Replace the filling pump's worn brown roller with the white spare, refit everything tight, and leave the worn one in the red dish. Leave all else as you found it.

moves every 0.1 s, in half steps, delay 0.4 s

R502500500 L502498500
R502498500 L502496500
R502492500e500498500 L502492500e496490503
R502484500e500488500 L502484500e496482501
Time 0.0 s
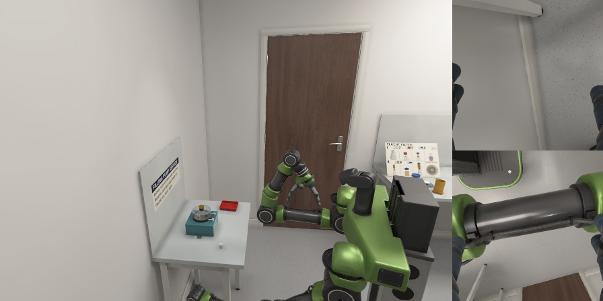C519 R592670534500600500409500542126t500425646i512574647m488574647e551695551 L445822486457588520580548463126t500575645i512426647m488426647e534756445

R502476500e500480500 L502474500e496472501
R504468497e500472500 L502466500e496464501
R504460497e500464500 L502458500e496456501
R502452498e500456500 L502450500e496448501
R502444500e500448500 L500442498e496444501
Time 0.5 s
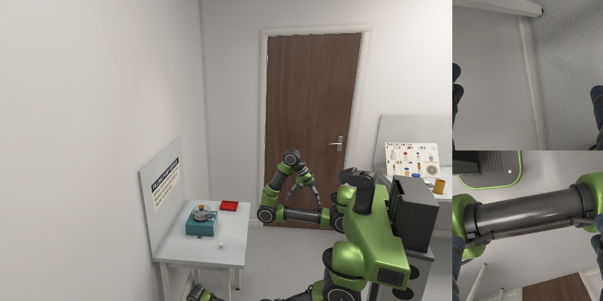C519 R592669534500600500409500542126t500425646i512574647m488574647e551694551 L446821487457588520580548463126t500575645i512426647m488426647e534755445

R502436500e500442502 L502436498e498444500
R502434500e500438502 L502434498e498444500
R502436500e500440502 L502436500e498442500
R502442500e500446500 L500440500e496440503
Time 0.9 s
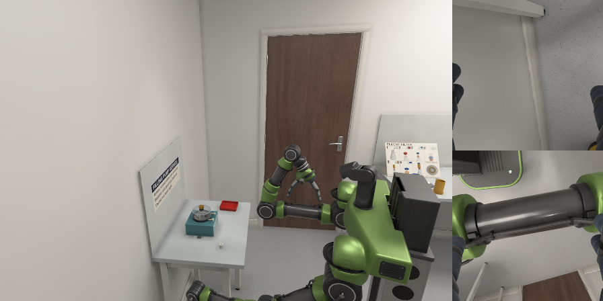C519 R592661534500600500409500542126t500425646i512574647m488574647e551686551 L446813487457588520580548463126t500575645i512426647m488426647e534747445

R502442500e500446500 L500440500e496440503
R502446500e500450500 L502444500e496440503
R504442499e500446500 L502440500e498440502
R504444499e500448500 L502442500e496440503
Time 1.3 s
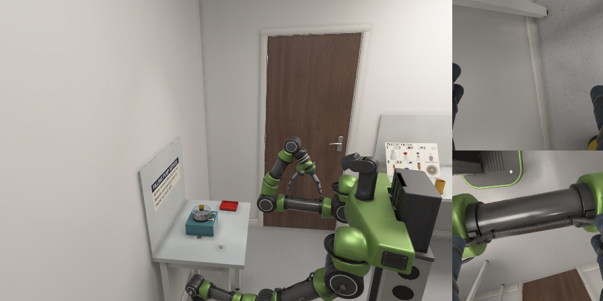C519 R592651534500600500409500542126t500425646i512574647m488574647e550676551 L446803486457588520580548463126t500575645i512426647m488426647e534738445

R504442499e500446500 L502440500e496440503
R502444498e500450500 L502444500e496440503
R502442498e500448500 L502442500e496440503
R502444498e500450500 L502444500e496440503
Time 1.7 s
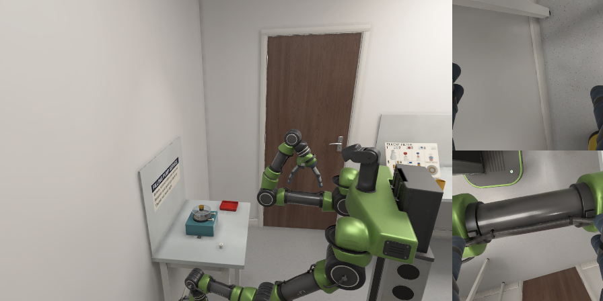C519 R592642534500600500409500542126t500425646i512574647m488574647e551667551 L445794486457588520580548463126t500575645i512426647m488426647e534729445

R502446500e500450500 L502444500e496440501
R502444500e500448502 L502440500e496440501
R502444500e500448502 L502440500e496440501
R504444499e500448502 L502442500e496440501
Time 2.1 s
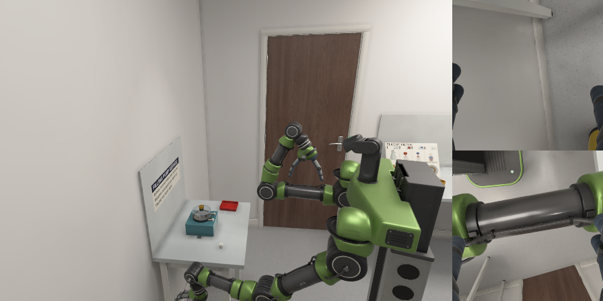C519 R592634534500600500409500542126t500425646i512574647m488574647e550660551 L445786487457588520580548463126t500575645i512426647m488426647e534722445

R504444499e500448500 L502444498e496440501
R504442499e500446500 L502442498e496440501
R502442500e500446500 L502442498e496440501
R502444498e500448500 L502442500e496440503
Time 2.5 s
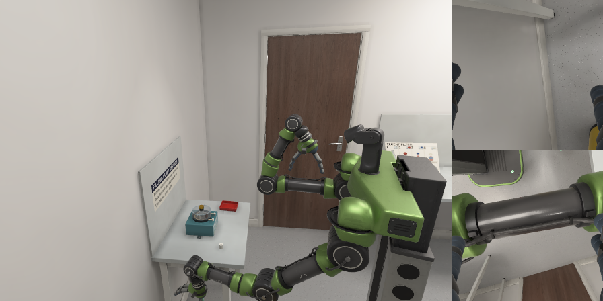C519 R592624534500600500409500542126t500425646i512574647m488574647e550649551 L445776487457588520580548463126t500575645i512426647m488426647e534711445

R502446498e500450500 L502444500e496440503
R502442500e500448500 L502442500e496440503
R502444500e500448502 L502442500e496440503
R504442499e500446502 L502440500e496440503
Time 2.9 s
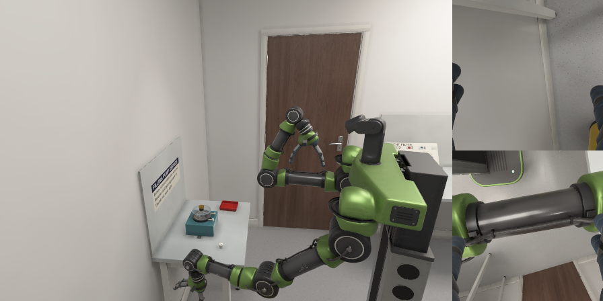C519 R592616534500600500409500542126t500425646i512574647m488574647e551642551 L445768486457588520580548463126t500575645i512426647m488426647e534704445

R504444499e500448500 L502442500e496440503
R504442499e500448500 L502442500e496440503
R502442500e500448500 L502442500e496440503
R502446498e500450500 L502444500e496440503
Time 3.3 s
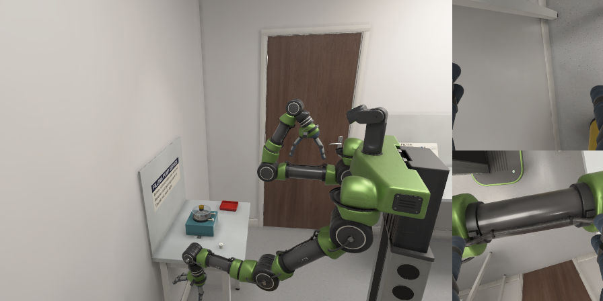C519 R592607534500600500409500542126t500425646i512574647m488574647e550633551 L445759487457588520580548463126t500575645i512426647m488426647e534695445

R502444498e500448500 L502442498e496440503
R504446497e500450500 L502444498e496440501
R504442499e500448502 L502442498e496440501
R504444499e500448502 L502442500e496440503
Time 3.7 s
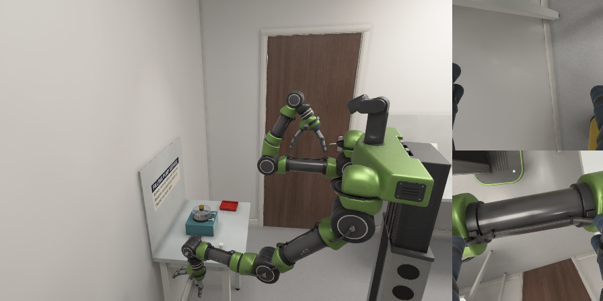C519 R592597534500600500409500542126t500425646i512574647m488574647e550622551 L445749487457588520580548463126t500575645i512426647m488426647e534684445

R502444500e500448502 L502442500e496440503
R502444500e500450500 L502442500e496440503
R502446500e500450500 L502444500e496440503
R504446499e500450500 L502444500e496440503
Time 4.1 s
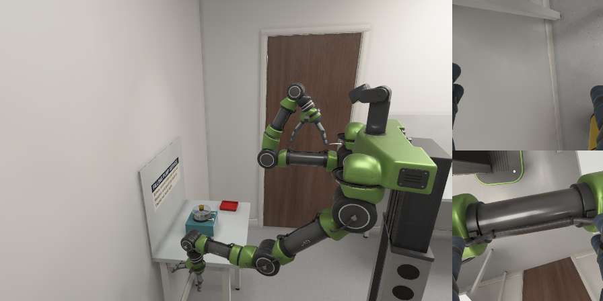C519 R592589534500600500409500542126t500425646i512574647m488574647e550615551 L445741486457588520580548463126t500575645i512426647m488426647e534677445

R504448499e500452500 L502446500e496440503
R504452497e502456500 L502450500e494440503
R504458497e502464500 L502458500e494440503
R502466498e502472500 L502466500e494452503
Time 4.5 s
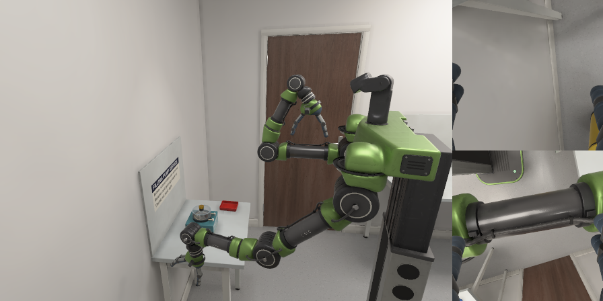C519 R592579534500600500409500542126t500425646i512574647m488574647e550604551 L445731487457588520580548463126t500575645i512426647m488426647e534666445

R502476500 L502474498e496464503
R502486500 L504484497
hold
hold
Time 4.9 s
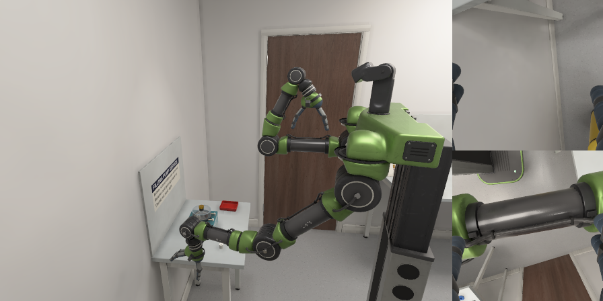C519 R592573534500600500409500542126t500425646i512574647m488574647e551598551 L445725487457588520580548463126t500575645i512426647m488426647e534660445

hold
R504496499 L502496500
R504488499e500494500 L502488500e494486503
R504476499e500482500 L502476500e494472503
R504460497e500466500 L502458500e496456503
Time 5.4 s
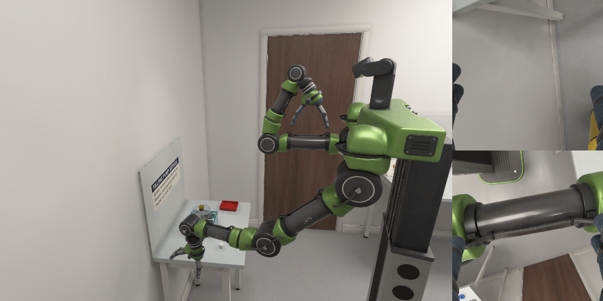C519 R592571534500600500409500542126t500425646i512574647m488574647e551596551 L445723486457588520580548463126t500575645i512426647m488426647e534656445

R504446497e500452500 L502444500e496446503
R504434497e500438500 L504430499e496444503
R504434499e500440502 L504432499e496442503
R502438500e500442502 L502436500e496442503
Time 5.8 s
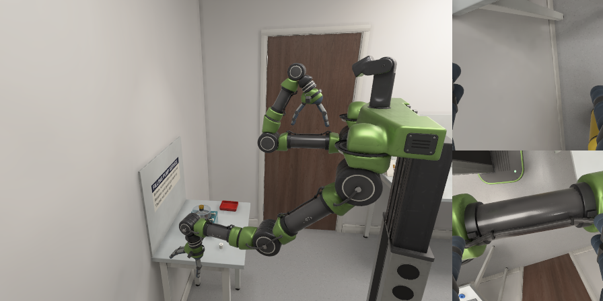C519 R592567534500600500409500542126t500425646i512574647m488574647e551593551 L445720487457588520580548463126t500575645i512426647m488426647e534653445

R502446500e500450502 L502446498e494442503
R502446500e500452500 L502446498e494442503
R502446500e500452500 L502446498e496442503
R504446497e500450500 L502444500e496442503
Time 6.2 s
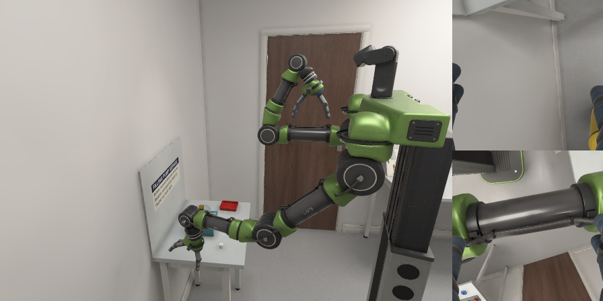C519 R592557534500600500409500542126t500425646i512574647m488574647e550582551 L445709487457588520580548463126t500575645i512426647m488426647e534645445

R504446497e500452500 L504446499e496442503
R504446497e500452500 L504444499e496440503
R504446499e500450502 L504444499e496438503
R504444499e500450502 L502442500e494438503
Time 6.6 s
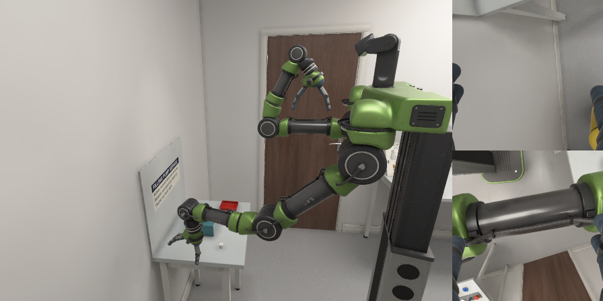C519 R592550534500600500409500542126t500425646i512574647m488574647e550576551 L445702487457588520580548463126t500575645i512426647m488426647e534638445

R504450499e502454502 L502448500e494438503
R504460499e502466500 L502458500e492440503
R504476499 Le494456503
hold
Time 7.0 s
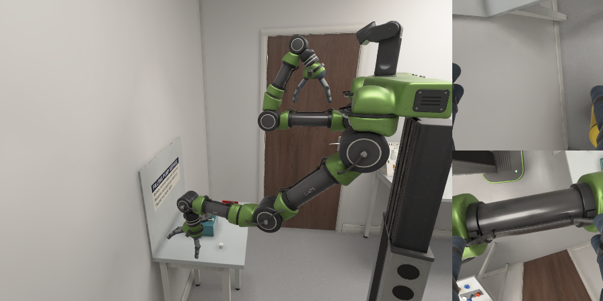C519 R592540534500600500409500542126t500425646i512574647m488574647e550565551 L445692487457588520580548463126t500575645i512426647m488426647e534628445

hold
hold
hold
B501499503
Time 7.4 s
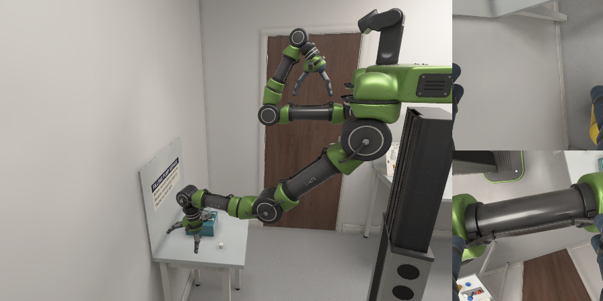C519 R592535534500600500409500542126t500425646i512574647m488574647e551560551 L445687487457588520580548463126t500575645i512426647m488426647e534621445

L504496497 B506495513
B514489529
B522483544
R493500507 B528478557
B532475565
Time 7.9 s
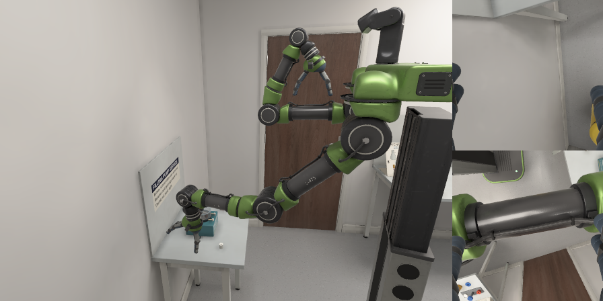C519 R592535534500600500409500542126t500425646i512574647m488574647e549560551 L445687486456588520580548463126t500575645i512426647m488426647e534621445

B535474571
B535474571
B533476568
B529478560
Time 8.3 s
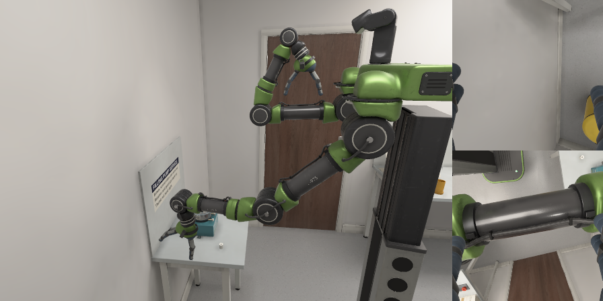C519 R579535537500600500405500531126t500425646i512574647m488574647e535561549 L439687472454588515583548473126t500575645i512426647m488426647e531620443

B524482550
B517487536
B509493520
hold
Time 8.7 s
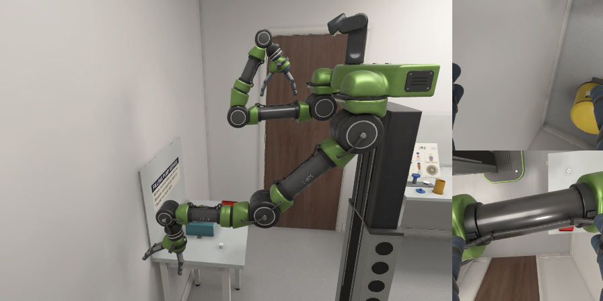C519 R551535541500600500400500508126t500425646i512574647m488574647e505560541 L430687446453588504588548492126t500575645i512426647m488426647e528621437

hold
hold
hold
L498500500
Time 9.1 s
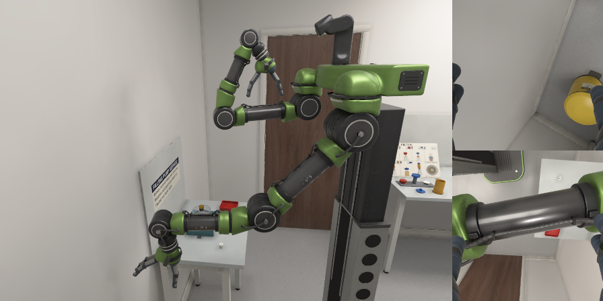C519 R540535540501600500400501499126t500425646i512574647m488574647e497560537 L428688434452588500588548500126t500575645i512426647m488426647e527621435

hold
hold
hold
hold
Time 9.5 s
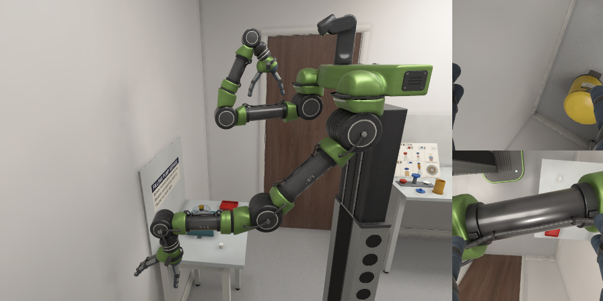C519 R542535539500600500400500499126t500425646i512574647m488574647e497560537 L430687434452588500588548500126t500575645i512426647m488426647e527621435

hold
hold
hold
hold
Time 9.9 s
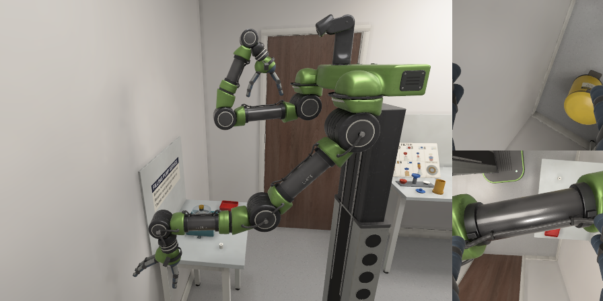C519 R541535540501600500400501500126t500425646i512574647m488574647e497560537 L428687434452588500588548500126t500575645i512426647m488426647e527621435

R514506510505506491500t500504500i500496500m500496500
R531510520511514480500t500512500i500488500m500488500
R551512531519522465500
R546508526518518469500t500511499i500490499m500490499
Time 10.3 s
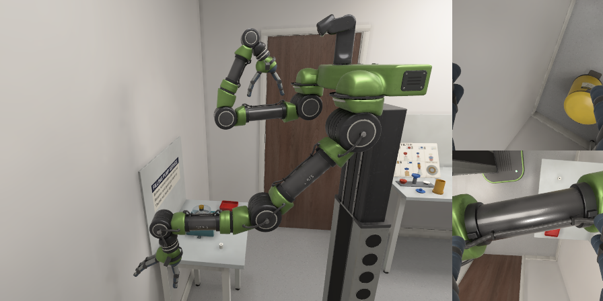C519 R541535540500600500400500499126t500425646i512574647m488574647e497560537 L429687434452588500588548500126t500575645i512426647m488426647e527621435

Rt500511499i500490499m500490499
Rt500511500i500489500m500489500
R506500501t500512500i500488500m500488500
Rt500513500i500487500m500487500
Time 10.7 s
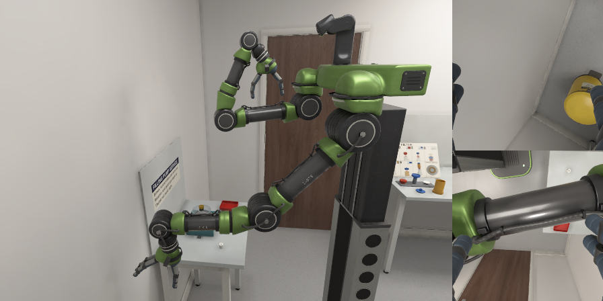C519 R546536543512599506401512507109t500436646i512562647m488562647e497566539 L429687434452588500588548500126t500575645i512426647m488426647e527621435

Rt500512500i500488500m500488500
Rt500512500i500488500m500488500
Rt500512500i500488500m500488500
Rt500504500i500497500m500497500
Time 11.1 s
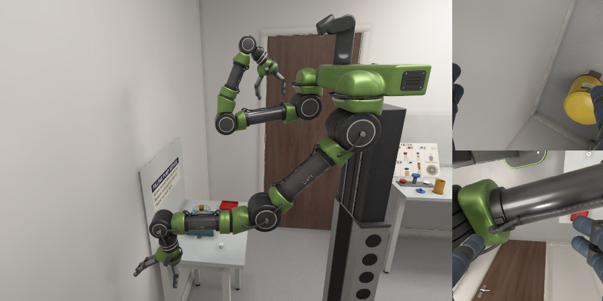C519 R549537544518598509402517511082t500450645i512549647m488549647e497567540 L429687434452588500588548500126t500575645i512426647m488426647e527621435

R506498501t500509498i500493499m500493499
Rt500503500i500497500m500497500
Rt500504500i500495500m500495500
Rt500506500i500495500m500495500
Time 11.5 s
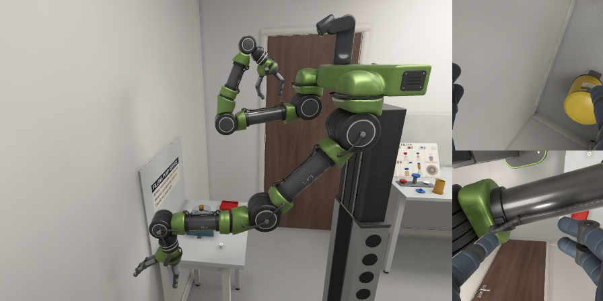C519 R549537544518598509402517511053t500464645i512535647m488535647e497567540 L429687434452588500588548500126t500575645i512426647m488426647e527621435

Rt500519495i500486497m500486497
Rt500503500i500497500m500497500
Rt500495501i500502501m500502501
R511496506503504493500
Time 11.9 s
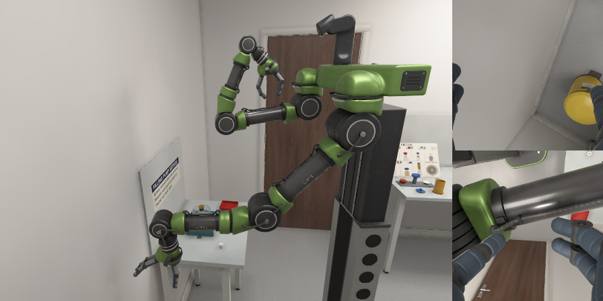C519 R549537544518598509402517511045t500469645i512531646m488531646e497567540 L429687434452588500588548500126t500575645i512426647m488426647e527621435

R522490515510510482500t500494501
R538478527521518465500
R552462539531526447500
R560442550540530431500
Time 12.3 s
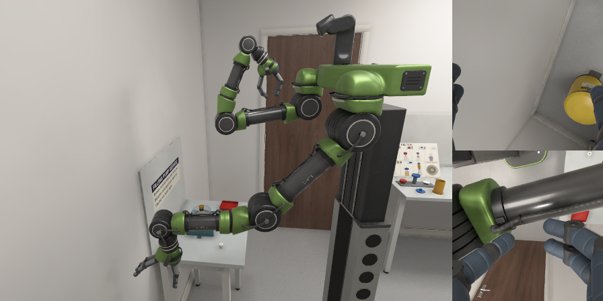C519 R549537544518598509402517511032t500476644i512525646m488525646e497567540 L429687434452588500588548500126t500575645i512426647m488426647e527621435

R561420556549530418500
R551402557553524409500
R532388556555516405500
R508378553554508403500
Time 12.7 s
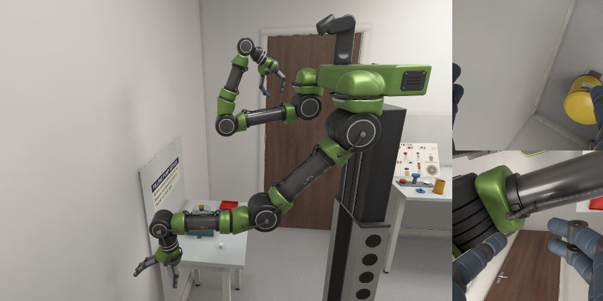C519 R554534548534593515407531521041t500470645i512528647m488528647e498570542 L429687434452588500588548500126t500575645i512426647m488426647e527621435

R484374553552500401500
R453374551550492402500
R425378554546484400500
R403388553540478403500
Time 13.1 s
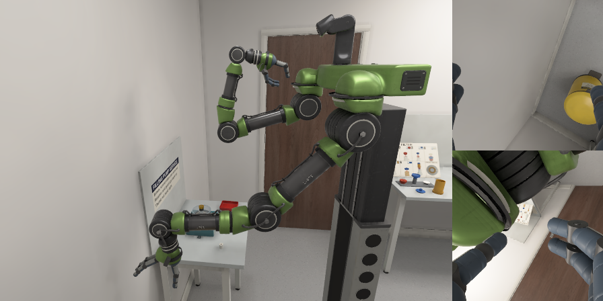C519 R563519557574561529434559546041t500470645i512528647m488528647e501581549 L429687434452588500588548500126t500575645i512426647m488426647e527621435

R387406553533474408500
R376426551526472415500
R368444550519470422500
R360462549513468425500
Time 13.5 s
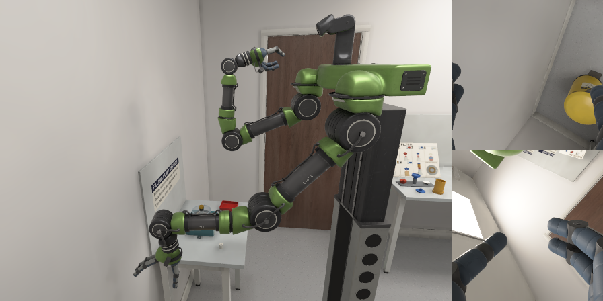C519 R556495567591497541473570566041t500470645i512528647m488528647e508596555 L429687434452588500588548500126t500575645i512426647m488426647e527621435

R351476548510466428500
R345494547506464428500
R343510547502464431500
R345526545497464436500
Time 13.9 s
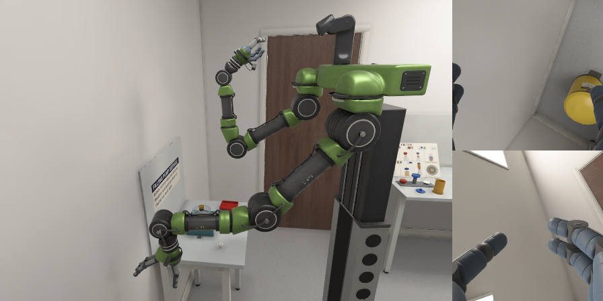C519 R538483574575455549493568573041t500470645i512528647m488528647e513604557 L429687434452588500588548500126t500575645i512426647m488426647e527621435

R351538544493466440500
R358548541492466443500
R366558538490468447500
R374568535488470449500
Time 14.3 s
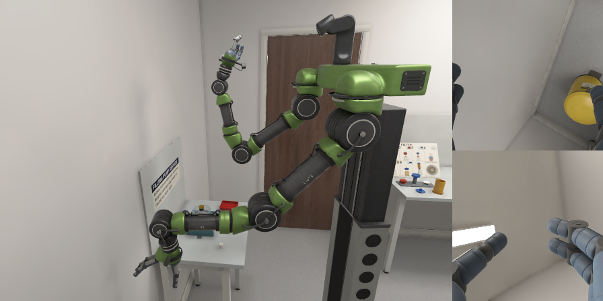C519 R512480582541430558505565576041t500470645i512528647m488528647e519612559 L429687434452588500588548500126t500575645i512426647m488426647e527621435

R378576534485472452500
R383582531483474452500
R391588530481474454500
R410580523484478462500
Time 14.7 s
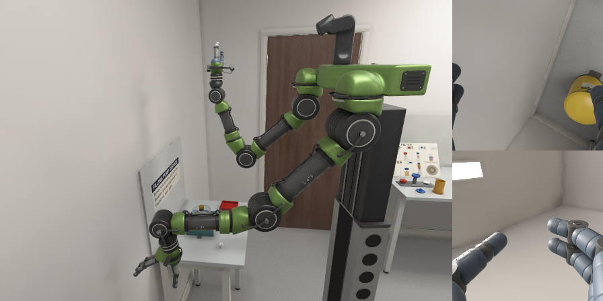C519 R487487590506424565512565575041t500470645i512528647m488528647e524618559 L429687434452588500588548500126t500575645i512426647m488426647e527621435

R434564518488484471500
R459540510491490481500
R481520505
hold
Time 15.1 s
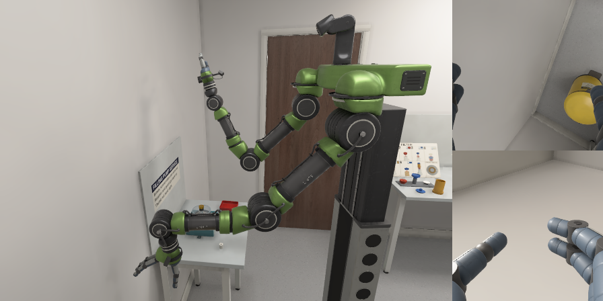C519 R467500595476432570519567572041t500470645i512528647m488528647e529622559 L429687434452588500588548500126t500575645i512426647m488426647e527621435

hold
hold
hold
hold
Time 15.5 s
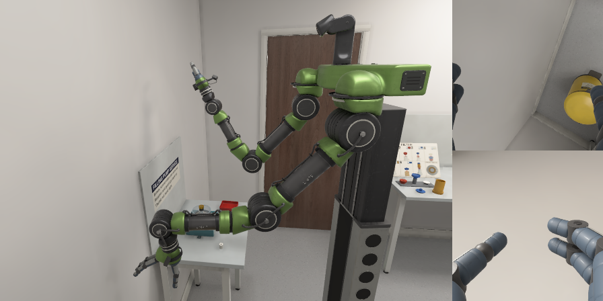C519 R457509598463440571523568569041t500470645i512528647m488528647e531624559 L429687434452588500588548500126t500575645i512426647m488426647e527621435

hold
hold
R506496497
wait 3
R496516501497496494500
R486538504492492487500
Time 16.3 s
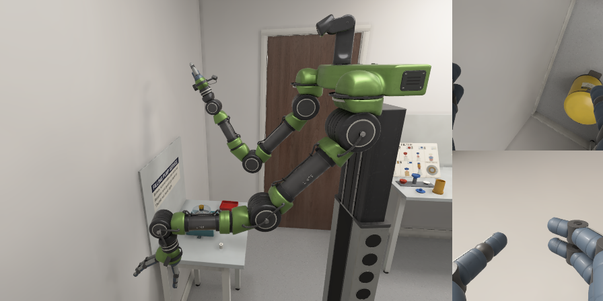C519 R457509598462441571523569569041t500470645i512528647m488528647e531624559 L429687434452588500588548500126t500575645i512426647m488426647e527621435

R475570508487486478500
R465596511481482470500
R458622514477480465500
R456638515474480461500
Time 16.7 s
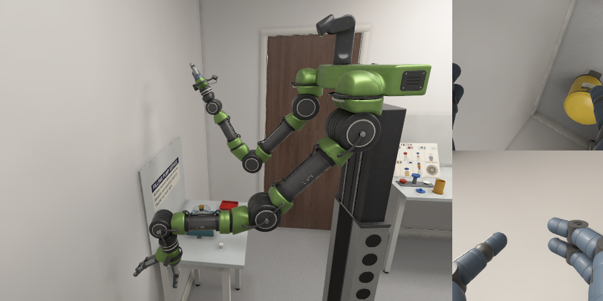C519 R456510598461442571523569569041t500470645i512528647m488528647e532625559 L429687434452588500588548500126t500575645i512426647m488426647e527621435

R458648514470480458500
R459650512470482458500
R463652509468484458500
R465654507468484460500
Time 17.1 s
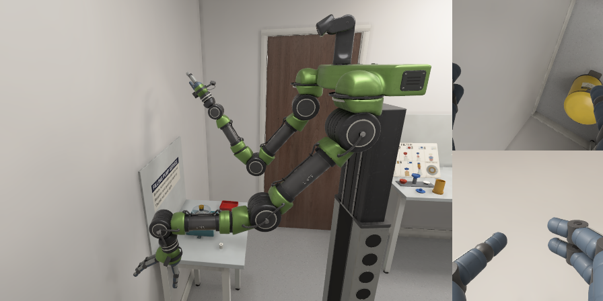C519 R451523599447454572527571565041t500470645i512528647m488528647e538629558 L429687434452588500588548500126t500575645i512426647m488426647e527621435

R470654504468486460500
R476650503468488460500
R480654503466490461500
R484658500464490461500
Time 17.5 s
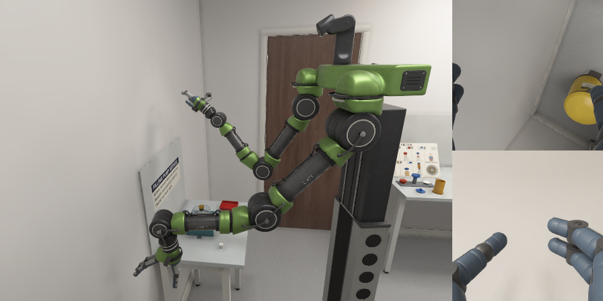C519 R443548601432480571538573557041t500470645i512528647m488528647e546634557 L429687434452588500588548500126t500575645i512426647m488426647e527621435

R488658498464492461500
R493654495464494461500
R497650494464496461500
R501648492464496463500
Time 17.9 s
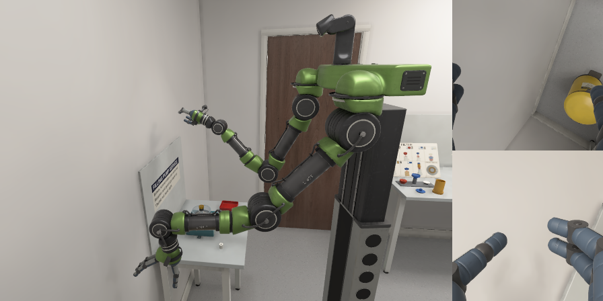C519 R438573602426508567550573547041t500470645i512528647m488528647e553637556 L429687434452588500588548500126t500575645i512426647m488426647e527621435

R506652489464498461500
R510656486462500459500
R516660484461502457500
R519658481459502457500
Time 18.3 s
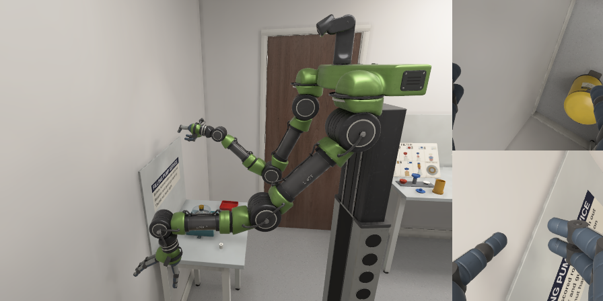C519 R436600602428537559564569535041t500470645i512528647m488528647e557639555 L429687434452588500588548500126t500575645i512426647m488426647e527620435

R525654478459504455500
R529650476459506455500
R534648473459508454500
R540650470458510452500
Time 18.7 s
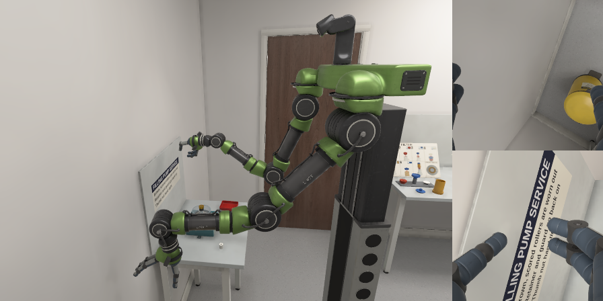C519 R437629599441566547580557520041t500470645i512528647m488528647e559640555 L429687434452588500588548500126t500575645i512426647m488426647e527620435

R546646467458514450500
R547638465458516448500
R549624464460516447500
R547610465462516451500
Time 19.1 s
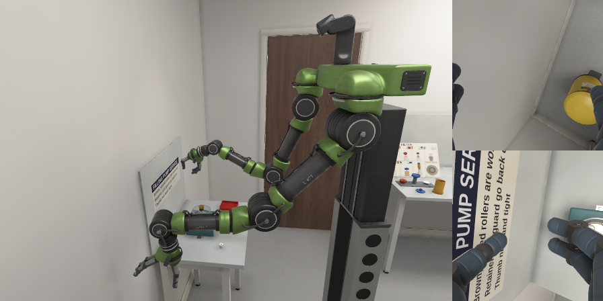C519 R441651596459585533591541508041t500470645i512528647m488528647e559640555 L429687434452588500588548500126t500575645i512426647m488426647e527620435

R542588470470514458500
R535564475477512465500
R524536484487508478500
hold
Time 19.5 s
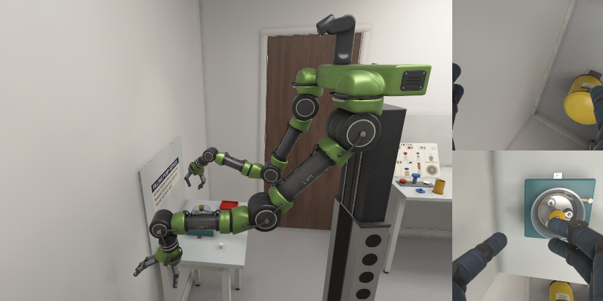C519 R449675590487598514599514494041t500470645i512528647m488528647e555638556 L429687434452588500588548500126t500575645i512426647m488426647e527620435

hold
hold
hold
hold
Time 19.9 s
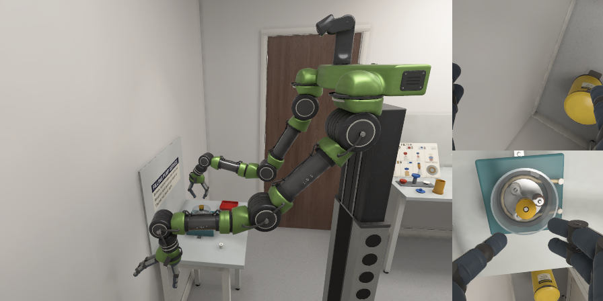C519 R455687585509600499599491486041t500470645i512528647m488528647e551636558 L429687434452588500588548500126t500575645i512426647m488426647e527621435

hold
R500498500
R498500500
hold
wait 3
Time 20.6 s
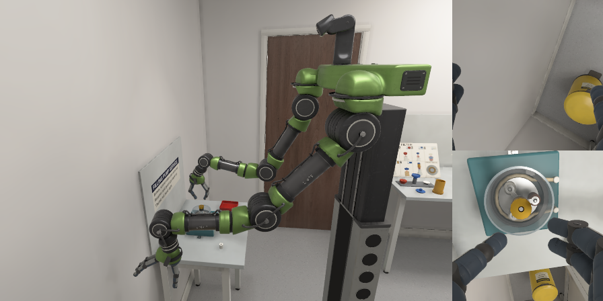C519 R456688585511599499598489486041t500470645i512528647m488528647e550636558 L429687434452588500588548500126t500575645i512426647m488426647e527621435

R502516502500500498500
R503536506
R502558512499500496500
R500570514499500496500t500503500i500498500m500498500
R502570512499500496500t500505499i500496499m500496499
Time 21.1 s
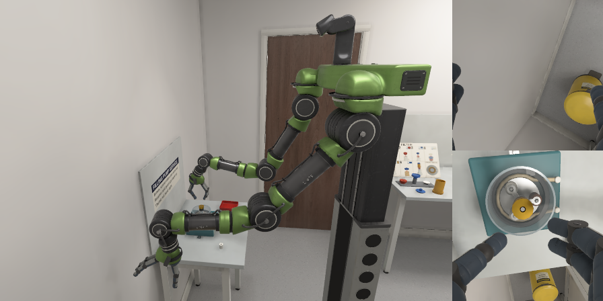C519 R455688585511599499598489486041t500470645i512528647m488528647e550636558 L429687434452588500588548500126t500575645i512426647m488426647e527621435

R503564506t500502500i500498500m500498500
R502550502t500505499i500495499m500495499
R504538499t500499500i500500501m500500501
R504524499500500500500i500501500m500501500
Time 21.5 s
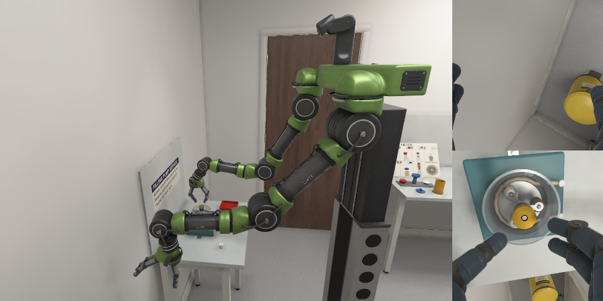C519 R455698587513599498598487486039t500471645i512528647m488528647e548634559 L429687434452588500588548500126t500575645i512426647m488426647e527621435

Rt500498501
Ri500501500m500501500
hold
hold
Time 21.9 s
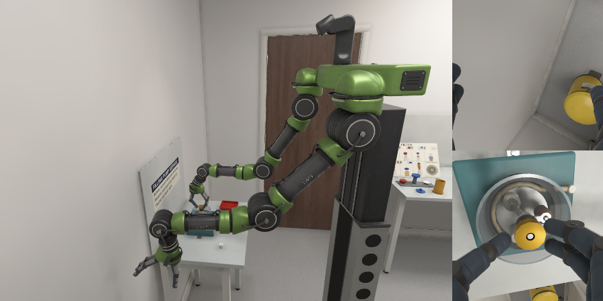C519 R455705587514599498598486486032t500475645i512524646m488524646e546634560 L429687434452588500588548500126t500575645i512426647m488426647e527621435

R504496499500500502500t500504500i500496500m500496500
R504496499501500504500t500505500i500495500m500495500
Rt500505500i500495500m500495500
Rt500505500i500495500m500495500
Rt500503499i500498499m500498499
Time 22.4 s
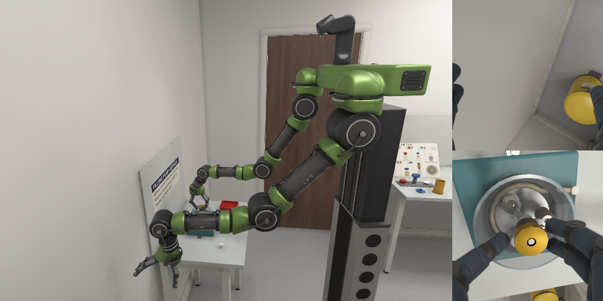C519 R455707588514599498598486486036t500473645i512526647m488526647e546634560 L429687434452588500588548500126t500575645i512426647m488426647e527621435

Rt500511496i500491497m500492497
Rt500519492i500485495m500487495
Ri500485495
R502496500500476500500t500519492i500483494m500487496
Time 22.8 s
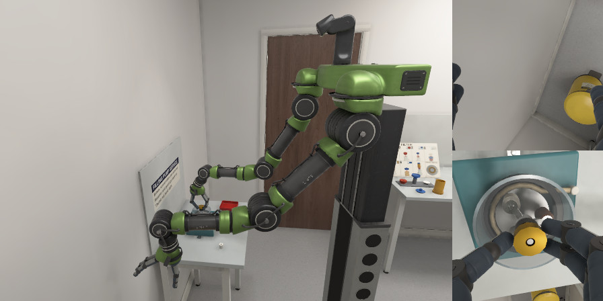C519 R455707588512599498598487486026t500478646i512522647m488521647e547634560 L429687434452588500588548500126t500575645i512426647m488426647e527621435

R504496497500432500500t500515494i500485495m500489497
R503496495500392502500t500512496i500488496m500493498
R503494495498364502500m500492498 L504498499
R503496495498352502500t500515495i500486496m500491497
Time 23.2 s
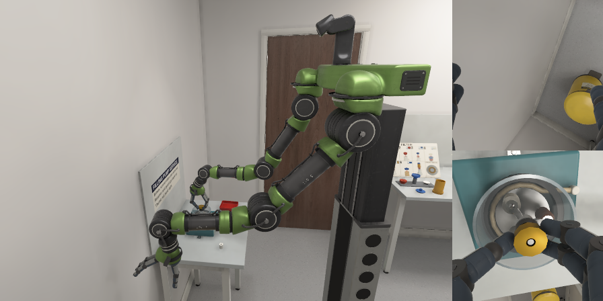C519 R455707588513599498598487486022t500481644i512521646m488518645e547634560 L429687434452588500588548500126t500575645i512426647m488426647e527621435

R503494495498346502500t500517494m500490497
R503496495498346502500t500517493i500485495
R504494497496346503500t500516494
R504494497496344501500t500515494i500486495
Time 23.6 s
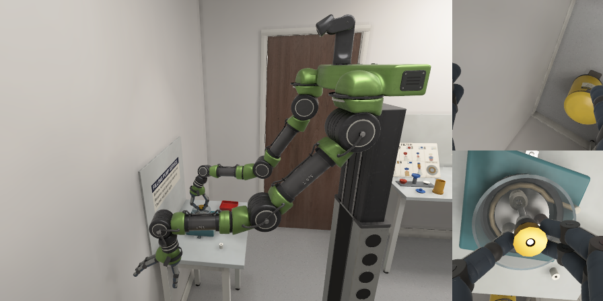C519 R456707587513599504594486531022t500480645i512521646m488518646e546633562 L429687434452588500588548500126t500575645i512426647m488426647e527621435

R504494497496344501500
R504494497498344498500
R504494497498346498500
R504494497498346498500
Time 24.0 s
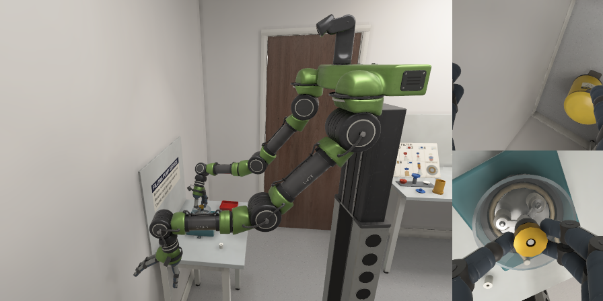C519 R456707587504599513529486595022t500480645i512521646m488518646e536626567 L429687434452588500588548500126t500575645i512426647m488426647e527621435

R504494497498344498500
R504494497498344498500
R504494497500344498500
R504494497500344498500
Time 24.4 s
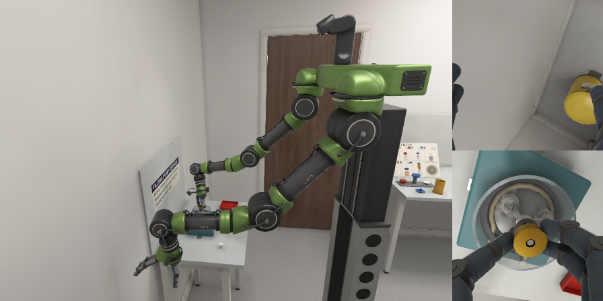C519 R457707588493599511448487584022t500480645i512520646m488518646e526617568 L429687435452588500588548500126t500575645i512426647m488426647e527621435

R504494497502344498500
R504494497502344498500t500517493m500492497
R502494498502344498500
R502494498502344500500
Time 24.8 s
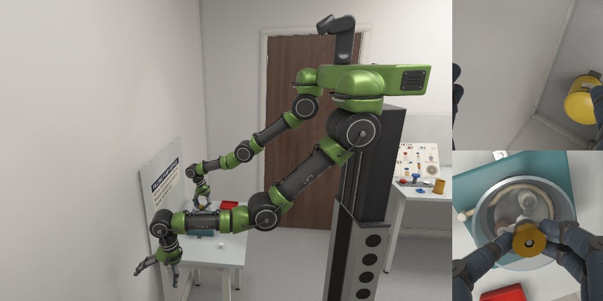C519 R456707588487599502402486516021t500480645i512520646m488517645e522614566 L429687435452588500588548500126t500575645i512426647m488426647e527621435

R502494498504344499500
R501494496504344501500
R501494496504344501500t500518493i500486496m500491498
R501494496504346501500
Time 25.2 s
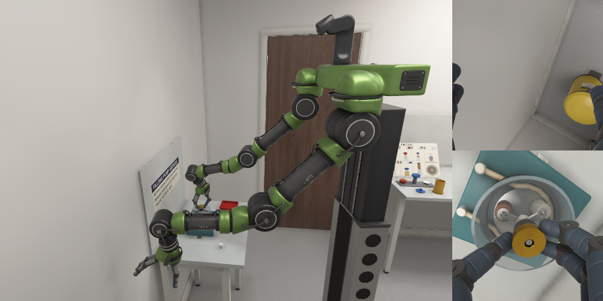C519 R456707588490599490424486436021t500480645i512520646m488517645e529621561 L429687435452588500588548500126t500575645i512426647m488426647e527621435

R501494496502346502500
R501494496502346502500i500487496m500492497
R501494496503348504500t500517494i500488496
R499494496503368506500t500510497i500493498m500496499
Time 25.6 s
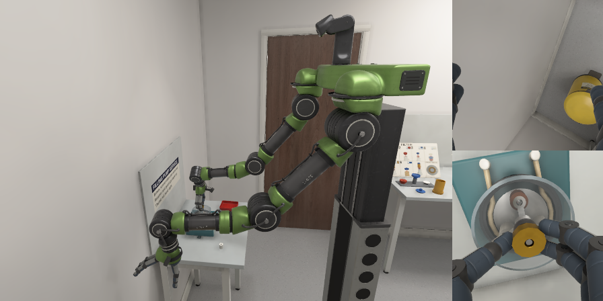C519 R456707588500599486499486401021t500479645i512519646m488517645e539630558 L429687435452588500588548500126t500575645i512426647m488426647e527621435

R500494498503412506500t500502500i500499500m500499500
R502496500503472504500t500499500i500501500m500501500
R504496501502542502500t500498500i500502500m500502500
R504498501500596500500t500497499i500503499m500503499
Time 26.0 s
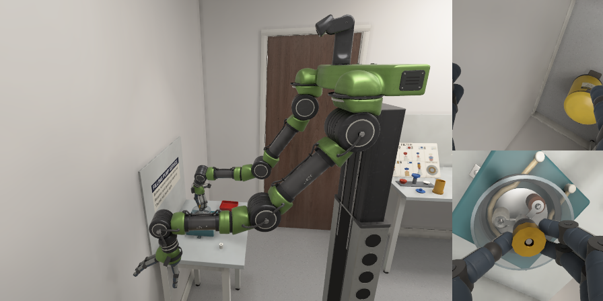C519 R456707588511599490573485433021t500479645i512519646m488516645e546634558 L429687434452588500588548500126t500575645i512426647m488426647e527621435

R505498503500630500500t500497500i500503500m500503500
R504498501502646500500t500498499m500503500
R505496503502652500500
R504496501504654499500i500501500
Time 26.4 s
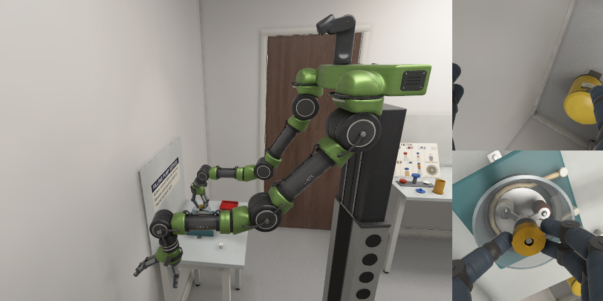C519 R456707588511599493585487448026t500477645i512521647m488518646e547634558 L429687434452588500588548500126t500575645i512426647m488426647e527621435

R504496501504654499500t500500501i500501500m500503500
R506496501504654499500m500504501
R506496499502654500500t500500501i500501500
R506496499502654500500i500501500
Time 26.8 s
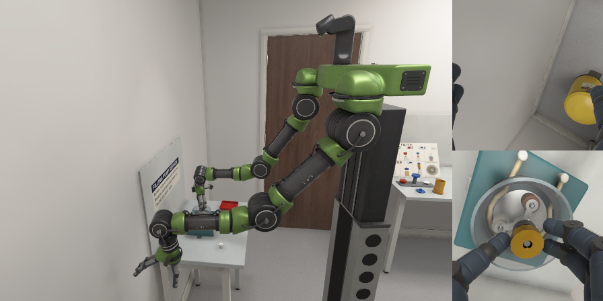C519 R456707588504599487526486405032t500474645i512524646m488521646e541631558 L429687434452588500588548500126t500575645i512426647m488426647e527621435

R506496497500654498500t500499500
R508496497500654498500
R508496497500654498500
R508496497500656498500
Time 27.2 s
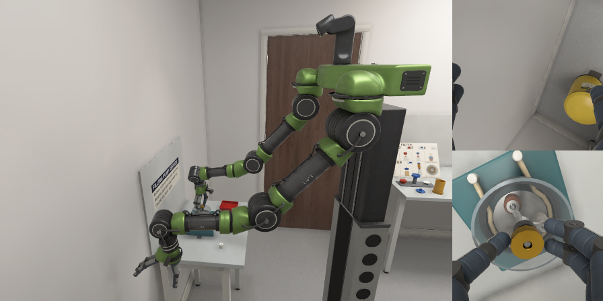C519 R456707588493599489445487418034t500474645i512525646m488525646e532624560 L429687434452588500588548500126t500575645i512426647m488426647e527621435

R505494495500656498500
R505494495500654498500
R505494495498654498500
R503496495498654498500
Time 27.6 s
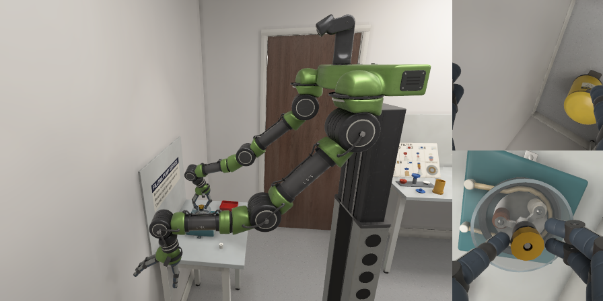C519 R456707587487599498402487488035t500473646i512526646m488525647e523615564 L429687434452588500588548500126t500575645i512426647m488426647e527621435

R501496496498654500500
R501496496498654500500
R501498496498654500500
R502496498498654500500
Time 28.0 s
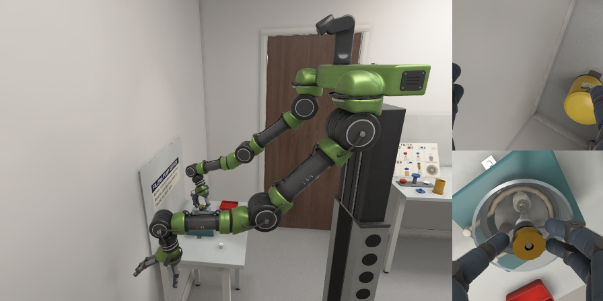C519 R456707587492599510434487574036t500473646i512526646m488525647e526617568 L429687434452588500588548500126t500575645i512426647m488426647e527621435

R502498498498654500500
R500496498498654502500
R500498498500654502500
R500496500500654502500
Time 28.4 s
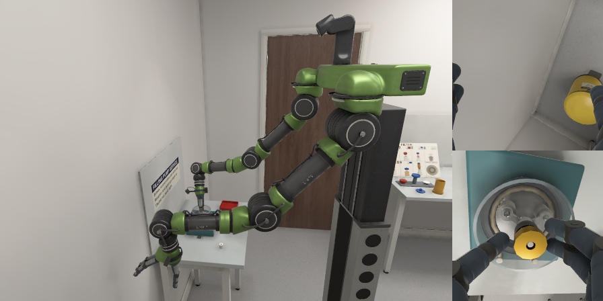C519 R456707587502599513513487598036t500473646i512526646m488525647e536625567 L429687434452588500588548500126t500575645i512426647m488426647e527621435

R500498500500650502500
R498496500501638504500t500505500i500495500m500495500
R498498498501598504500
Rt500505500m500495500
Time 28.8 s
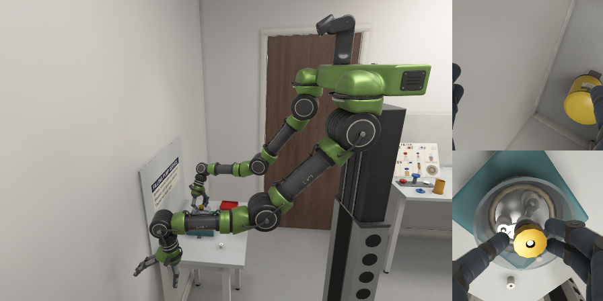C519 R456707588511599508576487563036t500473646i512526646m488525647e543631564 L429687434452588500588548500126t500575645i512426647m488426647e527621435

R502498500500522502500t500501500i500499500m500499500
Rt500507498i500495499m500495499
Rt500512495i500490497m500490497
R502498498t500508497i500493498m500493498
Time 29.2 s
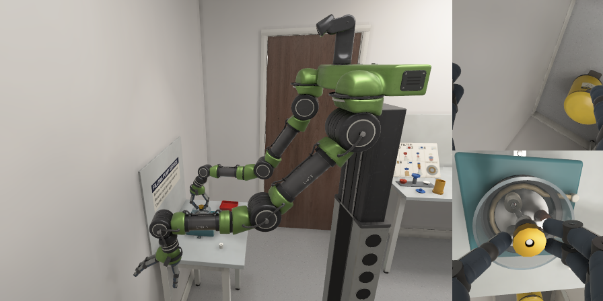C519 R455707588512599499599487489028t500477646i512522647m488522647e547634560 L429687434452588500588548500126t500575645i512426647m488426647e527621435

Rt500508497i500493498m500493498
R502496498t500509497i500492497m500493497
Rt500511496i500491497m500492497
Rt500512496i500489497m500490497
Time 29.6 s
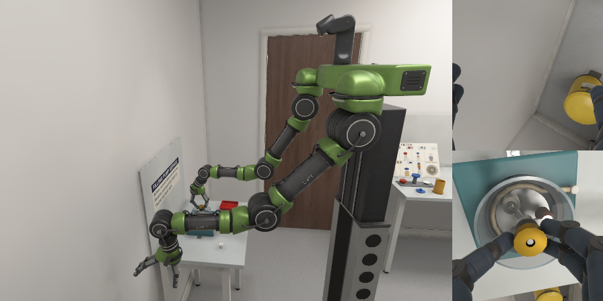C519 R455707588512599498598488483023t500480644i512521646m488519646e548634559 L429687434452588500588548500126t500575645i512426647m488426647e527621435

R502494498t500513496
Ri500489497m500489497
Rt500514495i500488496
Rt500513495
Ri500489496m500490496
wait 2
R501494496500472500500
R503494493500430500500
R503494493500390500500
R503494493500366500500
R505494493498354500500
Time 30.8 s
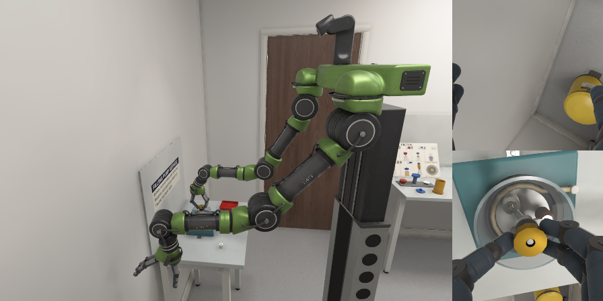C519 R455707588512599498598488484022t500480645i512520646m488519646e548634559 L429687435452588500588548500126t500575645i512426647m488426647e527621435

R505494493498348502500
R505494493496346503500
R505494493498344502500
R505494495498344500500
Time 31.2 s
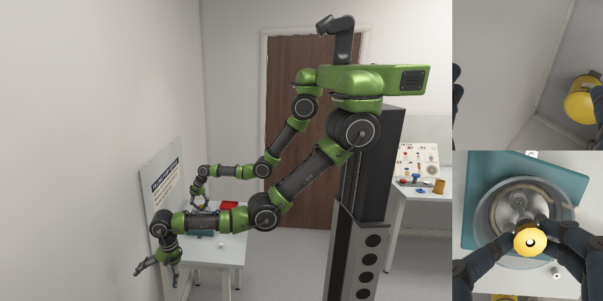C519 R456707587513599504594487530022t500480645i512520646m488518646e546633561 L429687435452588500588548500126t500575645i512426647m488426647e527621435

R505494495498344500500t500514495i500488496m500489496
R506494497498346500500
R506494497498346500500
R506494497498346498500
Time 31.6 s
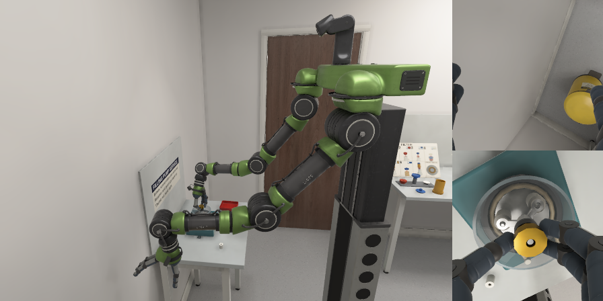C519 R456707587505599512540487591022t500480644i512520646m488519646e539628566 L429687435452588500588548500126t500575645i512426647m488426647e527621435

R506494497500346498500
R504492497500344498500
R504492499500344500500
R504492499502344500500
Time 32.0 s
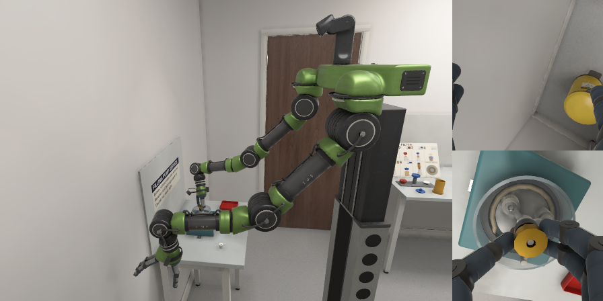C519 R457707587493599511448487585022t500480644i512520646m488519646e527617568 L429687435452588500588548500126t500575645i512426647m488426647e527621435

R502494500502344500500
R502494500504344499500
R500494498504344499500
R500494498504344501500
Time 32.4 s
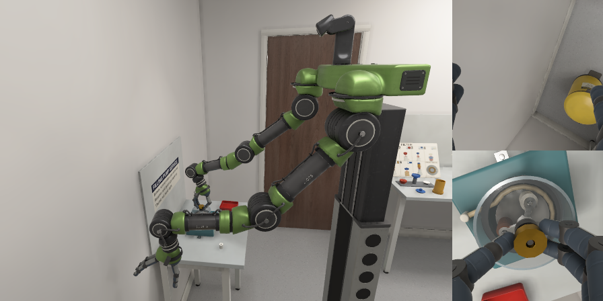C519 R457707588487599501402487516022t500480645i512520646m488519646e523615566 L429687435452588500588548500126t500575645i512426647m488426647e527621435

R500494498502344502500
R499494496502344502500
R499494496502344502500
R499494496505344503500i500490497m500491498
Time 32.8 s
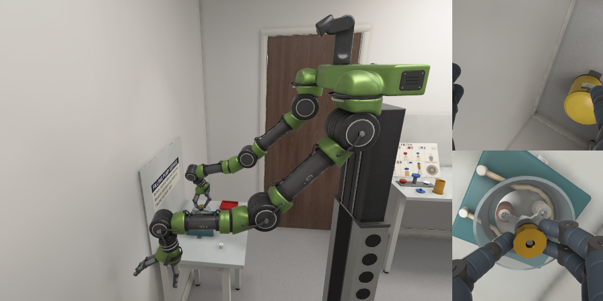C519 R456707588490599491423487437022t500479645i512519646m488518646e529622561 L429687435452588500588548500126t500575645i512426647m488426647e527621435

R499494496503344504500
R499492496503344506500
R499492496503346506500
R497494496503366506500t500510497i500495498m500496498
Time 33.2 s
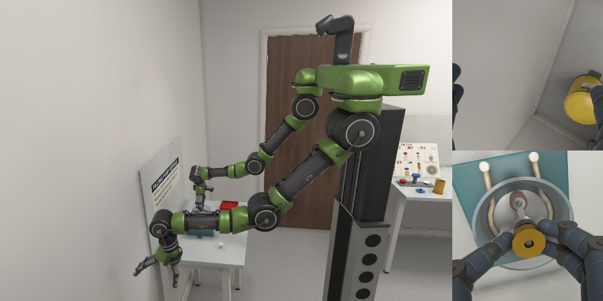C519 R456707588501599485497485401022t500479645i512518646m488517645e539629558 L429687435452588500588548500126t500575645i512426647m488426647e527621435

R497494496503412506500t500502500i500499500m500499500
R498494498503472506500t500499500i500501500m500501500
R502494498501542504500t500498500i500502500m500502500
R502496500500596502500t500497500i500503500m500504500
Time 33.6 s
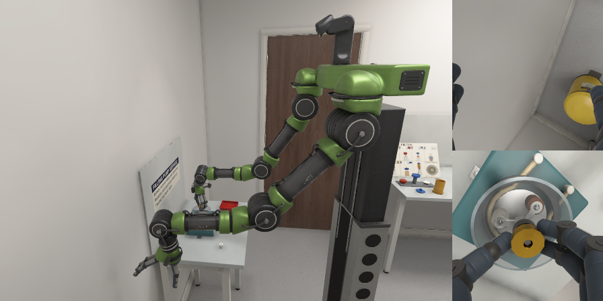C519 R456707588511599490573485433022t500478645i512517646m488516646e546634558 L429687435452588500588548500126t500575645i512426647m488426647e527621435

R502496502500630500500t500497500i500504500
R505498503502646500500t500498499m500503500
R505498503502652500500
R505496503504654501500
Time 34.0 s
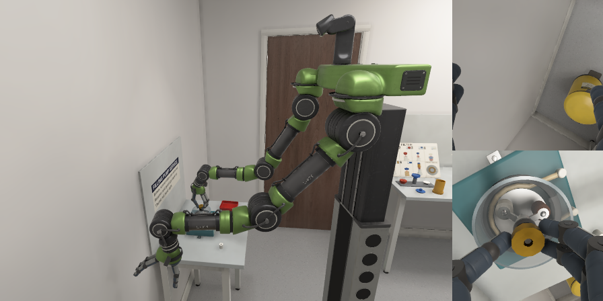C519 R456706587511599492581487443027t500475646i512520646m488518646e546634558 L429687434452588500588548500126t500575645i512426647m488426647e527621435

R504496501504654499500t500501500i500501500m500503500
R506496501504654499500i500501500m500503500
R506496499502654500500i500502500m500503500
R506496499502654498500m500502500
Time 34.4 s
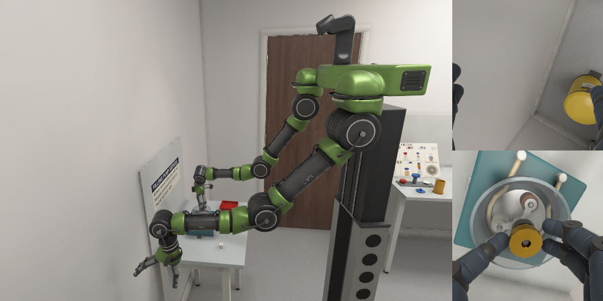C519 R456706587503599486516486402033t500473645i512523646m488522646e539630558 L429687434452588500588548500126t500575645i512426647m488426647e527621435

R506496497500654498500t500499500
R506496497500654498500
R508496497500654498500
R508494497500654498500
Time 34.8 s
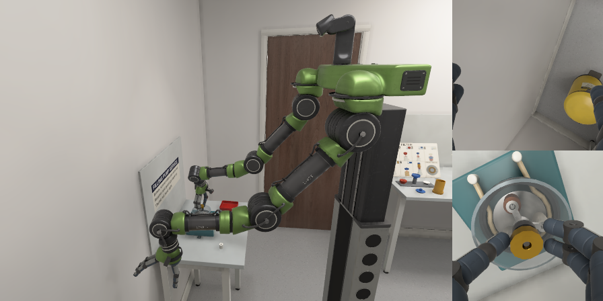C519 R456706587491599490437487424034t500474645i512525646m488525646e530622560 L429687434452588500588548500126t500575645i512426647m488426647e527621435

R507494495500654498500
R505494495500654498500
R503496495498654498500
R501496496498654498500
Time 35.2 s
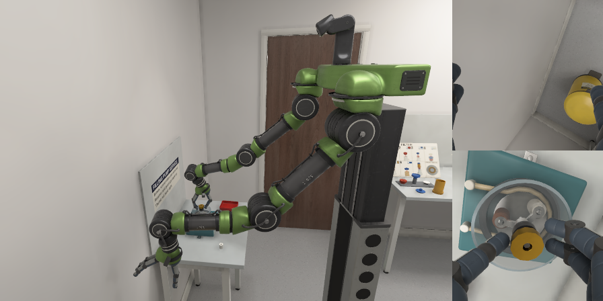C519 R456707587487599498402487487036t500473645i512525646m488525646e524616564 L429687434452588500588548500126t500575645i512426647m488426647e527621435

R501496496498654500500
R501496496498654500500
R503498495498654500500
R502496498498654500500
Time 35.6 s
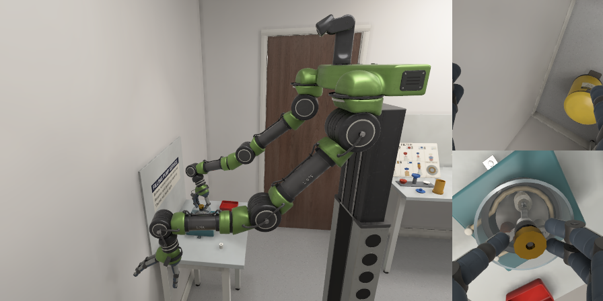C519 R456706587491599510433487574036t500473645i512526646m488525646e526617568 L429687434452588500588548500126t500575645i512426647m488426647e527621435

R500496498498654500500
R500496498498654502500
R500498498500654502500
R500498500500654502500
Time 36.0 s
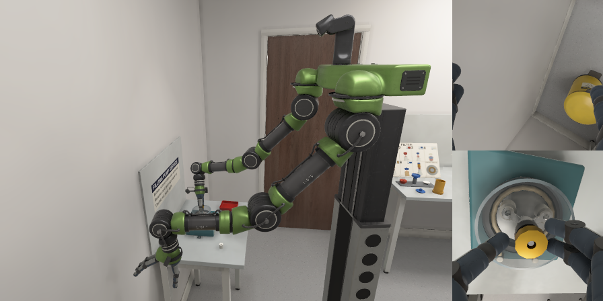C519 R456706587502599513512487598036t500473645i512526646m488525646e536626567 L429687434452588500588548500126t500575645i512426647m488426647e527621435

R500498500500650502500
R498496500500638502500t500504500i500496500m500496500
R498496498501596504500
R498498498501554504500i500496500m500496500
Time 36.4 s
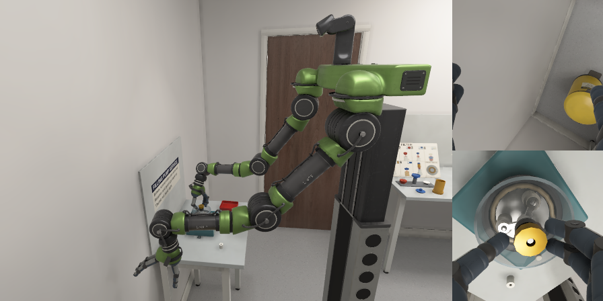C519 R456706587510599508576487564036t500473645i512526646m488525646e543631564 L429687434452588500588548500126t500575645i512426647m488426647e527621435

Rt500504500i500496500m500496500
Rt500504500i500501500
Rt500499500i500499500m500501500
Rt500503499i500496499m500497499
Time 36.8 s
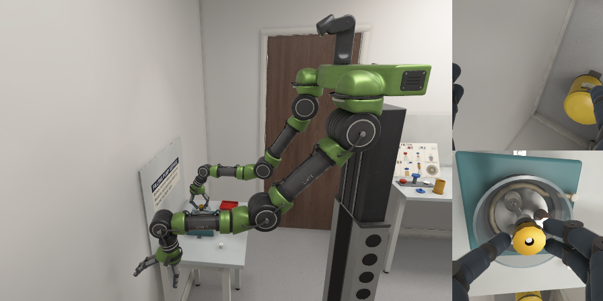C519 R455706588513599499599487490030t500476645i512523646m488522646e548634560 L429687434452588500588548500126t500575645i512426647m488426647e527621435

Rt500506498i500492498m500494498
Ri500494499m500495499
hold
R502496498500490500500t500507498i500492498m500494499
R504496497500450500500t500508497m500493498
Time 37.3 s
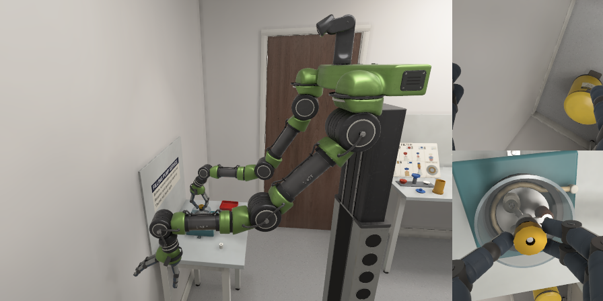C519 R455706587512599498598488484024t500479645i512522646m488520646e548634559 L429687434452588500588548500126t500575645i512426647m488426647e527621435

R503496495500408500500t500509497i500490497m500492498
R503498495500372500500
R503498495498356500500t500510497
R503496495498348502500
R503496495498346502500i500490497
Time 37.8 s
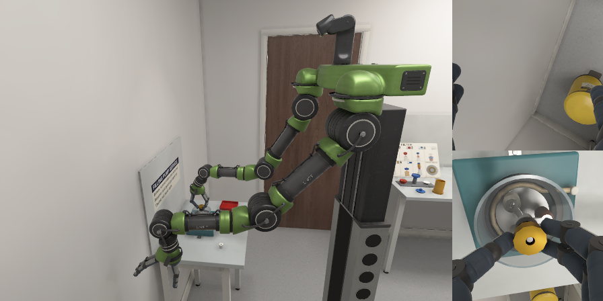C519 R455706587512599499599488491023t500479644i512521647m488519646e548634560 L429687434452588500588548500126t500575645i512426647m488426647e527621435

R503496495498346502500t500512496i500489497m500491497
R503496495498346502500t500513495i500488496m500490496
R503496495498344500500t500514495i500487496m500489496
R504496497498344500500
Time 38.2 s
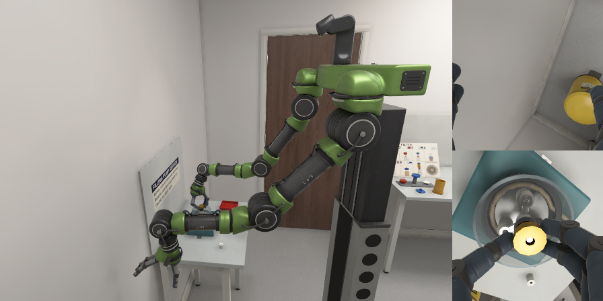C519 R456706587510599509572487568023t500480644i512521646m488518646e542630564 L429687434452588500588548500126t500575645i512426647m488426647e527621435

R504496497498344498500
R504496497498346498500
R504494497500346498500
R504494497500346500500
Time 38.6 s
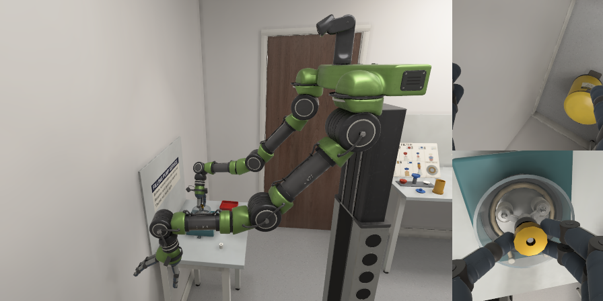C519 R457706587499599513496487599022t500480644i512521646m488519646e533623568 L429687435452588500588548500126t500575645i512426647m488426647e527621435

R504496497500344500500
R502496498502344500500
R502496498502344500500
R502496498502344500500
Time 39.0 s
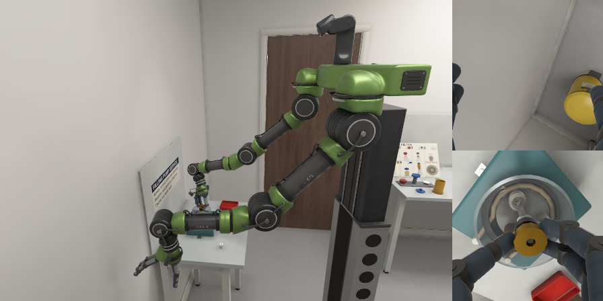C519 R457706588491599508430488570022t500480644i512520646m488519646e525616568 L429687435452588500588548500126t500575645i512426647m488426647e527621435

R502496498502344500500
R500496498504344499500
R499496496504344501500
R499496496504342501500
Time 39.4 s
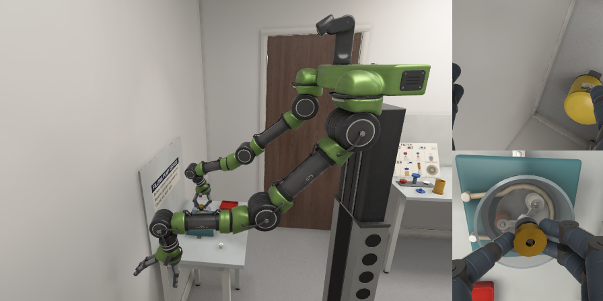C519 R457706588487599498401487493022t500480644i512520646m488518646e524615565 L429687435452588500588548500126t500575645i512426647m488426647e527621435

R499496496502342502500
R501496496502344502500
R501496496503344504500
R501496496503344504500
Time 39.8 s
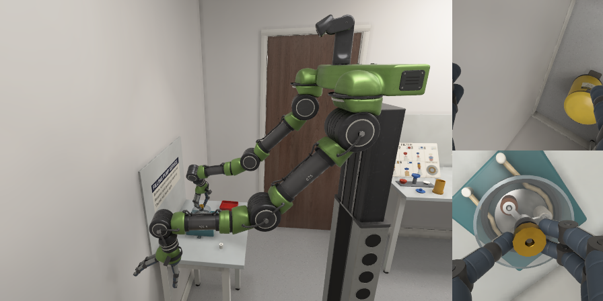C519 R456706588493599488440486421022t500479644i512519646m488518646e531623560 L429687435452588500588548500126t500575645i512426647m488426647e527621435

R499496494503346506500
R499496494503354506500t500512496i500492497m500494498
R499496496503394506500t500505499i500497499m500498499
R500496498501444506500t500499500i500501500m500501500
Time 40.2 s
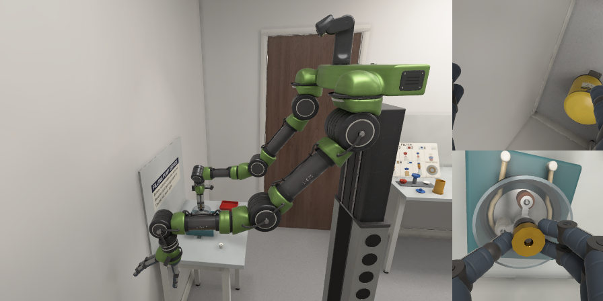C519 R456706588504599486521485403022t500478645i512519646m488517646e540630558 L429687435452588500588548500126t500575645i512426647m488426647e527621435

R502496500501514504500t500498500i500502500m500502500
R502496502500576502500t500497500i500503500m500503500
R502498502500618500500t500497500i500503500m500504500
R502498502502640500500i500503500m500503500
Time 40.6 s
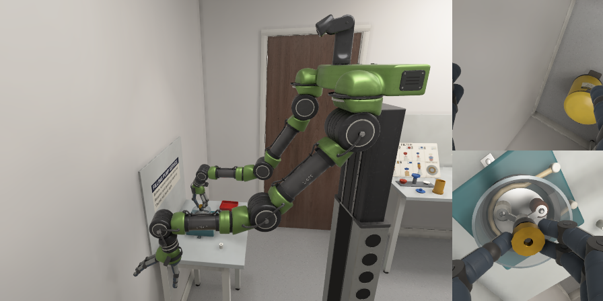C519 R456706588512599494586486451023t500478645i512519646m488517646e547634558 L429687434452588500588548500126t500575645i512426647m488426647e527621435

R505498503502648500500
R505496503504652499500
R504496501504654499500
R504496501504654499500i500502500m500503500
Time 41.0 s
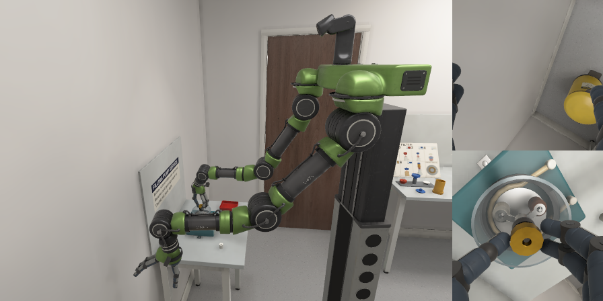C519 R456706587508599489562486423031t500473645i512522646m488521646e544633558 L429687434452588500588548500126t500575645i512426647m488426647e527621435

R506496499502654500500t500501500
R506496499502652500500
R508496499502652498500t500500501m500502500
R508496499500652498500
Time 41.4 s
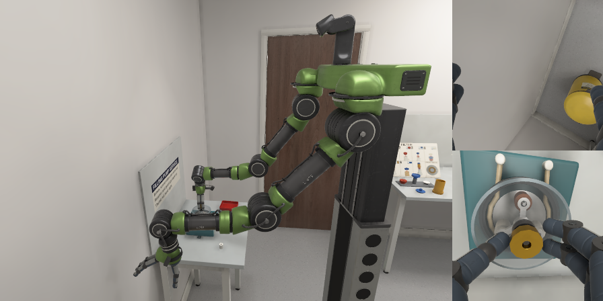C519 R456706588498599487483487402032t500473645i512524646m488522646e536627558 L429687434452588500588548500126t500575645i512426647m488426647e527621435

R508496497500652498500t500499500
R505496495500652498500m500501501
R505494495500654498500
R505494495500654498500
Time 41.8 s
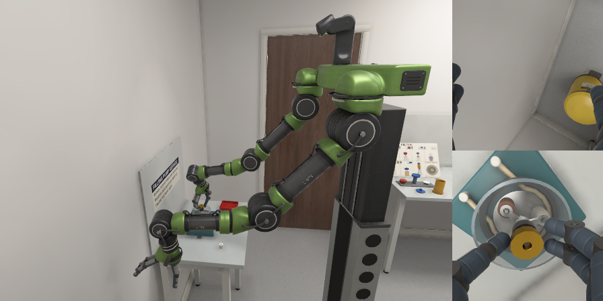C519 R456706587489599493416487448034t500473646i512525646m488525646e527619562 L429687434452588500588548500126t500575645i512426647m488426647e527621435

R505494495498654498500
R503496495498652498500
R503496495498652500500
R501498496498652500500
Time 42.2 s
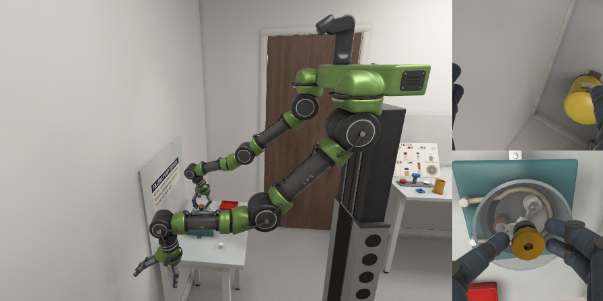C519 R456706587487599504405487529036t500473645i512526646m488526647e523614567 L429687434452588500588548500126t500575645i512426647m488426647e527621435

R501498496498652500500
R500496498498652500500
R502496498498654500500
R500496498498654500500
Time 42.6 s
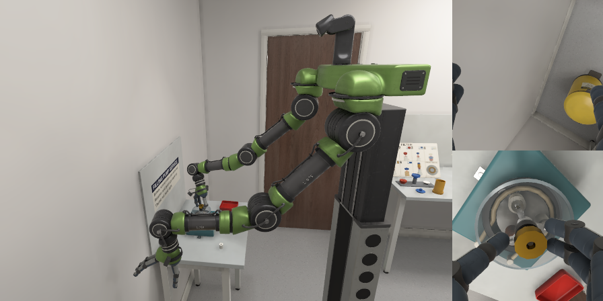C519 R456706587495599512459487590036t500473645i512526646m488526647e530621568 L429687434452588500588548500126t500575645i512426647m488426647e527621435

R500498498498652500500
R500498498500652502500
R500498500500650502500
R500498500500646502500t500501500i500499500m500498500
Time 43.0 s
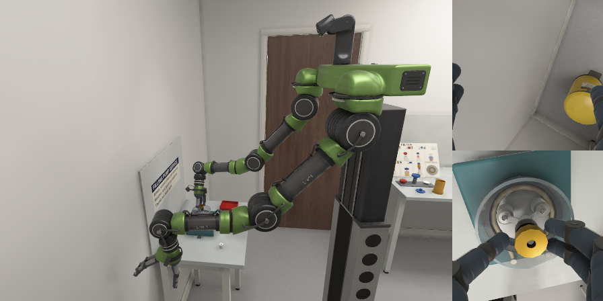C519 R456706587504599512531487594036t500473645i512526646m488526647e537627566 L429687434452588500588548500126t500575645i512426647m488426647e527621435

R498496500501614504500t500505500i500495500m500494500
R498496498501570504500
Rt500505500i500495500m500494500
Rt500502500i500499500m500499500
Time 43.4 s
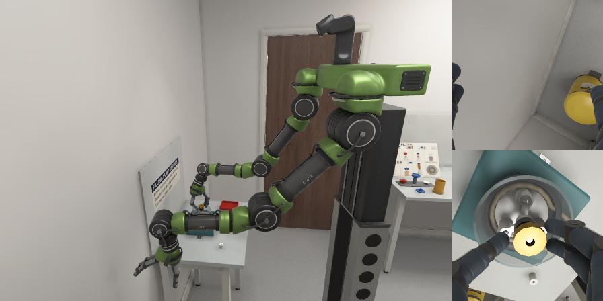C519 R456706588513599504595486529036t500473645i512526646m488526647e546633561 L429687434452588500588548500126t500575645i512426647m488426647e527621435

Rt500503499i500496499m500496499
Rt500509497i500492498m500492497
Rt500510496i500491497m500491497
Rt500510497i500490497m500491497
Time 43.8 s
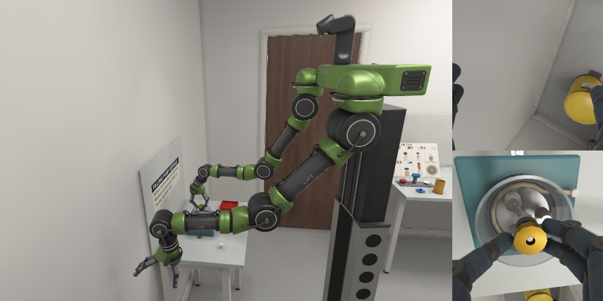C519 R455706588512599499599488490027t500477645i512522647m488521647e548634560 L429687434452588500588548500126t500575645i512426647m488426647e527621435

R502498498500486500500t500508498m500492498
R504498497500446500500
R503498495500404500500
R503498495500372500500t500507498i500492498m500494498
R503498493500356500500t500507498i500493498m500495498
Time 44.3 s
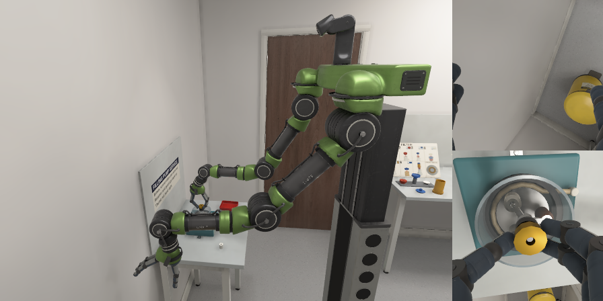C519 R455706588512599499599488491023t500480644i512521646m488519646e548634560 L429687434452588500588548500126t500575645i512426647m488426647e527621435

R503498493498348500500
R503498495498346502500
R503496495496346503500t500508498i500492498m500493498
R503496495498348502500t500508497i500491497m500492498
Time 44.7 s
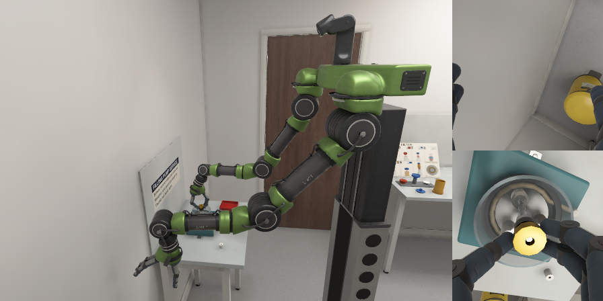C519 R456706587512599505591487539023t500479645i512521646m488519646e546633561 L429687434452588500588548500126t500575645i512426647m488426647e527621435

R503496495498348500500t500509497
R504496497498348500500
R504496497498346498500m500491497
R504496499500346498500
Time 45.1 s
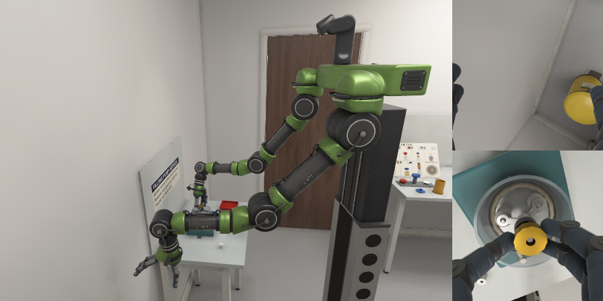C519 R456706587504599512531487594023t500480645i512521647m488519646e539628565 L429687434452588500588548500126t500575645i512426647m488426647e527621435

R504496499500346498500
R504496499500346500500
R504496499500346500500
R504496499502346500500
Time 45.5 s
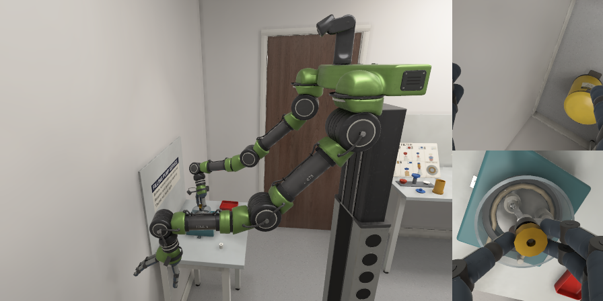C519 R457706587492599510442488580023t500480645i512521646m488519646e527617568 L429687435452588500588548500126t500575645i512426647m488426647e527621435

R502496498502346500500
R502496498502346500500
R500496498502344502500
R500496498504344501500
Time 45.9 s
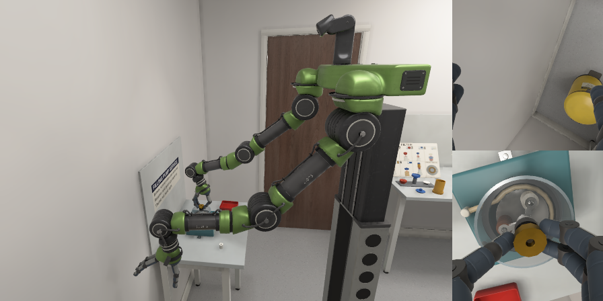C519 R457706588487599500401487510023t500480645i512520646m488519646e523614566 L429687435452588500588548500126t500575645i512426647m488426647e527621435

R500496498504344501500
R500496498504346501500i500494499m500494498
R500496498502346502500
R499496496503346504500
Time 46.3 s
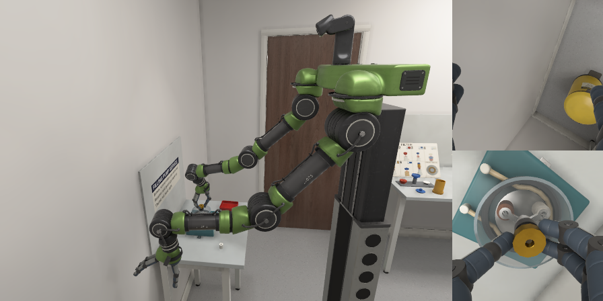C519 R456706588490599490421486441023t500479645i512519646m488518646e527619562 L429687435452588500588548500126t500575645i512426647m488426647e527621435

R499496496503344504500
R499498496503346506500
R497498494503348506500
R497496494503358506500t500508498i500497499m500496499
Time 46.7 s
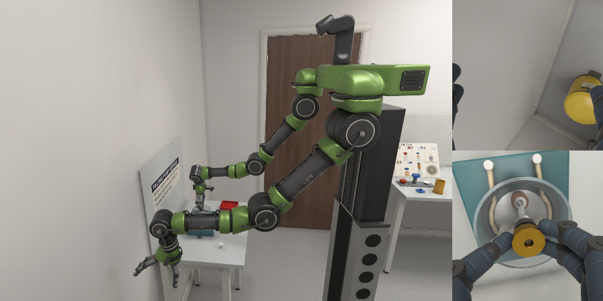C519 R456706588500599486492486401023t500478645i512519646m488518646e536627559 L429687435452588500588548500126t500575645i512426647m488426647e527621435

R497496496503398506500t500503500i500499500m500499500
R500496498501450504500t500499500i500501500m500501500
R502498498501522504500t500498500i500502500m500502500
R502498500503580504500t500497500i500503500m500504500
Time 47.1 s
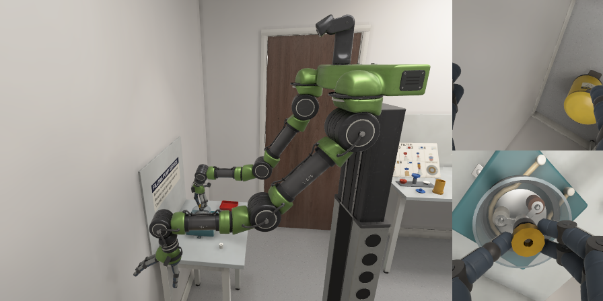C519 R456706588511599491576486436023t500478645i512518646m488518646e546634558 L429687435452588500588548500126t500575645i512426647m488426647e527621435

R502496500505618505500t500497500i500504500m500504500
R502496502507636505500i500503500
R505496503509642505500t500498500
R504496501508644503500
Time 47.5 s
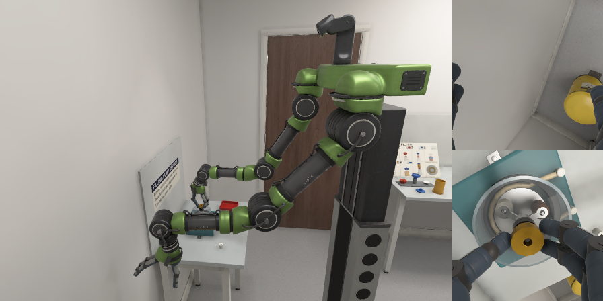C519 R456705588511599493583487446027t500475645i512520647m488519646e547634558 L429687434452588500588548500126t500575645i512426647m488426647e527621435

R502494502510644501500t500500499
R502494500508644499500t500501500i500502500m500502500
R504494499508642497500m500503500
R504494499507636495500t500503500i500496500m500496500
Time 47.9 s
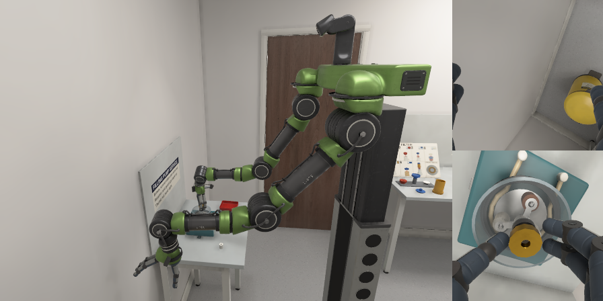C519 R456706587503600490526490404034t500472646i512524647m488523646e544633557 L429687434452588500588548500126t500575645i512426647m488426647e527621435

R506494501505598495500t500505500m500496500
R506494501503556495500i500495500
Rt500501500i500500499m500501500
R506496497500508500500t500504498i500498499m500499499
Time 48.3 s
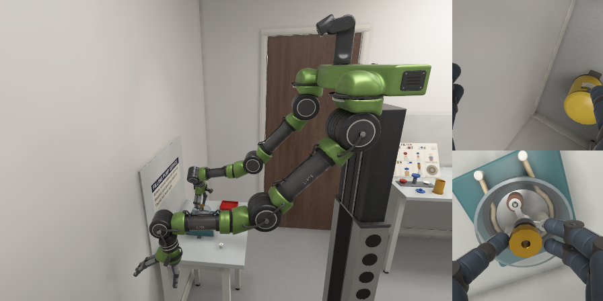C519 R456705587497600494449494414035t500473645i512525647m488524646e532625558 L429687434452588500588548500126t500575645i512426647m488426647e527621435

Rt500507497i500495498m500495498
Rt500509497i500494498m500494498
Rt500509497i500494498m500493498
Rt500508498
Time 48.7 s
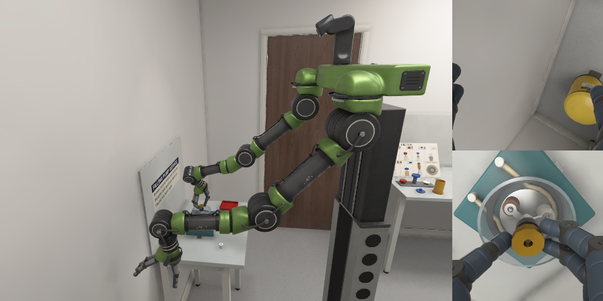C519 R456705588498600497423497436027t500476645i512521646m488521646e523616560 L429687434452588500588548500126t500575645i512426647m488426647e527621435

hold
R504496497500492500500i500495499
R502496500500456500500t500507498m500494499
R502496500500412500500m500495499
R502496500500378502500
R502496500500362502500i500496499
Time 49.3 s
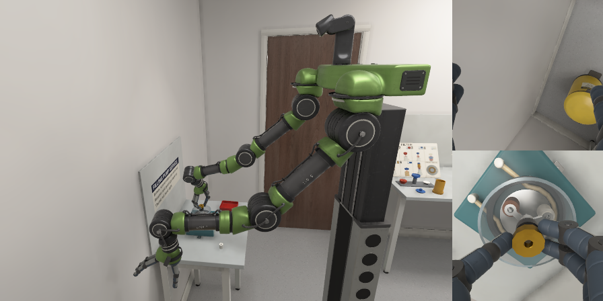C519 R456705588497600497423496436024t500478644i512519645m488520646e523616560 L429687434452588500588548500126t500575645i512426647m488426647e527621435

R502496502502358502500t500507498
R500496502502356502500
R500496500502356502500
R500496500502356502500
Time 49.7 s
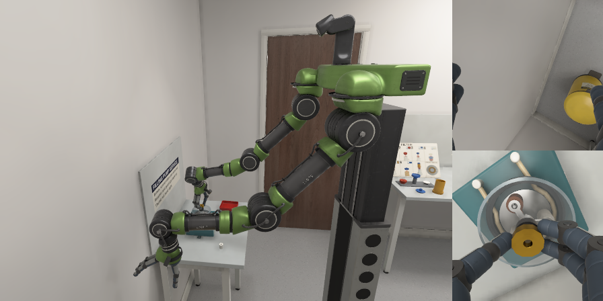C519 R456705588499600495460495409024t500478644i512518646m488519646e534626557 L429687434452588500588548500126t500575645i512426647m488426647e527621435

R500496500501358504500
R498496498501366504500
R498492500501400506500
R498488500501440504500
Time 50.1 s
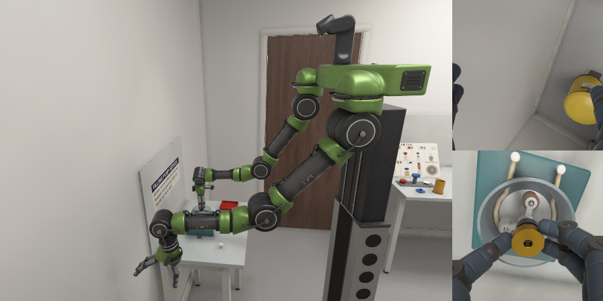C519 R456705588503600495537495407024t500478644i512519646m488519646e546634556 L429687434452588500588548500126t500575645i512426647m488426647e527621435

R500488500
R500490498500492502500
hold
R502496500
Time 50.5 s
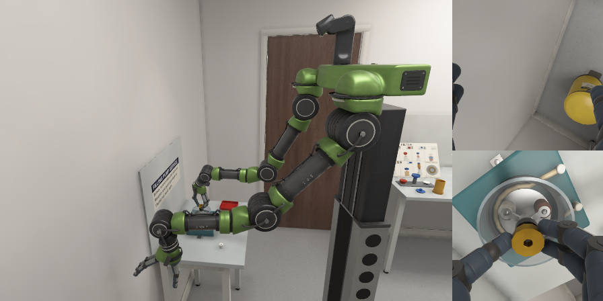C519 R456705588504600498587495451024t500478644i512519646m488519646e552637557 L429687434452588500588548500126t500575645i512426647m488426647e527621435

hold
hold
R502480500503500504500
R504464499503500506500
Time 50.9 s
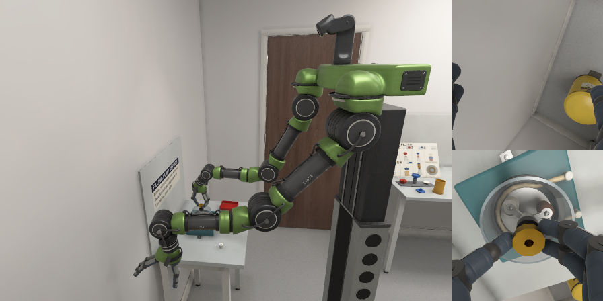C519 R456704588503600498590496457024t500478644i512519646m488520646e553637557 L429687434452588500588548500126t500575645i512426647m488426647e527621435

R517452506503504506500
R537454515503508504500
R563480529500514502500
R583510540500518500500
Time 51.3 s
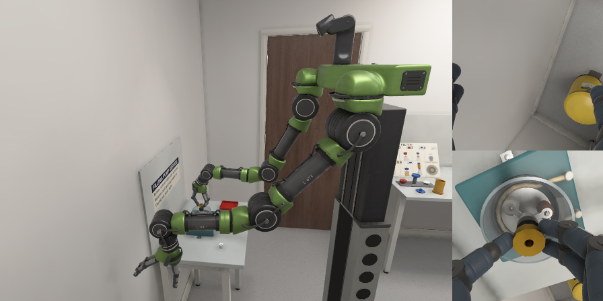C519 R456703588502600499590497457024t500479644i512519646m488520646e554638556 L429687434452588500588548500126t500575645i512426647m488426647e527621435

R598540548500522500500
R605554551500524500500
R607562551500524500500
R607566551500524500500
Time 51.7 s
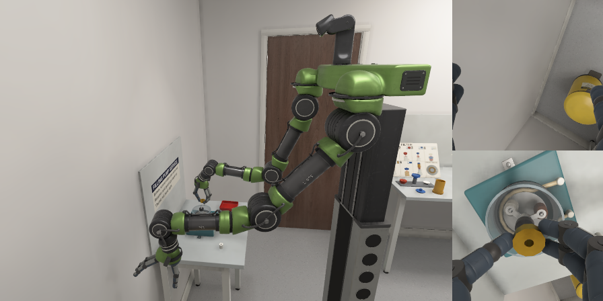C519 R461697591500600500588500452024t500479644i512519646m488520646e561640555 L429687434452588500588548500126t500575645i512426647m488426647e527621435

R607568551502524500500
R604570549502524500500
R596580547502522498500
R583590540500518500500
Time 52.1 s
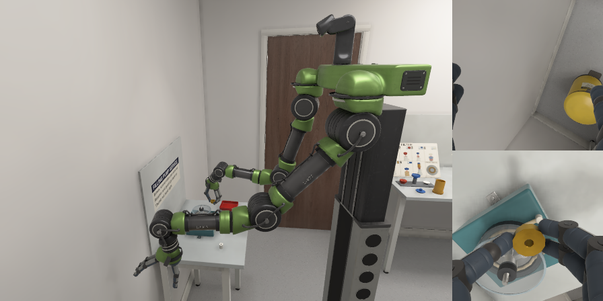C519 R478706599500600499581500441024t500479644i512519646m488520646e572644554 L429687434452588500588548500126t500575645i512426647m488426647e527621435

R561592529500514500500
R539584517
R521558507
hold
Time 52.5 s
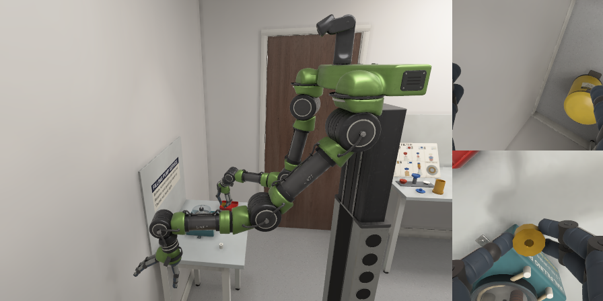C519 R493718608500600500573500431024t500479644i512519646m488520646e580645552 L429687434452588500588548500126t500575645i512426647m488426647e527620435

hold
hold
hold
Rt500505499i500494498m500494498
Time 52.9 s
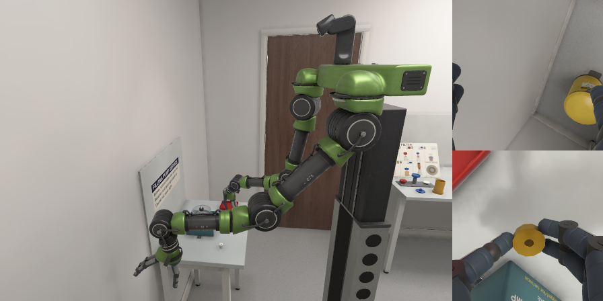C519 R499730611500600499569500428024t500479644i512519646m488520646e580645553 L429687434452588500588548500126t500575645i512426647m488426647e526620435

hold
R500498500
R500500500
hold
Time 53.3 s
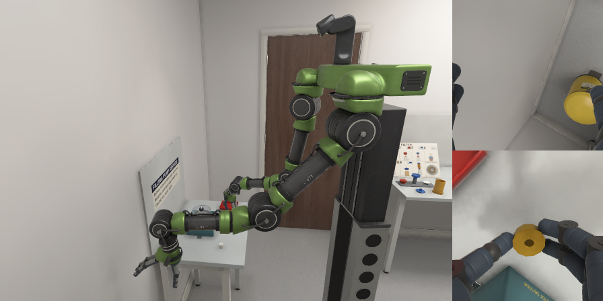C519 R500731611500600500569500428024t500479644i512519646m488520646e580645553 L429687434452588500588548500126t500575645i512426647m488426647e527620435

hold
R502498500
hold
hold
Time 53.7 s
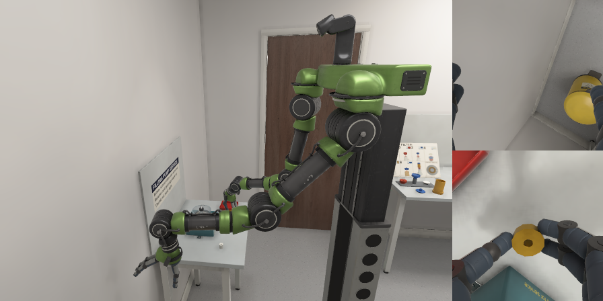C519 R500731611500600500569500428024t500478645i512518646m488519646e579645553 L429687434452588500588548500126t500575645i512426647m488426647e527620435

R504514501
R506530501
R506544501
R506546501
R504540499
R504530499t500505499i500497499m500496499
R502518500t500502500i500499500m500499500
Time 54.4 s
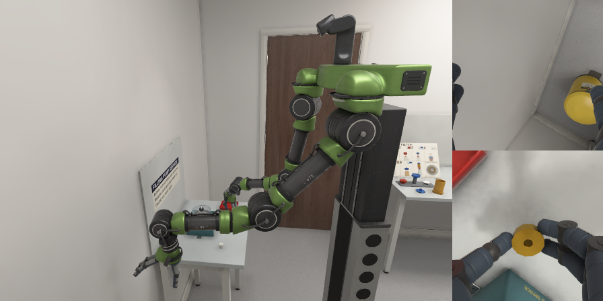C519 R500735611500600500569500428024t500478645i512518646m488519646e578644554 L429687434452588500588548500126t500575645i512426647m488426647e527620435

Rt500499500i500501500m500501500
Rt500498500i500502500m500502500
Rt500496500i500503500m500503500
Rt500495500i500504500m500504500
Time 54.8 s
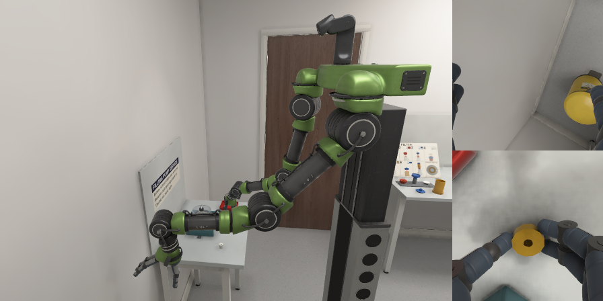C519 R500741611500600500570500428024t500478645i512518646m488519646e576644555 L429687434452588500588548500126t500575645i512426647m488426647e527620435

Rt500492500i500508500m500508500
Rt500492501i500508501m500509501
Rt500493501i500508501m500509501
Rt500495501i500506501m500507501
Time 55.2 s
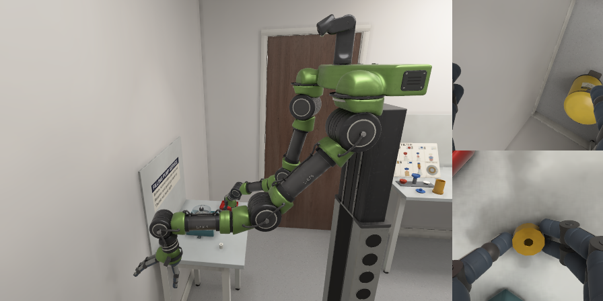C519 R500742611500600500569500428027t500476645i512521646m488521646e575644556 L429687434452588500588548500126t500575645i512426647m488426647e527620435

Rt500496501i500505501
Rt500500501i500502500m500502500
Rt500503500i500498500m500497500
Rt500507498i500494499m500494499
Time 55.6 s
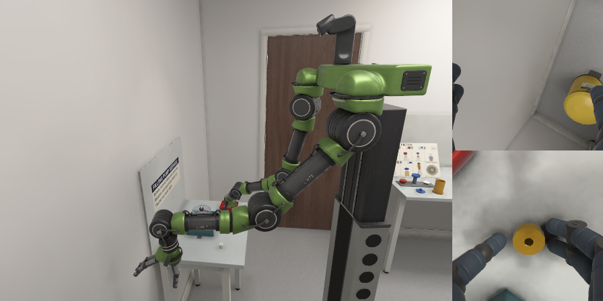C519 R500742611500600500569500428042t500469645i512528646m488529646e575644556 L429687434452588500588548500126t500575645i512426647m488426647e526620435

Rt500510498i500492499m500492499
Rt500509498i500493499m500493499
Rt500497501i500503501m500502501
R502490500i500506501
R502472500i500507501m500506501
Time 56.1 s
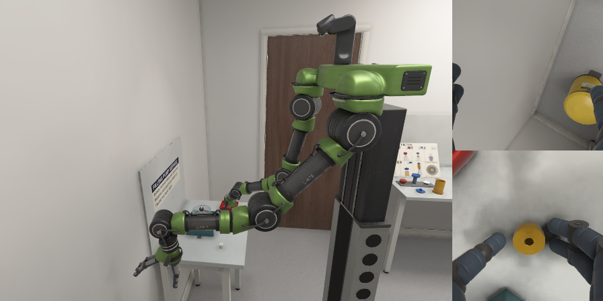C519 R500742611500600500569500428037t500473644i512526646m488527646e575644556 L429687434452588500588548500126t500575645i512426647m488426647e526620435

R502452500t500500501i500501500m500501500
R502436500t500505499i500495499m500496499
R500428498t500503500i500497500m500497500
R499426496500502500500t500503499m500498500
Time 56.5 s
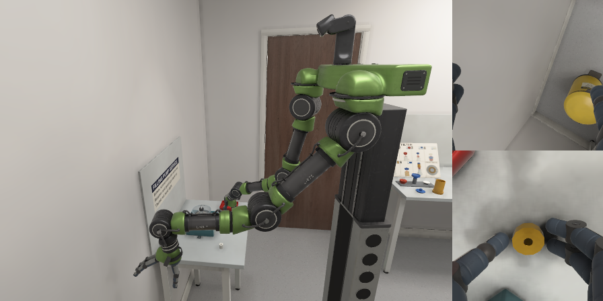C519 R501741611500600500570500428041t500471645i512529646m488529647e576644555 L429687434452588500588548500126t500575645i512426647m488426647e526620435

R489422494t500499500
R478420487500504498500
R456418476500506500500
R432422466500510500500
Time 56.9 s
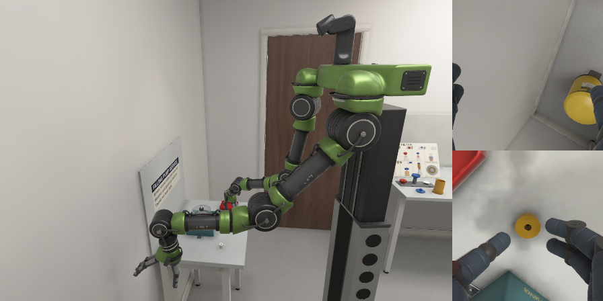C519 R500730611500600500569500428035t500474645i512526646m488526646e580645552 L429687434452588500588548500126t500575645i512426647m488426647e527620435

R413428456500512500500
R397436448500516500500
R391444443500516500500
R386448440500516500500
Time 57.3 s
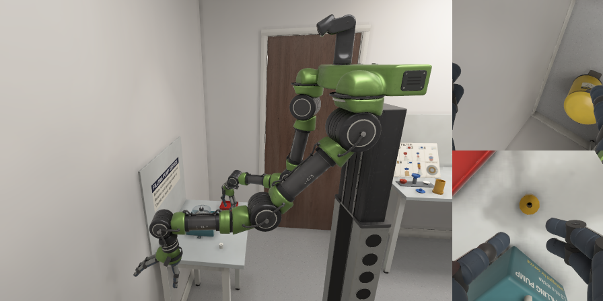C519 R494718608500600500567500426036t500473645i512526646m488526646e580645552 L429687434452588500588548500126t500575645i512426647m488426647e526620435

R384448440500516500500
R384448440500516500500
R397452444500516500500
R416460454500514500500
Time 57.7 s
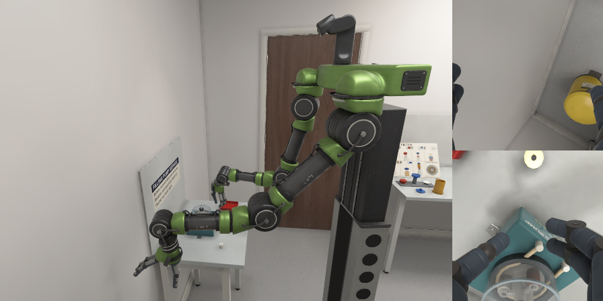C519 R477708600500600500560500420036t500473645i512526646m488526646e568643554 L429687434452588500588548500126t500575645i512426647m488426647e527620435

R442470466
hold
R489490492
hold
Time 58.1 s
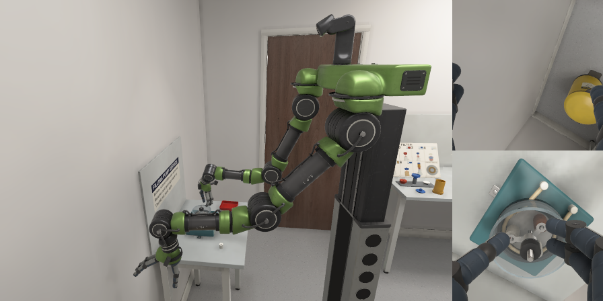C519 R460701591501600500553500415036t500473645i512526646m488526646e553638555 L429687434452588500588548500126t500575645i512426647m488426647e527621435

hold
hold
R500516498498500500500
R500532498496500499500
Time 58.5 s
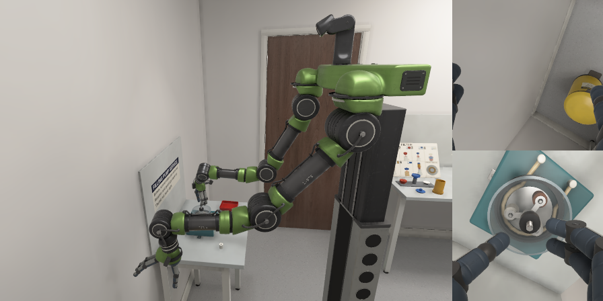C519 R456699588501600500552500414036t500473645i512526646m488526646e549636555 L429687434452588500588548500126t500575645i512426647m488426647e527621435

R500544498
R500548498t500503500i500496500m500496500
R502542498t500509500i500495500
R504534499t500504500m500495500
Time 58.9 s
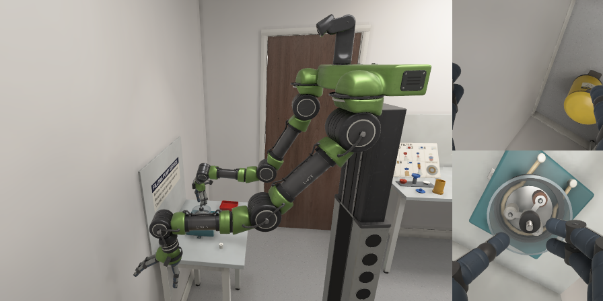C519 R456700588501600500552499414036t500473645i512526646m488526646e549636555 L429687434452588500588548500126t500575645i512426647m488426647e527621435

R504520499t500504500i500495500m500496500
Rt500503500i500495500m500496500
Rt500502501i500501500m500496500
Rt500503499i500497499m500498499
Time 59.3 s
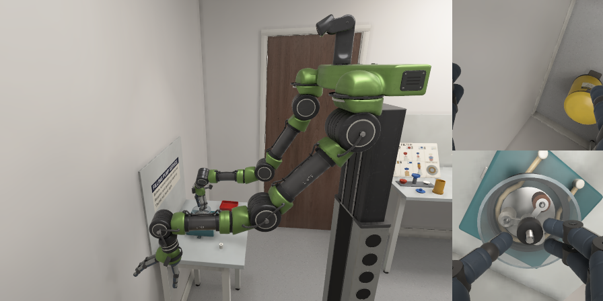C519 R455708588501600498552498414028t500478645i512523646m488523646e547635555 L429687434452588500588548500126t500575645i512426647m488426647e527621435

Rt500507497i500493498m500495498
Rt500510496i500490497m500492497
R504494499
R504468499t500509497i500490498
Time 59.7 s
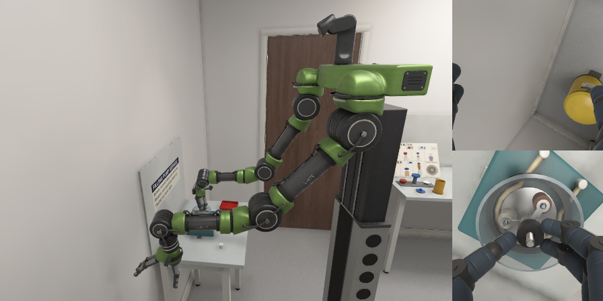C519 R455708588501600499552499414023t500480645i512522647m488519646e547634555 L429687434452588500588548500126t500575645i512426647m488426647e527620435

R502432500i500491498
R502396500
R504374499
R508364497
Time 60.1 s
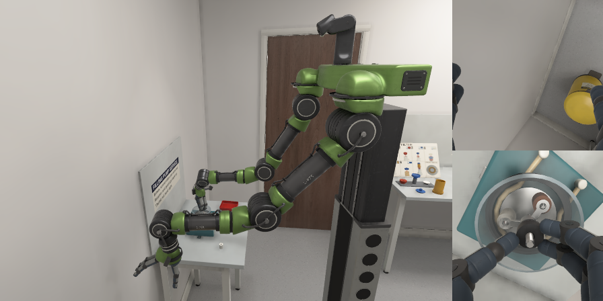C519 R455708588501600498552498414018t500483643i512520646m488517645e547635555 L429687434452588500588548500126t500575645i512426647m488426647e527621435

R529390494
R566444484
R603502475
R623542470
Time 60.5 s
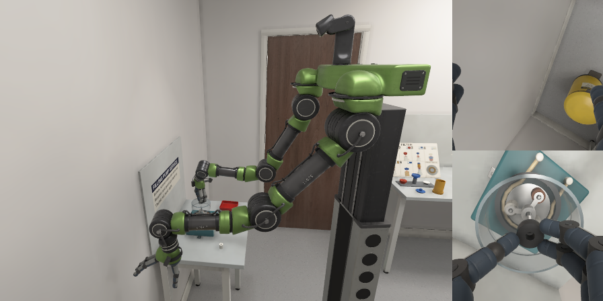C519 R455693588501600498552498414018t500483643i512520646m488517645e549636555 L429687434452588500588548500126t500575645i512426647m488426647e527621435

R631560469
R631570469
R625578469
R617590471
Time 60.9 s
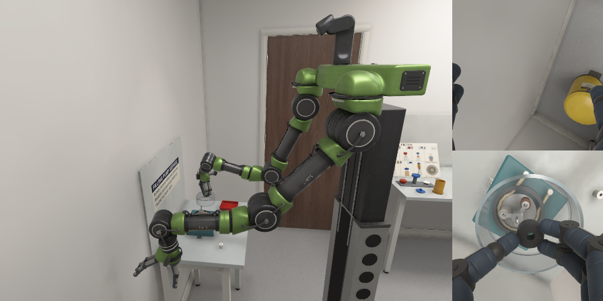C519 R468686585501600498552498414018t500483643i512520646m488517645e561641552 L429687434452588500588548500126t500575645i512426647m488426647e527621435

R595604476
R572622481
R545622489
R525608494i500490497
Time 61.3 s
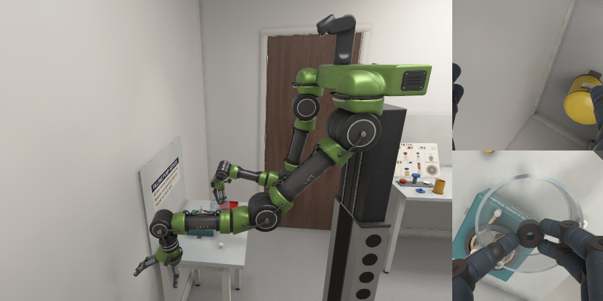C519 R486696581501600498552498414018t500483643i512520646m488517645e577645548 L429687434452588500588548500126t500575645i512426647m488426647e527621435

R512576496
R504542499
R502516500
hold
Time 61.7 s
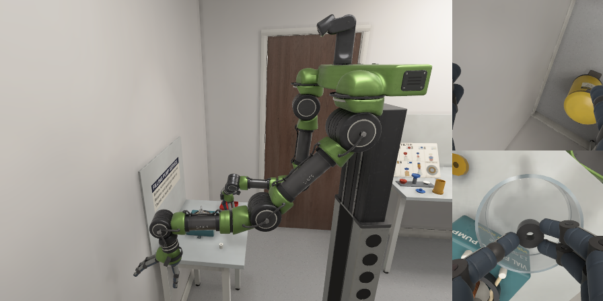C519 R497717578501600498552498414018t500483643i512520646m488517645e589646546 L429687434452588500588548500126t500575645i512426647m488426647e526620435

hold
hold
R500514500
R498530498
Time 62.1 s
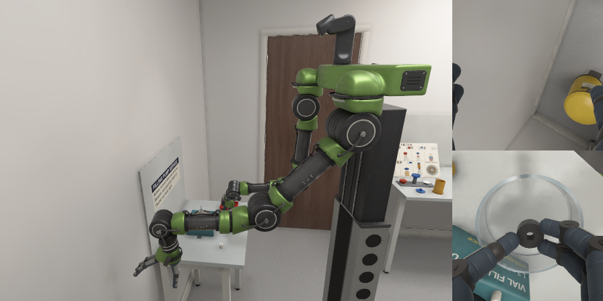C519 R498723578501600498552498414018t500483643i512520646m488517645e588646546 L429687434452588500588548500126t500575645i512426647m488426647e526620435

R498542498
R498546498
R500540500
R502530500t500506498i500492497m500496499
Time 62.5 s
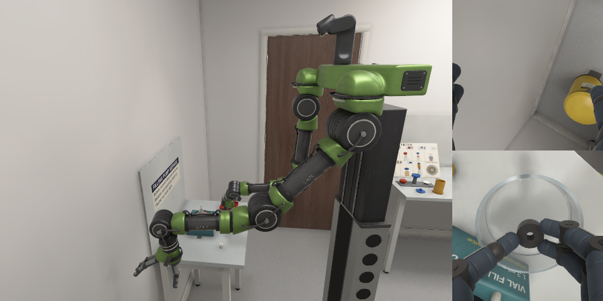C519 R497725578501600498552498414018t500483643i512520646m488517645e588646546 L429687434452588500588548500126t500575645i512426647m488426647e526620435

R502518500t500502500i500497500m500499500
Rt500499500i500501500m500501500
Rt500498500i500502500m500502500
Rt500497500i500504500m500503500
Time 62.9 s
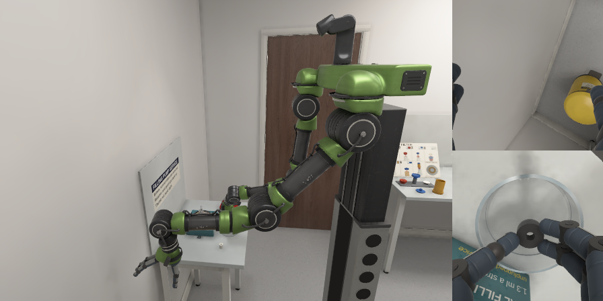C519 R497731578501600498552498414018t500483643i512520646m488517645e585646546 L429687434452588500588548500126t500575645i512426647m488426647e526620435

Rt500496500i500505500m500504500
Rt500496500i500505501m500504500
Rt500496500i500505501m500504500
Rt500496501
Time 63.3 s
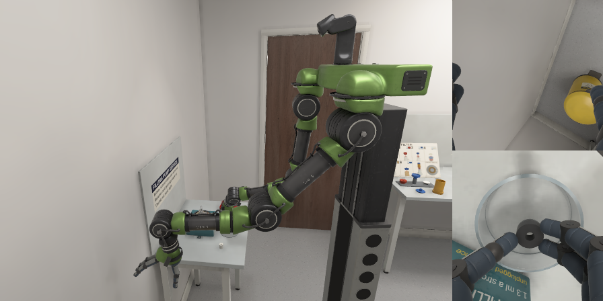C519 R497732578501600498552498414022t500481643i512522645m488519645e585645547 L429687434452588500588548500126t500575645i512426647m488426647e526620435

Ri500505501m500503500
Rt500497501
Rm500500501
Rt500497501i500504502m500499500
hold
Rm500499500
hold
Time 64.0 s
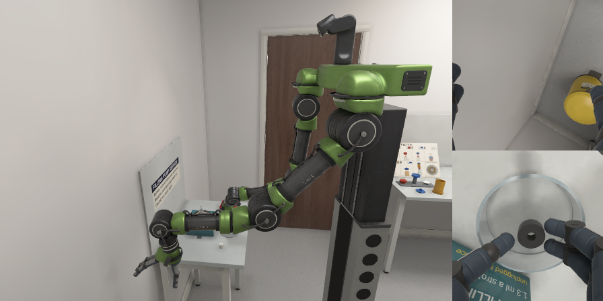C519 R497732578501600498552498414030t500477644i512526646m488523645e585645547 L429687434452588500588548500126t500575645i512426647m488426647e526620435

hold
R504486499500500502500
R502468500503500504500t500499502i500499501m500500501
R486446504503494504500t500501500i500497499m500499500
R469430509502488502500t500507499i500492498m500495499
R445422514502482500500t500501501i500497500m500500501
R426420519500476500500t500502500i500498500m500499500
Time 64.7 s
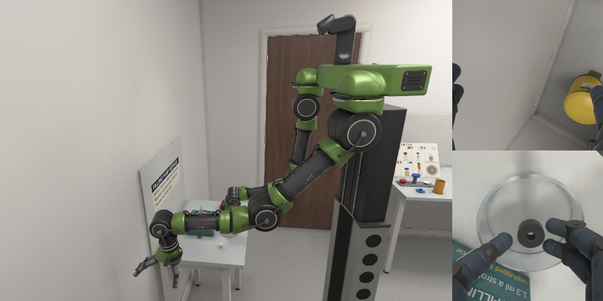C519 R497731578501600498552498414032t500476644i512527647m488523646e585646547 L429687434452588500588548500126t500575645i512426647m488426647e526620435

R410418523500470500500t500497501i500501501m500502501
R403418524500468500500
R399418527500466500500
R399418527500466500500
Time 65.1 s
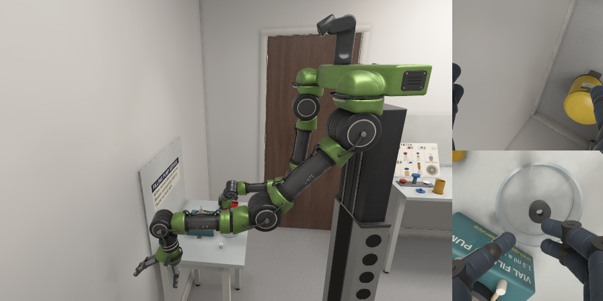C519 R491721579500600500557500418026t500479645i512522646m488521646e585646547 L429687434452588500588548500126t500575645i512426647m488426647e526620435

R397420527500464502500
R397428525500466502500
R412460521500470502500
R432490518500478500500
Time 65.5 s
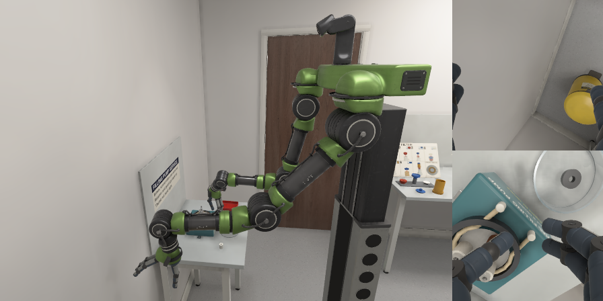C519 R473706584500600500572499431029t500477645i512523647m488522646e570643551 L429687434452588500588548500126t500575645i512426647m488426647e527620435

R461508512500486500500
hold
R496502501
hold
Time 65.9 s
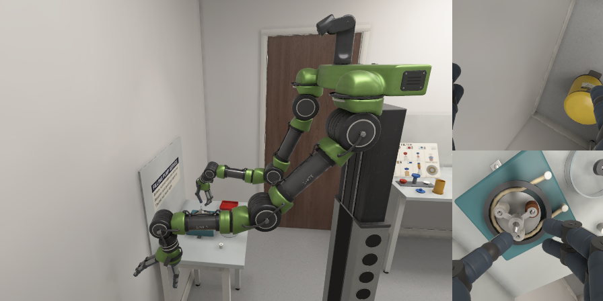C519 R458699588500600500583500445029t500477645i512523647m488522646e556639555 L429687434452588500588548500126t500575645i512426647m488426647e527621435

hold
hold
R500520498
R499540496
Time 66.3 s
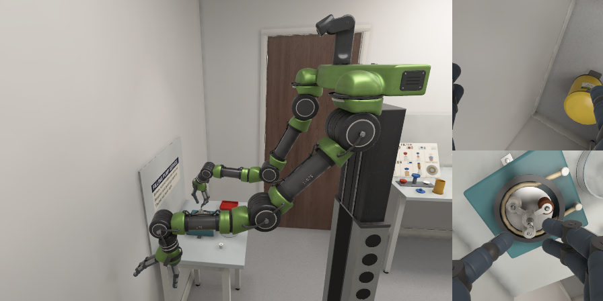C519 R455700589500600500585500447029t500477645i512523647m488522646e554638556 L429687434452588500588548500126t500575645i512426647m488426647e527621435

R499556496
R501560496t500504500i500495500m500496500
R502554498500500502500m500495500
R504542499t500504500i500494500
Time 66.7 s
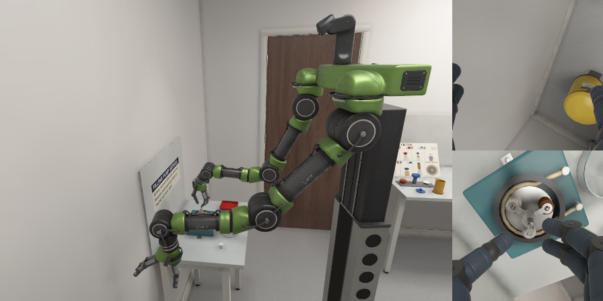C519 R455702588500600500585500447029t500477645i512523647m488522646e553638556 L429687434452588500588548500126t500575645i512426647m488426647e527621435

R504526499t500504500i500494500m500495500
Rt500500501i500499500m500499500
Rt500502499i500498499m500498499
Rt500503499i500497499m500498499
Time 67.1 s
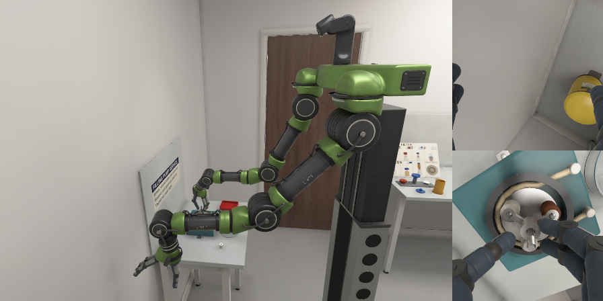C519 R455711588500600500585500447022t500480645i512519647m488519647e552637556 L429687434452588500588548500126t500575645i512426647m488426647e527621435

Rt500505498i500495499m500496499
hold
R500490500
R500468500
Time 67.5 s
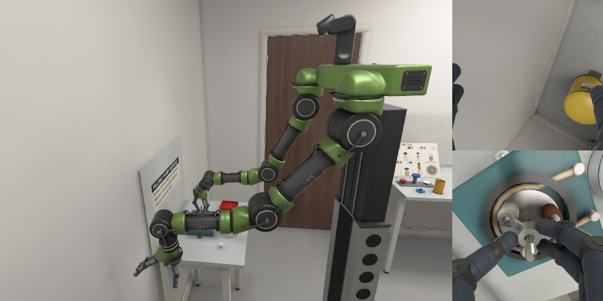C519 R455713588500600500585500447016t500483645i512516646m488515646e552637556 L429687434452588500588548500126t500575645i512426647m488426647e527620435

R500440500t500503499
R502412500
R502396498i500494498
R504390497
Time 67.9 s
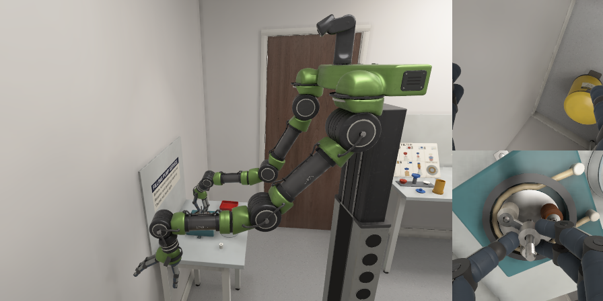C519 R455713588500600500585500447014t500484644i512516646m488514646e552637556 L429687434452588500588548500126t500575645i512426647m488426647e527620435

R505416477
R506464445
R510518416
R509554400
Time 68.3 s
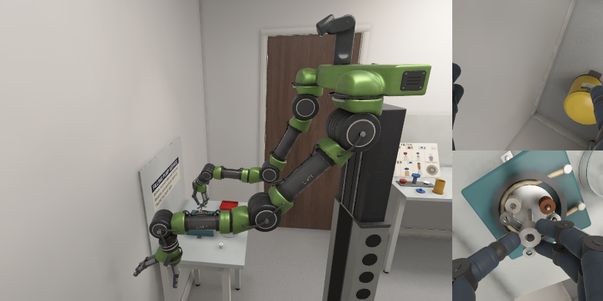C519 R455697588499600500585501447013t500484644i512516647m488514646e554638555 L429687434452588500588548500126t500575645i512426647m488426647e527621435

R511574395
R511582393
R511586395
R511588395
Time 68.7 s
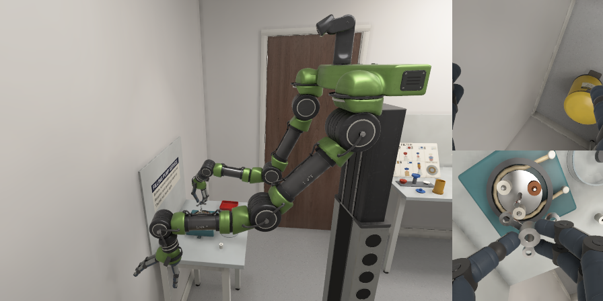C519 R456696577500600500585500447013t500484644i512516647m488513646e557639552 L429687434452588500588548500126t500575645i512426647m488426647e527621435

R511590399
R510594404
R510594420
R507590440
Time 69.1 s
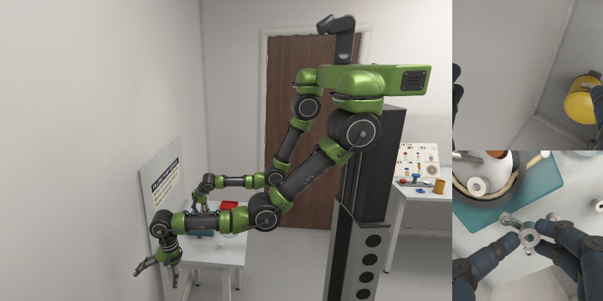C519 R457710560500600500585500447013t500484644i512516647m488513646e558640547 L429687434452588500588548500126t500575645i512426647m488426647e527621435

R505570465
R505542481
R503516493
hold
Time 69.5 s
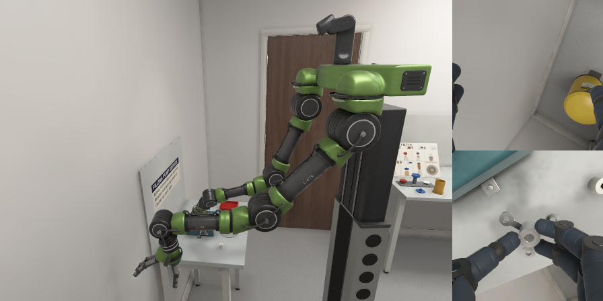C519 R458723548500600500585500447013t500484644i512516647m488513646e556639544 L429687434452588500588548500126t500575645i512426647m488426647e527621435

hold
hold
hold
R502514500
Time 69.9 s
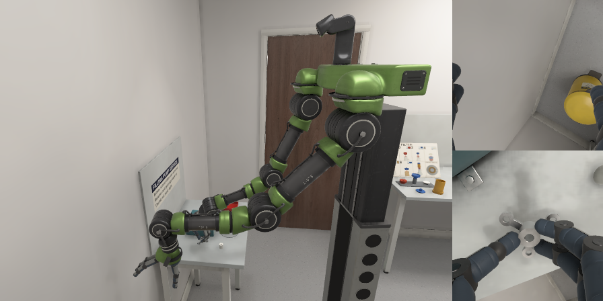C519 R459731544500600500585500447013t500484644i512516647m488513646e552638542 L429687434452588500588548500126t500575645i512426647m488426647e527621435

R502530500
R502544500
R502546500
R504540499
R502528500t500502500i500496499
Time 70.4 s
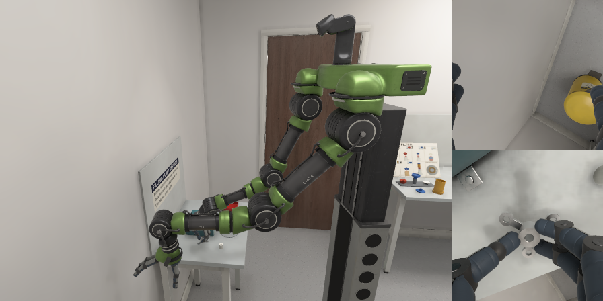C519 R459732544500600500585500447013t500484644i512516647m488513646e551637542 L429687434452588500588548500126t500575645i512426647m488426647e527621435

R504516499t500501500i500499500m500499500
Rt500499500i500501500m500501500
Rt500498500i500503500m500503500
Rt500497499i500504500m500504500
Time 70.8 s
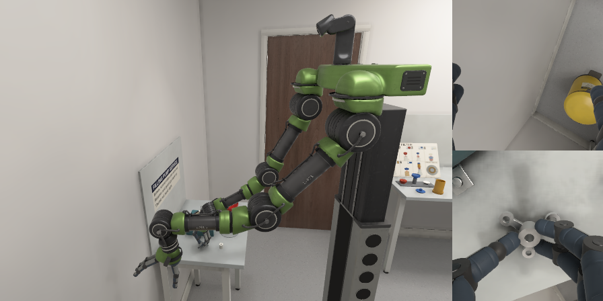C519 R459739544500600500585500447013t500484644i512516647m488513646e545634541 L429687434452588500588548500126t500575645i512426647m488426647e527621435

R504502501t500496500i500506501m500505500
Rt500497500i500506501
Ri500506501
Ri500506502
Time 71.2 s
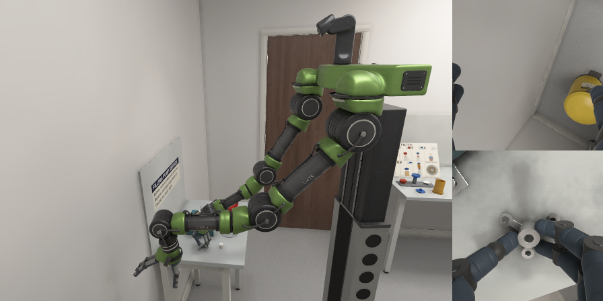C519 R459740544499600500585500447016t500482645i512516646m488515646e543633541 L429687434452588500588548500126t500575645i512426647m488426647e527621435

Ri500506502
Ri500506502
Ri500506502
hold
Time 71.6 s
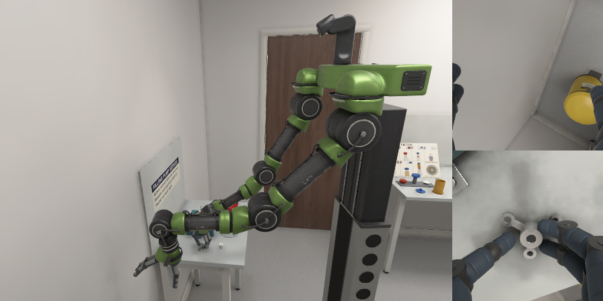C519 R458741544500600500585500447022t500479645i512519645m488519646e543633541 L429687434452588500588548500126t500575645i512426647m488426647e527620435

Ri500505503
Ri500505503
R504492501
R507474503
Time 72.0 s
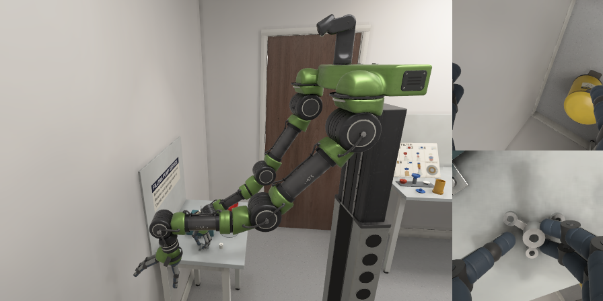C519 R458740544500600500585500447024t500479645i512521645m488519646e543633541 L429687434452588500588548500126t500575645i512426647m488426647e527621435

R506454511500504500500
R505432523500510500500i500500499m500502500
R508418541500520500500t500499501i500497499
R511410561500528500500t500498501i500497499m500503501
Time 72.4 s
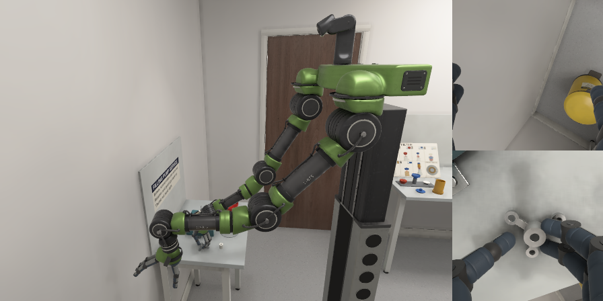C519 R458740544500600500585500447025t500479645i512523647m488519646e544634541 L429687434452588500588548500126t500575645i512426647m488426647e527621435

R511406577500536500500i500498499
R511404589500542500500
R510404596500546498500t500499500
R511404600500548498500
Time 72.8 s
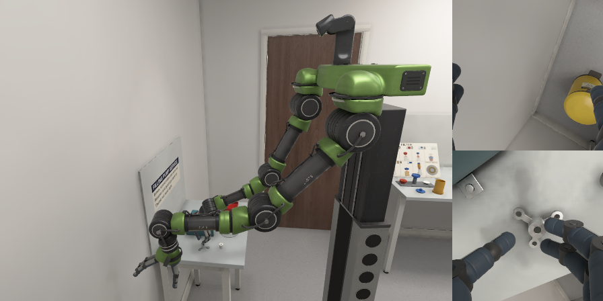C519 R459732547500600500582500443027t500479645i512525647m488520646e551637543 L429687434452588500588548500126t500575645i512426647m488426647e527621435

R511404600502548500500
R511404600502548500500
R511422600502546500500
R511456600500546500500
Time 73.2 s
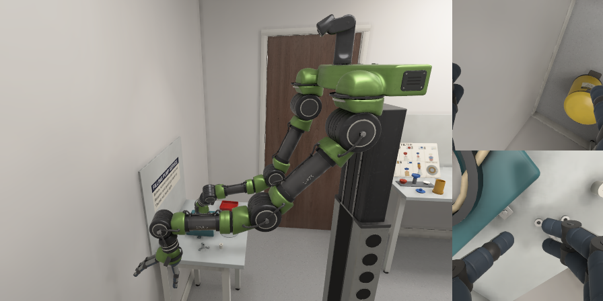C519 R460715562500600499566500425028t500477645i512523647m488522647e557640547 L429687434452588500588548500126t500575645i512426647m488426647e527620435

R510498581500538498500
R508532553500526498500
R504540526
R503530508
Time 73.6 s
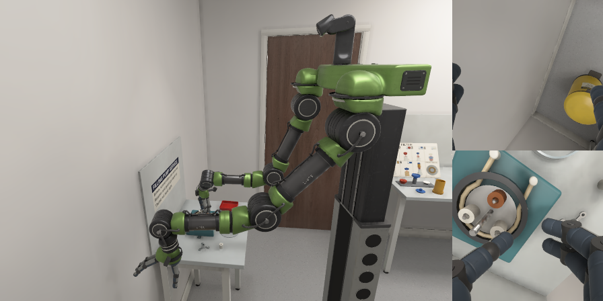C519 R461702577499600500547500411029t500477645i512523647m488522647e556639550 L429687434452588500588548500126t500575645i512426647m488426647e527621435

hold
hold
hold
hold
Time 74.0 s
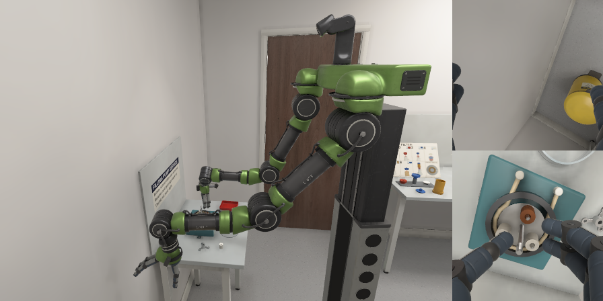C519 R462704587500600499531499405029t500477645i512523647m488522647e552637553 L429687434452588500588548500126t500575645i512426647m488426647e527621435

R502518500
R502538500
R502554500
R502558500t500504500i500496500m500495500
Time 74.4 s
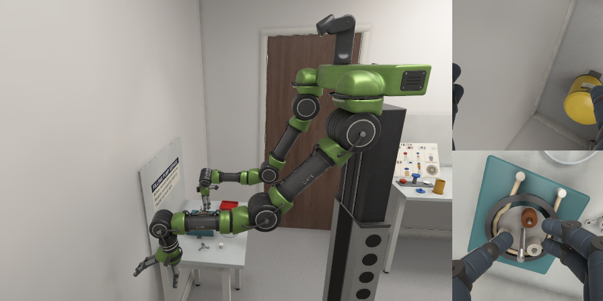C519 R462706587500600500530500405029t500477645i512523647m488522647e552637553 L429687434452588500588548500126t500575645i512426647m488426647e527621435

R502550500t500505500i500495500
R504540499t500505500m500494500
R504524499t500505500i500495500m500495500
Rt500502499i500499499m500498499
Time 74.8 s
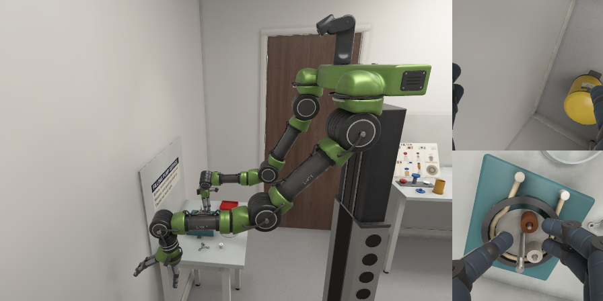C519 R462710587500600500530500405029t500477645i512523647m488522647e551637554 L429687434452588500588548500126t500575645i512426647m488426647e527621435

Rt500505499i500496499m500496499
Rt500503499i500497499
Rm500498500
Rm500498499
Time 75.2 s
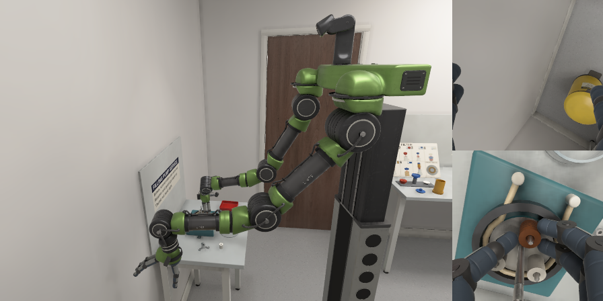C519 R462718587500600500530499405018t500482645i512518647m488516647e549636554 L429687434452588500588548500126t500575645i512426647m488426647e527621435

R502486500t500503499
R502464500m500497499
R502440500
R502420500i500497499
R512422514t500503499i500496499
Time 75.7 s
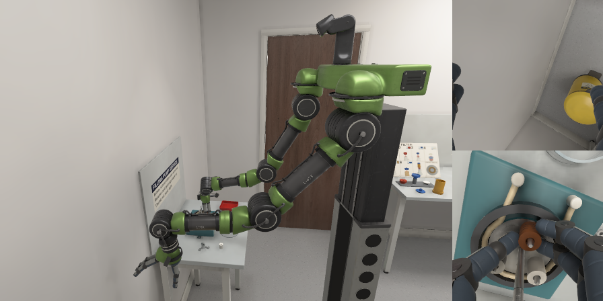C519 R462718587500600500530500405015t500484645i512517646m488515646e549636554 L429687434452588500588548500126t500575645i512426647m488426647e527621435

R528440542t500504499
R547470574m500497499
R563502596500500500500
R571524609i500496499m500496499
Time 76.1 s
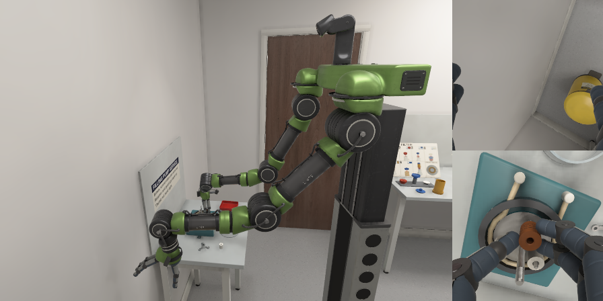C519 R462711587500600500530500405014t500484645i512517646m488514646e551637554 L429687434452588500588548500126t500575645i512426647m488426647e527621435

R573538613
R573542615
R573542615
R575544614
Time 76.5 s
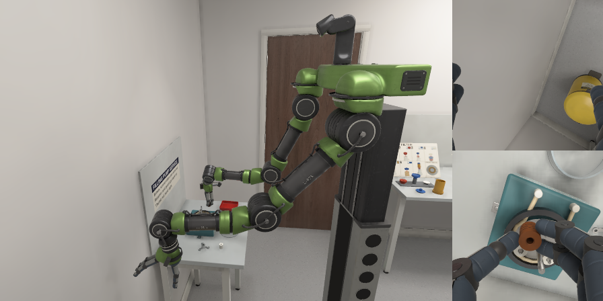C519 R469705599500600500530500405014t500484645i512516646m488514646e558639557 L429687434452588500588548500126t500575645i512426647m488426647e527621435

R575542614
R575542614
R573542615
R568538603
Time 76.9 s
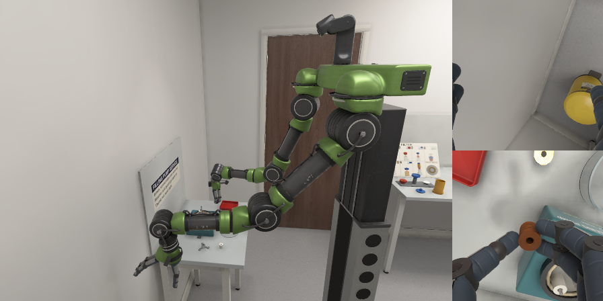C519 R481712618500600499530499405014t500484645i512516646m488514646e562640562 L429687434452588500588548500126t500575645i512426647m488426647e527621435

R557530585
R541520557
R523508531
hold
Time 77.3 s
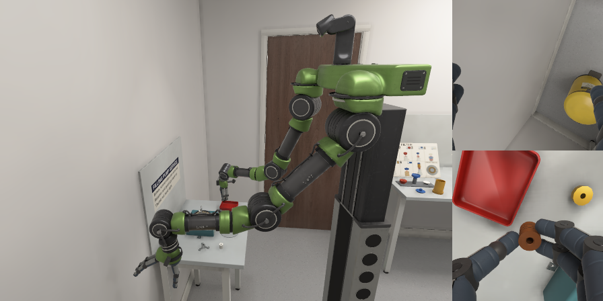C519 R491718634500600499530499405014t500484645i512516646m488514646e563639567 L429687434452588500588548500126t500575645i512426647m488426647e527621435

hold
R502496500502500500500
hold
hold
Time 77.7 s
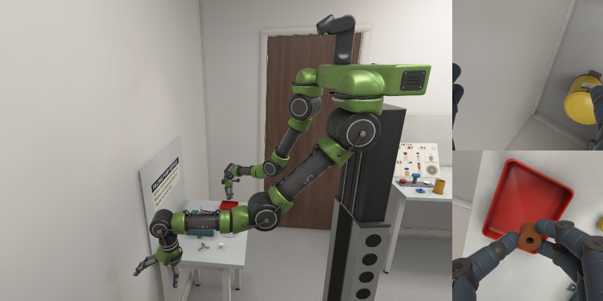C519 R498723646500600499530499405014t500484645i512516646m488514646e562637572 L429687435452588500588548500126t500575645i512426647m488426647e527620435

R502522498
R504548497
R504572497
R504578497
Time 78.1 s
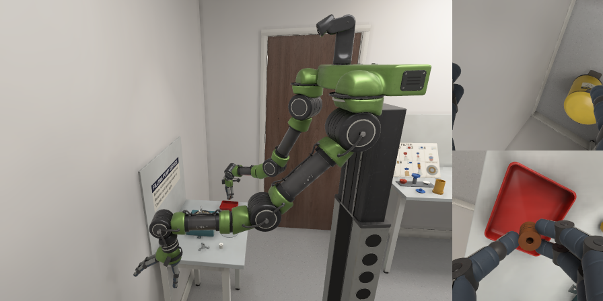C519 R498723646500600500530500405014t500484645i512516646m488514646e562637573 L429687434452588500588548500126t500575645i512426647m488426647e527620435

R502568498
R502550498t500503499i500497499m500497499
R501526496t500501500i500499500m500499500
R503510495t500499500i500501500m500501500
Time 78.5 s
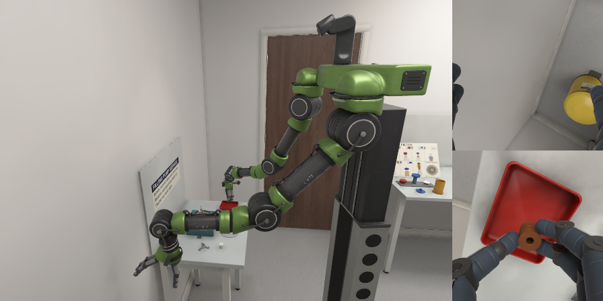C519 R499731646500600500530500405014t500484645i512516646m488514646e558635577 L429687434452588500588548500126t500575645i512426647m488426647e527620435

Rt500498500i500502500m500502500
Rt500497500i500504500m500504500
R504498497t500496500i500505500m500505500
Rt500495500m500506500
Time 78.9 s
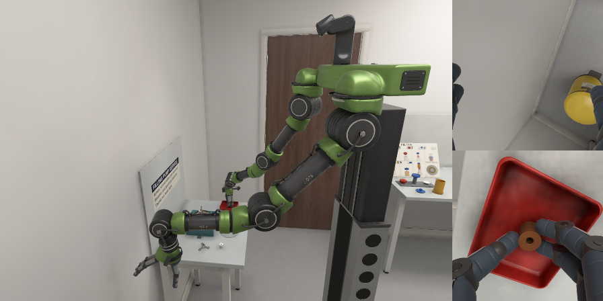C519 R498739646500600500530500405014t500484645i512516646m488514646e553630581 L429687435452588500588548500126t500575645i512426647m488426647e527621435

Rm500505500
hold
hold
Rt500499500
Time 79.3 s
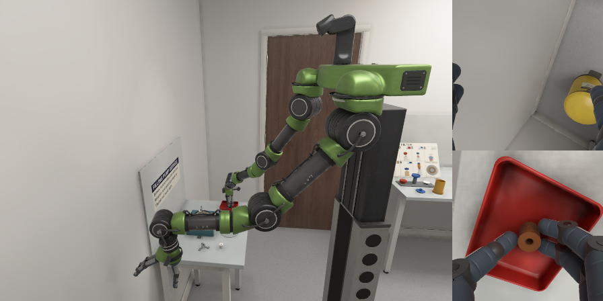C519 R499739646500600500530500405022t500480645i512521646m488518646e553630581 L429687434452588500588548500126t500575645i512426647m488426647e527620435

hold
hold
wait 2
R504494497
hold
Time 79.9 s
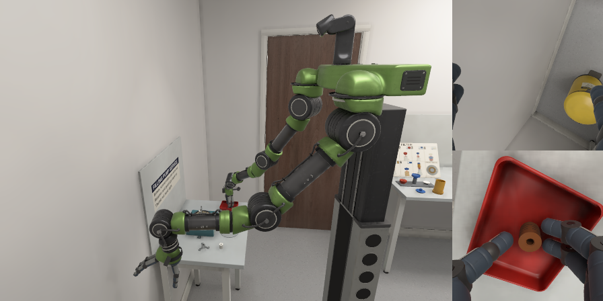C519 R499739646500600500530500405029t500476645i512522646m488522647e553630581 L429687435452588500588548500126t500575645i512426647m488426647e527621435

hold
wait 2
R504478497
R501456494t500499500i500501500m500501500
R501438478
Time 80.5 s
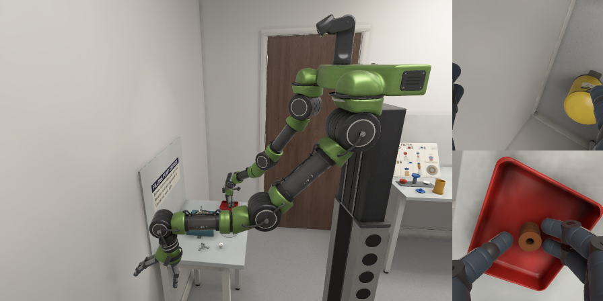C519 R499739646500600500530500405029t500476645i512522646m488522647e554631581 L429687435452588500588548500126t500575645i512426647m488426647e527620435

R497432454i500501500
R494442420
R488458391
R485476369
R483488359
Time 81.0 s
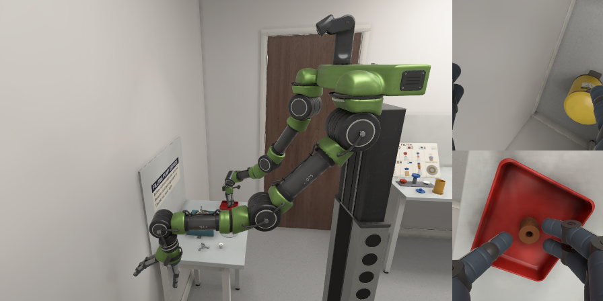C519 R498734646500600500530500405030t500476645i512523646m488523647e558634577 L429687435452588500588548500126t500575645i512426647m488426647e527620435

R483494355
R482496353
R482496353
R482496353
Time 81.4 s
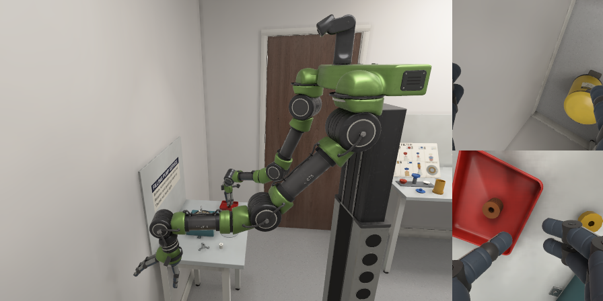C519 R497727631500600500530500405031t500475645i512523646m488523647e567641564 L429687434452588500588548500126t500575645i512426647m488426647e527620435

R483496355
R482496353
R482496353
R482496353
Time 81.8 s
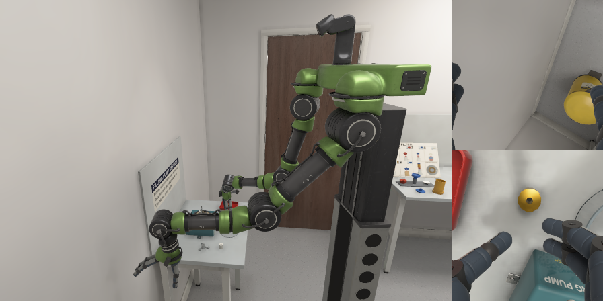C519 R493726604500600501530501405031t500475645i512523647m488523647e575644552 L429687434452588500588548500126t500575645i512426647m488426647e527620435

R483496355
R483496355
R483496355
R483496359
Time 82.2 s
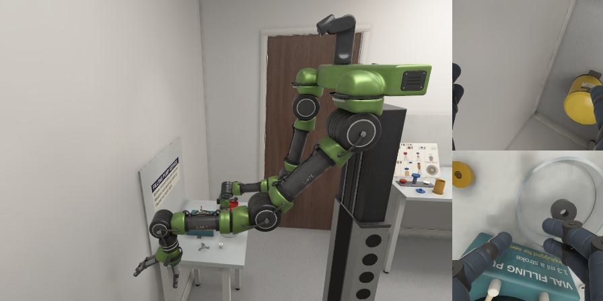C519 R490725581500600501530501405031t500475645i512523647m488523647e577645547 L429687434452588500588548500126t500575645i512426647m488426647e527620435

R486496379
R490498404
R493498440
hold
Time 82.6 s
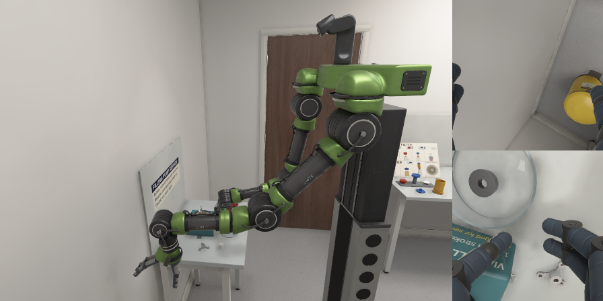C519 R487725557500600501530501405031t500475645i512523647m488523647e575644544 L429687434452588500588548500126t500575645i512426647m488426647e527620435

hold
hold
hold
hold
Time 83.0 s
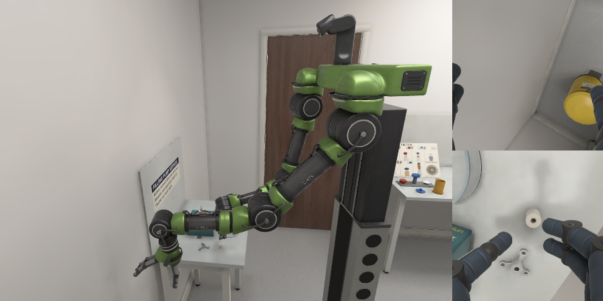C519 R485725543500600501530501405031t500475645i512523647m488523647e572644542 L429687434452588500588548500126t500575645i512426647m488426647e527620435

hold
hold
R500500502
hold
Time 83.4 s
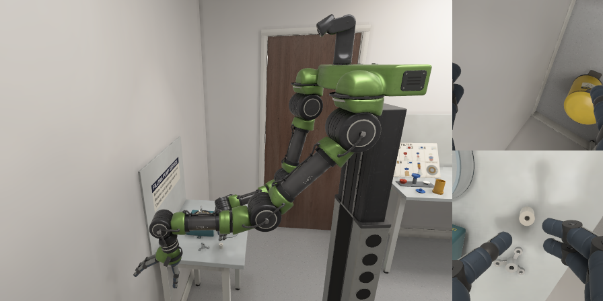C519 R485725542500600500530500405031t500475645i512523647m488523647e572644542 L429687434452588500588548500126t500575645i512426647m488426647e527620435

hold
R502500502
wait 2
R502520502
R501542504
R501562504
R500568502t500504500i500496500m500496500
R502562502t500505500i500495500m500495500
R502548502t500505500m500495500
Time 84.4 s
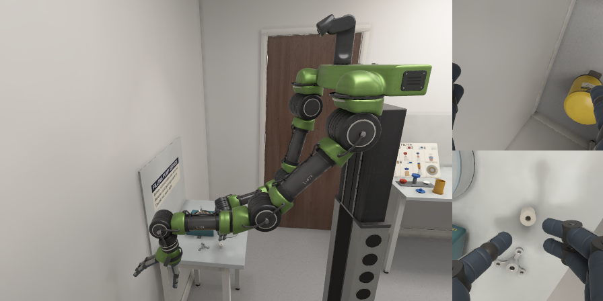C519 R485726542500600500530500405031t500475645i512523647m488523647e571644542 L429687434452588500588548500126t500575645i512426647m488426647e527620435

R502530502t500505500i500495500m500495500
R502514500t500503500i500498500m500498500
Rt500504499i500497499m500497499
Rt500502500i500497500m500497500
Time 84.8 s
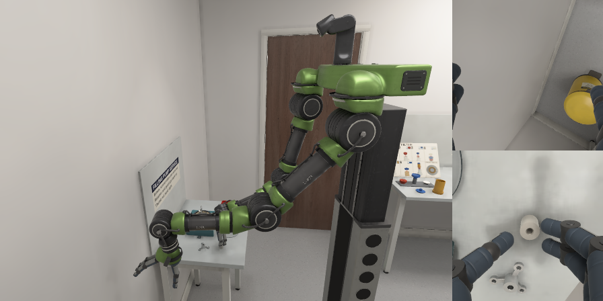C519 R485736543500600500530500405025t500478645i512521647m488521647e567643541 L429687434452588500588548500126t500575645i512426647m488426647e527620435

Rt500503499i500498499m500498499
Rt500503499i500498499m500498499
R502488500
R502472500i500498500m500498500
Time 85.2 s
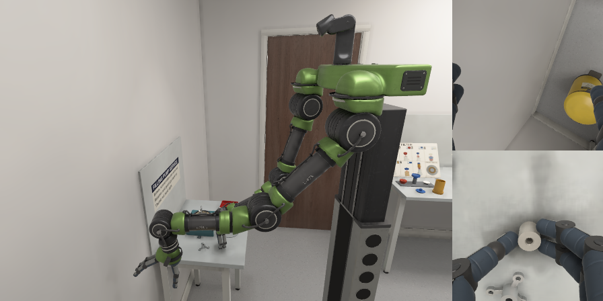C519 R485740543500600500530500405016t500483645i512517646m488516646e564642540 L429687434452588500588548500126t500575645i512426647m488426647e527621435

R502452502
R501436506t500503499i500497500
R496426515i500497499
R488420528
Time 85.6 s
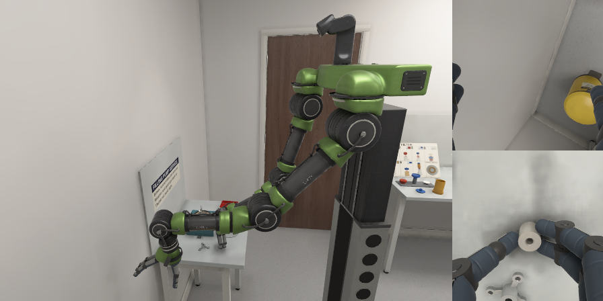C519 R485739543500600500530500405015t500484645i512516646m488515646e565642540 L429687434452588500588548500126t500575645i512426647m488426647e527620435

R479418548
R468420569
R459424589
R453430604i500497499
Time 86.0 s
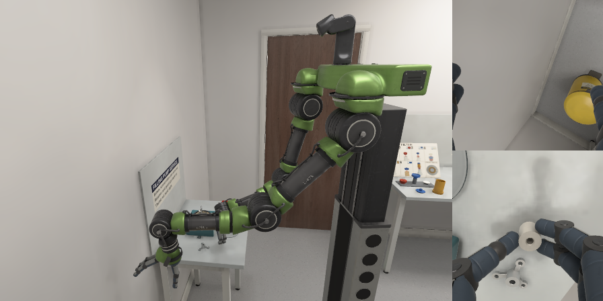C519 R484731543500600500530500405014t500484645i512516647m488515646e569643541 L429687434452588500588548500126t500575645i512426647m488426647e527621435

R450434611
R448438615m500497499
R446440617
R445444619t500504499
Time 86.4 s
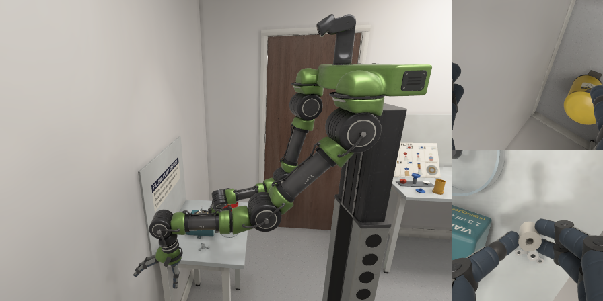C519 R480718553500600500530500405014t500484645i512516646m488515646e569643544 L429687434452588500588548500126t500575645i512426647m488426647e527620435

R451464606
R460496587i500496499
R474516558
R489516532
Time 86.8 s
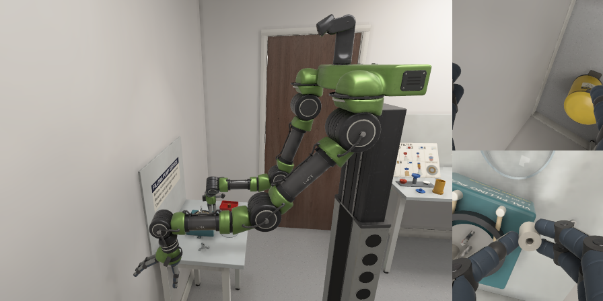C519 R470707573500600500530500405014t500484645i512516646m488515646e560641549 L429687434452588500588548500126t500575645i512426647m488426647e527621435

Rt500504499m500497499
hold
hold
Ri500495499
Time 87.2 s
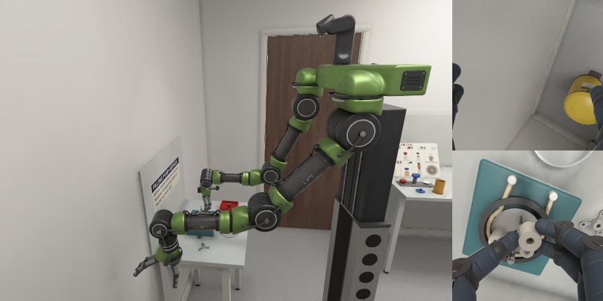C519 R463706587501600500530500405014t500484645i512516646m488515646e552637553 L429687434452588500588548500126t500575645i512426647m488426647e527621435

hold
hold
R500508498
R500516498
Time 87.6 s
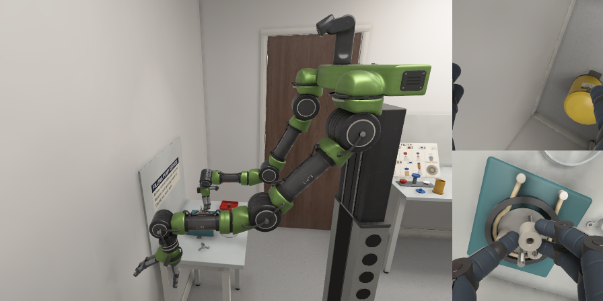C519 R463707588500600500530500405014t500484645i512516646m488515646e552637553 L429687434452588500588548500126t500575645i512426647m488426647e527621435

R500522498
R502526500
R502534500
R504542499
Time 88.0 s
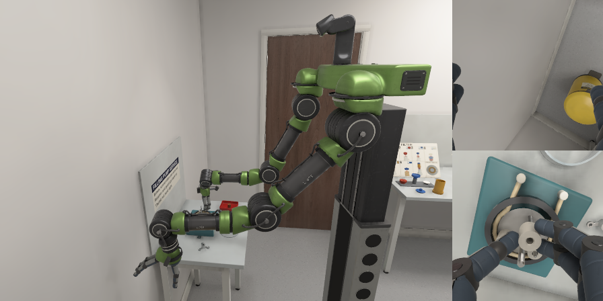C519 R463708588500600500530500405014t500484645i512515647m488515646e552637553 L429687434452588500588548500126t500575645i512426647m488426647e527621435

R502544500
R502538500
R502524500
hold
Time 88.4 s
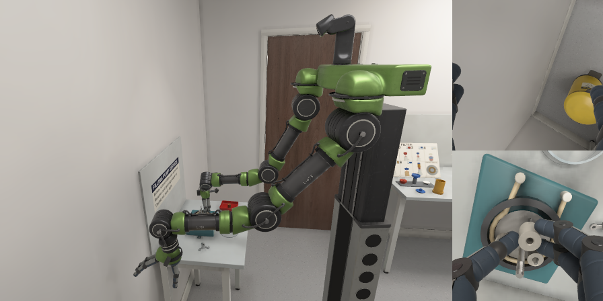C519 R463712587500600500530500405013t500484645i512515647m488515646e551637554 L429687434452588500588548500126t500575645i512426647m488426647e527621435

hold
hold
Rt500503499i500496498
Rt500501500i500499500m500499500
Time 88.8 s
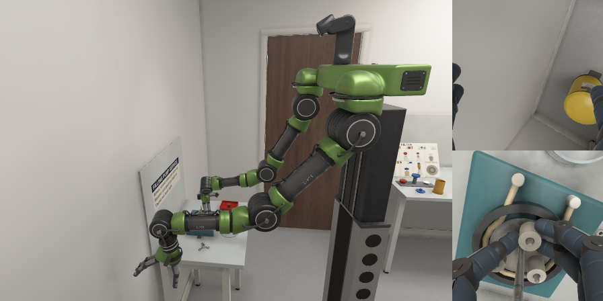C519 R463718587500600500530500405013t500484645i512515647m488515646e549636554 L429687434452588500588548500126t500575645i512426647m488426647e527621435

Rt500499500i500501500m500501500
Rt500498500i500502500m500502500
Rt500497500i500504500m500504500
Rt500496500i500505500m500505500
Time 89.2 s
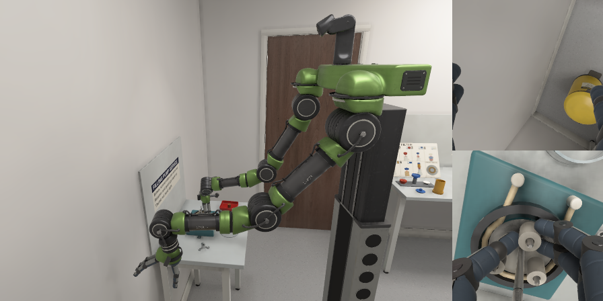C519 R463719587500600500530500405014t500484645i512515647m488515646e549636554 L429687434452588500588548500126t500575645i512426647m488426647e527621435

Rt500495500i500508500m500505500
Rt500496500i500508501m500504500
Rt500497500i500508501
Ri500508501
hold
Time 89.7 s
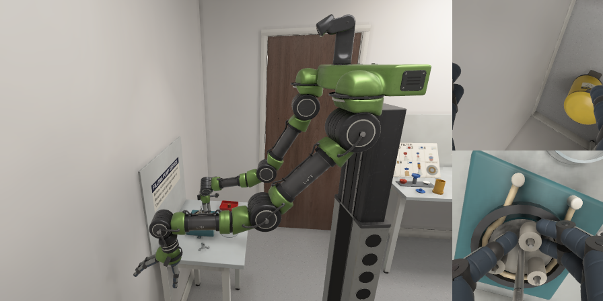C519 R463719588500600500530500405021t500480645i512517646m488519646e549636554 L429687434452588500588548500126t500575645i512426647m488426647e527621435

Ri500508502
R504496499
R504478497
R504456497i500507502
R502432500i500502501
R502418500i500497500
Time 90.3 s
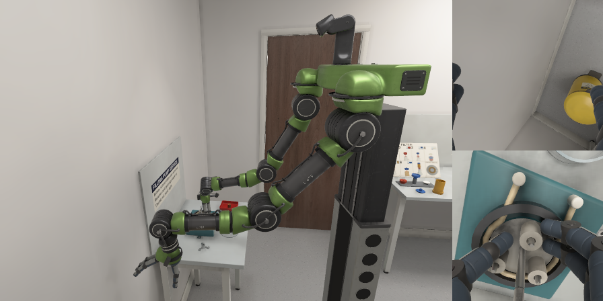C519 R462718588500600500530500405028t500477645i512522646m488522646e549636554 L429687434452588500588548500126t500575645i512426647m488426647e527621435

R503412495500498500500i500495499
R502414484500494500500
R497442454500478500500
R495480422500464500500
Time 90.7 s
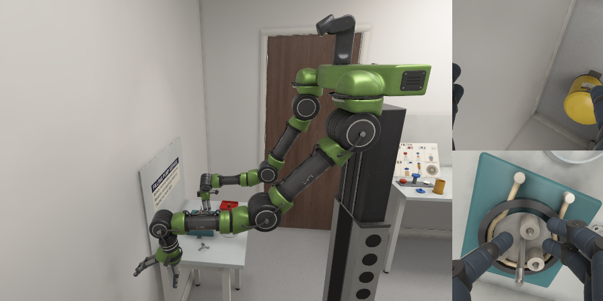C519 R462711588500600500530500405031t500477645i512527647m488522646e551637554 L429687434452588500588548500126t500575645i512426647m488426647e527621435

R493526398500452500500
R492558388500448500500
R493580384498444500500
R491588384498444500500
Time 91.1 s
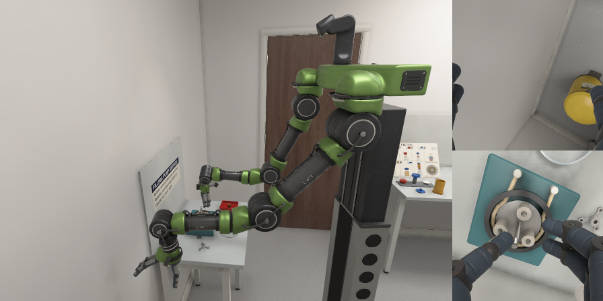C519 R462700582500600500539500408029t500477645i512523647m488522646e555639551 L429687434452588500588548500126t500575645i512426647m488426647e527621435

R491590384498444500500
R494586388500448500500
R494574404498454502500
R497556424498464502500
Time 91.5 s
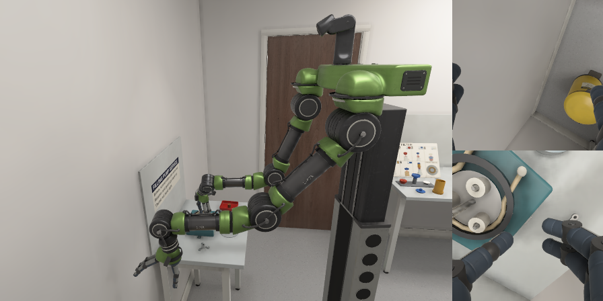C519 R461709566500600500561500421029t500477645i512523647m488522646e557640548 L429687434452588500588548500126t500575645i512426647m488426647e527621435

R499534454498478502500
hold
hold
R502500500
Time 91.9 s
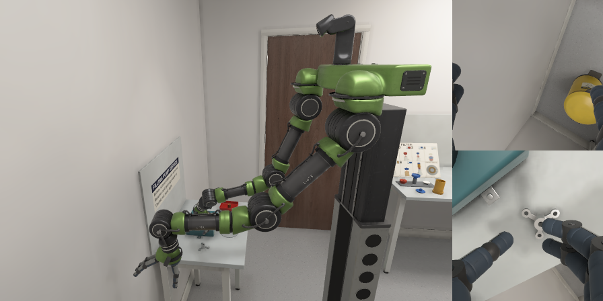C519 R459722549500600500581500441029t500477645i512523647m488522646e556639544 L429687434452588500588548500126t500575645i512426647m488426647e527621435

R502500500
hold
hold
R504520499500506500500
R506542497500512500500
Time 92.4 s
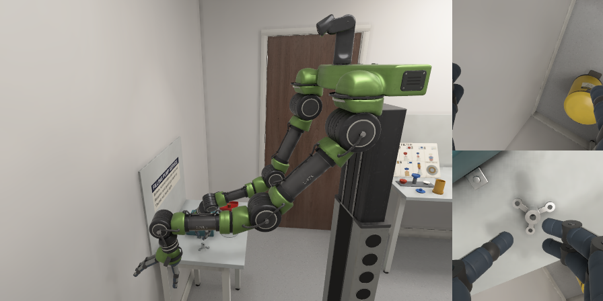C519 R459726545500600500585500447029t500477645i512523647m488522646e555639542 L429687434452588500588548500126t500575645i512426647m488426647e527621435

R508562497500514500500
R505568495500512500500t500504500i500496500m500496500
R506562497500508500500t500505500i500495500m500495500
R504548499t500505500
R504528499t500505500i500495500m500495500
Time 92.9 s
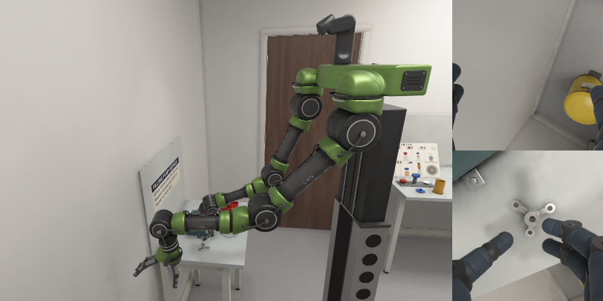C519 R459729544500600500583500445029t500477645i512523647m488522646e553638542 L429687434452588500588548500126t500575645i512426647m488426647e527621435

Rt500501500i500499500m500499500
Rt500504499i500497499m500497499
Rt500505498i500497499m500496499
hold
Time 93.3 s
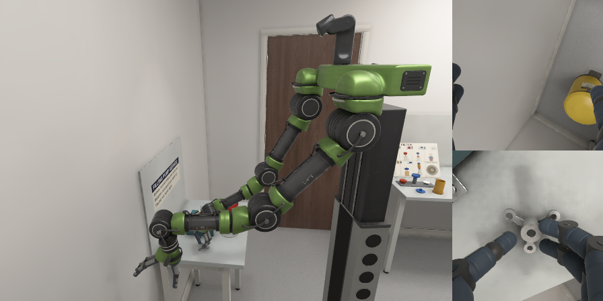C519 R459740544500600500580500440020t500481645i512519647m488518646e544633541 L429687434452588500588548500126t500575645i512426647m488426647e527621435

Ri500497500
R502490502
R504474501
R504456501t500504499
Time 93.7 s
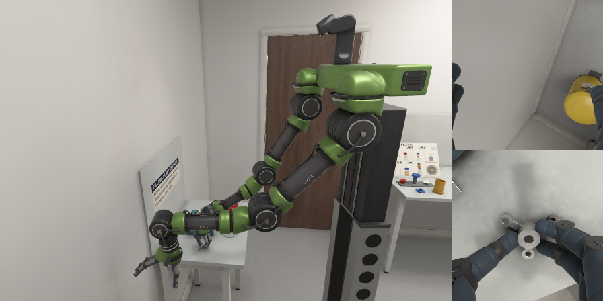C519 R459740544500600500580500440015t500483645i512516646m488515646e543633540 L429687434452588500588548500126t500575645i512426647m488426647e527621435

R502440502
R504434499i500496498
R504434499
R504434499
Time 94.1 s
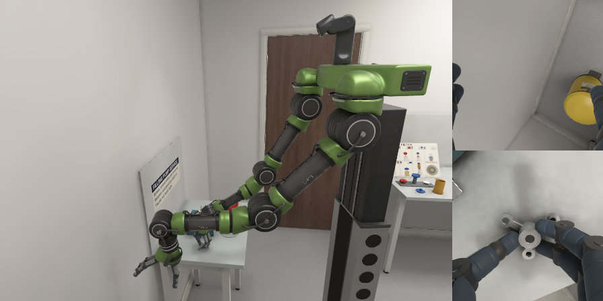C519 R459740544500600500580500440014t500484645i512516646m488514646e544634541 L429687434452588500588548500126t500575645i512426647m488426647e527621435

R502432502
R501428508
R501424518
R499420535500498500500
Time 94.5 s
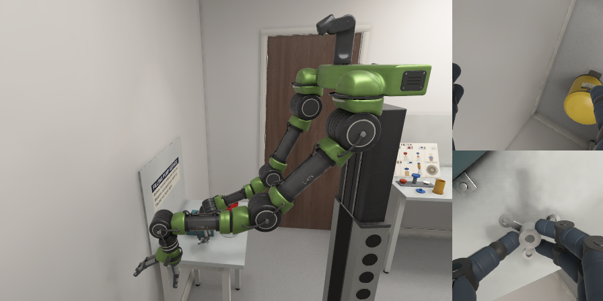C519 R459730544500600500580500440013t500484645i512516646m488514646e552638541 L429687434452588500588548500126t500575645i512426647m488426647e527621435

R498420555
R495422578500496500500
R494428598500494500500
R492434612500494500500
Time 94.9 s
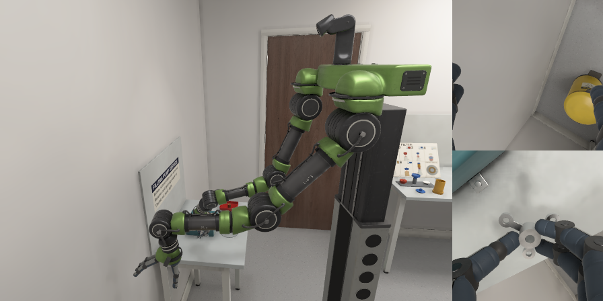C519 R459717545500600500580500440013t500484645i512516646m488514646e558640543 L429687434452588500588548500126t500575645i512426647m488426647e527621435

R491438621500492500500
R490442625500492500500
R490446627502492500500
R493468614502494500500
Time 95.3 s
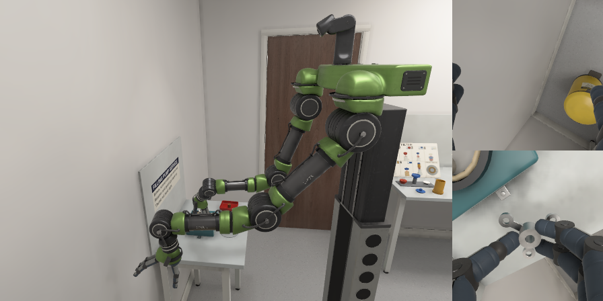C519 R458707556500600500581500442013t500484645i512516646m488514646e559640545 L429687434452588500588548500126t500575645i512426647m488426647e527621435

R495498592
R499518561
R501518532500498500500
hold
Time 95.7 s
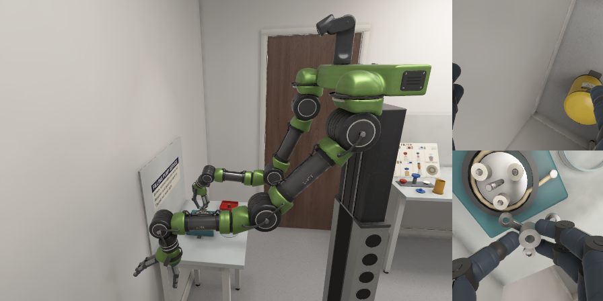C519 R456696578500600500584500446013t500484645i512516646m488514646e556639553 L429687434452588500588548500126t500575645i512426647m488426647e527621435

hold
hold
hold
hold
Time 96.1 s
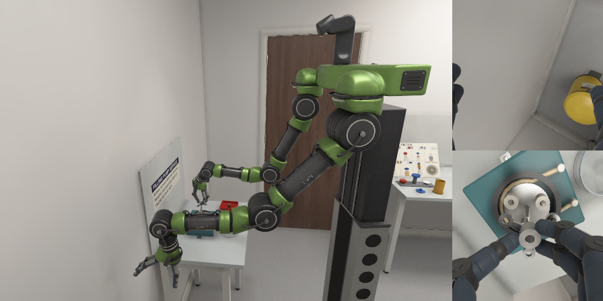C519 R456698587500600500585500447013t500484645i512516646m488514646e554638555 L429687434452588500588548500126t500575645i512426647m488426647e527621435

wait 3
R502506498500502500500
R502514498500504500500
R502522498
R502528500i500495499m500497499
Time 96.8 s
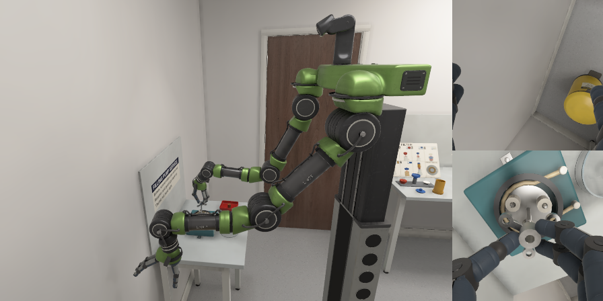C519 R456699588500600500585500447013t500484645i512516646m488514646e554638556 L429687434452588500588548500126t500575645i512426647m488426647e527621435

R502536500
R502546500
R502546500
R504544499
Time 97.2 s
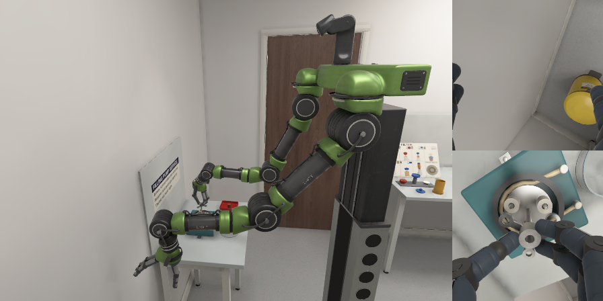C519 R455701588500600500584499446013t500484645i512516646m488514646e554638555 L429687434452588500588548500126t500575645i512426647m488426647e527621435

R502536500
R502530500
R502518500
hold
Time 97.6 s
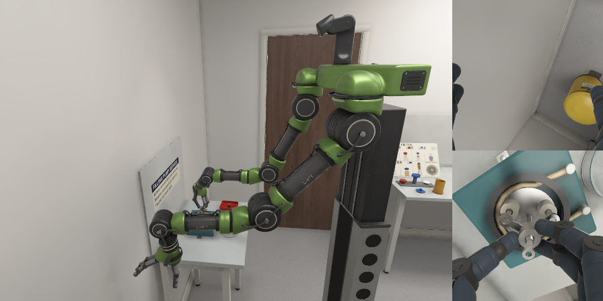C519 R455708588501600500584499446013t500484645i512516646m488514646e553637556 L429687434452588500588548500126t500575645i512426647m488426647e527621435

hold
hold
hold
Rt500503499i500497499m500498499
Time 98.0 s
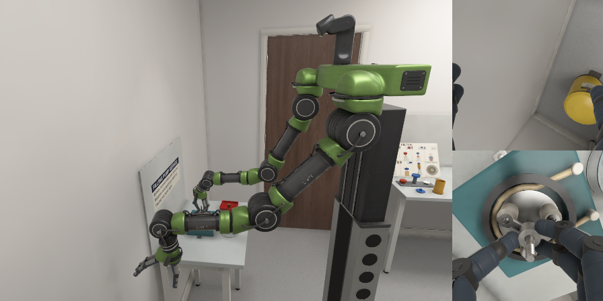C519 R455713588500600500584499446013t500484645i512515646m488514646e552637556 L429687434452588500588548500126t500575645i512426647m488426647e527621435

Rt500501500i500499500m500499500
Rt500499500i500501500m500501500
Rt500498500i500502500m500503500
Rt500496500i500504500m500504500
Rt500495500i500505501m500505500
Rt500495500i500508501m500506500
Ri500509502
Ri500509502m500503501
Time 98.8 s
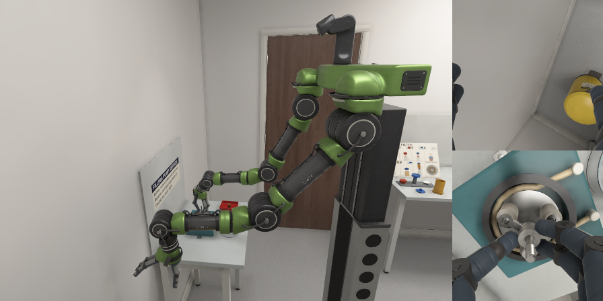C519 R455713588500600500584500446017t500482645i512516645m488516646e552637556 L429687434452588500588548500126t500575645i512426647m488426647e527621435

Ri500508502
Ri500508502
Rm500501500
R504496499
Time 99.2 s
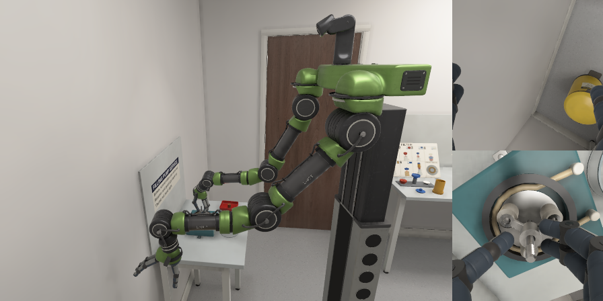C519 R455713588500600500584500446027t500477645i512521646m488522646e552637556 L429687434452588500588548500126t500575645i512426647m488426647e527621435

R504478497i500507502
R506456497i500507502
R504430497
R508414499500502502500t500496500i500500499m500503500
R535428493500510502500i500498499
R568458484500520500500i500497499
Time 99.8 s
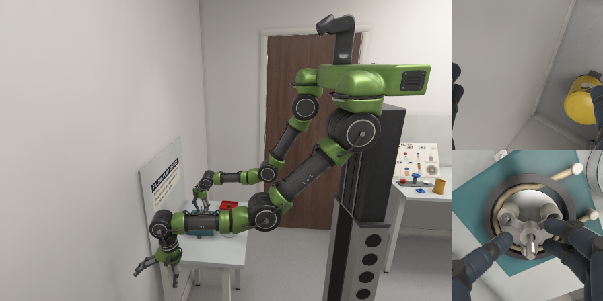C519 R455712588500600500584499446031t500477645i512527647m488523647e552637556 L429687434452588500588548500126t500575645i512426647m488426647e527621435

R597496476500530500500
R615526473500536498500
R623544470500538500500
R625552469500538500500
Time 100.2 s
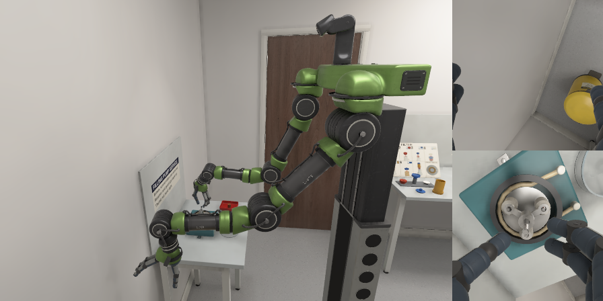C519 R458700587499600500583500444036t500474645i512528647m488525647e555638555 L429687434452588500588548500126t500575645i512426647m488426647e527621435

R625556469500538500500
R619560472500536498500
R602560477500530498500
R576558483500522500500
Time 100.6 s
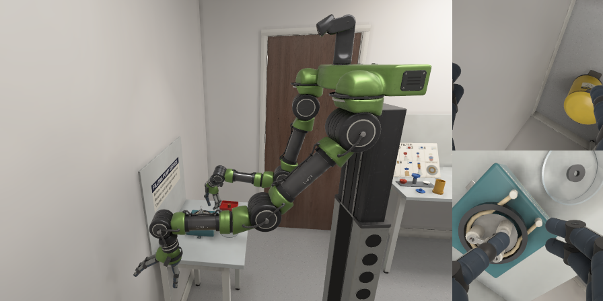C519 R476704583500600500570500429036t500473645i512526647m488526647e570643550 L429687434452588500588548500126t500575645i512426647m488426647e527621435

R547540489500514500500
hold
hold
R502502500
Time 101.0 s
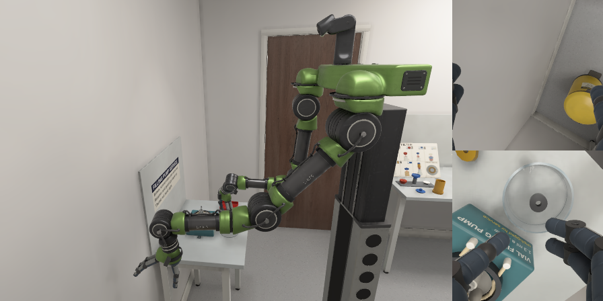C519 R494713579500600500555500417036t500473645i512526647m488526647e586646546 L429687434452588500588548500126t500575645i512426647m488426647e527620435

R502500500
hold
R502510500
R500532498498500498500
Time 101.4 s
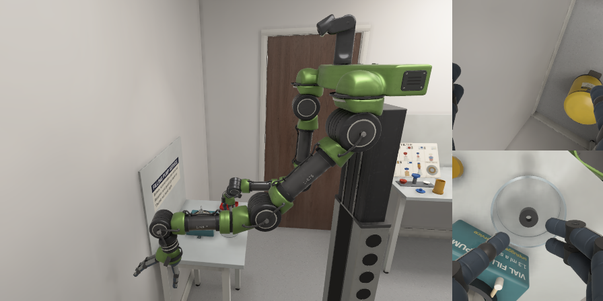C519 R498717578500600500552500414036t500473645i512526647m488526647e591646545 L429687434452588500588548500126t500575645i512426647m488426647e526620435

R498556498
R496570499
R498570500498500498500t500505500i500495500m500495500
R500558500
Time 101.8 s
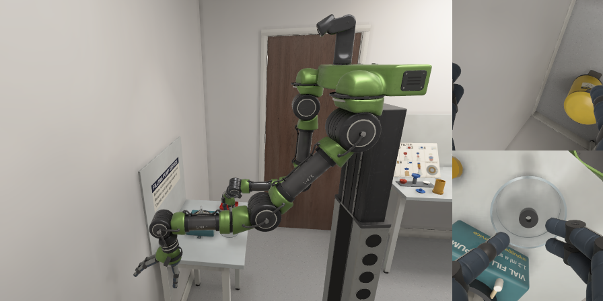C519 R498719578500600499551500414036t500473645i512526647m488526647e590646545 L429687434452588500588548500126t500575645i512426647m488426647e526620435

R502540500t500505500i500495500m500495500
Rt500505500i500495500m500495500
R504510497t500501500i500499500m500499500
Rt500504499i500496499m500496499
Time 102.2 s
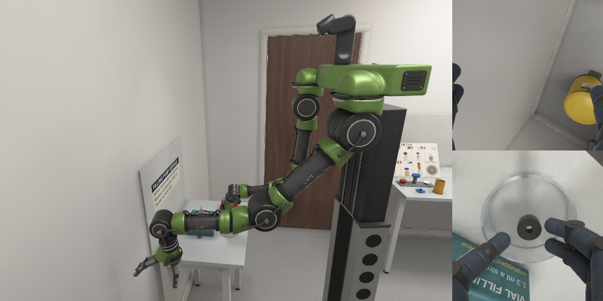C519 R497730578501600498551498414030t500476645i512523647m488523647e586646546 L429687434452588500588548500126t500575645i512426647m488426647e526620435

Rt500509497i500492497m500493497
Rt500512496i500490497m500491497
R502504500
R502488500i500491498m500492498
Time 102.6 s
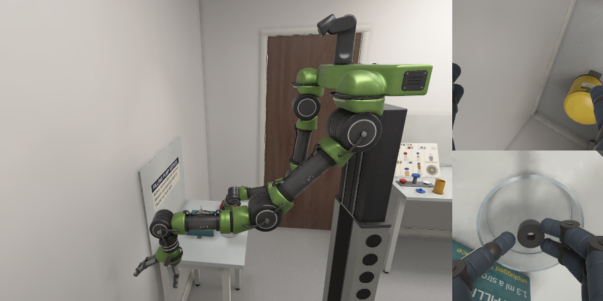C519 R497732578501600499551498414025t500479645i512521647m488520647e585645547 L429687434452588500588548500126t500575645i512426647m488426647e527620435

R504468499
R502446500
R502432500
R504428499
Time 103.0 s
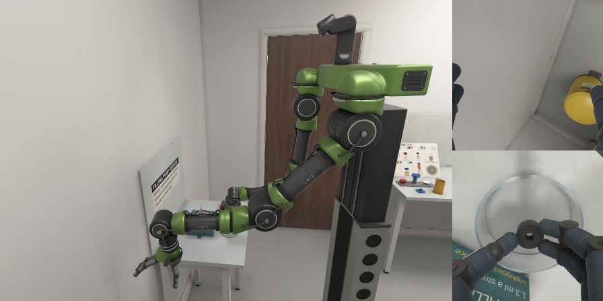C519 R497732578501600498551498414019t500482644i512519646m488517646e585645547 L429687434452588500588548500126t500575645i512426647m488426647e526620435

R504428499
R500426500
R492422501
R482416505
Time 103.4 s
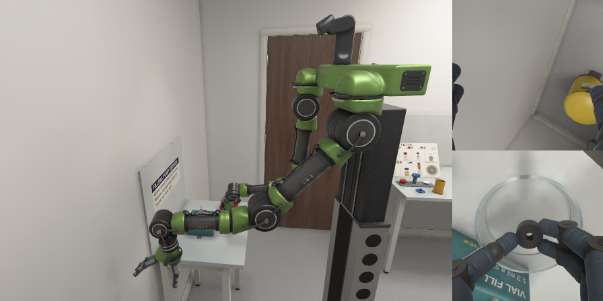C519 R497723578501600498551498414019t500482644i512519646m488517646e588646546 L429687434452588500588548500126t500575645i512426647m488426647e527620435

R469412509
R445408514
R426406519
R406408524
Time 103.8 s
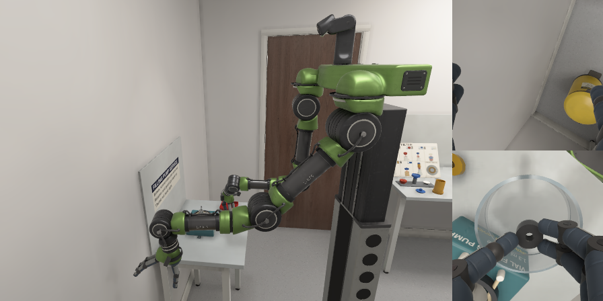C519 R496713578501600498551498414019t500482644i512519646m488517646e589646546 L429687434452588500588548500126t500575645i512426647m488426647e526620435

R393410526
R385412529
R383416529
R381438530
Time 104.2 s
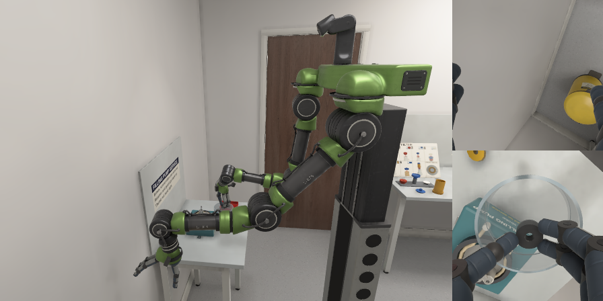C519 R487698580501600498551498414019t500482644i512519646m488517646e582645547 L429687434452588500588548500126t500575645i512426647m488426647e526620435

R387470529
R414528523
R449578514
R481598505
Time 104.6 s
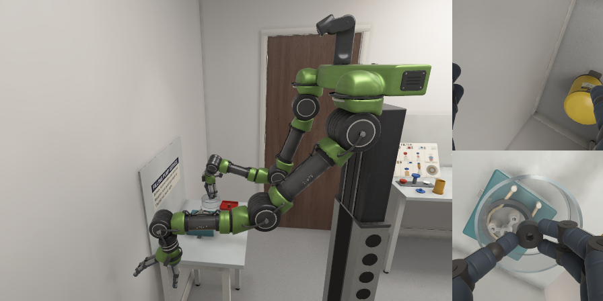C519 R469685585502600498551497414019t500482644i512519646m488517646e564642551 L429687434452588500588548500126t500575645i512426647m488426647e527620435

R498590500
R504558499
hold
hold
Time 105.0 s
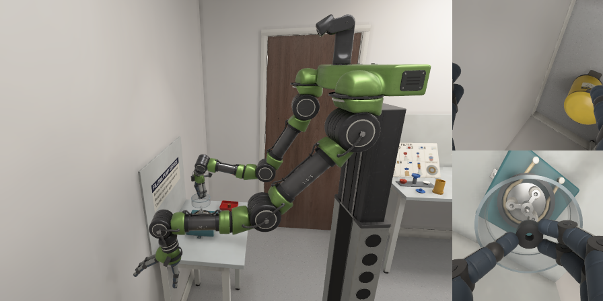C519 R455692588502600498551497414019t500482644i512519646m488517646e548635555 L429687434452588500588548500126t500575645i512426647m488426647e527621435

R504502497
hold
hold
hold
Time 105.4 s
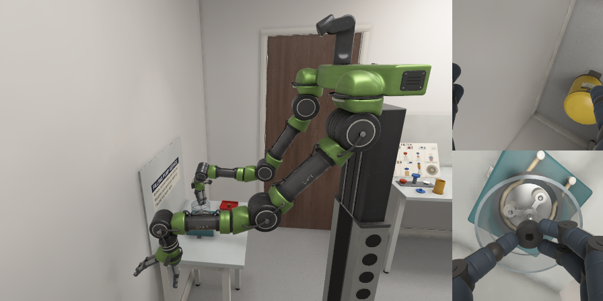C519 R455699588501600498551497414019t500482644i512519646m488517646e548635555 L429687434452588500588548500126t500575645i512426647m488426647e527621435

R504504499
R504512499t500510497i500491497
R504518499
R504522499
R504528497
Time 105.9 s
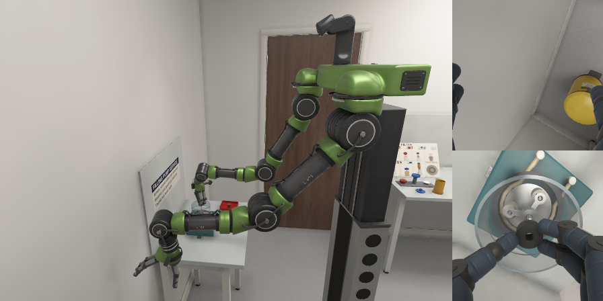C519 R455700588501600498551498414019t500482644i512519646m488517646e548635555 L429687434452588500588548500126t500575645i512426647m488426647e527621435

R504536497
R502536498
R502530500
R502518500
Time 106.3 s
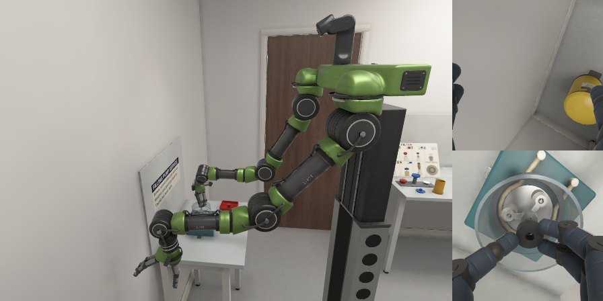C519 R455703588501600498552498414018t500482644i512519646m488517646e548635555 L429687434452588500588548500126t500575645i512426647m488426647e527621435

hold
R502504498
hold
hold
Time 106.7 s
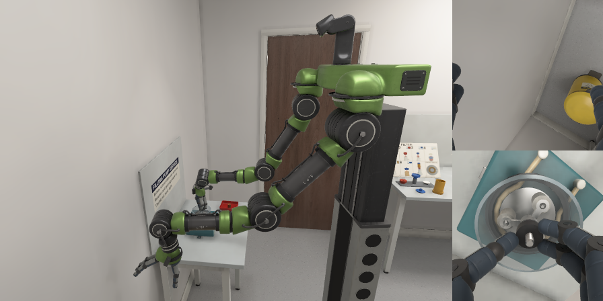C519 R455708588501600498551498414018t500483644i512519646m488517646e547634555 L429687434452588500588548500126t500575645i512426647m488426647e527621435

Rt500507498i500492498m500494498
Rt500502499i500497499m500498499
Rt500499500i500501500m500501500
Rt500498500i500502500m500502500
Rt500497500i500504500m500503500
Rt500495500i500505500m500505500
Rt500492502i500506501m500508501
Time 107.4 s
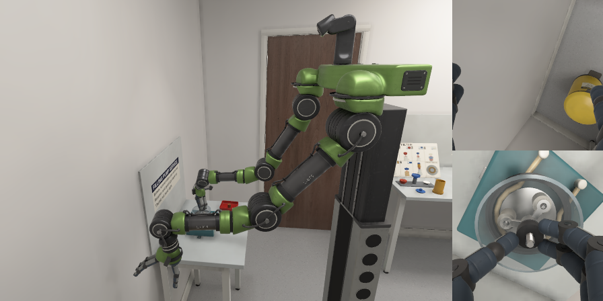C519 R455708588501600498551498414020t500482644i512520646m488518646e546634555 L429687434452588500588548500126t500575645i512426647m488426647e527620435

Rt500491502i500506501m500509501
Rt500490502i500506501m500508501
Rt500490502i500505501m500506501
Rt500491503
Rt500495502i500501501m500501501
R504502501500500500500t500502500i500497499m500497499
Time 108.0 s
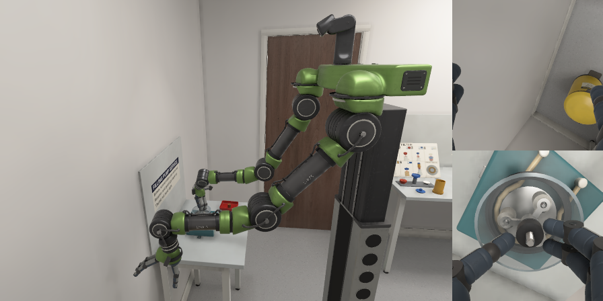C519 R455708588501600498552498414029t500478644i512525646m488524646e546634555 L429687434452588500588548500126t500575645i512426647m488426647e527620435

R504486501502500500500t500508498i500492498m500492498
R504466501504500501500t500510497i500490497m500490497
R504440499t500505499i500495499m500495499
R510428501502498502500t500495501i500503501m500503501
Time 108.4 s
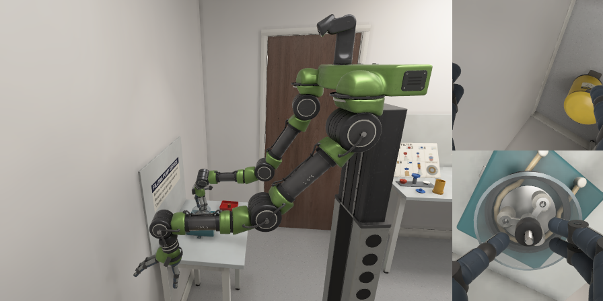C519 R455708588501600499552498414038t500473645i512528647m488529647e546634555 L429687434452588500588548500126t500575645i512426647m488426647e527620435

R534448513500494500500t500489503i500508502m500508502
R563478529500490500500
R587516544500488500500i500505501
R599542552500486500500t500498500
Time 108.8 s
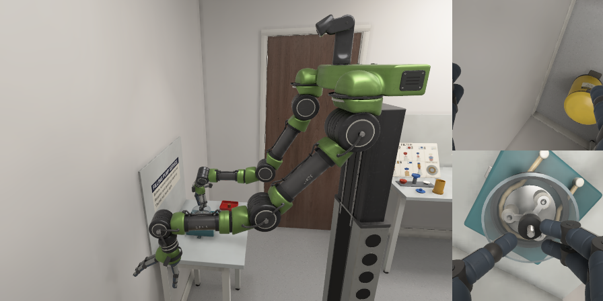C519 R455701588500600500552500414025t500479644i512521645m488522645e549636554 L429687435452588500588548500126t500575645i512426647m488426647e527621435

R605558553500486500500
R607566553500486500500
R609568553500486500500
R609568553500484500500
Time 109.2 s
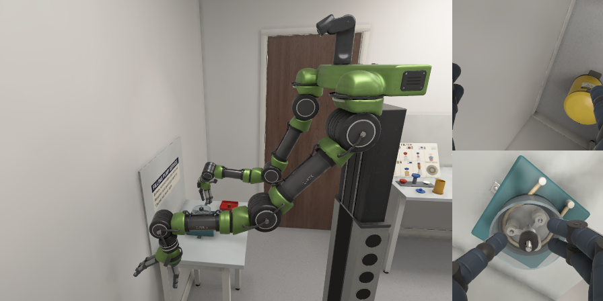C519 R466701594500600500557500418041t500470646i512528647m488528647e560640555 L429687434452588500588548500126t500575645i512426647m488426647e527621435

R607570553500484500500
R603572552500486500500
R585570542502490500500
R563564531502492500500
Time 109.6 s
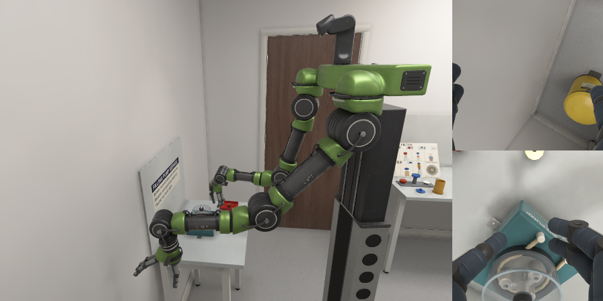C519 R481710602500600500562500422041t500470646i512529647m488529647e570643554 L429687434452588500588548500126t500575645i512426647m488426647e527621435

R537544519
hold
hold
hold
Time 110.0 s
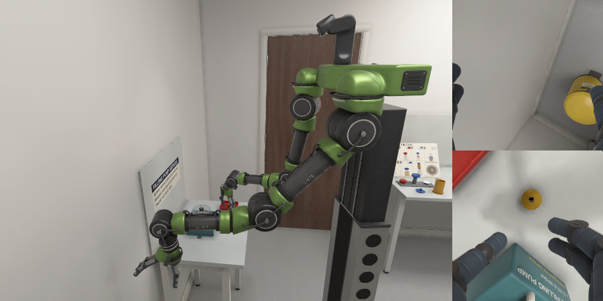C519 R497723610500600500569500427041t500470646i512529647m488529647e580645552 L429687434452588500588548500126t500575645i512426647m488426647e527620435

hold
R504520497
R504542497
R502562498
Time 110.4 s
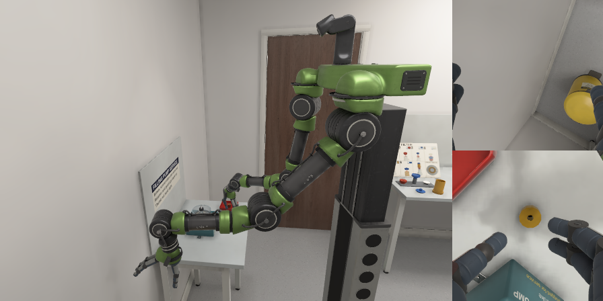C519 R500727611500600500569500428041t500470646i512529647m488529647e580645552 L429687434452588500588548500126t500575645i512426647m488426647e526620435

R502568498498500502500t500504500i500495500m500496500
R502562500t500505500m500495500
R502548500t500505500i500494500m500495500
R502530500t500505500i500494500m500495500
Rt500505500i500495500m500495500
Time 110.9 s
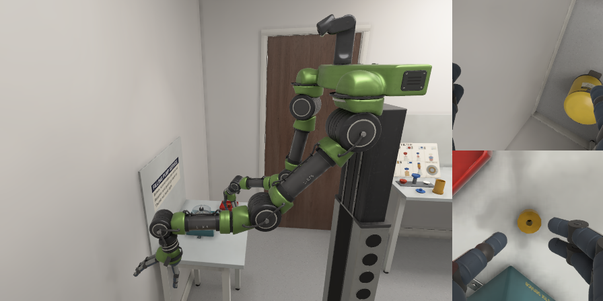C519 R500733611500600500569500428041t500470646i512529647m488529647e578644554 L429687434452588500588548500126t500575645i512426647m488426647e527620435

Rt500502499i500498499m500498499
Rt500505499i500496499m500496499
Rt500508497i500493498m500494498
hold
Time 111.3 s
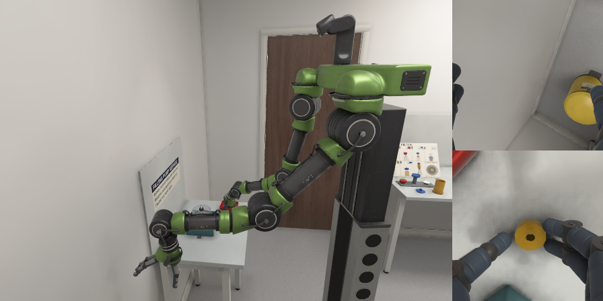C519 R500741611500600500569500428029t500476646i512522647m488523647e575644556 L429687434452588500588548500126t500575645i512426647m488426647e527620435

R502488500t500508498i500493498
R502470500t500507498m500494499
R502452500
R502438500
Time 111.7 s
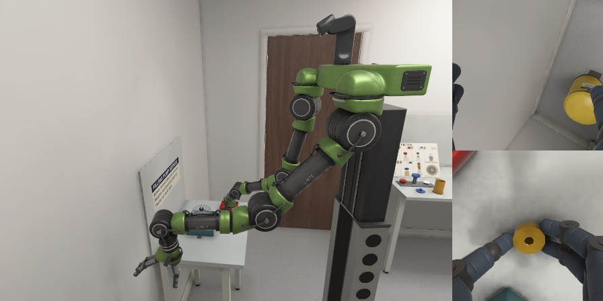C519 R500741611500600500569500428024t500479645i512520646m488520646e575644556 L429687434452588500588548500126t500575645i512426647m488426647e527620435

R500430498
R499426496
R489420492500496500500
R478416485500494500500
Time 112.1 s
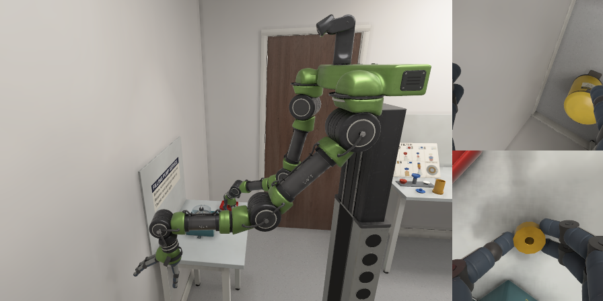C519 R500736611499600500569500428023t500480645i512520646m488520646e578644554 L429687434452588500588548500126t500575645i512426647m488426647e527620435

R458414476500490500500
R436414465500486500500
R417416456500482500500
R401422448500478500500
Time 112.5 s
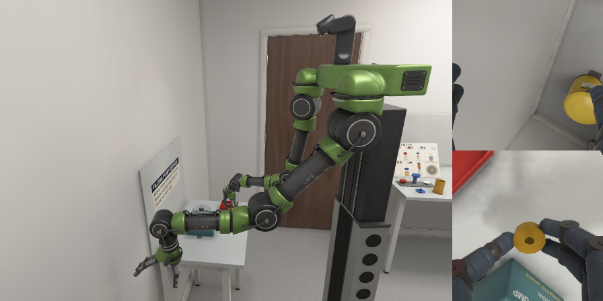C519 R499725611499600500570500429023t500480645i512520646m488520646e580645552 L429687434452588500588548500126t500575645i512426647m488426647e527620435

R393424443500478500500
R390428439500476500500
R388430438500476500500
R388434438500476500500
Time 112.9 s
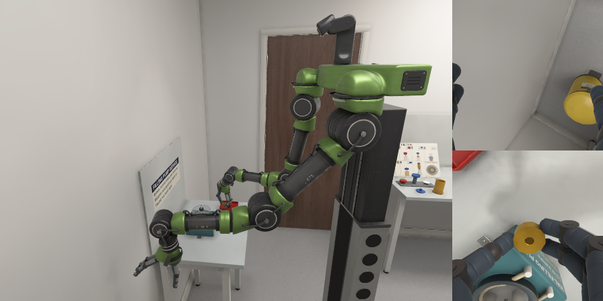C519 R488712605500600500575500434023t500480645i512520646m488520646e578645552 L429687434452588500588548500126t500575645i512426647m488426647e526620435

R397454442500478500500
R416486454498482500500
R442510466498488500500
hold
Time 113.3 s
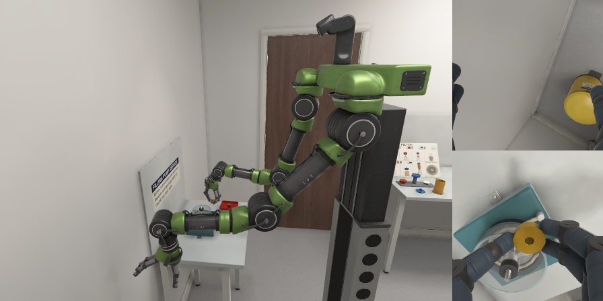C519 R470701596500600501583500445023t500480645i512520646m488520646e568643554 L429687434452588500588548500126t500575645i512426647m488426647e527620435

hold
R500500498500498502500
hold
Rt500506498m500493497
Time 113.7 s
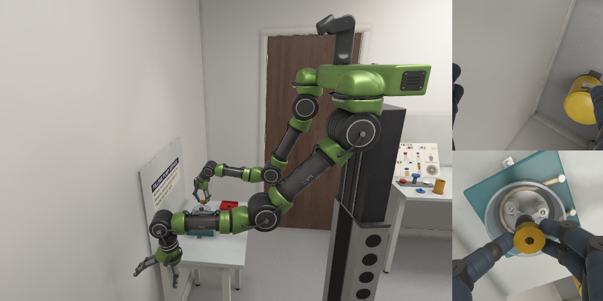C519 R457698589500600500588500453023t500480645i512520646m488520646e556639556 L429687434452588500588548500126t500575645i512426647m488426647e527621435

R502500500
R500506500
R500514500
R500518500
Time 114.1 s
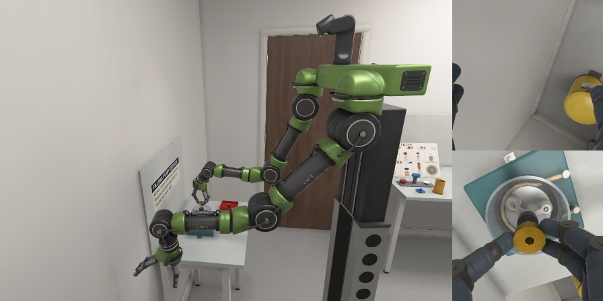C519 R456699588500600500589500454023t500480645i512520646m488520646e555638556 L429687434452588500588548500126t500575645i512426647m488426647e527621435

R502520500
R502520500
R502520500
hold
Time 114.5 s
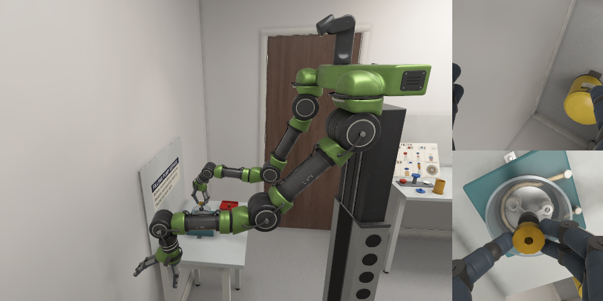C519 R456701588500600500589500454023t500479645i512520646m488519646e555638556 L429687434452588500588548500126t500575645i512426647m488426647e527621435

hold
hold
hold
hold
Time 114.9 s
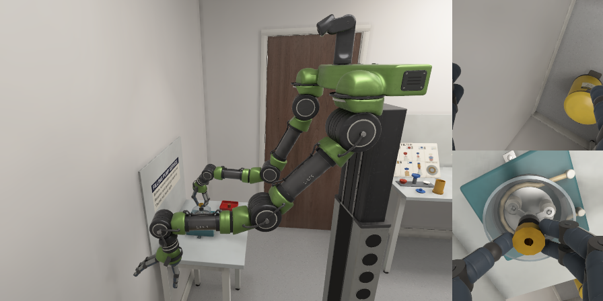C519 R456704588500600500589500454023t500479645i512520646m488519645e554638556 L429687434452588500588548500126t500575645i512426647m488426647e527621435

R502500500500540500500t500508498i500492498m500492498
R504500499500580500500t500510497i500490497m500490497
R504500499500614500500
R504500499500626500500t500511497m500491497
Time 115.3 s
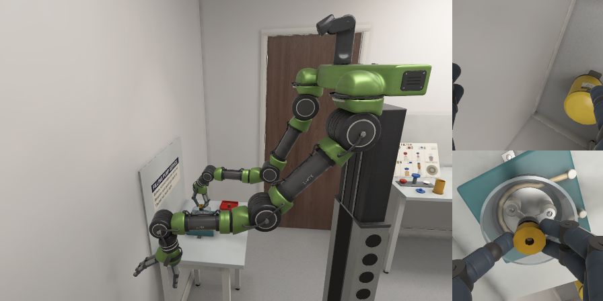C519 R456705588500600500589500454023t500480644i512520646m488520645e554638556 L429687434452588500588548500126t500575645i512426647m488426647e527620435

R504500499502632500500
R504500499502634500500
R504500499502636500500
R504500497502636500500
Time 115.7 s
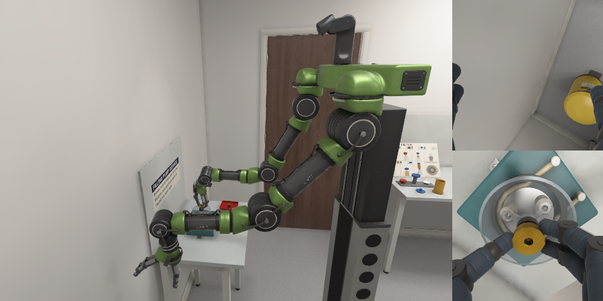C519 R456705588500600499563499422022t500479645i512519646m488519645e552637555 L429687434452588500588548500126t500575645i512426647m488426647e527620435

R504498497502636498500
R504500497500630498500t500509497i500493498m500493498
R504498497500598498500t500504499i500498499m500498499
R504498499500552498500t500499500i500501500m500501500
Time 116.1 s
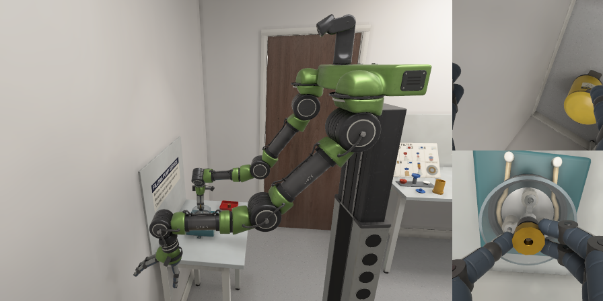C519 R456705588499600499485499401022t500479645i512519646m488518645e537628556 L429687434452588500588548500126t500575645i512426647m488426647e527621435

R502500500496486501500t500498500i500502500m500503500
R502500500494430503500t500497500i500503500m500504500
R504500499490392503500i500504500
R504496499492374503500t500499500i500503500
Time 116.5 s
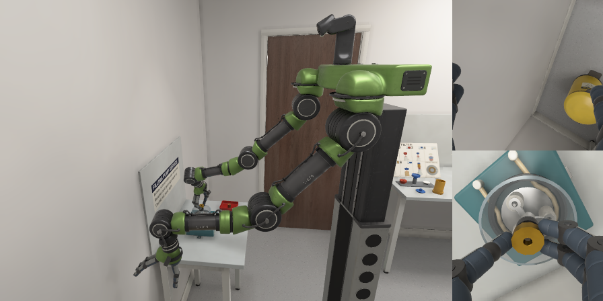C519 R456705588499600501433500426024t500478645i512520646m488519645e524617559 L429687434452588500588548500126t500575645i512426647m488426647e527621435

R504496501492366501500
R502498502492364501500
R500500502492364499500
R498500502492364497500i500502500m500501500
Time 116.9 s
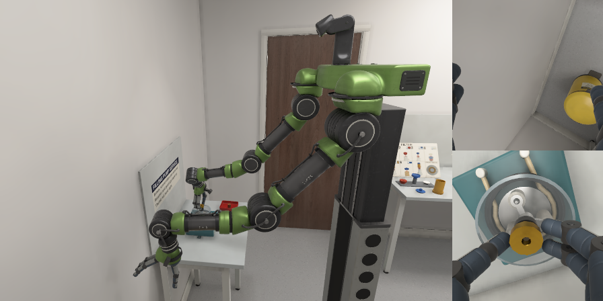C519 R455706588499600496465496406031t500475645i512523646m488522645e530623557 L429687434452588500588548500126t500575645i512426647m488426647e527621435

R498500500493366497500t500499500m500502501
R498500500495370497500t500502500i500498500m500499501
R498498500498404498500t500504500i500496500m500498501
R500496502498442500500m500496500
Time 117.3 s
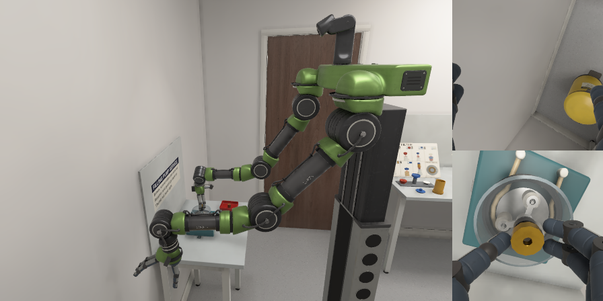C519 R455706588505599491547489412032t500474645i512524646m488523645e544633557 L429687434452588500588548500126t500575645i512426647m488426647e527621435

Rt500504500i500501500m500496500
R502498500500492500500t500501500i500499500m500499500
Rt500504499i500495499m500497499
Rt500507497i500492498m500495498
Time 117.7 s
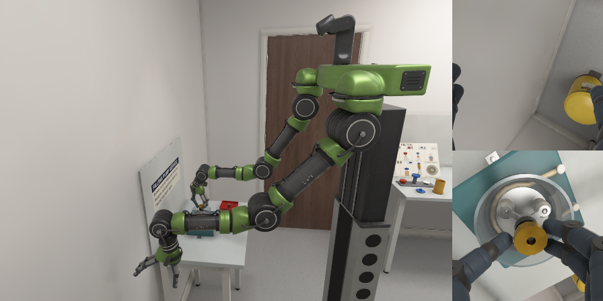C519 R455706588512599494587486453028t500477645i512523646m488522646e546634559 L429687434452588500588548500126t500575645i512426647m488426647e527621435

Rt500503499i500495499m500498499
Rt500503499i500495499m500497499
R504498501500520500500t500506498i500492498m500495499
R504498501500562500500t500507497m500493498
R507498503500604500500t500510497i500490497m500492498
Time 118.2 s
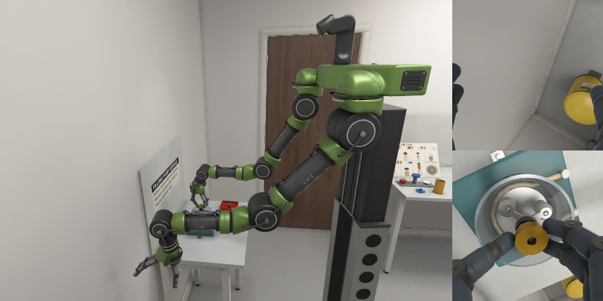C519 R455706588512599494589486456024t500480644i512523646m488520646e546634559 L429687434452588500588548500126t500575645i512426647m488426647e527621435

R507498503500632500500
R507498503500646500500t500512496i500490497m500493498
R508496501502650500500t500514495i500490497m500492498
R508496501502652500500t500515495i500489497
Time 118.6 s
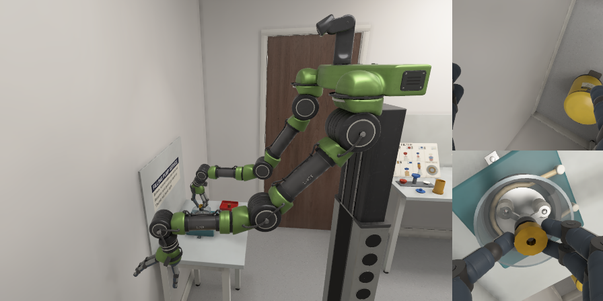C519 R455706588511599491580486441023t500480644i512522646m488519646e546633559 L429687434452588500588548500126t500575645i512426647m488426647e527621435

R510496499502652500500
R510496497502652500500m500492497
R509496495502652498500
R507496493500652498500
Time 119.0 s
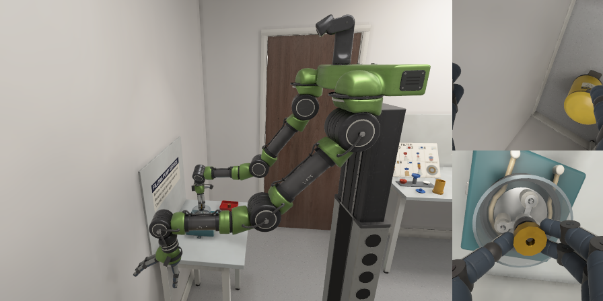C519 R455706588502599485514485402022t500480644i512521646m488518646e541631558 L429687435452588500588548500126t500575645i512426647m488426647e527621435

R507496491500654498500
R507496491498652498500
R504496489498652498500
R502496490498652498500
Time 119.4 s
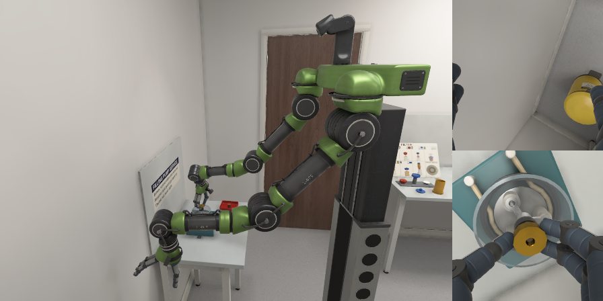C519 R456706589489599490429485431022t500480645i512521646m488517646e531623561 L429687435452588500588548500126t500575645i512426647m488426647e527621435

R500496488498652498500
R498496488496654501500
R498496488496654501500
R497496490496654503500
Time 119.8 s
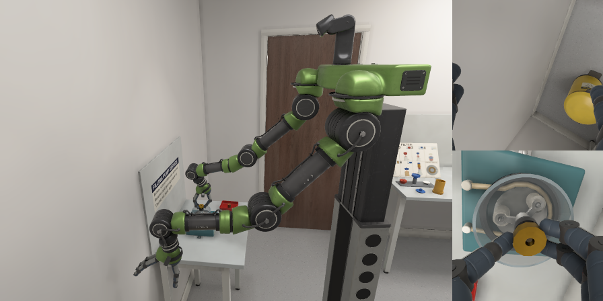C519 R457706588485599502401485508022t500480645i512520646m488517645e525617565 L429687435452588500588548500126t500575645i512426647m488426647e527621435

R495496491496652503500
R493494491496652503500
R491494493496652503500
R491494495497654505500
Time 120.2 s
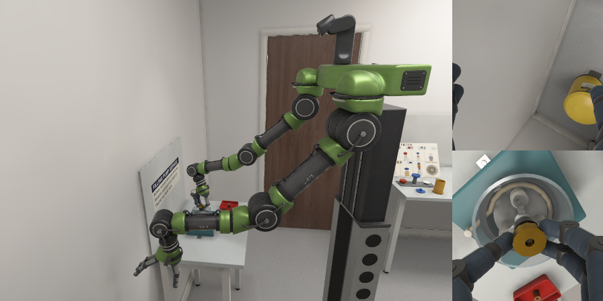C519 R457706588492599513440485579022t500480645i512520646m488517645e528618567 L429687435452588500588548500126t500575645i512426647m488426647e527621435

R492494497497654505500
R492494499499654504500
R492494501499652504500
R492494501499652506500
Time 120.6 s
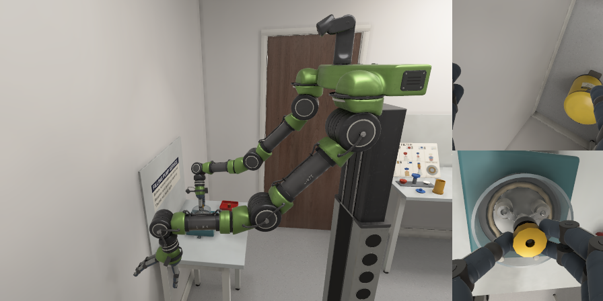C519 R457706587503599516508484598021t500480645i512520646m488517645e534624567 L429687434452588500588548500126t500575645i512426647m488426647e527621435

R494494503501652506500
R494494503501634506500t500509497i500494498m500496499
R494494503501590506500t500502500i500499500m500499500
R496494501501530506500t500499500i500501500m500501500
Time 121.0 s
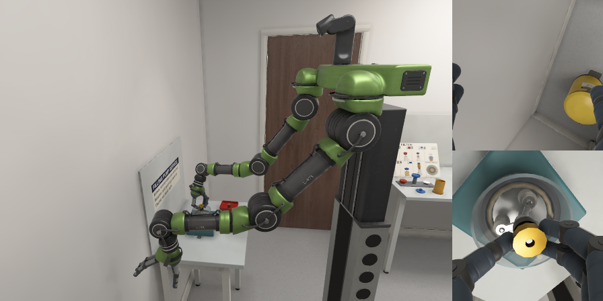C519 R456707587514599509579484559021t500480645i512520646m488517645e542630564 L429687434452588500588548500126t500575645i512426647m488426647e527621435

R500494500501458504500t500497500i500502500m500502500
R502496498500402502500t500496499i500502499m500502499
R501498496500366500500i500502500
R501498494498352500500t500498500m500501500
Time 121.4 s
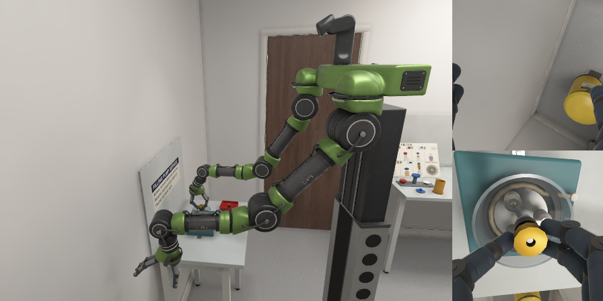C519 R455706588515599500599485496024t500479645i512522646m488519646e546633560 L429687434452588500588548500126t500575645i512426647m488426647e527621435

R503498493498348500500i500501500m500501500
R503498493496348501500
R505498495496348501500
R505496495496348501500
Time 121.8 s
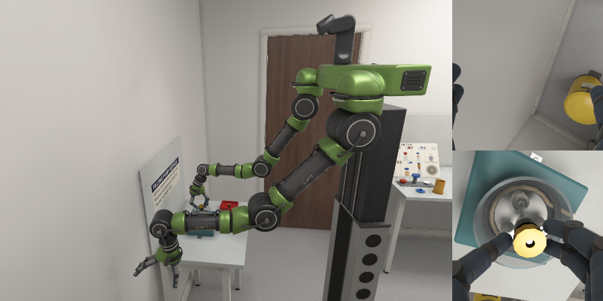C519 R455706588513599507589485543030t500476644i512524646m488522645e545632562 L429687434452588500588548500126t500575645i512426647m488426647e527621435

R508496497498348500500
R508496497498348500500t500499500m500502500
R508496497498348498500i500501501m500502501
R506496499500348498500m500503501
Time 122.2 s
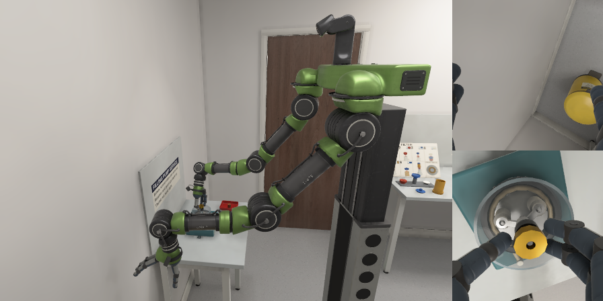C519 R456706588504599515526485595031t500475645i512525646m488522645e538627566 L429687434452588500588548500126t500575645i512426647m488426647e527621435

R506496499500348498500t500499500
R506496499500348498500
R508494499500348498500
R506494499500348498500
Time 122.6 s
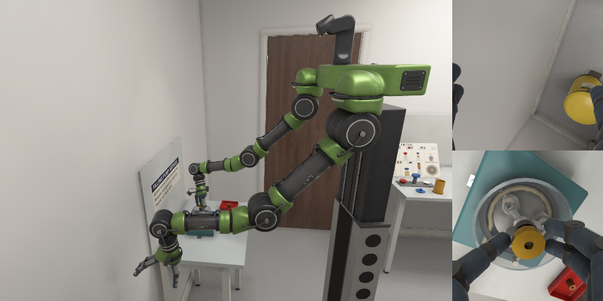C519 R456706588490599512438485577034t500474645i512525647m488524646e527618568 L429687434452588500588548500126t500575645i512426647m488426647e527621435

R506496501500348498500
R505496503502348498500
R504496501502348500500
R504498501502348500500
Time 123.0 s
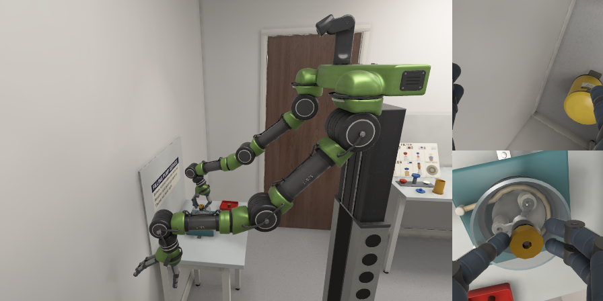C519 R456706588485599501401485504035t500473645i512526647m488525646e524616565 L429687434452588500588548500126t500575645i512426647m488426647e527621435

R502498502502348500500
R500498502502348500500
R500498500502348500500
R500498500502348500500
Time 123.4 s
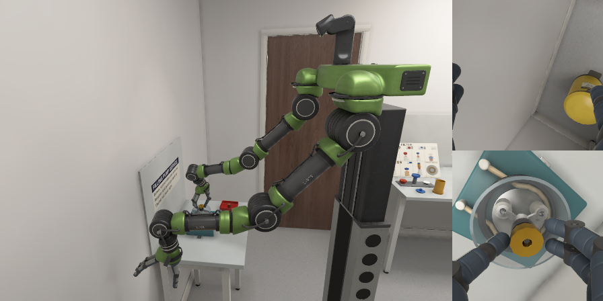C519 R456706588488599490424485437035t500473645i512526647m488525646e528620562 L429687434452588500588548500126t500575645i512426647m488426647e527621435

R500496500502348502500
R500496498502350502500
R500496498503350504500
R500498500503368504500t500504501i500494500m500496501
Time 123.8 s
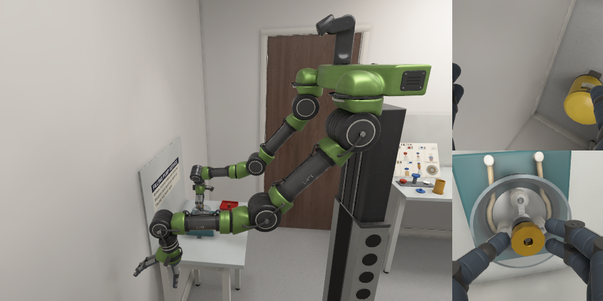C519 R455706588500599485497485401035t500473645i512526647m488525646e536628559 L429687434452588500588548500126t500575645i512426647m488426647e527621435

R500498502503410504500
R498498502502452502500t500504500i500494500m500495500
Rt500501499i500499499m500499499
R502498500t500505498i500495498m500496498
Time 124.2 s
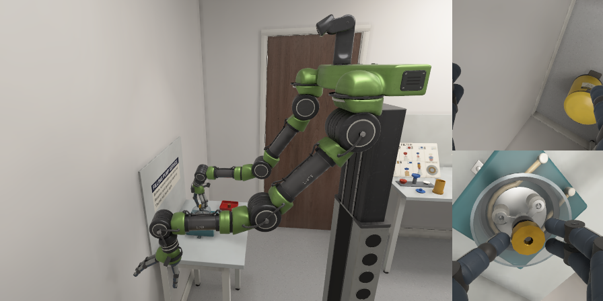C519 R455706588512599491577485438034t500474645i512525647m488525647e545633558 L429687434452588500588548500126t500575645i512426647m488426647e527621435

Rt500510496i500490496m500492497
Rt500515495i500486496m500488497
Ri500486496
R502496502500504500500t500512496m500491497
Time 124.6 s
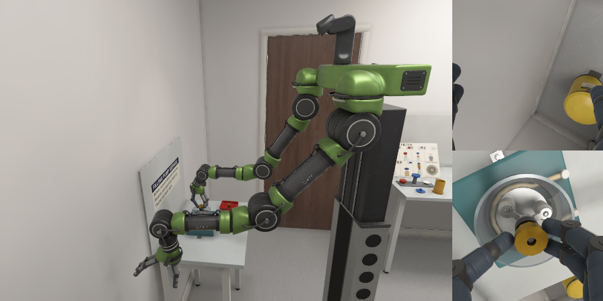C519 R455706588513599494589486456027t500478645i512523647m488521646e546633559 L429687434452588500588548500126t500575645i512426647m488426647e527621435

R504496501500536500500i500485496m500490497
R504496501500580500500
R505496503500618500500i500486496
R507496503500640500500i500488496m500492497
R507496503502648502500
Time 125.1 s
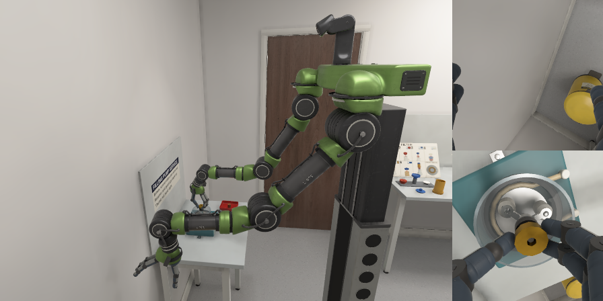C519 R455706588513599494588486455022t500481644i512522647m488519646e546633559 L429687434452588500588548500126t500575645i512426647m488426647e527621435

R508496501502652502500t500511496i500490496m500495498
R508496501502652500500t500513495i500489496m500493497
R508496499502652500500t500511496i500490497m500495498
R508496497502652498500t500513496i500489497m500493498
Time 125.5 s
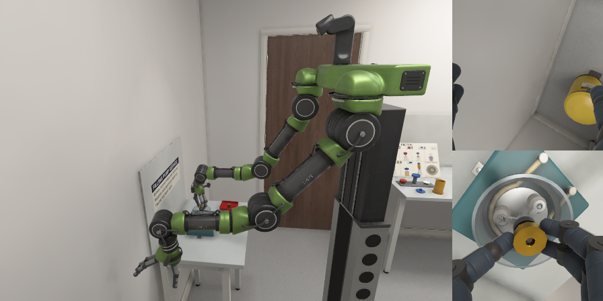C519 R455706588508599487554485417022t500480644i512521647m488518646e543632558 L429687434452588500588548500126t500575645i512426647m488426647e527621435

R507496495502652498500t500514495i500488496
R507496493500654498500
R507496491500654498500
R507496491498652498500
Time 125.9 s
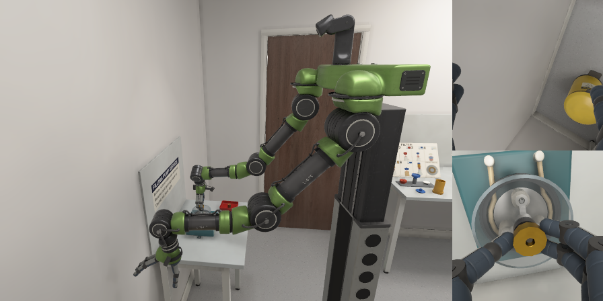C519 R456706589496599486474485404022t500480644i512520646m488518645e536627559 L429687435452588500588548500126t500575645i512426647m488426647e527621435

R504496489498652498500
R502496490498652500500
R500494488498652500500
R498496488498654500500
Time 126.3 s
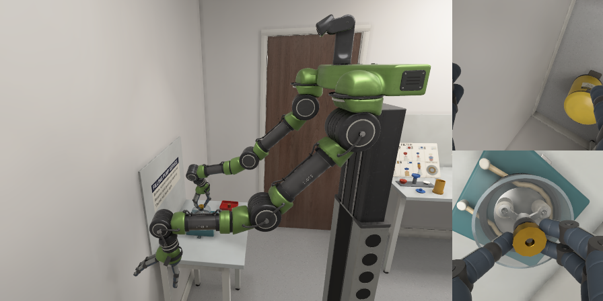C519 R456706589487599494411485456022t500479644i512520646m488517646e527619563 L429687435452588500588548500126t500575645i512426647m488426647e527621435

R497496490496654501500
R495496491496654503500
R493494491496654503500
R493494493499654504500
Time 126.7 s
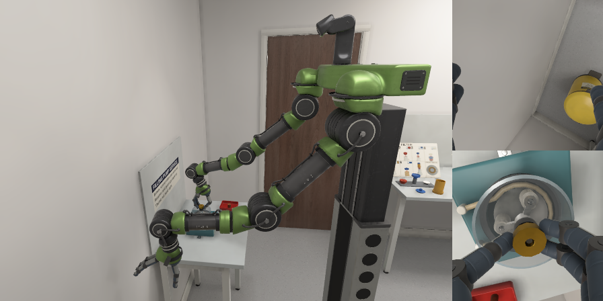C519 R457706588488599508412485546022t500479644i512520646m488517646e525616567 L429687435452588500588548500126t500575645i512426647m488426647e527621435

R491496495499654504500
R492496497499654504500
R492496499499654504500
R492496501499654504500
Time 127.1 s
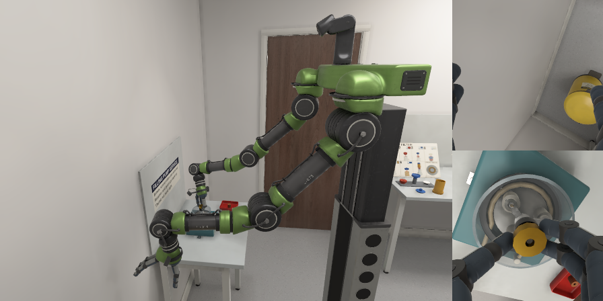C519 R457707588498599515477485596022t500480644i512520646m488518646e532622567 L429687434452588500588548500126t500575645i512426647m488426647e527621435

R492496501501652506500
R494496503501650506500
R495496505501648506500t500513495i500489496
R495496505501618506500t500506498i500495499m500497499
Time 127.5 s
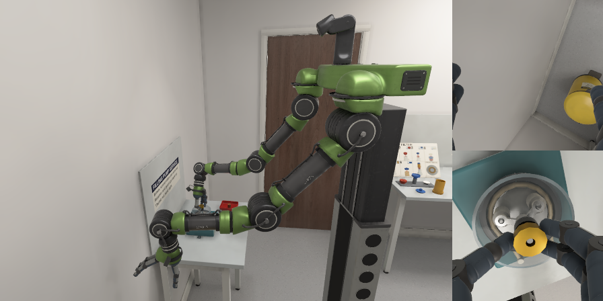C519 R456707587510599512557484581022t500480644i512520646m488518646e541629564 L429687434452588500588548500126t500575645i512426647m488426647e527621435

R496496503501574504500t500499500i500500501m500501500
R498496500501504504500t500498500i500501500m500501500
R502496498500438502500t500497500i500502499m500502500
R504498497500386500500t500496500i500502499m500502500
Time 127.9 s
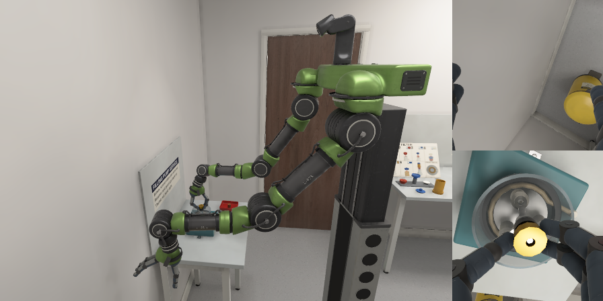C519 R456707587515599503596484522022t500480644i512521646m488518646e545633561 L429687434452588500588548500126t500575645i512426647m488426647e527621435

R503498495500360500500t500497500
R501498496498350500500t500499500i500502500m500503500
R503498493498348502500t500499501m500503500
R503496493498348502500t500499501m500503500
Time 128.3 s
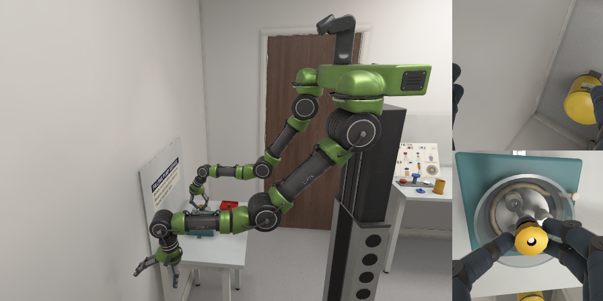C519 R455706587514599501599486503027t500478644i512523647m488521646e546633560 L429687434452588500588548500126t500575645i512426647m488426647e527621435

R505496495498348502500t500498501
R505496495498348500500
R506496497498348498500m500501500
R506496497498348498500
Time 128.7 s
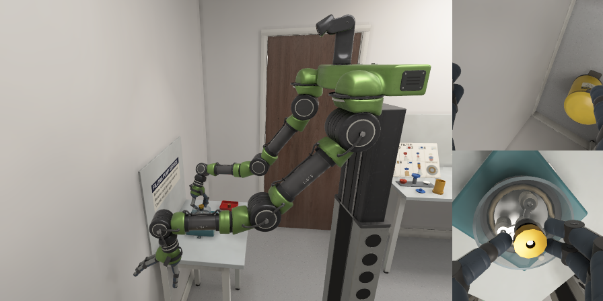C519 R456706588510599511567485573032t500475644i512525646m488524646e541630564 L429687435452588500588548500126t500575645i512426647m488426647e527621435

R506496499498348498500
R508496499498348498500
R508496499500348498500
R508496499500348498500
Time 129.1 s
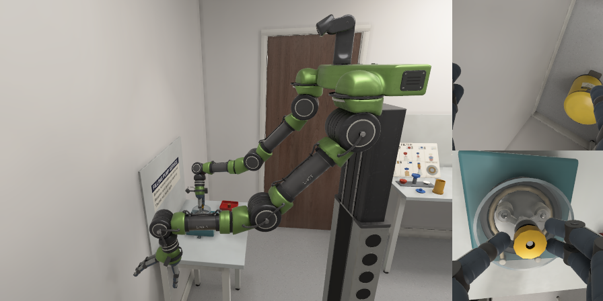C519 R456706587498599515490485598035t500474645i512526646m488525646e533623567 L429687434452588500588548500126t500575645i512426647m488426647e527621435

R506494501500348498500
R506496501500348498500
R504496501500348500500
R504496501502348500500
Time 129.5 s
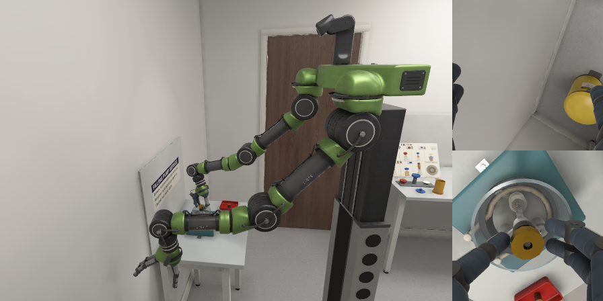C519 R456707588487599507414485549035t500473645i512526646m488526646e524615567 L429687434452588500588548500126t500575645i512426647m488426647e527621435

R502496502502346500500
R502496502502346500500
R502498502502348500500
R502498500502348500500
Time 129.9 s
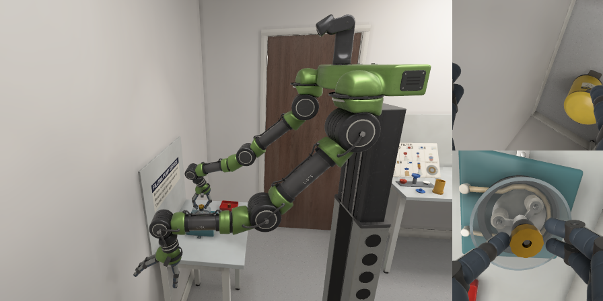C519 R456707588485599496404485478035t500473645i512526646m488526646e525617564 L429687434452588500588548500126t500575645i512426647m488426647e527621435

R502498500504348499500
R500498500504348501500
R500498500502348502500
R500498500502350502500
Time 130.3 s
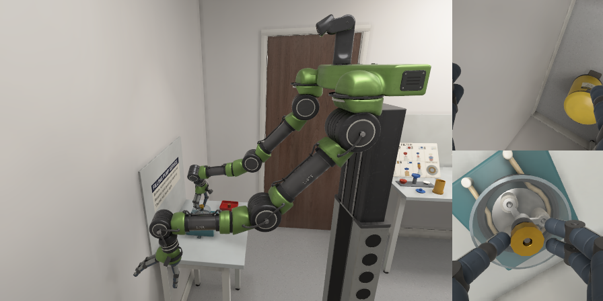C519 R456706588494599486462485409035t500473645i512526646m488526646e535626559 L429687434452588500588548500126t500575645i512426647m488426647e527621435

R500496498502352502500
R498496500503378504500t500505500i500495500m500495500
R500498502503422504500
Rt500505500i500495500
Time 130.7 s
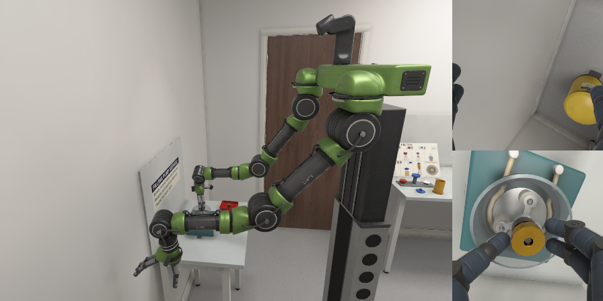C519 R455706588505599486534485407035t500473645i512526646m488526646e541631558 L429687434452588500588548500126t500575645i512426647m488426647e527621435

R502498500t500501500i500499500m500499500
R502498500500496500500t500503499i500496499m500498499
Rt500508497i500493498m500494498
Rt500506498i500494498m500496499
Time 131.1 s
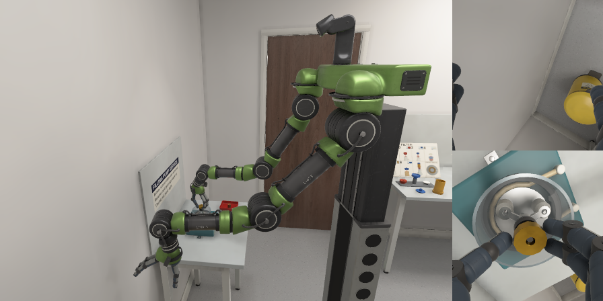C519 R455706588512599494587486453028t500477645i512523647m488522646e546634559 L429687434452588500588548500126t500575645i512426647m488426647e527621435

Rt500506498i500493498m500495499
Rt500507497i500491497m500494498
R502496500t500508497m500493498
R502496500500524500500t500509497i500490497m500492498
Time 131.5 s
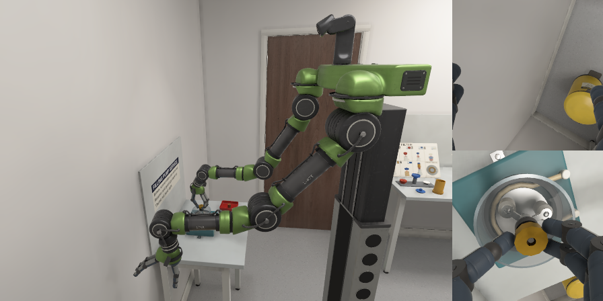C519 R455706588512599494589486456024t500480645i512523647m488521646e546634559 L429687434452588500588548500126t500575645i512426647m488426647e527621435

R504496501500568500500
R505496503500608500500m500493498
R507496503500636500500
R506496501500646500500
R506496501502652500500t500510497
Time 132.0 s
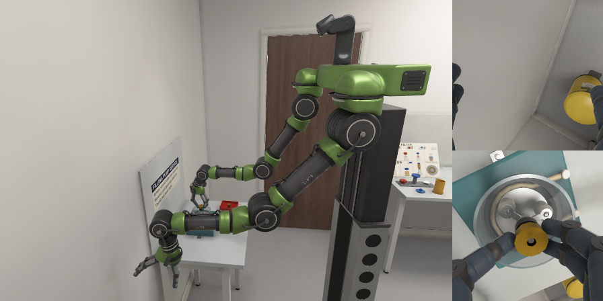C519 R455706588512599494588486454023t500481644i512522646m488520646e546634559 L429687434452588500588548500126t500575645i512426647m488426647e527621435

R508496499502652500500t500512496i500490497m500493498
R508496499502654500500t500514495i500489497m500491497
R508496497502654500500
R507496495502654498500
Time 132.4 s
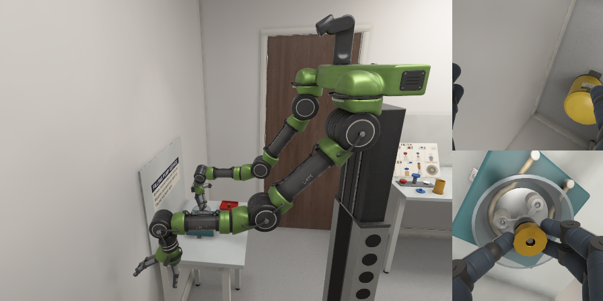C519 R455707588505599485532485406023t500480645i512521646m488519646e540630558 L429687435452588500588548500126t500575645i512426647m488426647e527621435

R507496493500652498500t500515495
R507496493500652498500
R505496491498652498500
R504494489498654498500
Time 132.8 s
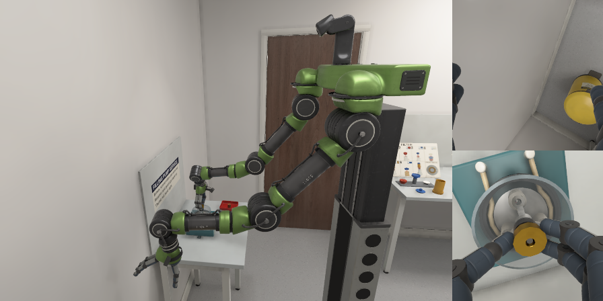C519 R456707589492599487451485414022t500480645i512521646m488518645e532624560 L429687435452588500588548500126t500575645i512426647m488426647e527621435

R502494490498654498500
R501494490498654498500
R499494490496652501500
R499494490496654501500
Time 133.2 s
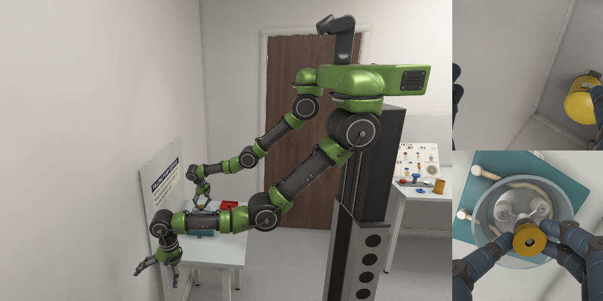C519 R456707589485599498403485480022t500480645i512520646m488518645e525617564 L429687435452588500588548500126t500575645i512426647m488426647e527621435

R497494490496654503500
R495494491496654503500
R493496493496654503500
R491496493496654503500
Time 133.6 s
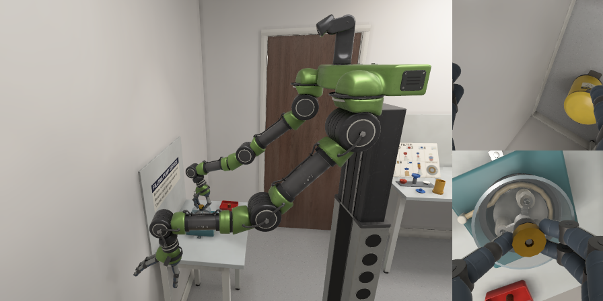C519 R457707588489599510421485559022t500479645i512520646m488517645e526617568 L429687435452588500588548500126t500575645i512426647m488426647e527621435

R491494495499654504500
R492494497499654504500
R492494499499654504500
R492496501499654504500
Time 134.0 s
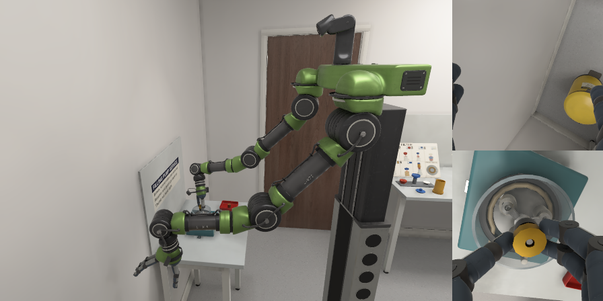C519 R456707588500599515492485598022t500480645i512520646m488518645e534624567 L429687434452588500588548500126t500575645i512426647m488426647e527621435

R494496503499652504500
R495494505501650506500
R497494505501630506500t500508497i500493498m500495499
R496494503501586506500t500502500i500499500m500499500
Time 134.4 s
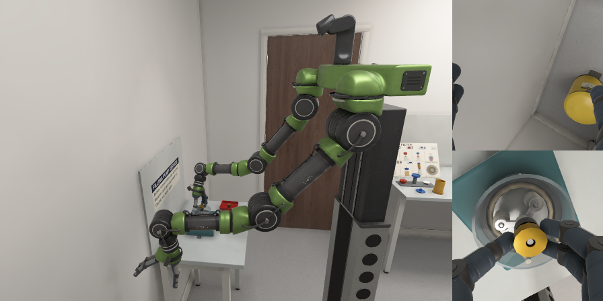C519 R456707587511599512561484578022t500480645i512521646m488518645e540629564 L429687434452588500588548500126t500575645i512426647m488426647e527621435

R498496500501528504500t500499500i500501500m500501500
R500496498500458502500t500497500i500502500m500502500
R502498498500406500500t500496499i500502499m500502499
R503498495500370500500i500502499m500502499
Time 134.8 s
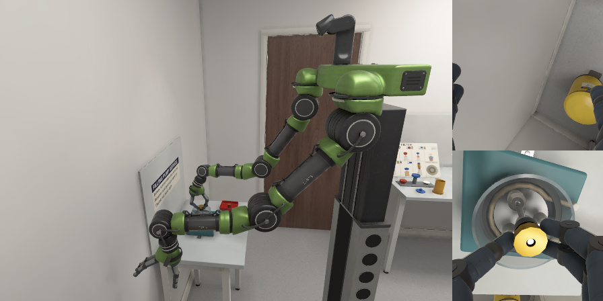C519 R455707587515599501598485509022t500480645i512521646m488519646e545633561 L429687434452588500588548500126t500575645i512426647m488426647e527621435

R503498495500354500500t500498500i500502500
R503498493498348502500
R503496493498348502500t500498500m500502500
R505496495496348503500t500498501m500502501
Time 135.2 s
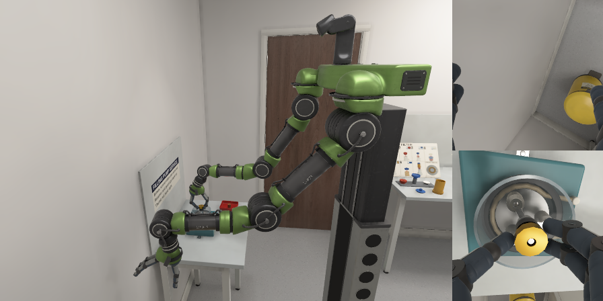C519 R455706588514599502598485513028t500477645i512524647m488522646e545633561 L429687434452588500588548500126t500575645i512426647m488426647e527621435

R505496495498348500500m500502501
R506496497498348500500
R506498497498348498500t500499500
R506496497498348498500m500501500
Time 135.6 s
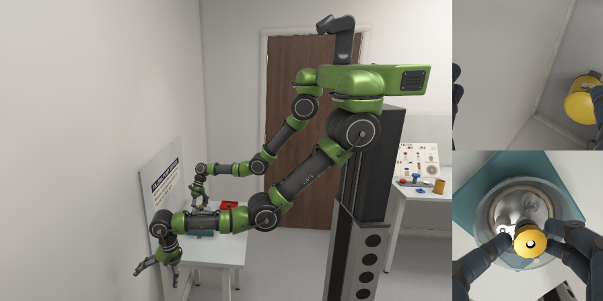C519 R456707588509599513558485580032t500475645i512526647m488523645e540629565 L429687434452588500588548500126t500575645i512426647m488426647e527621435

R506496499498348498500
R508496499500348498500
R508494499500346500500
R508494499500346500500
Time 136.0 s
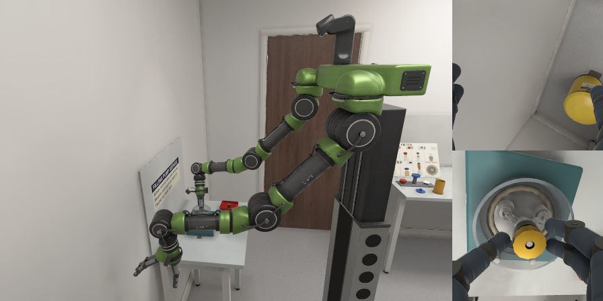C519 R456707588495599514468485594035t500473645i512526647m488525646e529620568 L429687434452588500588548500126t500575645i512426647m488426647e527621435

R506496501500348498500
R506496501502348498500
R504496501502348498500
R504496501502348498500
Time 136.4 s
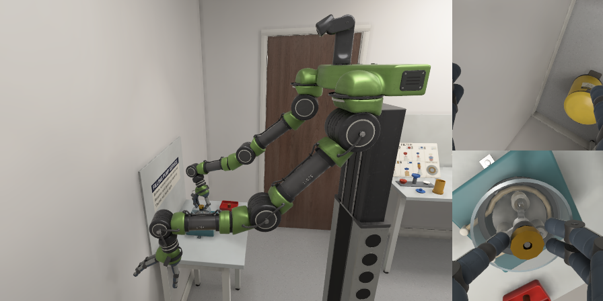C519 R456707588486599506409485538036t500473645i512526647m488526646e524615566 L429687434452588500588548500126t500575645i512426647m488426647e527621435

R502496502502348500500
R502496502502348500500
R502498502502346500500
R500498500502346500500
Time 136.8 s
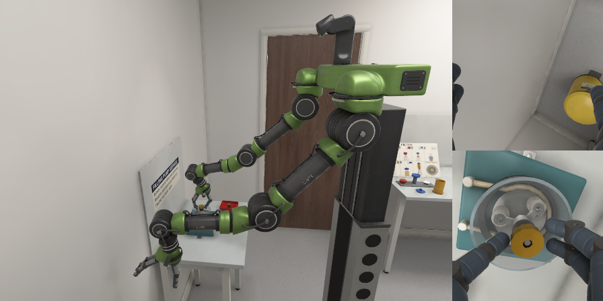C519 R456707588487599493411485457036t500473645i512526647m488526646e528620562 L429687434452588500588548500126t500575645i512426647m488426647e527621435

R500498500502348500500
R498498500502348502500
R500498500502350502500
R500498498503352504500
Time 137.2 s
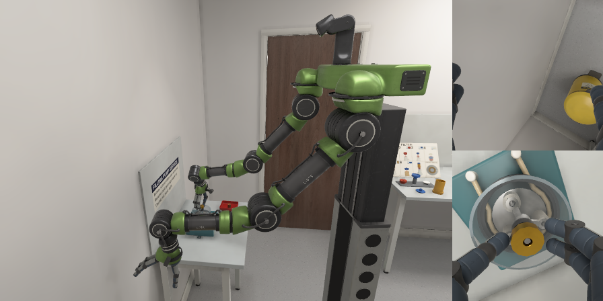C519 R456707588496599485474485405036t500473645i512526647m488526646e536627559 L429687434452588500588548500126t500575645i512426647m488426647e527621435

R500496500503364504500t500505500i500495500m500496500
R498496500503404504500
R498496502502446502500i500495500m500496500
Rt500504500i500499500m500496500
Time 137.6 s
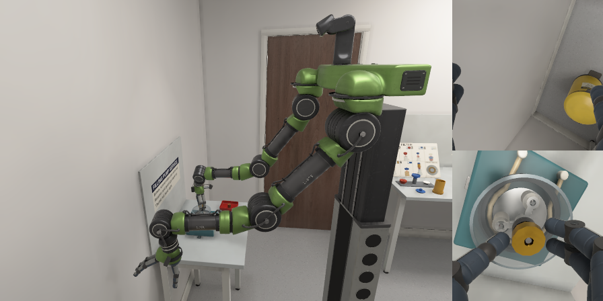C519 R455707588509599487554485417036t500473645i512526647m488526646e543632558 L429687434452588500588548500126t500575645i512426647m488426647e527621435

Rt500501500i500498499m500500501
Rt500504498i500495498m500497499
Rt500508497i500490497m500493498
Rt500507498i500492498m500494498
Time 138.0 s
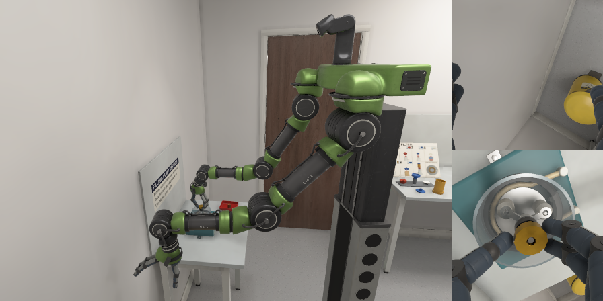C519 R455706588512599494588486454028t500477645i512523647m488522646e546633559 L429687434452588500588548500126t500575645i512426647m488426647e527621435

Rt500508498i500490498m500494498
R504498499500528500500t500509497i500489497m500492498
R504498501500572500500t500507497i500490497m500494498
R506498501500612500500t500509497i500489497m500492498
R506498501500638500500i500490497m500493498
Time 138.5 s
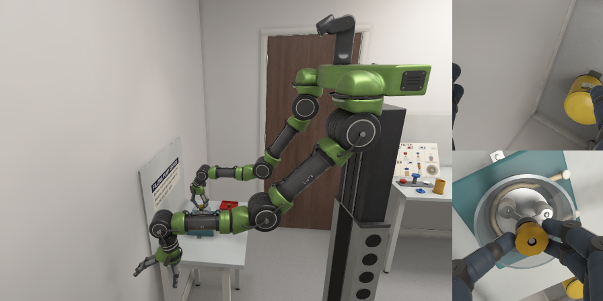C519 R455707588513599494589486456024t500481644i512522647m488521646e546633559 L429687434452588500588548500126t500575645i512426647m488426647e527621435

R506496501500648502500m500494498
R506498501502652502500t500512496m500494498
R508496499502654500500t500514495i500489497m500493498
R508496499502654498500t500515494i500488496m500491497
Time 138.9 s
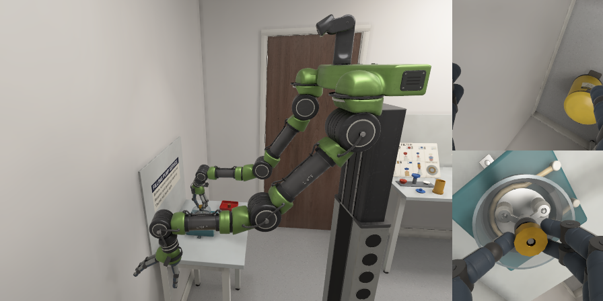C519 R455707588510599489565485425023t500480644i512521646m488519646e543632558 L429687434452588500588548500126t500575645i512426647m488426647e527621435

R508496497502654498500
R507496495502654498500
R507496493500654498500
R505496491500654498500
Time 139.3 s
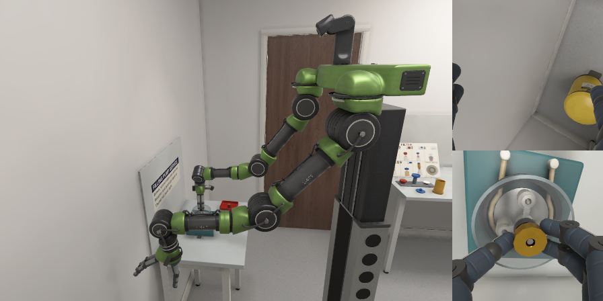C519 R456707589497599485488485402023t500480644i512520646m488519646e536627559 L429687435452588500588548500126t500575645i512426647m488426647e527621435

R505496491498654498500
R503496492498654498500
R502496490498654498500
R501494490498654498500
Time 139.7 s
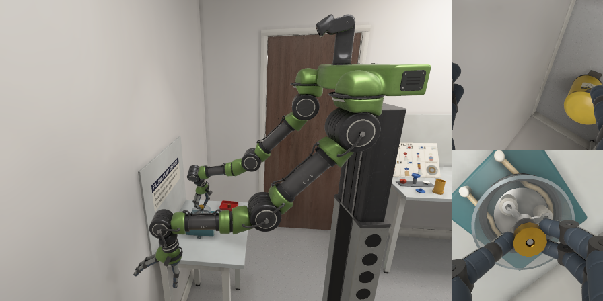C519 R456707589488599491425485436022t500480644i512520646m488519646e529622561 L429687435452588500588548500126t500575645i512426647m488426647e527621435

R501494490498654500500t500515495i500490497m500493498
R499494490496654501500
R497494490496654503500
R495494493496656503500
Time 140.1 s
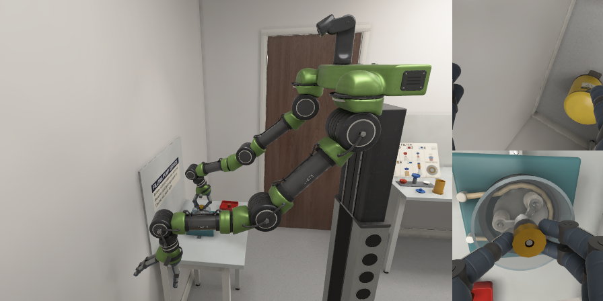C519 R456707588486599505404485525022t500479644i512519646m488518645e524615567 L429687434452588500588548500126t500575645i512426647m488426647e527621435

R493494493496656503500
R493496495496656503500
R493496497497654505500
R492496499499654504500
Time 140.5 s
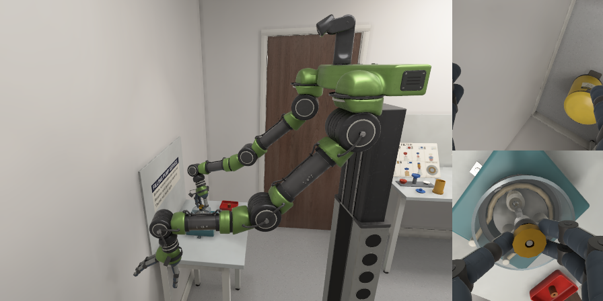C519 R456707588493599513446485583022t500479644i512519646m488518645e528618568 L429687434452588500588548500126t500575645i512426647m488426647e527621435

R494494499499654504500
R494496501499654504500
R494496503499652504500
R496496503501650504500
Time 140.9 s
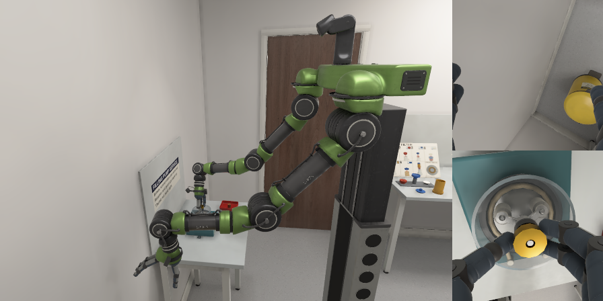C519 R456707587505599515528484595022t500480644i512520646m488519646e536626566 L429687434452588500588548500126t500575645i512426647m488426647e527621435

R496494503501628504500t500508497i500494498m500495498
R498496502501584504500t500501500i500499500m500499500
R500496500501522506500t500498500i500501500m500501500
R502496498499456506500t500497500i500502500m500502500
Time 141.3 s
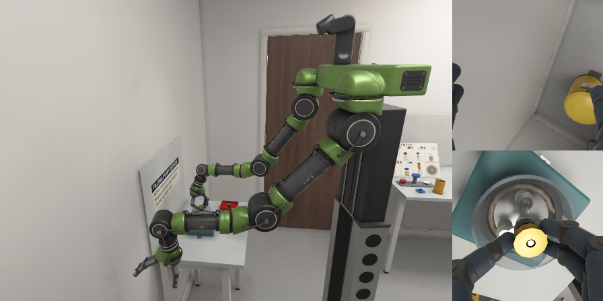C519 R456707587514599506590484541022t500480644i512520646m488519646e544632562 L429687434452588500588548500126t500575645i512426647m488426647e527621435

R503496495499408508500t500496500i500502500m500502500
R503498495497380508500
R503498495496368511500i500502500m500502500
R503496495494364511500
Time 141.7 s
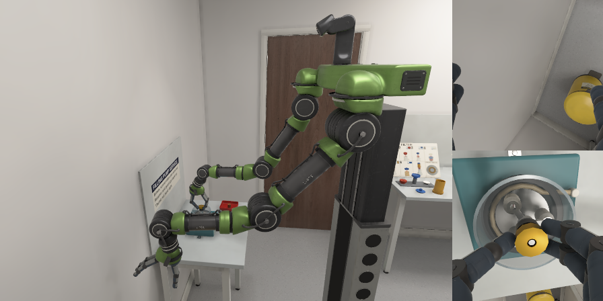C519 R455707588514599498598486489025t500479645i512522647m488521646e546633560 L429687434452588500588548500126t500575645i512426647m488426647e527621435

R504494497491364509500t500499501m500502500
R504496497491364507500t500498501i500501500m500502500
R502496498489368506500
R502496498488372504500
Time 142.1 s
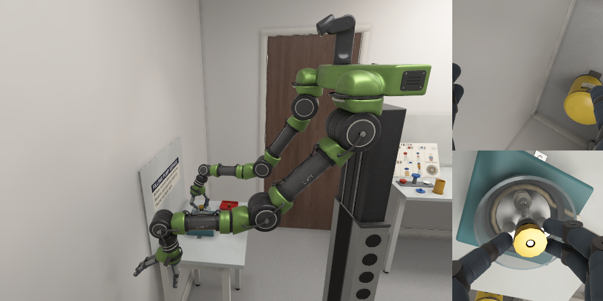C519 R456707588510599504589489543031t500476645i512524647m488523646e546633562 L429687434452588500588548500126t500575645i512426647m488426647e527621435

R504494497490386501500t500499500
R504494497492420501500
hold
R505494495
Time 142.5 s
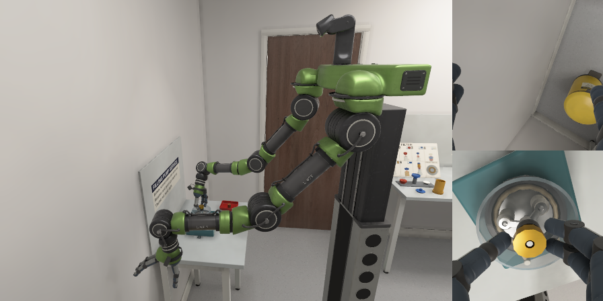C519 R456707588502600505536495593034t500474645i512525647m488525646e538626568 L429687434452588500588548500126t500575645i512426647m488426647e527621435

hold
hold
hold
hold
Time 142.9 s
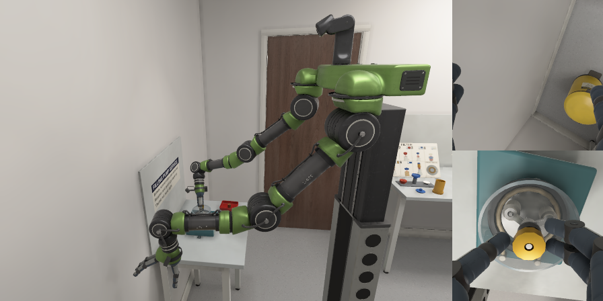C519 R455707588500600500486500599035t500473646i512526647m488526646e526614574 L429687434452588500588548500126t500575645i512426647m488426647e527621435

hold
R506494497
R508494497
hold
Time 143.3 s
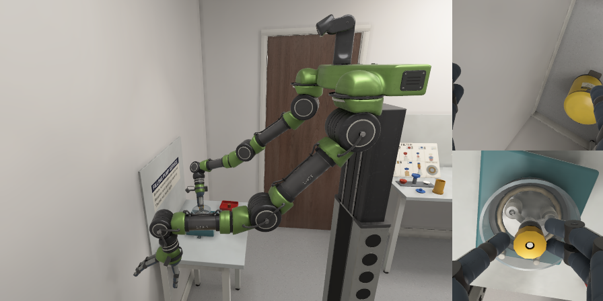C519 R455707587500600500484500599035t500473646i512526647m488526646e525613574 L429687434452588500588548500126t500575645i512426647m488426647e527621435

hold
hold
hold
R506496499
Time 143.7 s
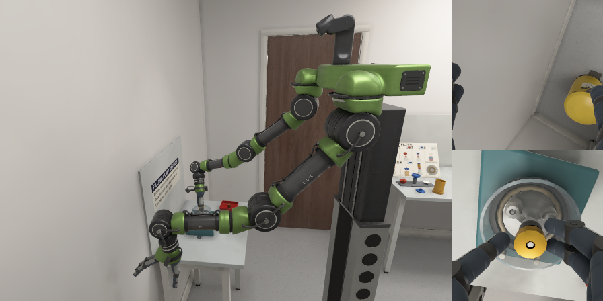C519 R456706587500600500484500599035t500473646i512526647m488526646e526614573 L429687434452588500588548500126t500575645i512426647m488426647e527621435

Rt500504500i500496500m500496500
Rt500505500i500495500m500495500
R506496499t500505500i500495500
Rt500505500i500495500m500495500
Rt500505500i500499500m500495500
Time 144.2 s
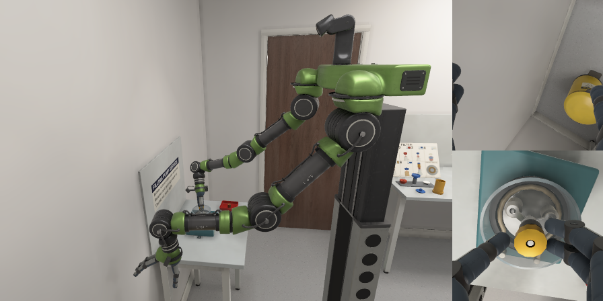C519 R456706587500600500484500599035t500473646i512525647m488526646e526615573 L429687434452588500588548500126t500575645i512426647m488426647e527621435

Rt500506498i500495498m500496499
Rt500517493i500486495m500487496
Rt500527486i500478491m500479491
R506496497500504500500t500525488m500480492
R504496497500526500500
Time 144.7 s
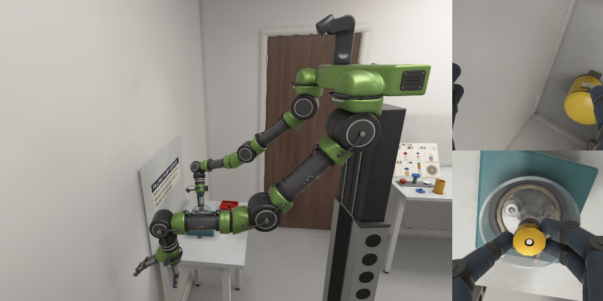C519 R456706587500600500484500599024t500479646i512521647m488521647e527615573 L429687434452588500588548500126t500575645i512426647m488426647e527621435

R504496499500554500500
R504496499500576500500
R504496497500586500500m500480492
R502496498500590500500
R502496498498592502500
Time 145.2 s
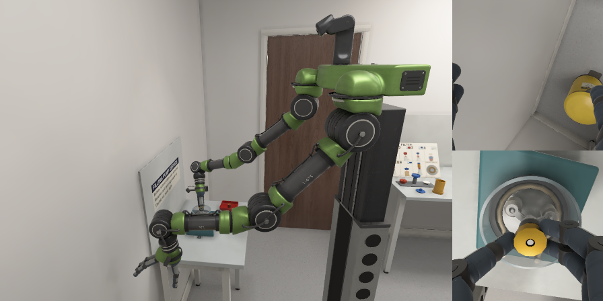C519 R456706587500600500491500600021t500481644i512520646m488520646e530619572 L429687434452588500588548500126t500575645i512426647m488426647e527621435

R502496500498594502500
R502496500498588502500
R504496497500564502500
R504496497
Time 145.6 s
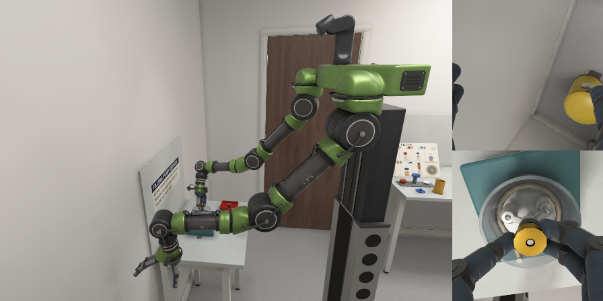C519 R456706587501600501530499595021t500481644i512520646m488520646e537626569 L429687434452588500588548500126t500575645i512426647m488426647e527621435

R504496497500516500500
hold
hold
hold
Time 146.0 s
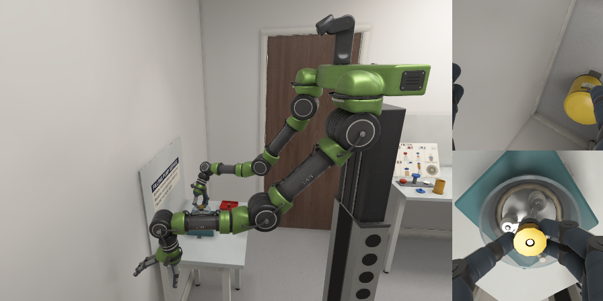C519 R456706587500600500572500569021t500481644i512520646m488519646e547633565 L429687434452588500588548500126t500575645i512426647m488426647e527621435

R504496497500518500500
R504496497500538500500
R504496497500552502500
R504496497500558502500
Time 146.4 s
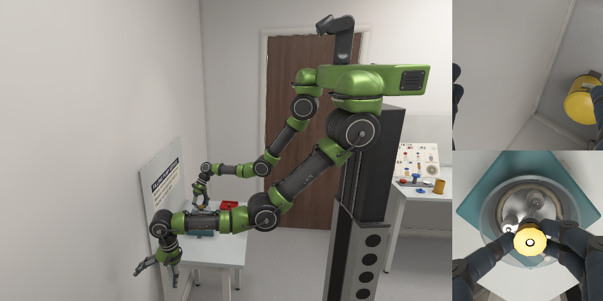C519 R456706587500600500575500567021t500481644i512520646m488519646e547633565 L429687435452588500588548500126t500575645i512426647m488426647e527621435

R504496497500558502500
R504496497500556500500
R504496497500542500500
R504496497500526500500
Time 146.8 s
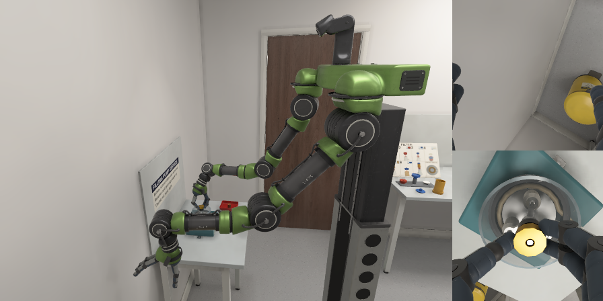C519 R456706588500600500588500548021t500481644i512519646m488520646e550635563 L429687435452588500588548500126t500575645i512426647m488426647e527621435

hold
R503496495
hold
hold
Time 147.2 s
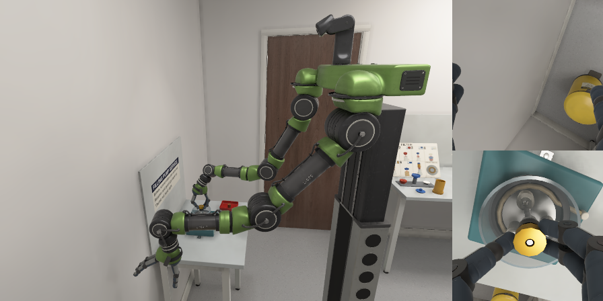C519 R456706588500600500597500526021t500481645i512519646m488520646e553637561 L429687435452588500588548500126t500575645i512426647m488426647e527621435

Rt500512496i500490497m500489497
Rt500499500i500499500m500499500
Rt500499500i500501500m500501500
Rt500498500i500503500m500503500
Rt500498500i500504500m500504500
Rt500493500i500507500m500507500
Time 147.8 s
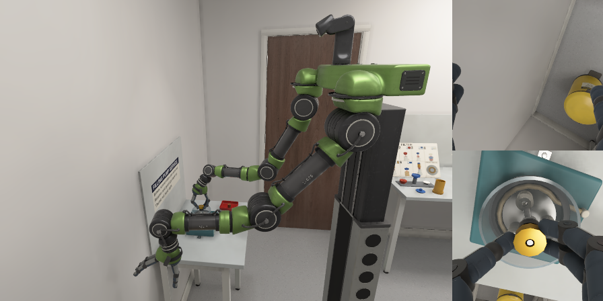C519 R456706588500600500597500524022t500480645i512519646m488520647e553637560 L429687435452588500588548500126t500575645i512426647m488426647e527621435

Rt500492500i500508500
Rt500494500i500505500
hold
hold
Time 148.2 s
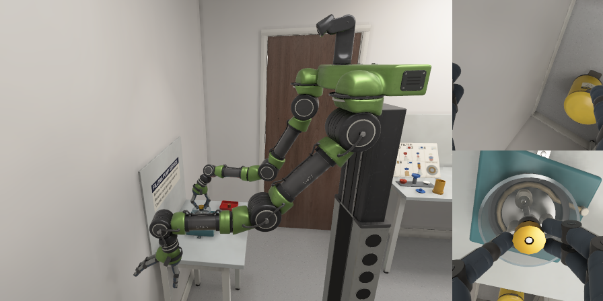C519 R456706587500600500597500523031t500476645i512524647m488525647e553637560 L429687434452588500588548500126t500575645i512426647m488426647e527621435

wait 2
R502488500
R502472500
R506452499t500491500i500508500m500509500
R514438496t500486500i500514500m500514500
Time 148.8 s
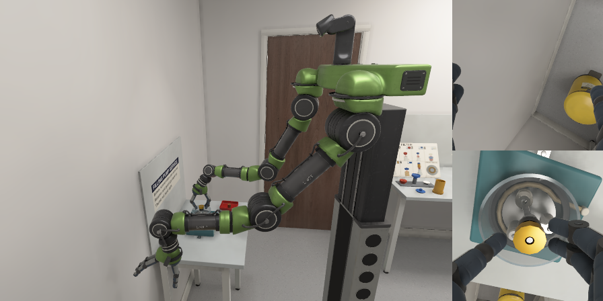C519 R456706587500600500597500523042t500470645i512529647m488529647e553637560 L429687434452588500588548500126t500575645i512426647m488426647e527621435

R531432489m500513500
R554432482
R579436474
R597438470
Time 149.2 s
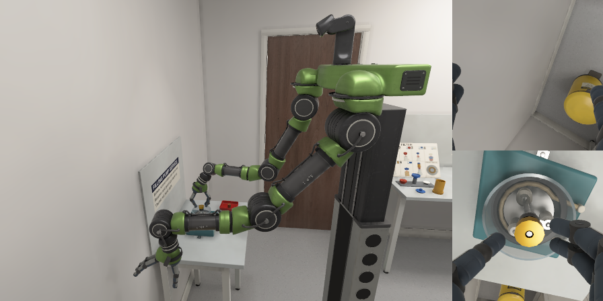C519 R456702587500600500597500523049t500466645i512533647m488532647e553637560 L429687434452588500588548500126t500575645i512426647m488426647e527621435

R608442466
R612446463
R602454467
R583462474
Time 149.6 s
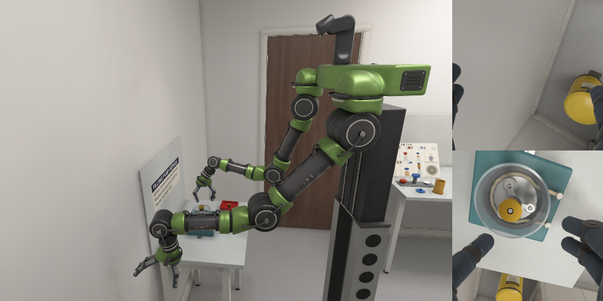C519 R466690584499600500597501523069t500456645i512543647m488543647e564641556 L429687434452588500588548500126t500575645i512426647m488426647e527621435

R558474481
R533484489
hold
hold
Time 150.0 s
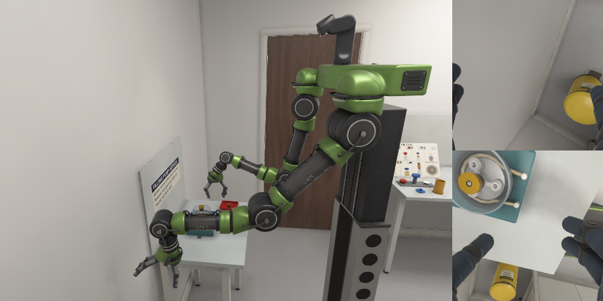C519 R483682579499600500597501523069t500456645i512543647m488543647e578645550 L429687434452588500588548500126t500575645i512426647m488426647e527620435

hold
hold
hold
hold
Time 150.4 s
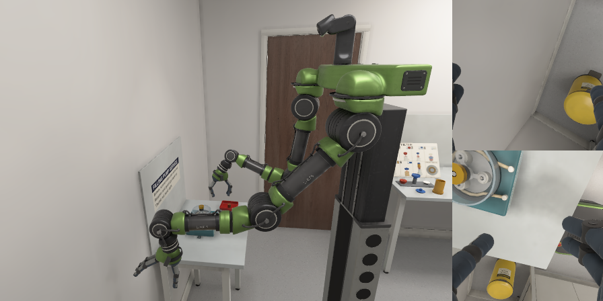C519 R486680578500600500597500523069t500456645i512543647m488543647e581645549 L429687434452588500588548500126t500575645i512426647m488426647e526620435

R502500502
R500502502
hold
hold
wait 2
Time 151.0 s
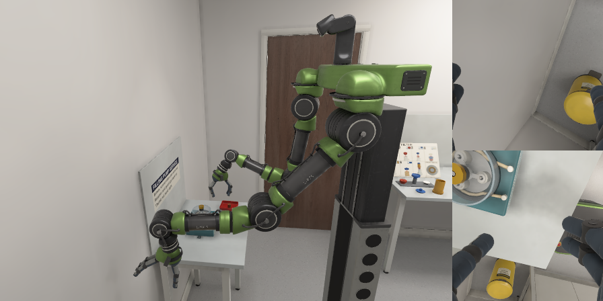C519 R487680578500600500597500523069t500456645i512543647m488543647e581645549 L429687434452588500588548500126t500575645i512426647m488426647e527620435

hold
hold
hold
hold
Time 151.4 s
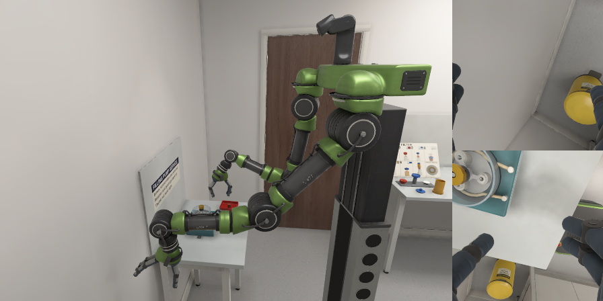C519 R486681578500600500597500523069t500456645i512543647m488543647e581645549 L429687434452588500588548500126t500575645i512426647m488426647e527620435

hold
hold
hold
hold
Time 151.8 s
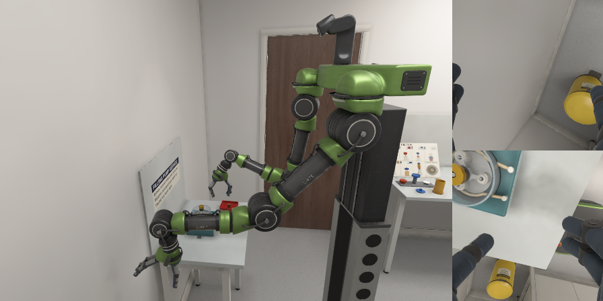C519 R486681578500600500597500523069t500456645i512543647m488543647e581645549 L429687434452588500588548500126t500575645i512426647m488426647e527620435

done
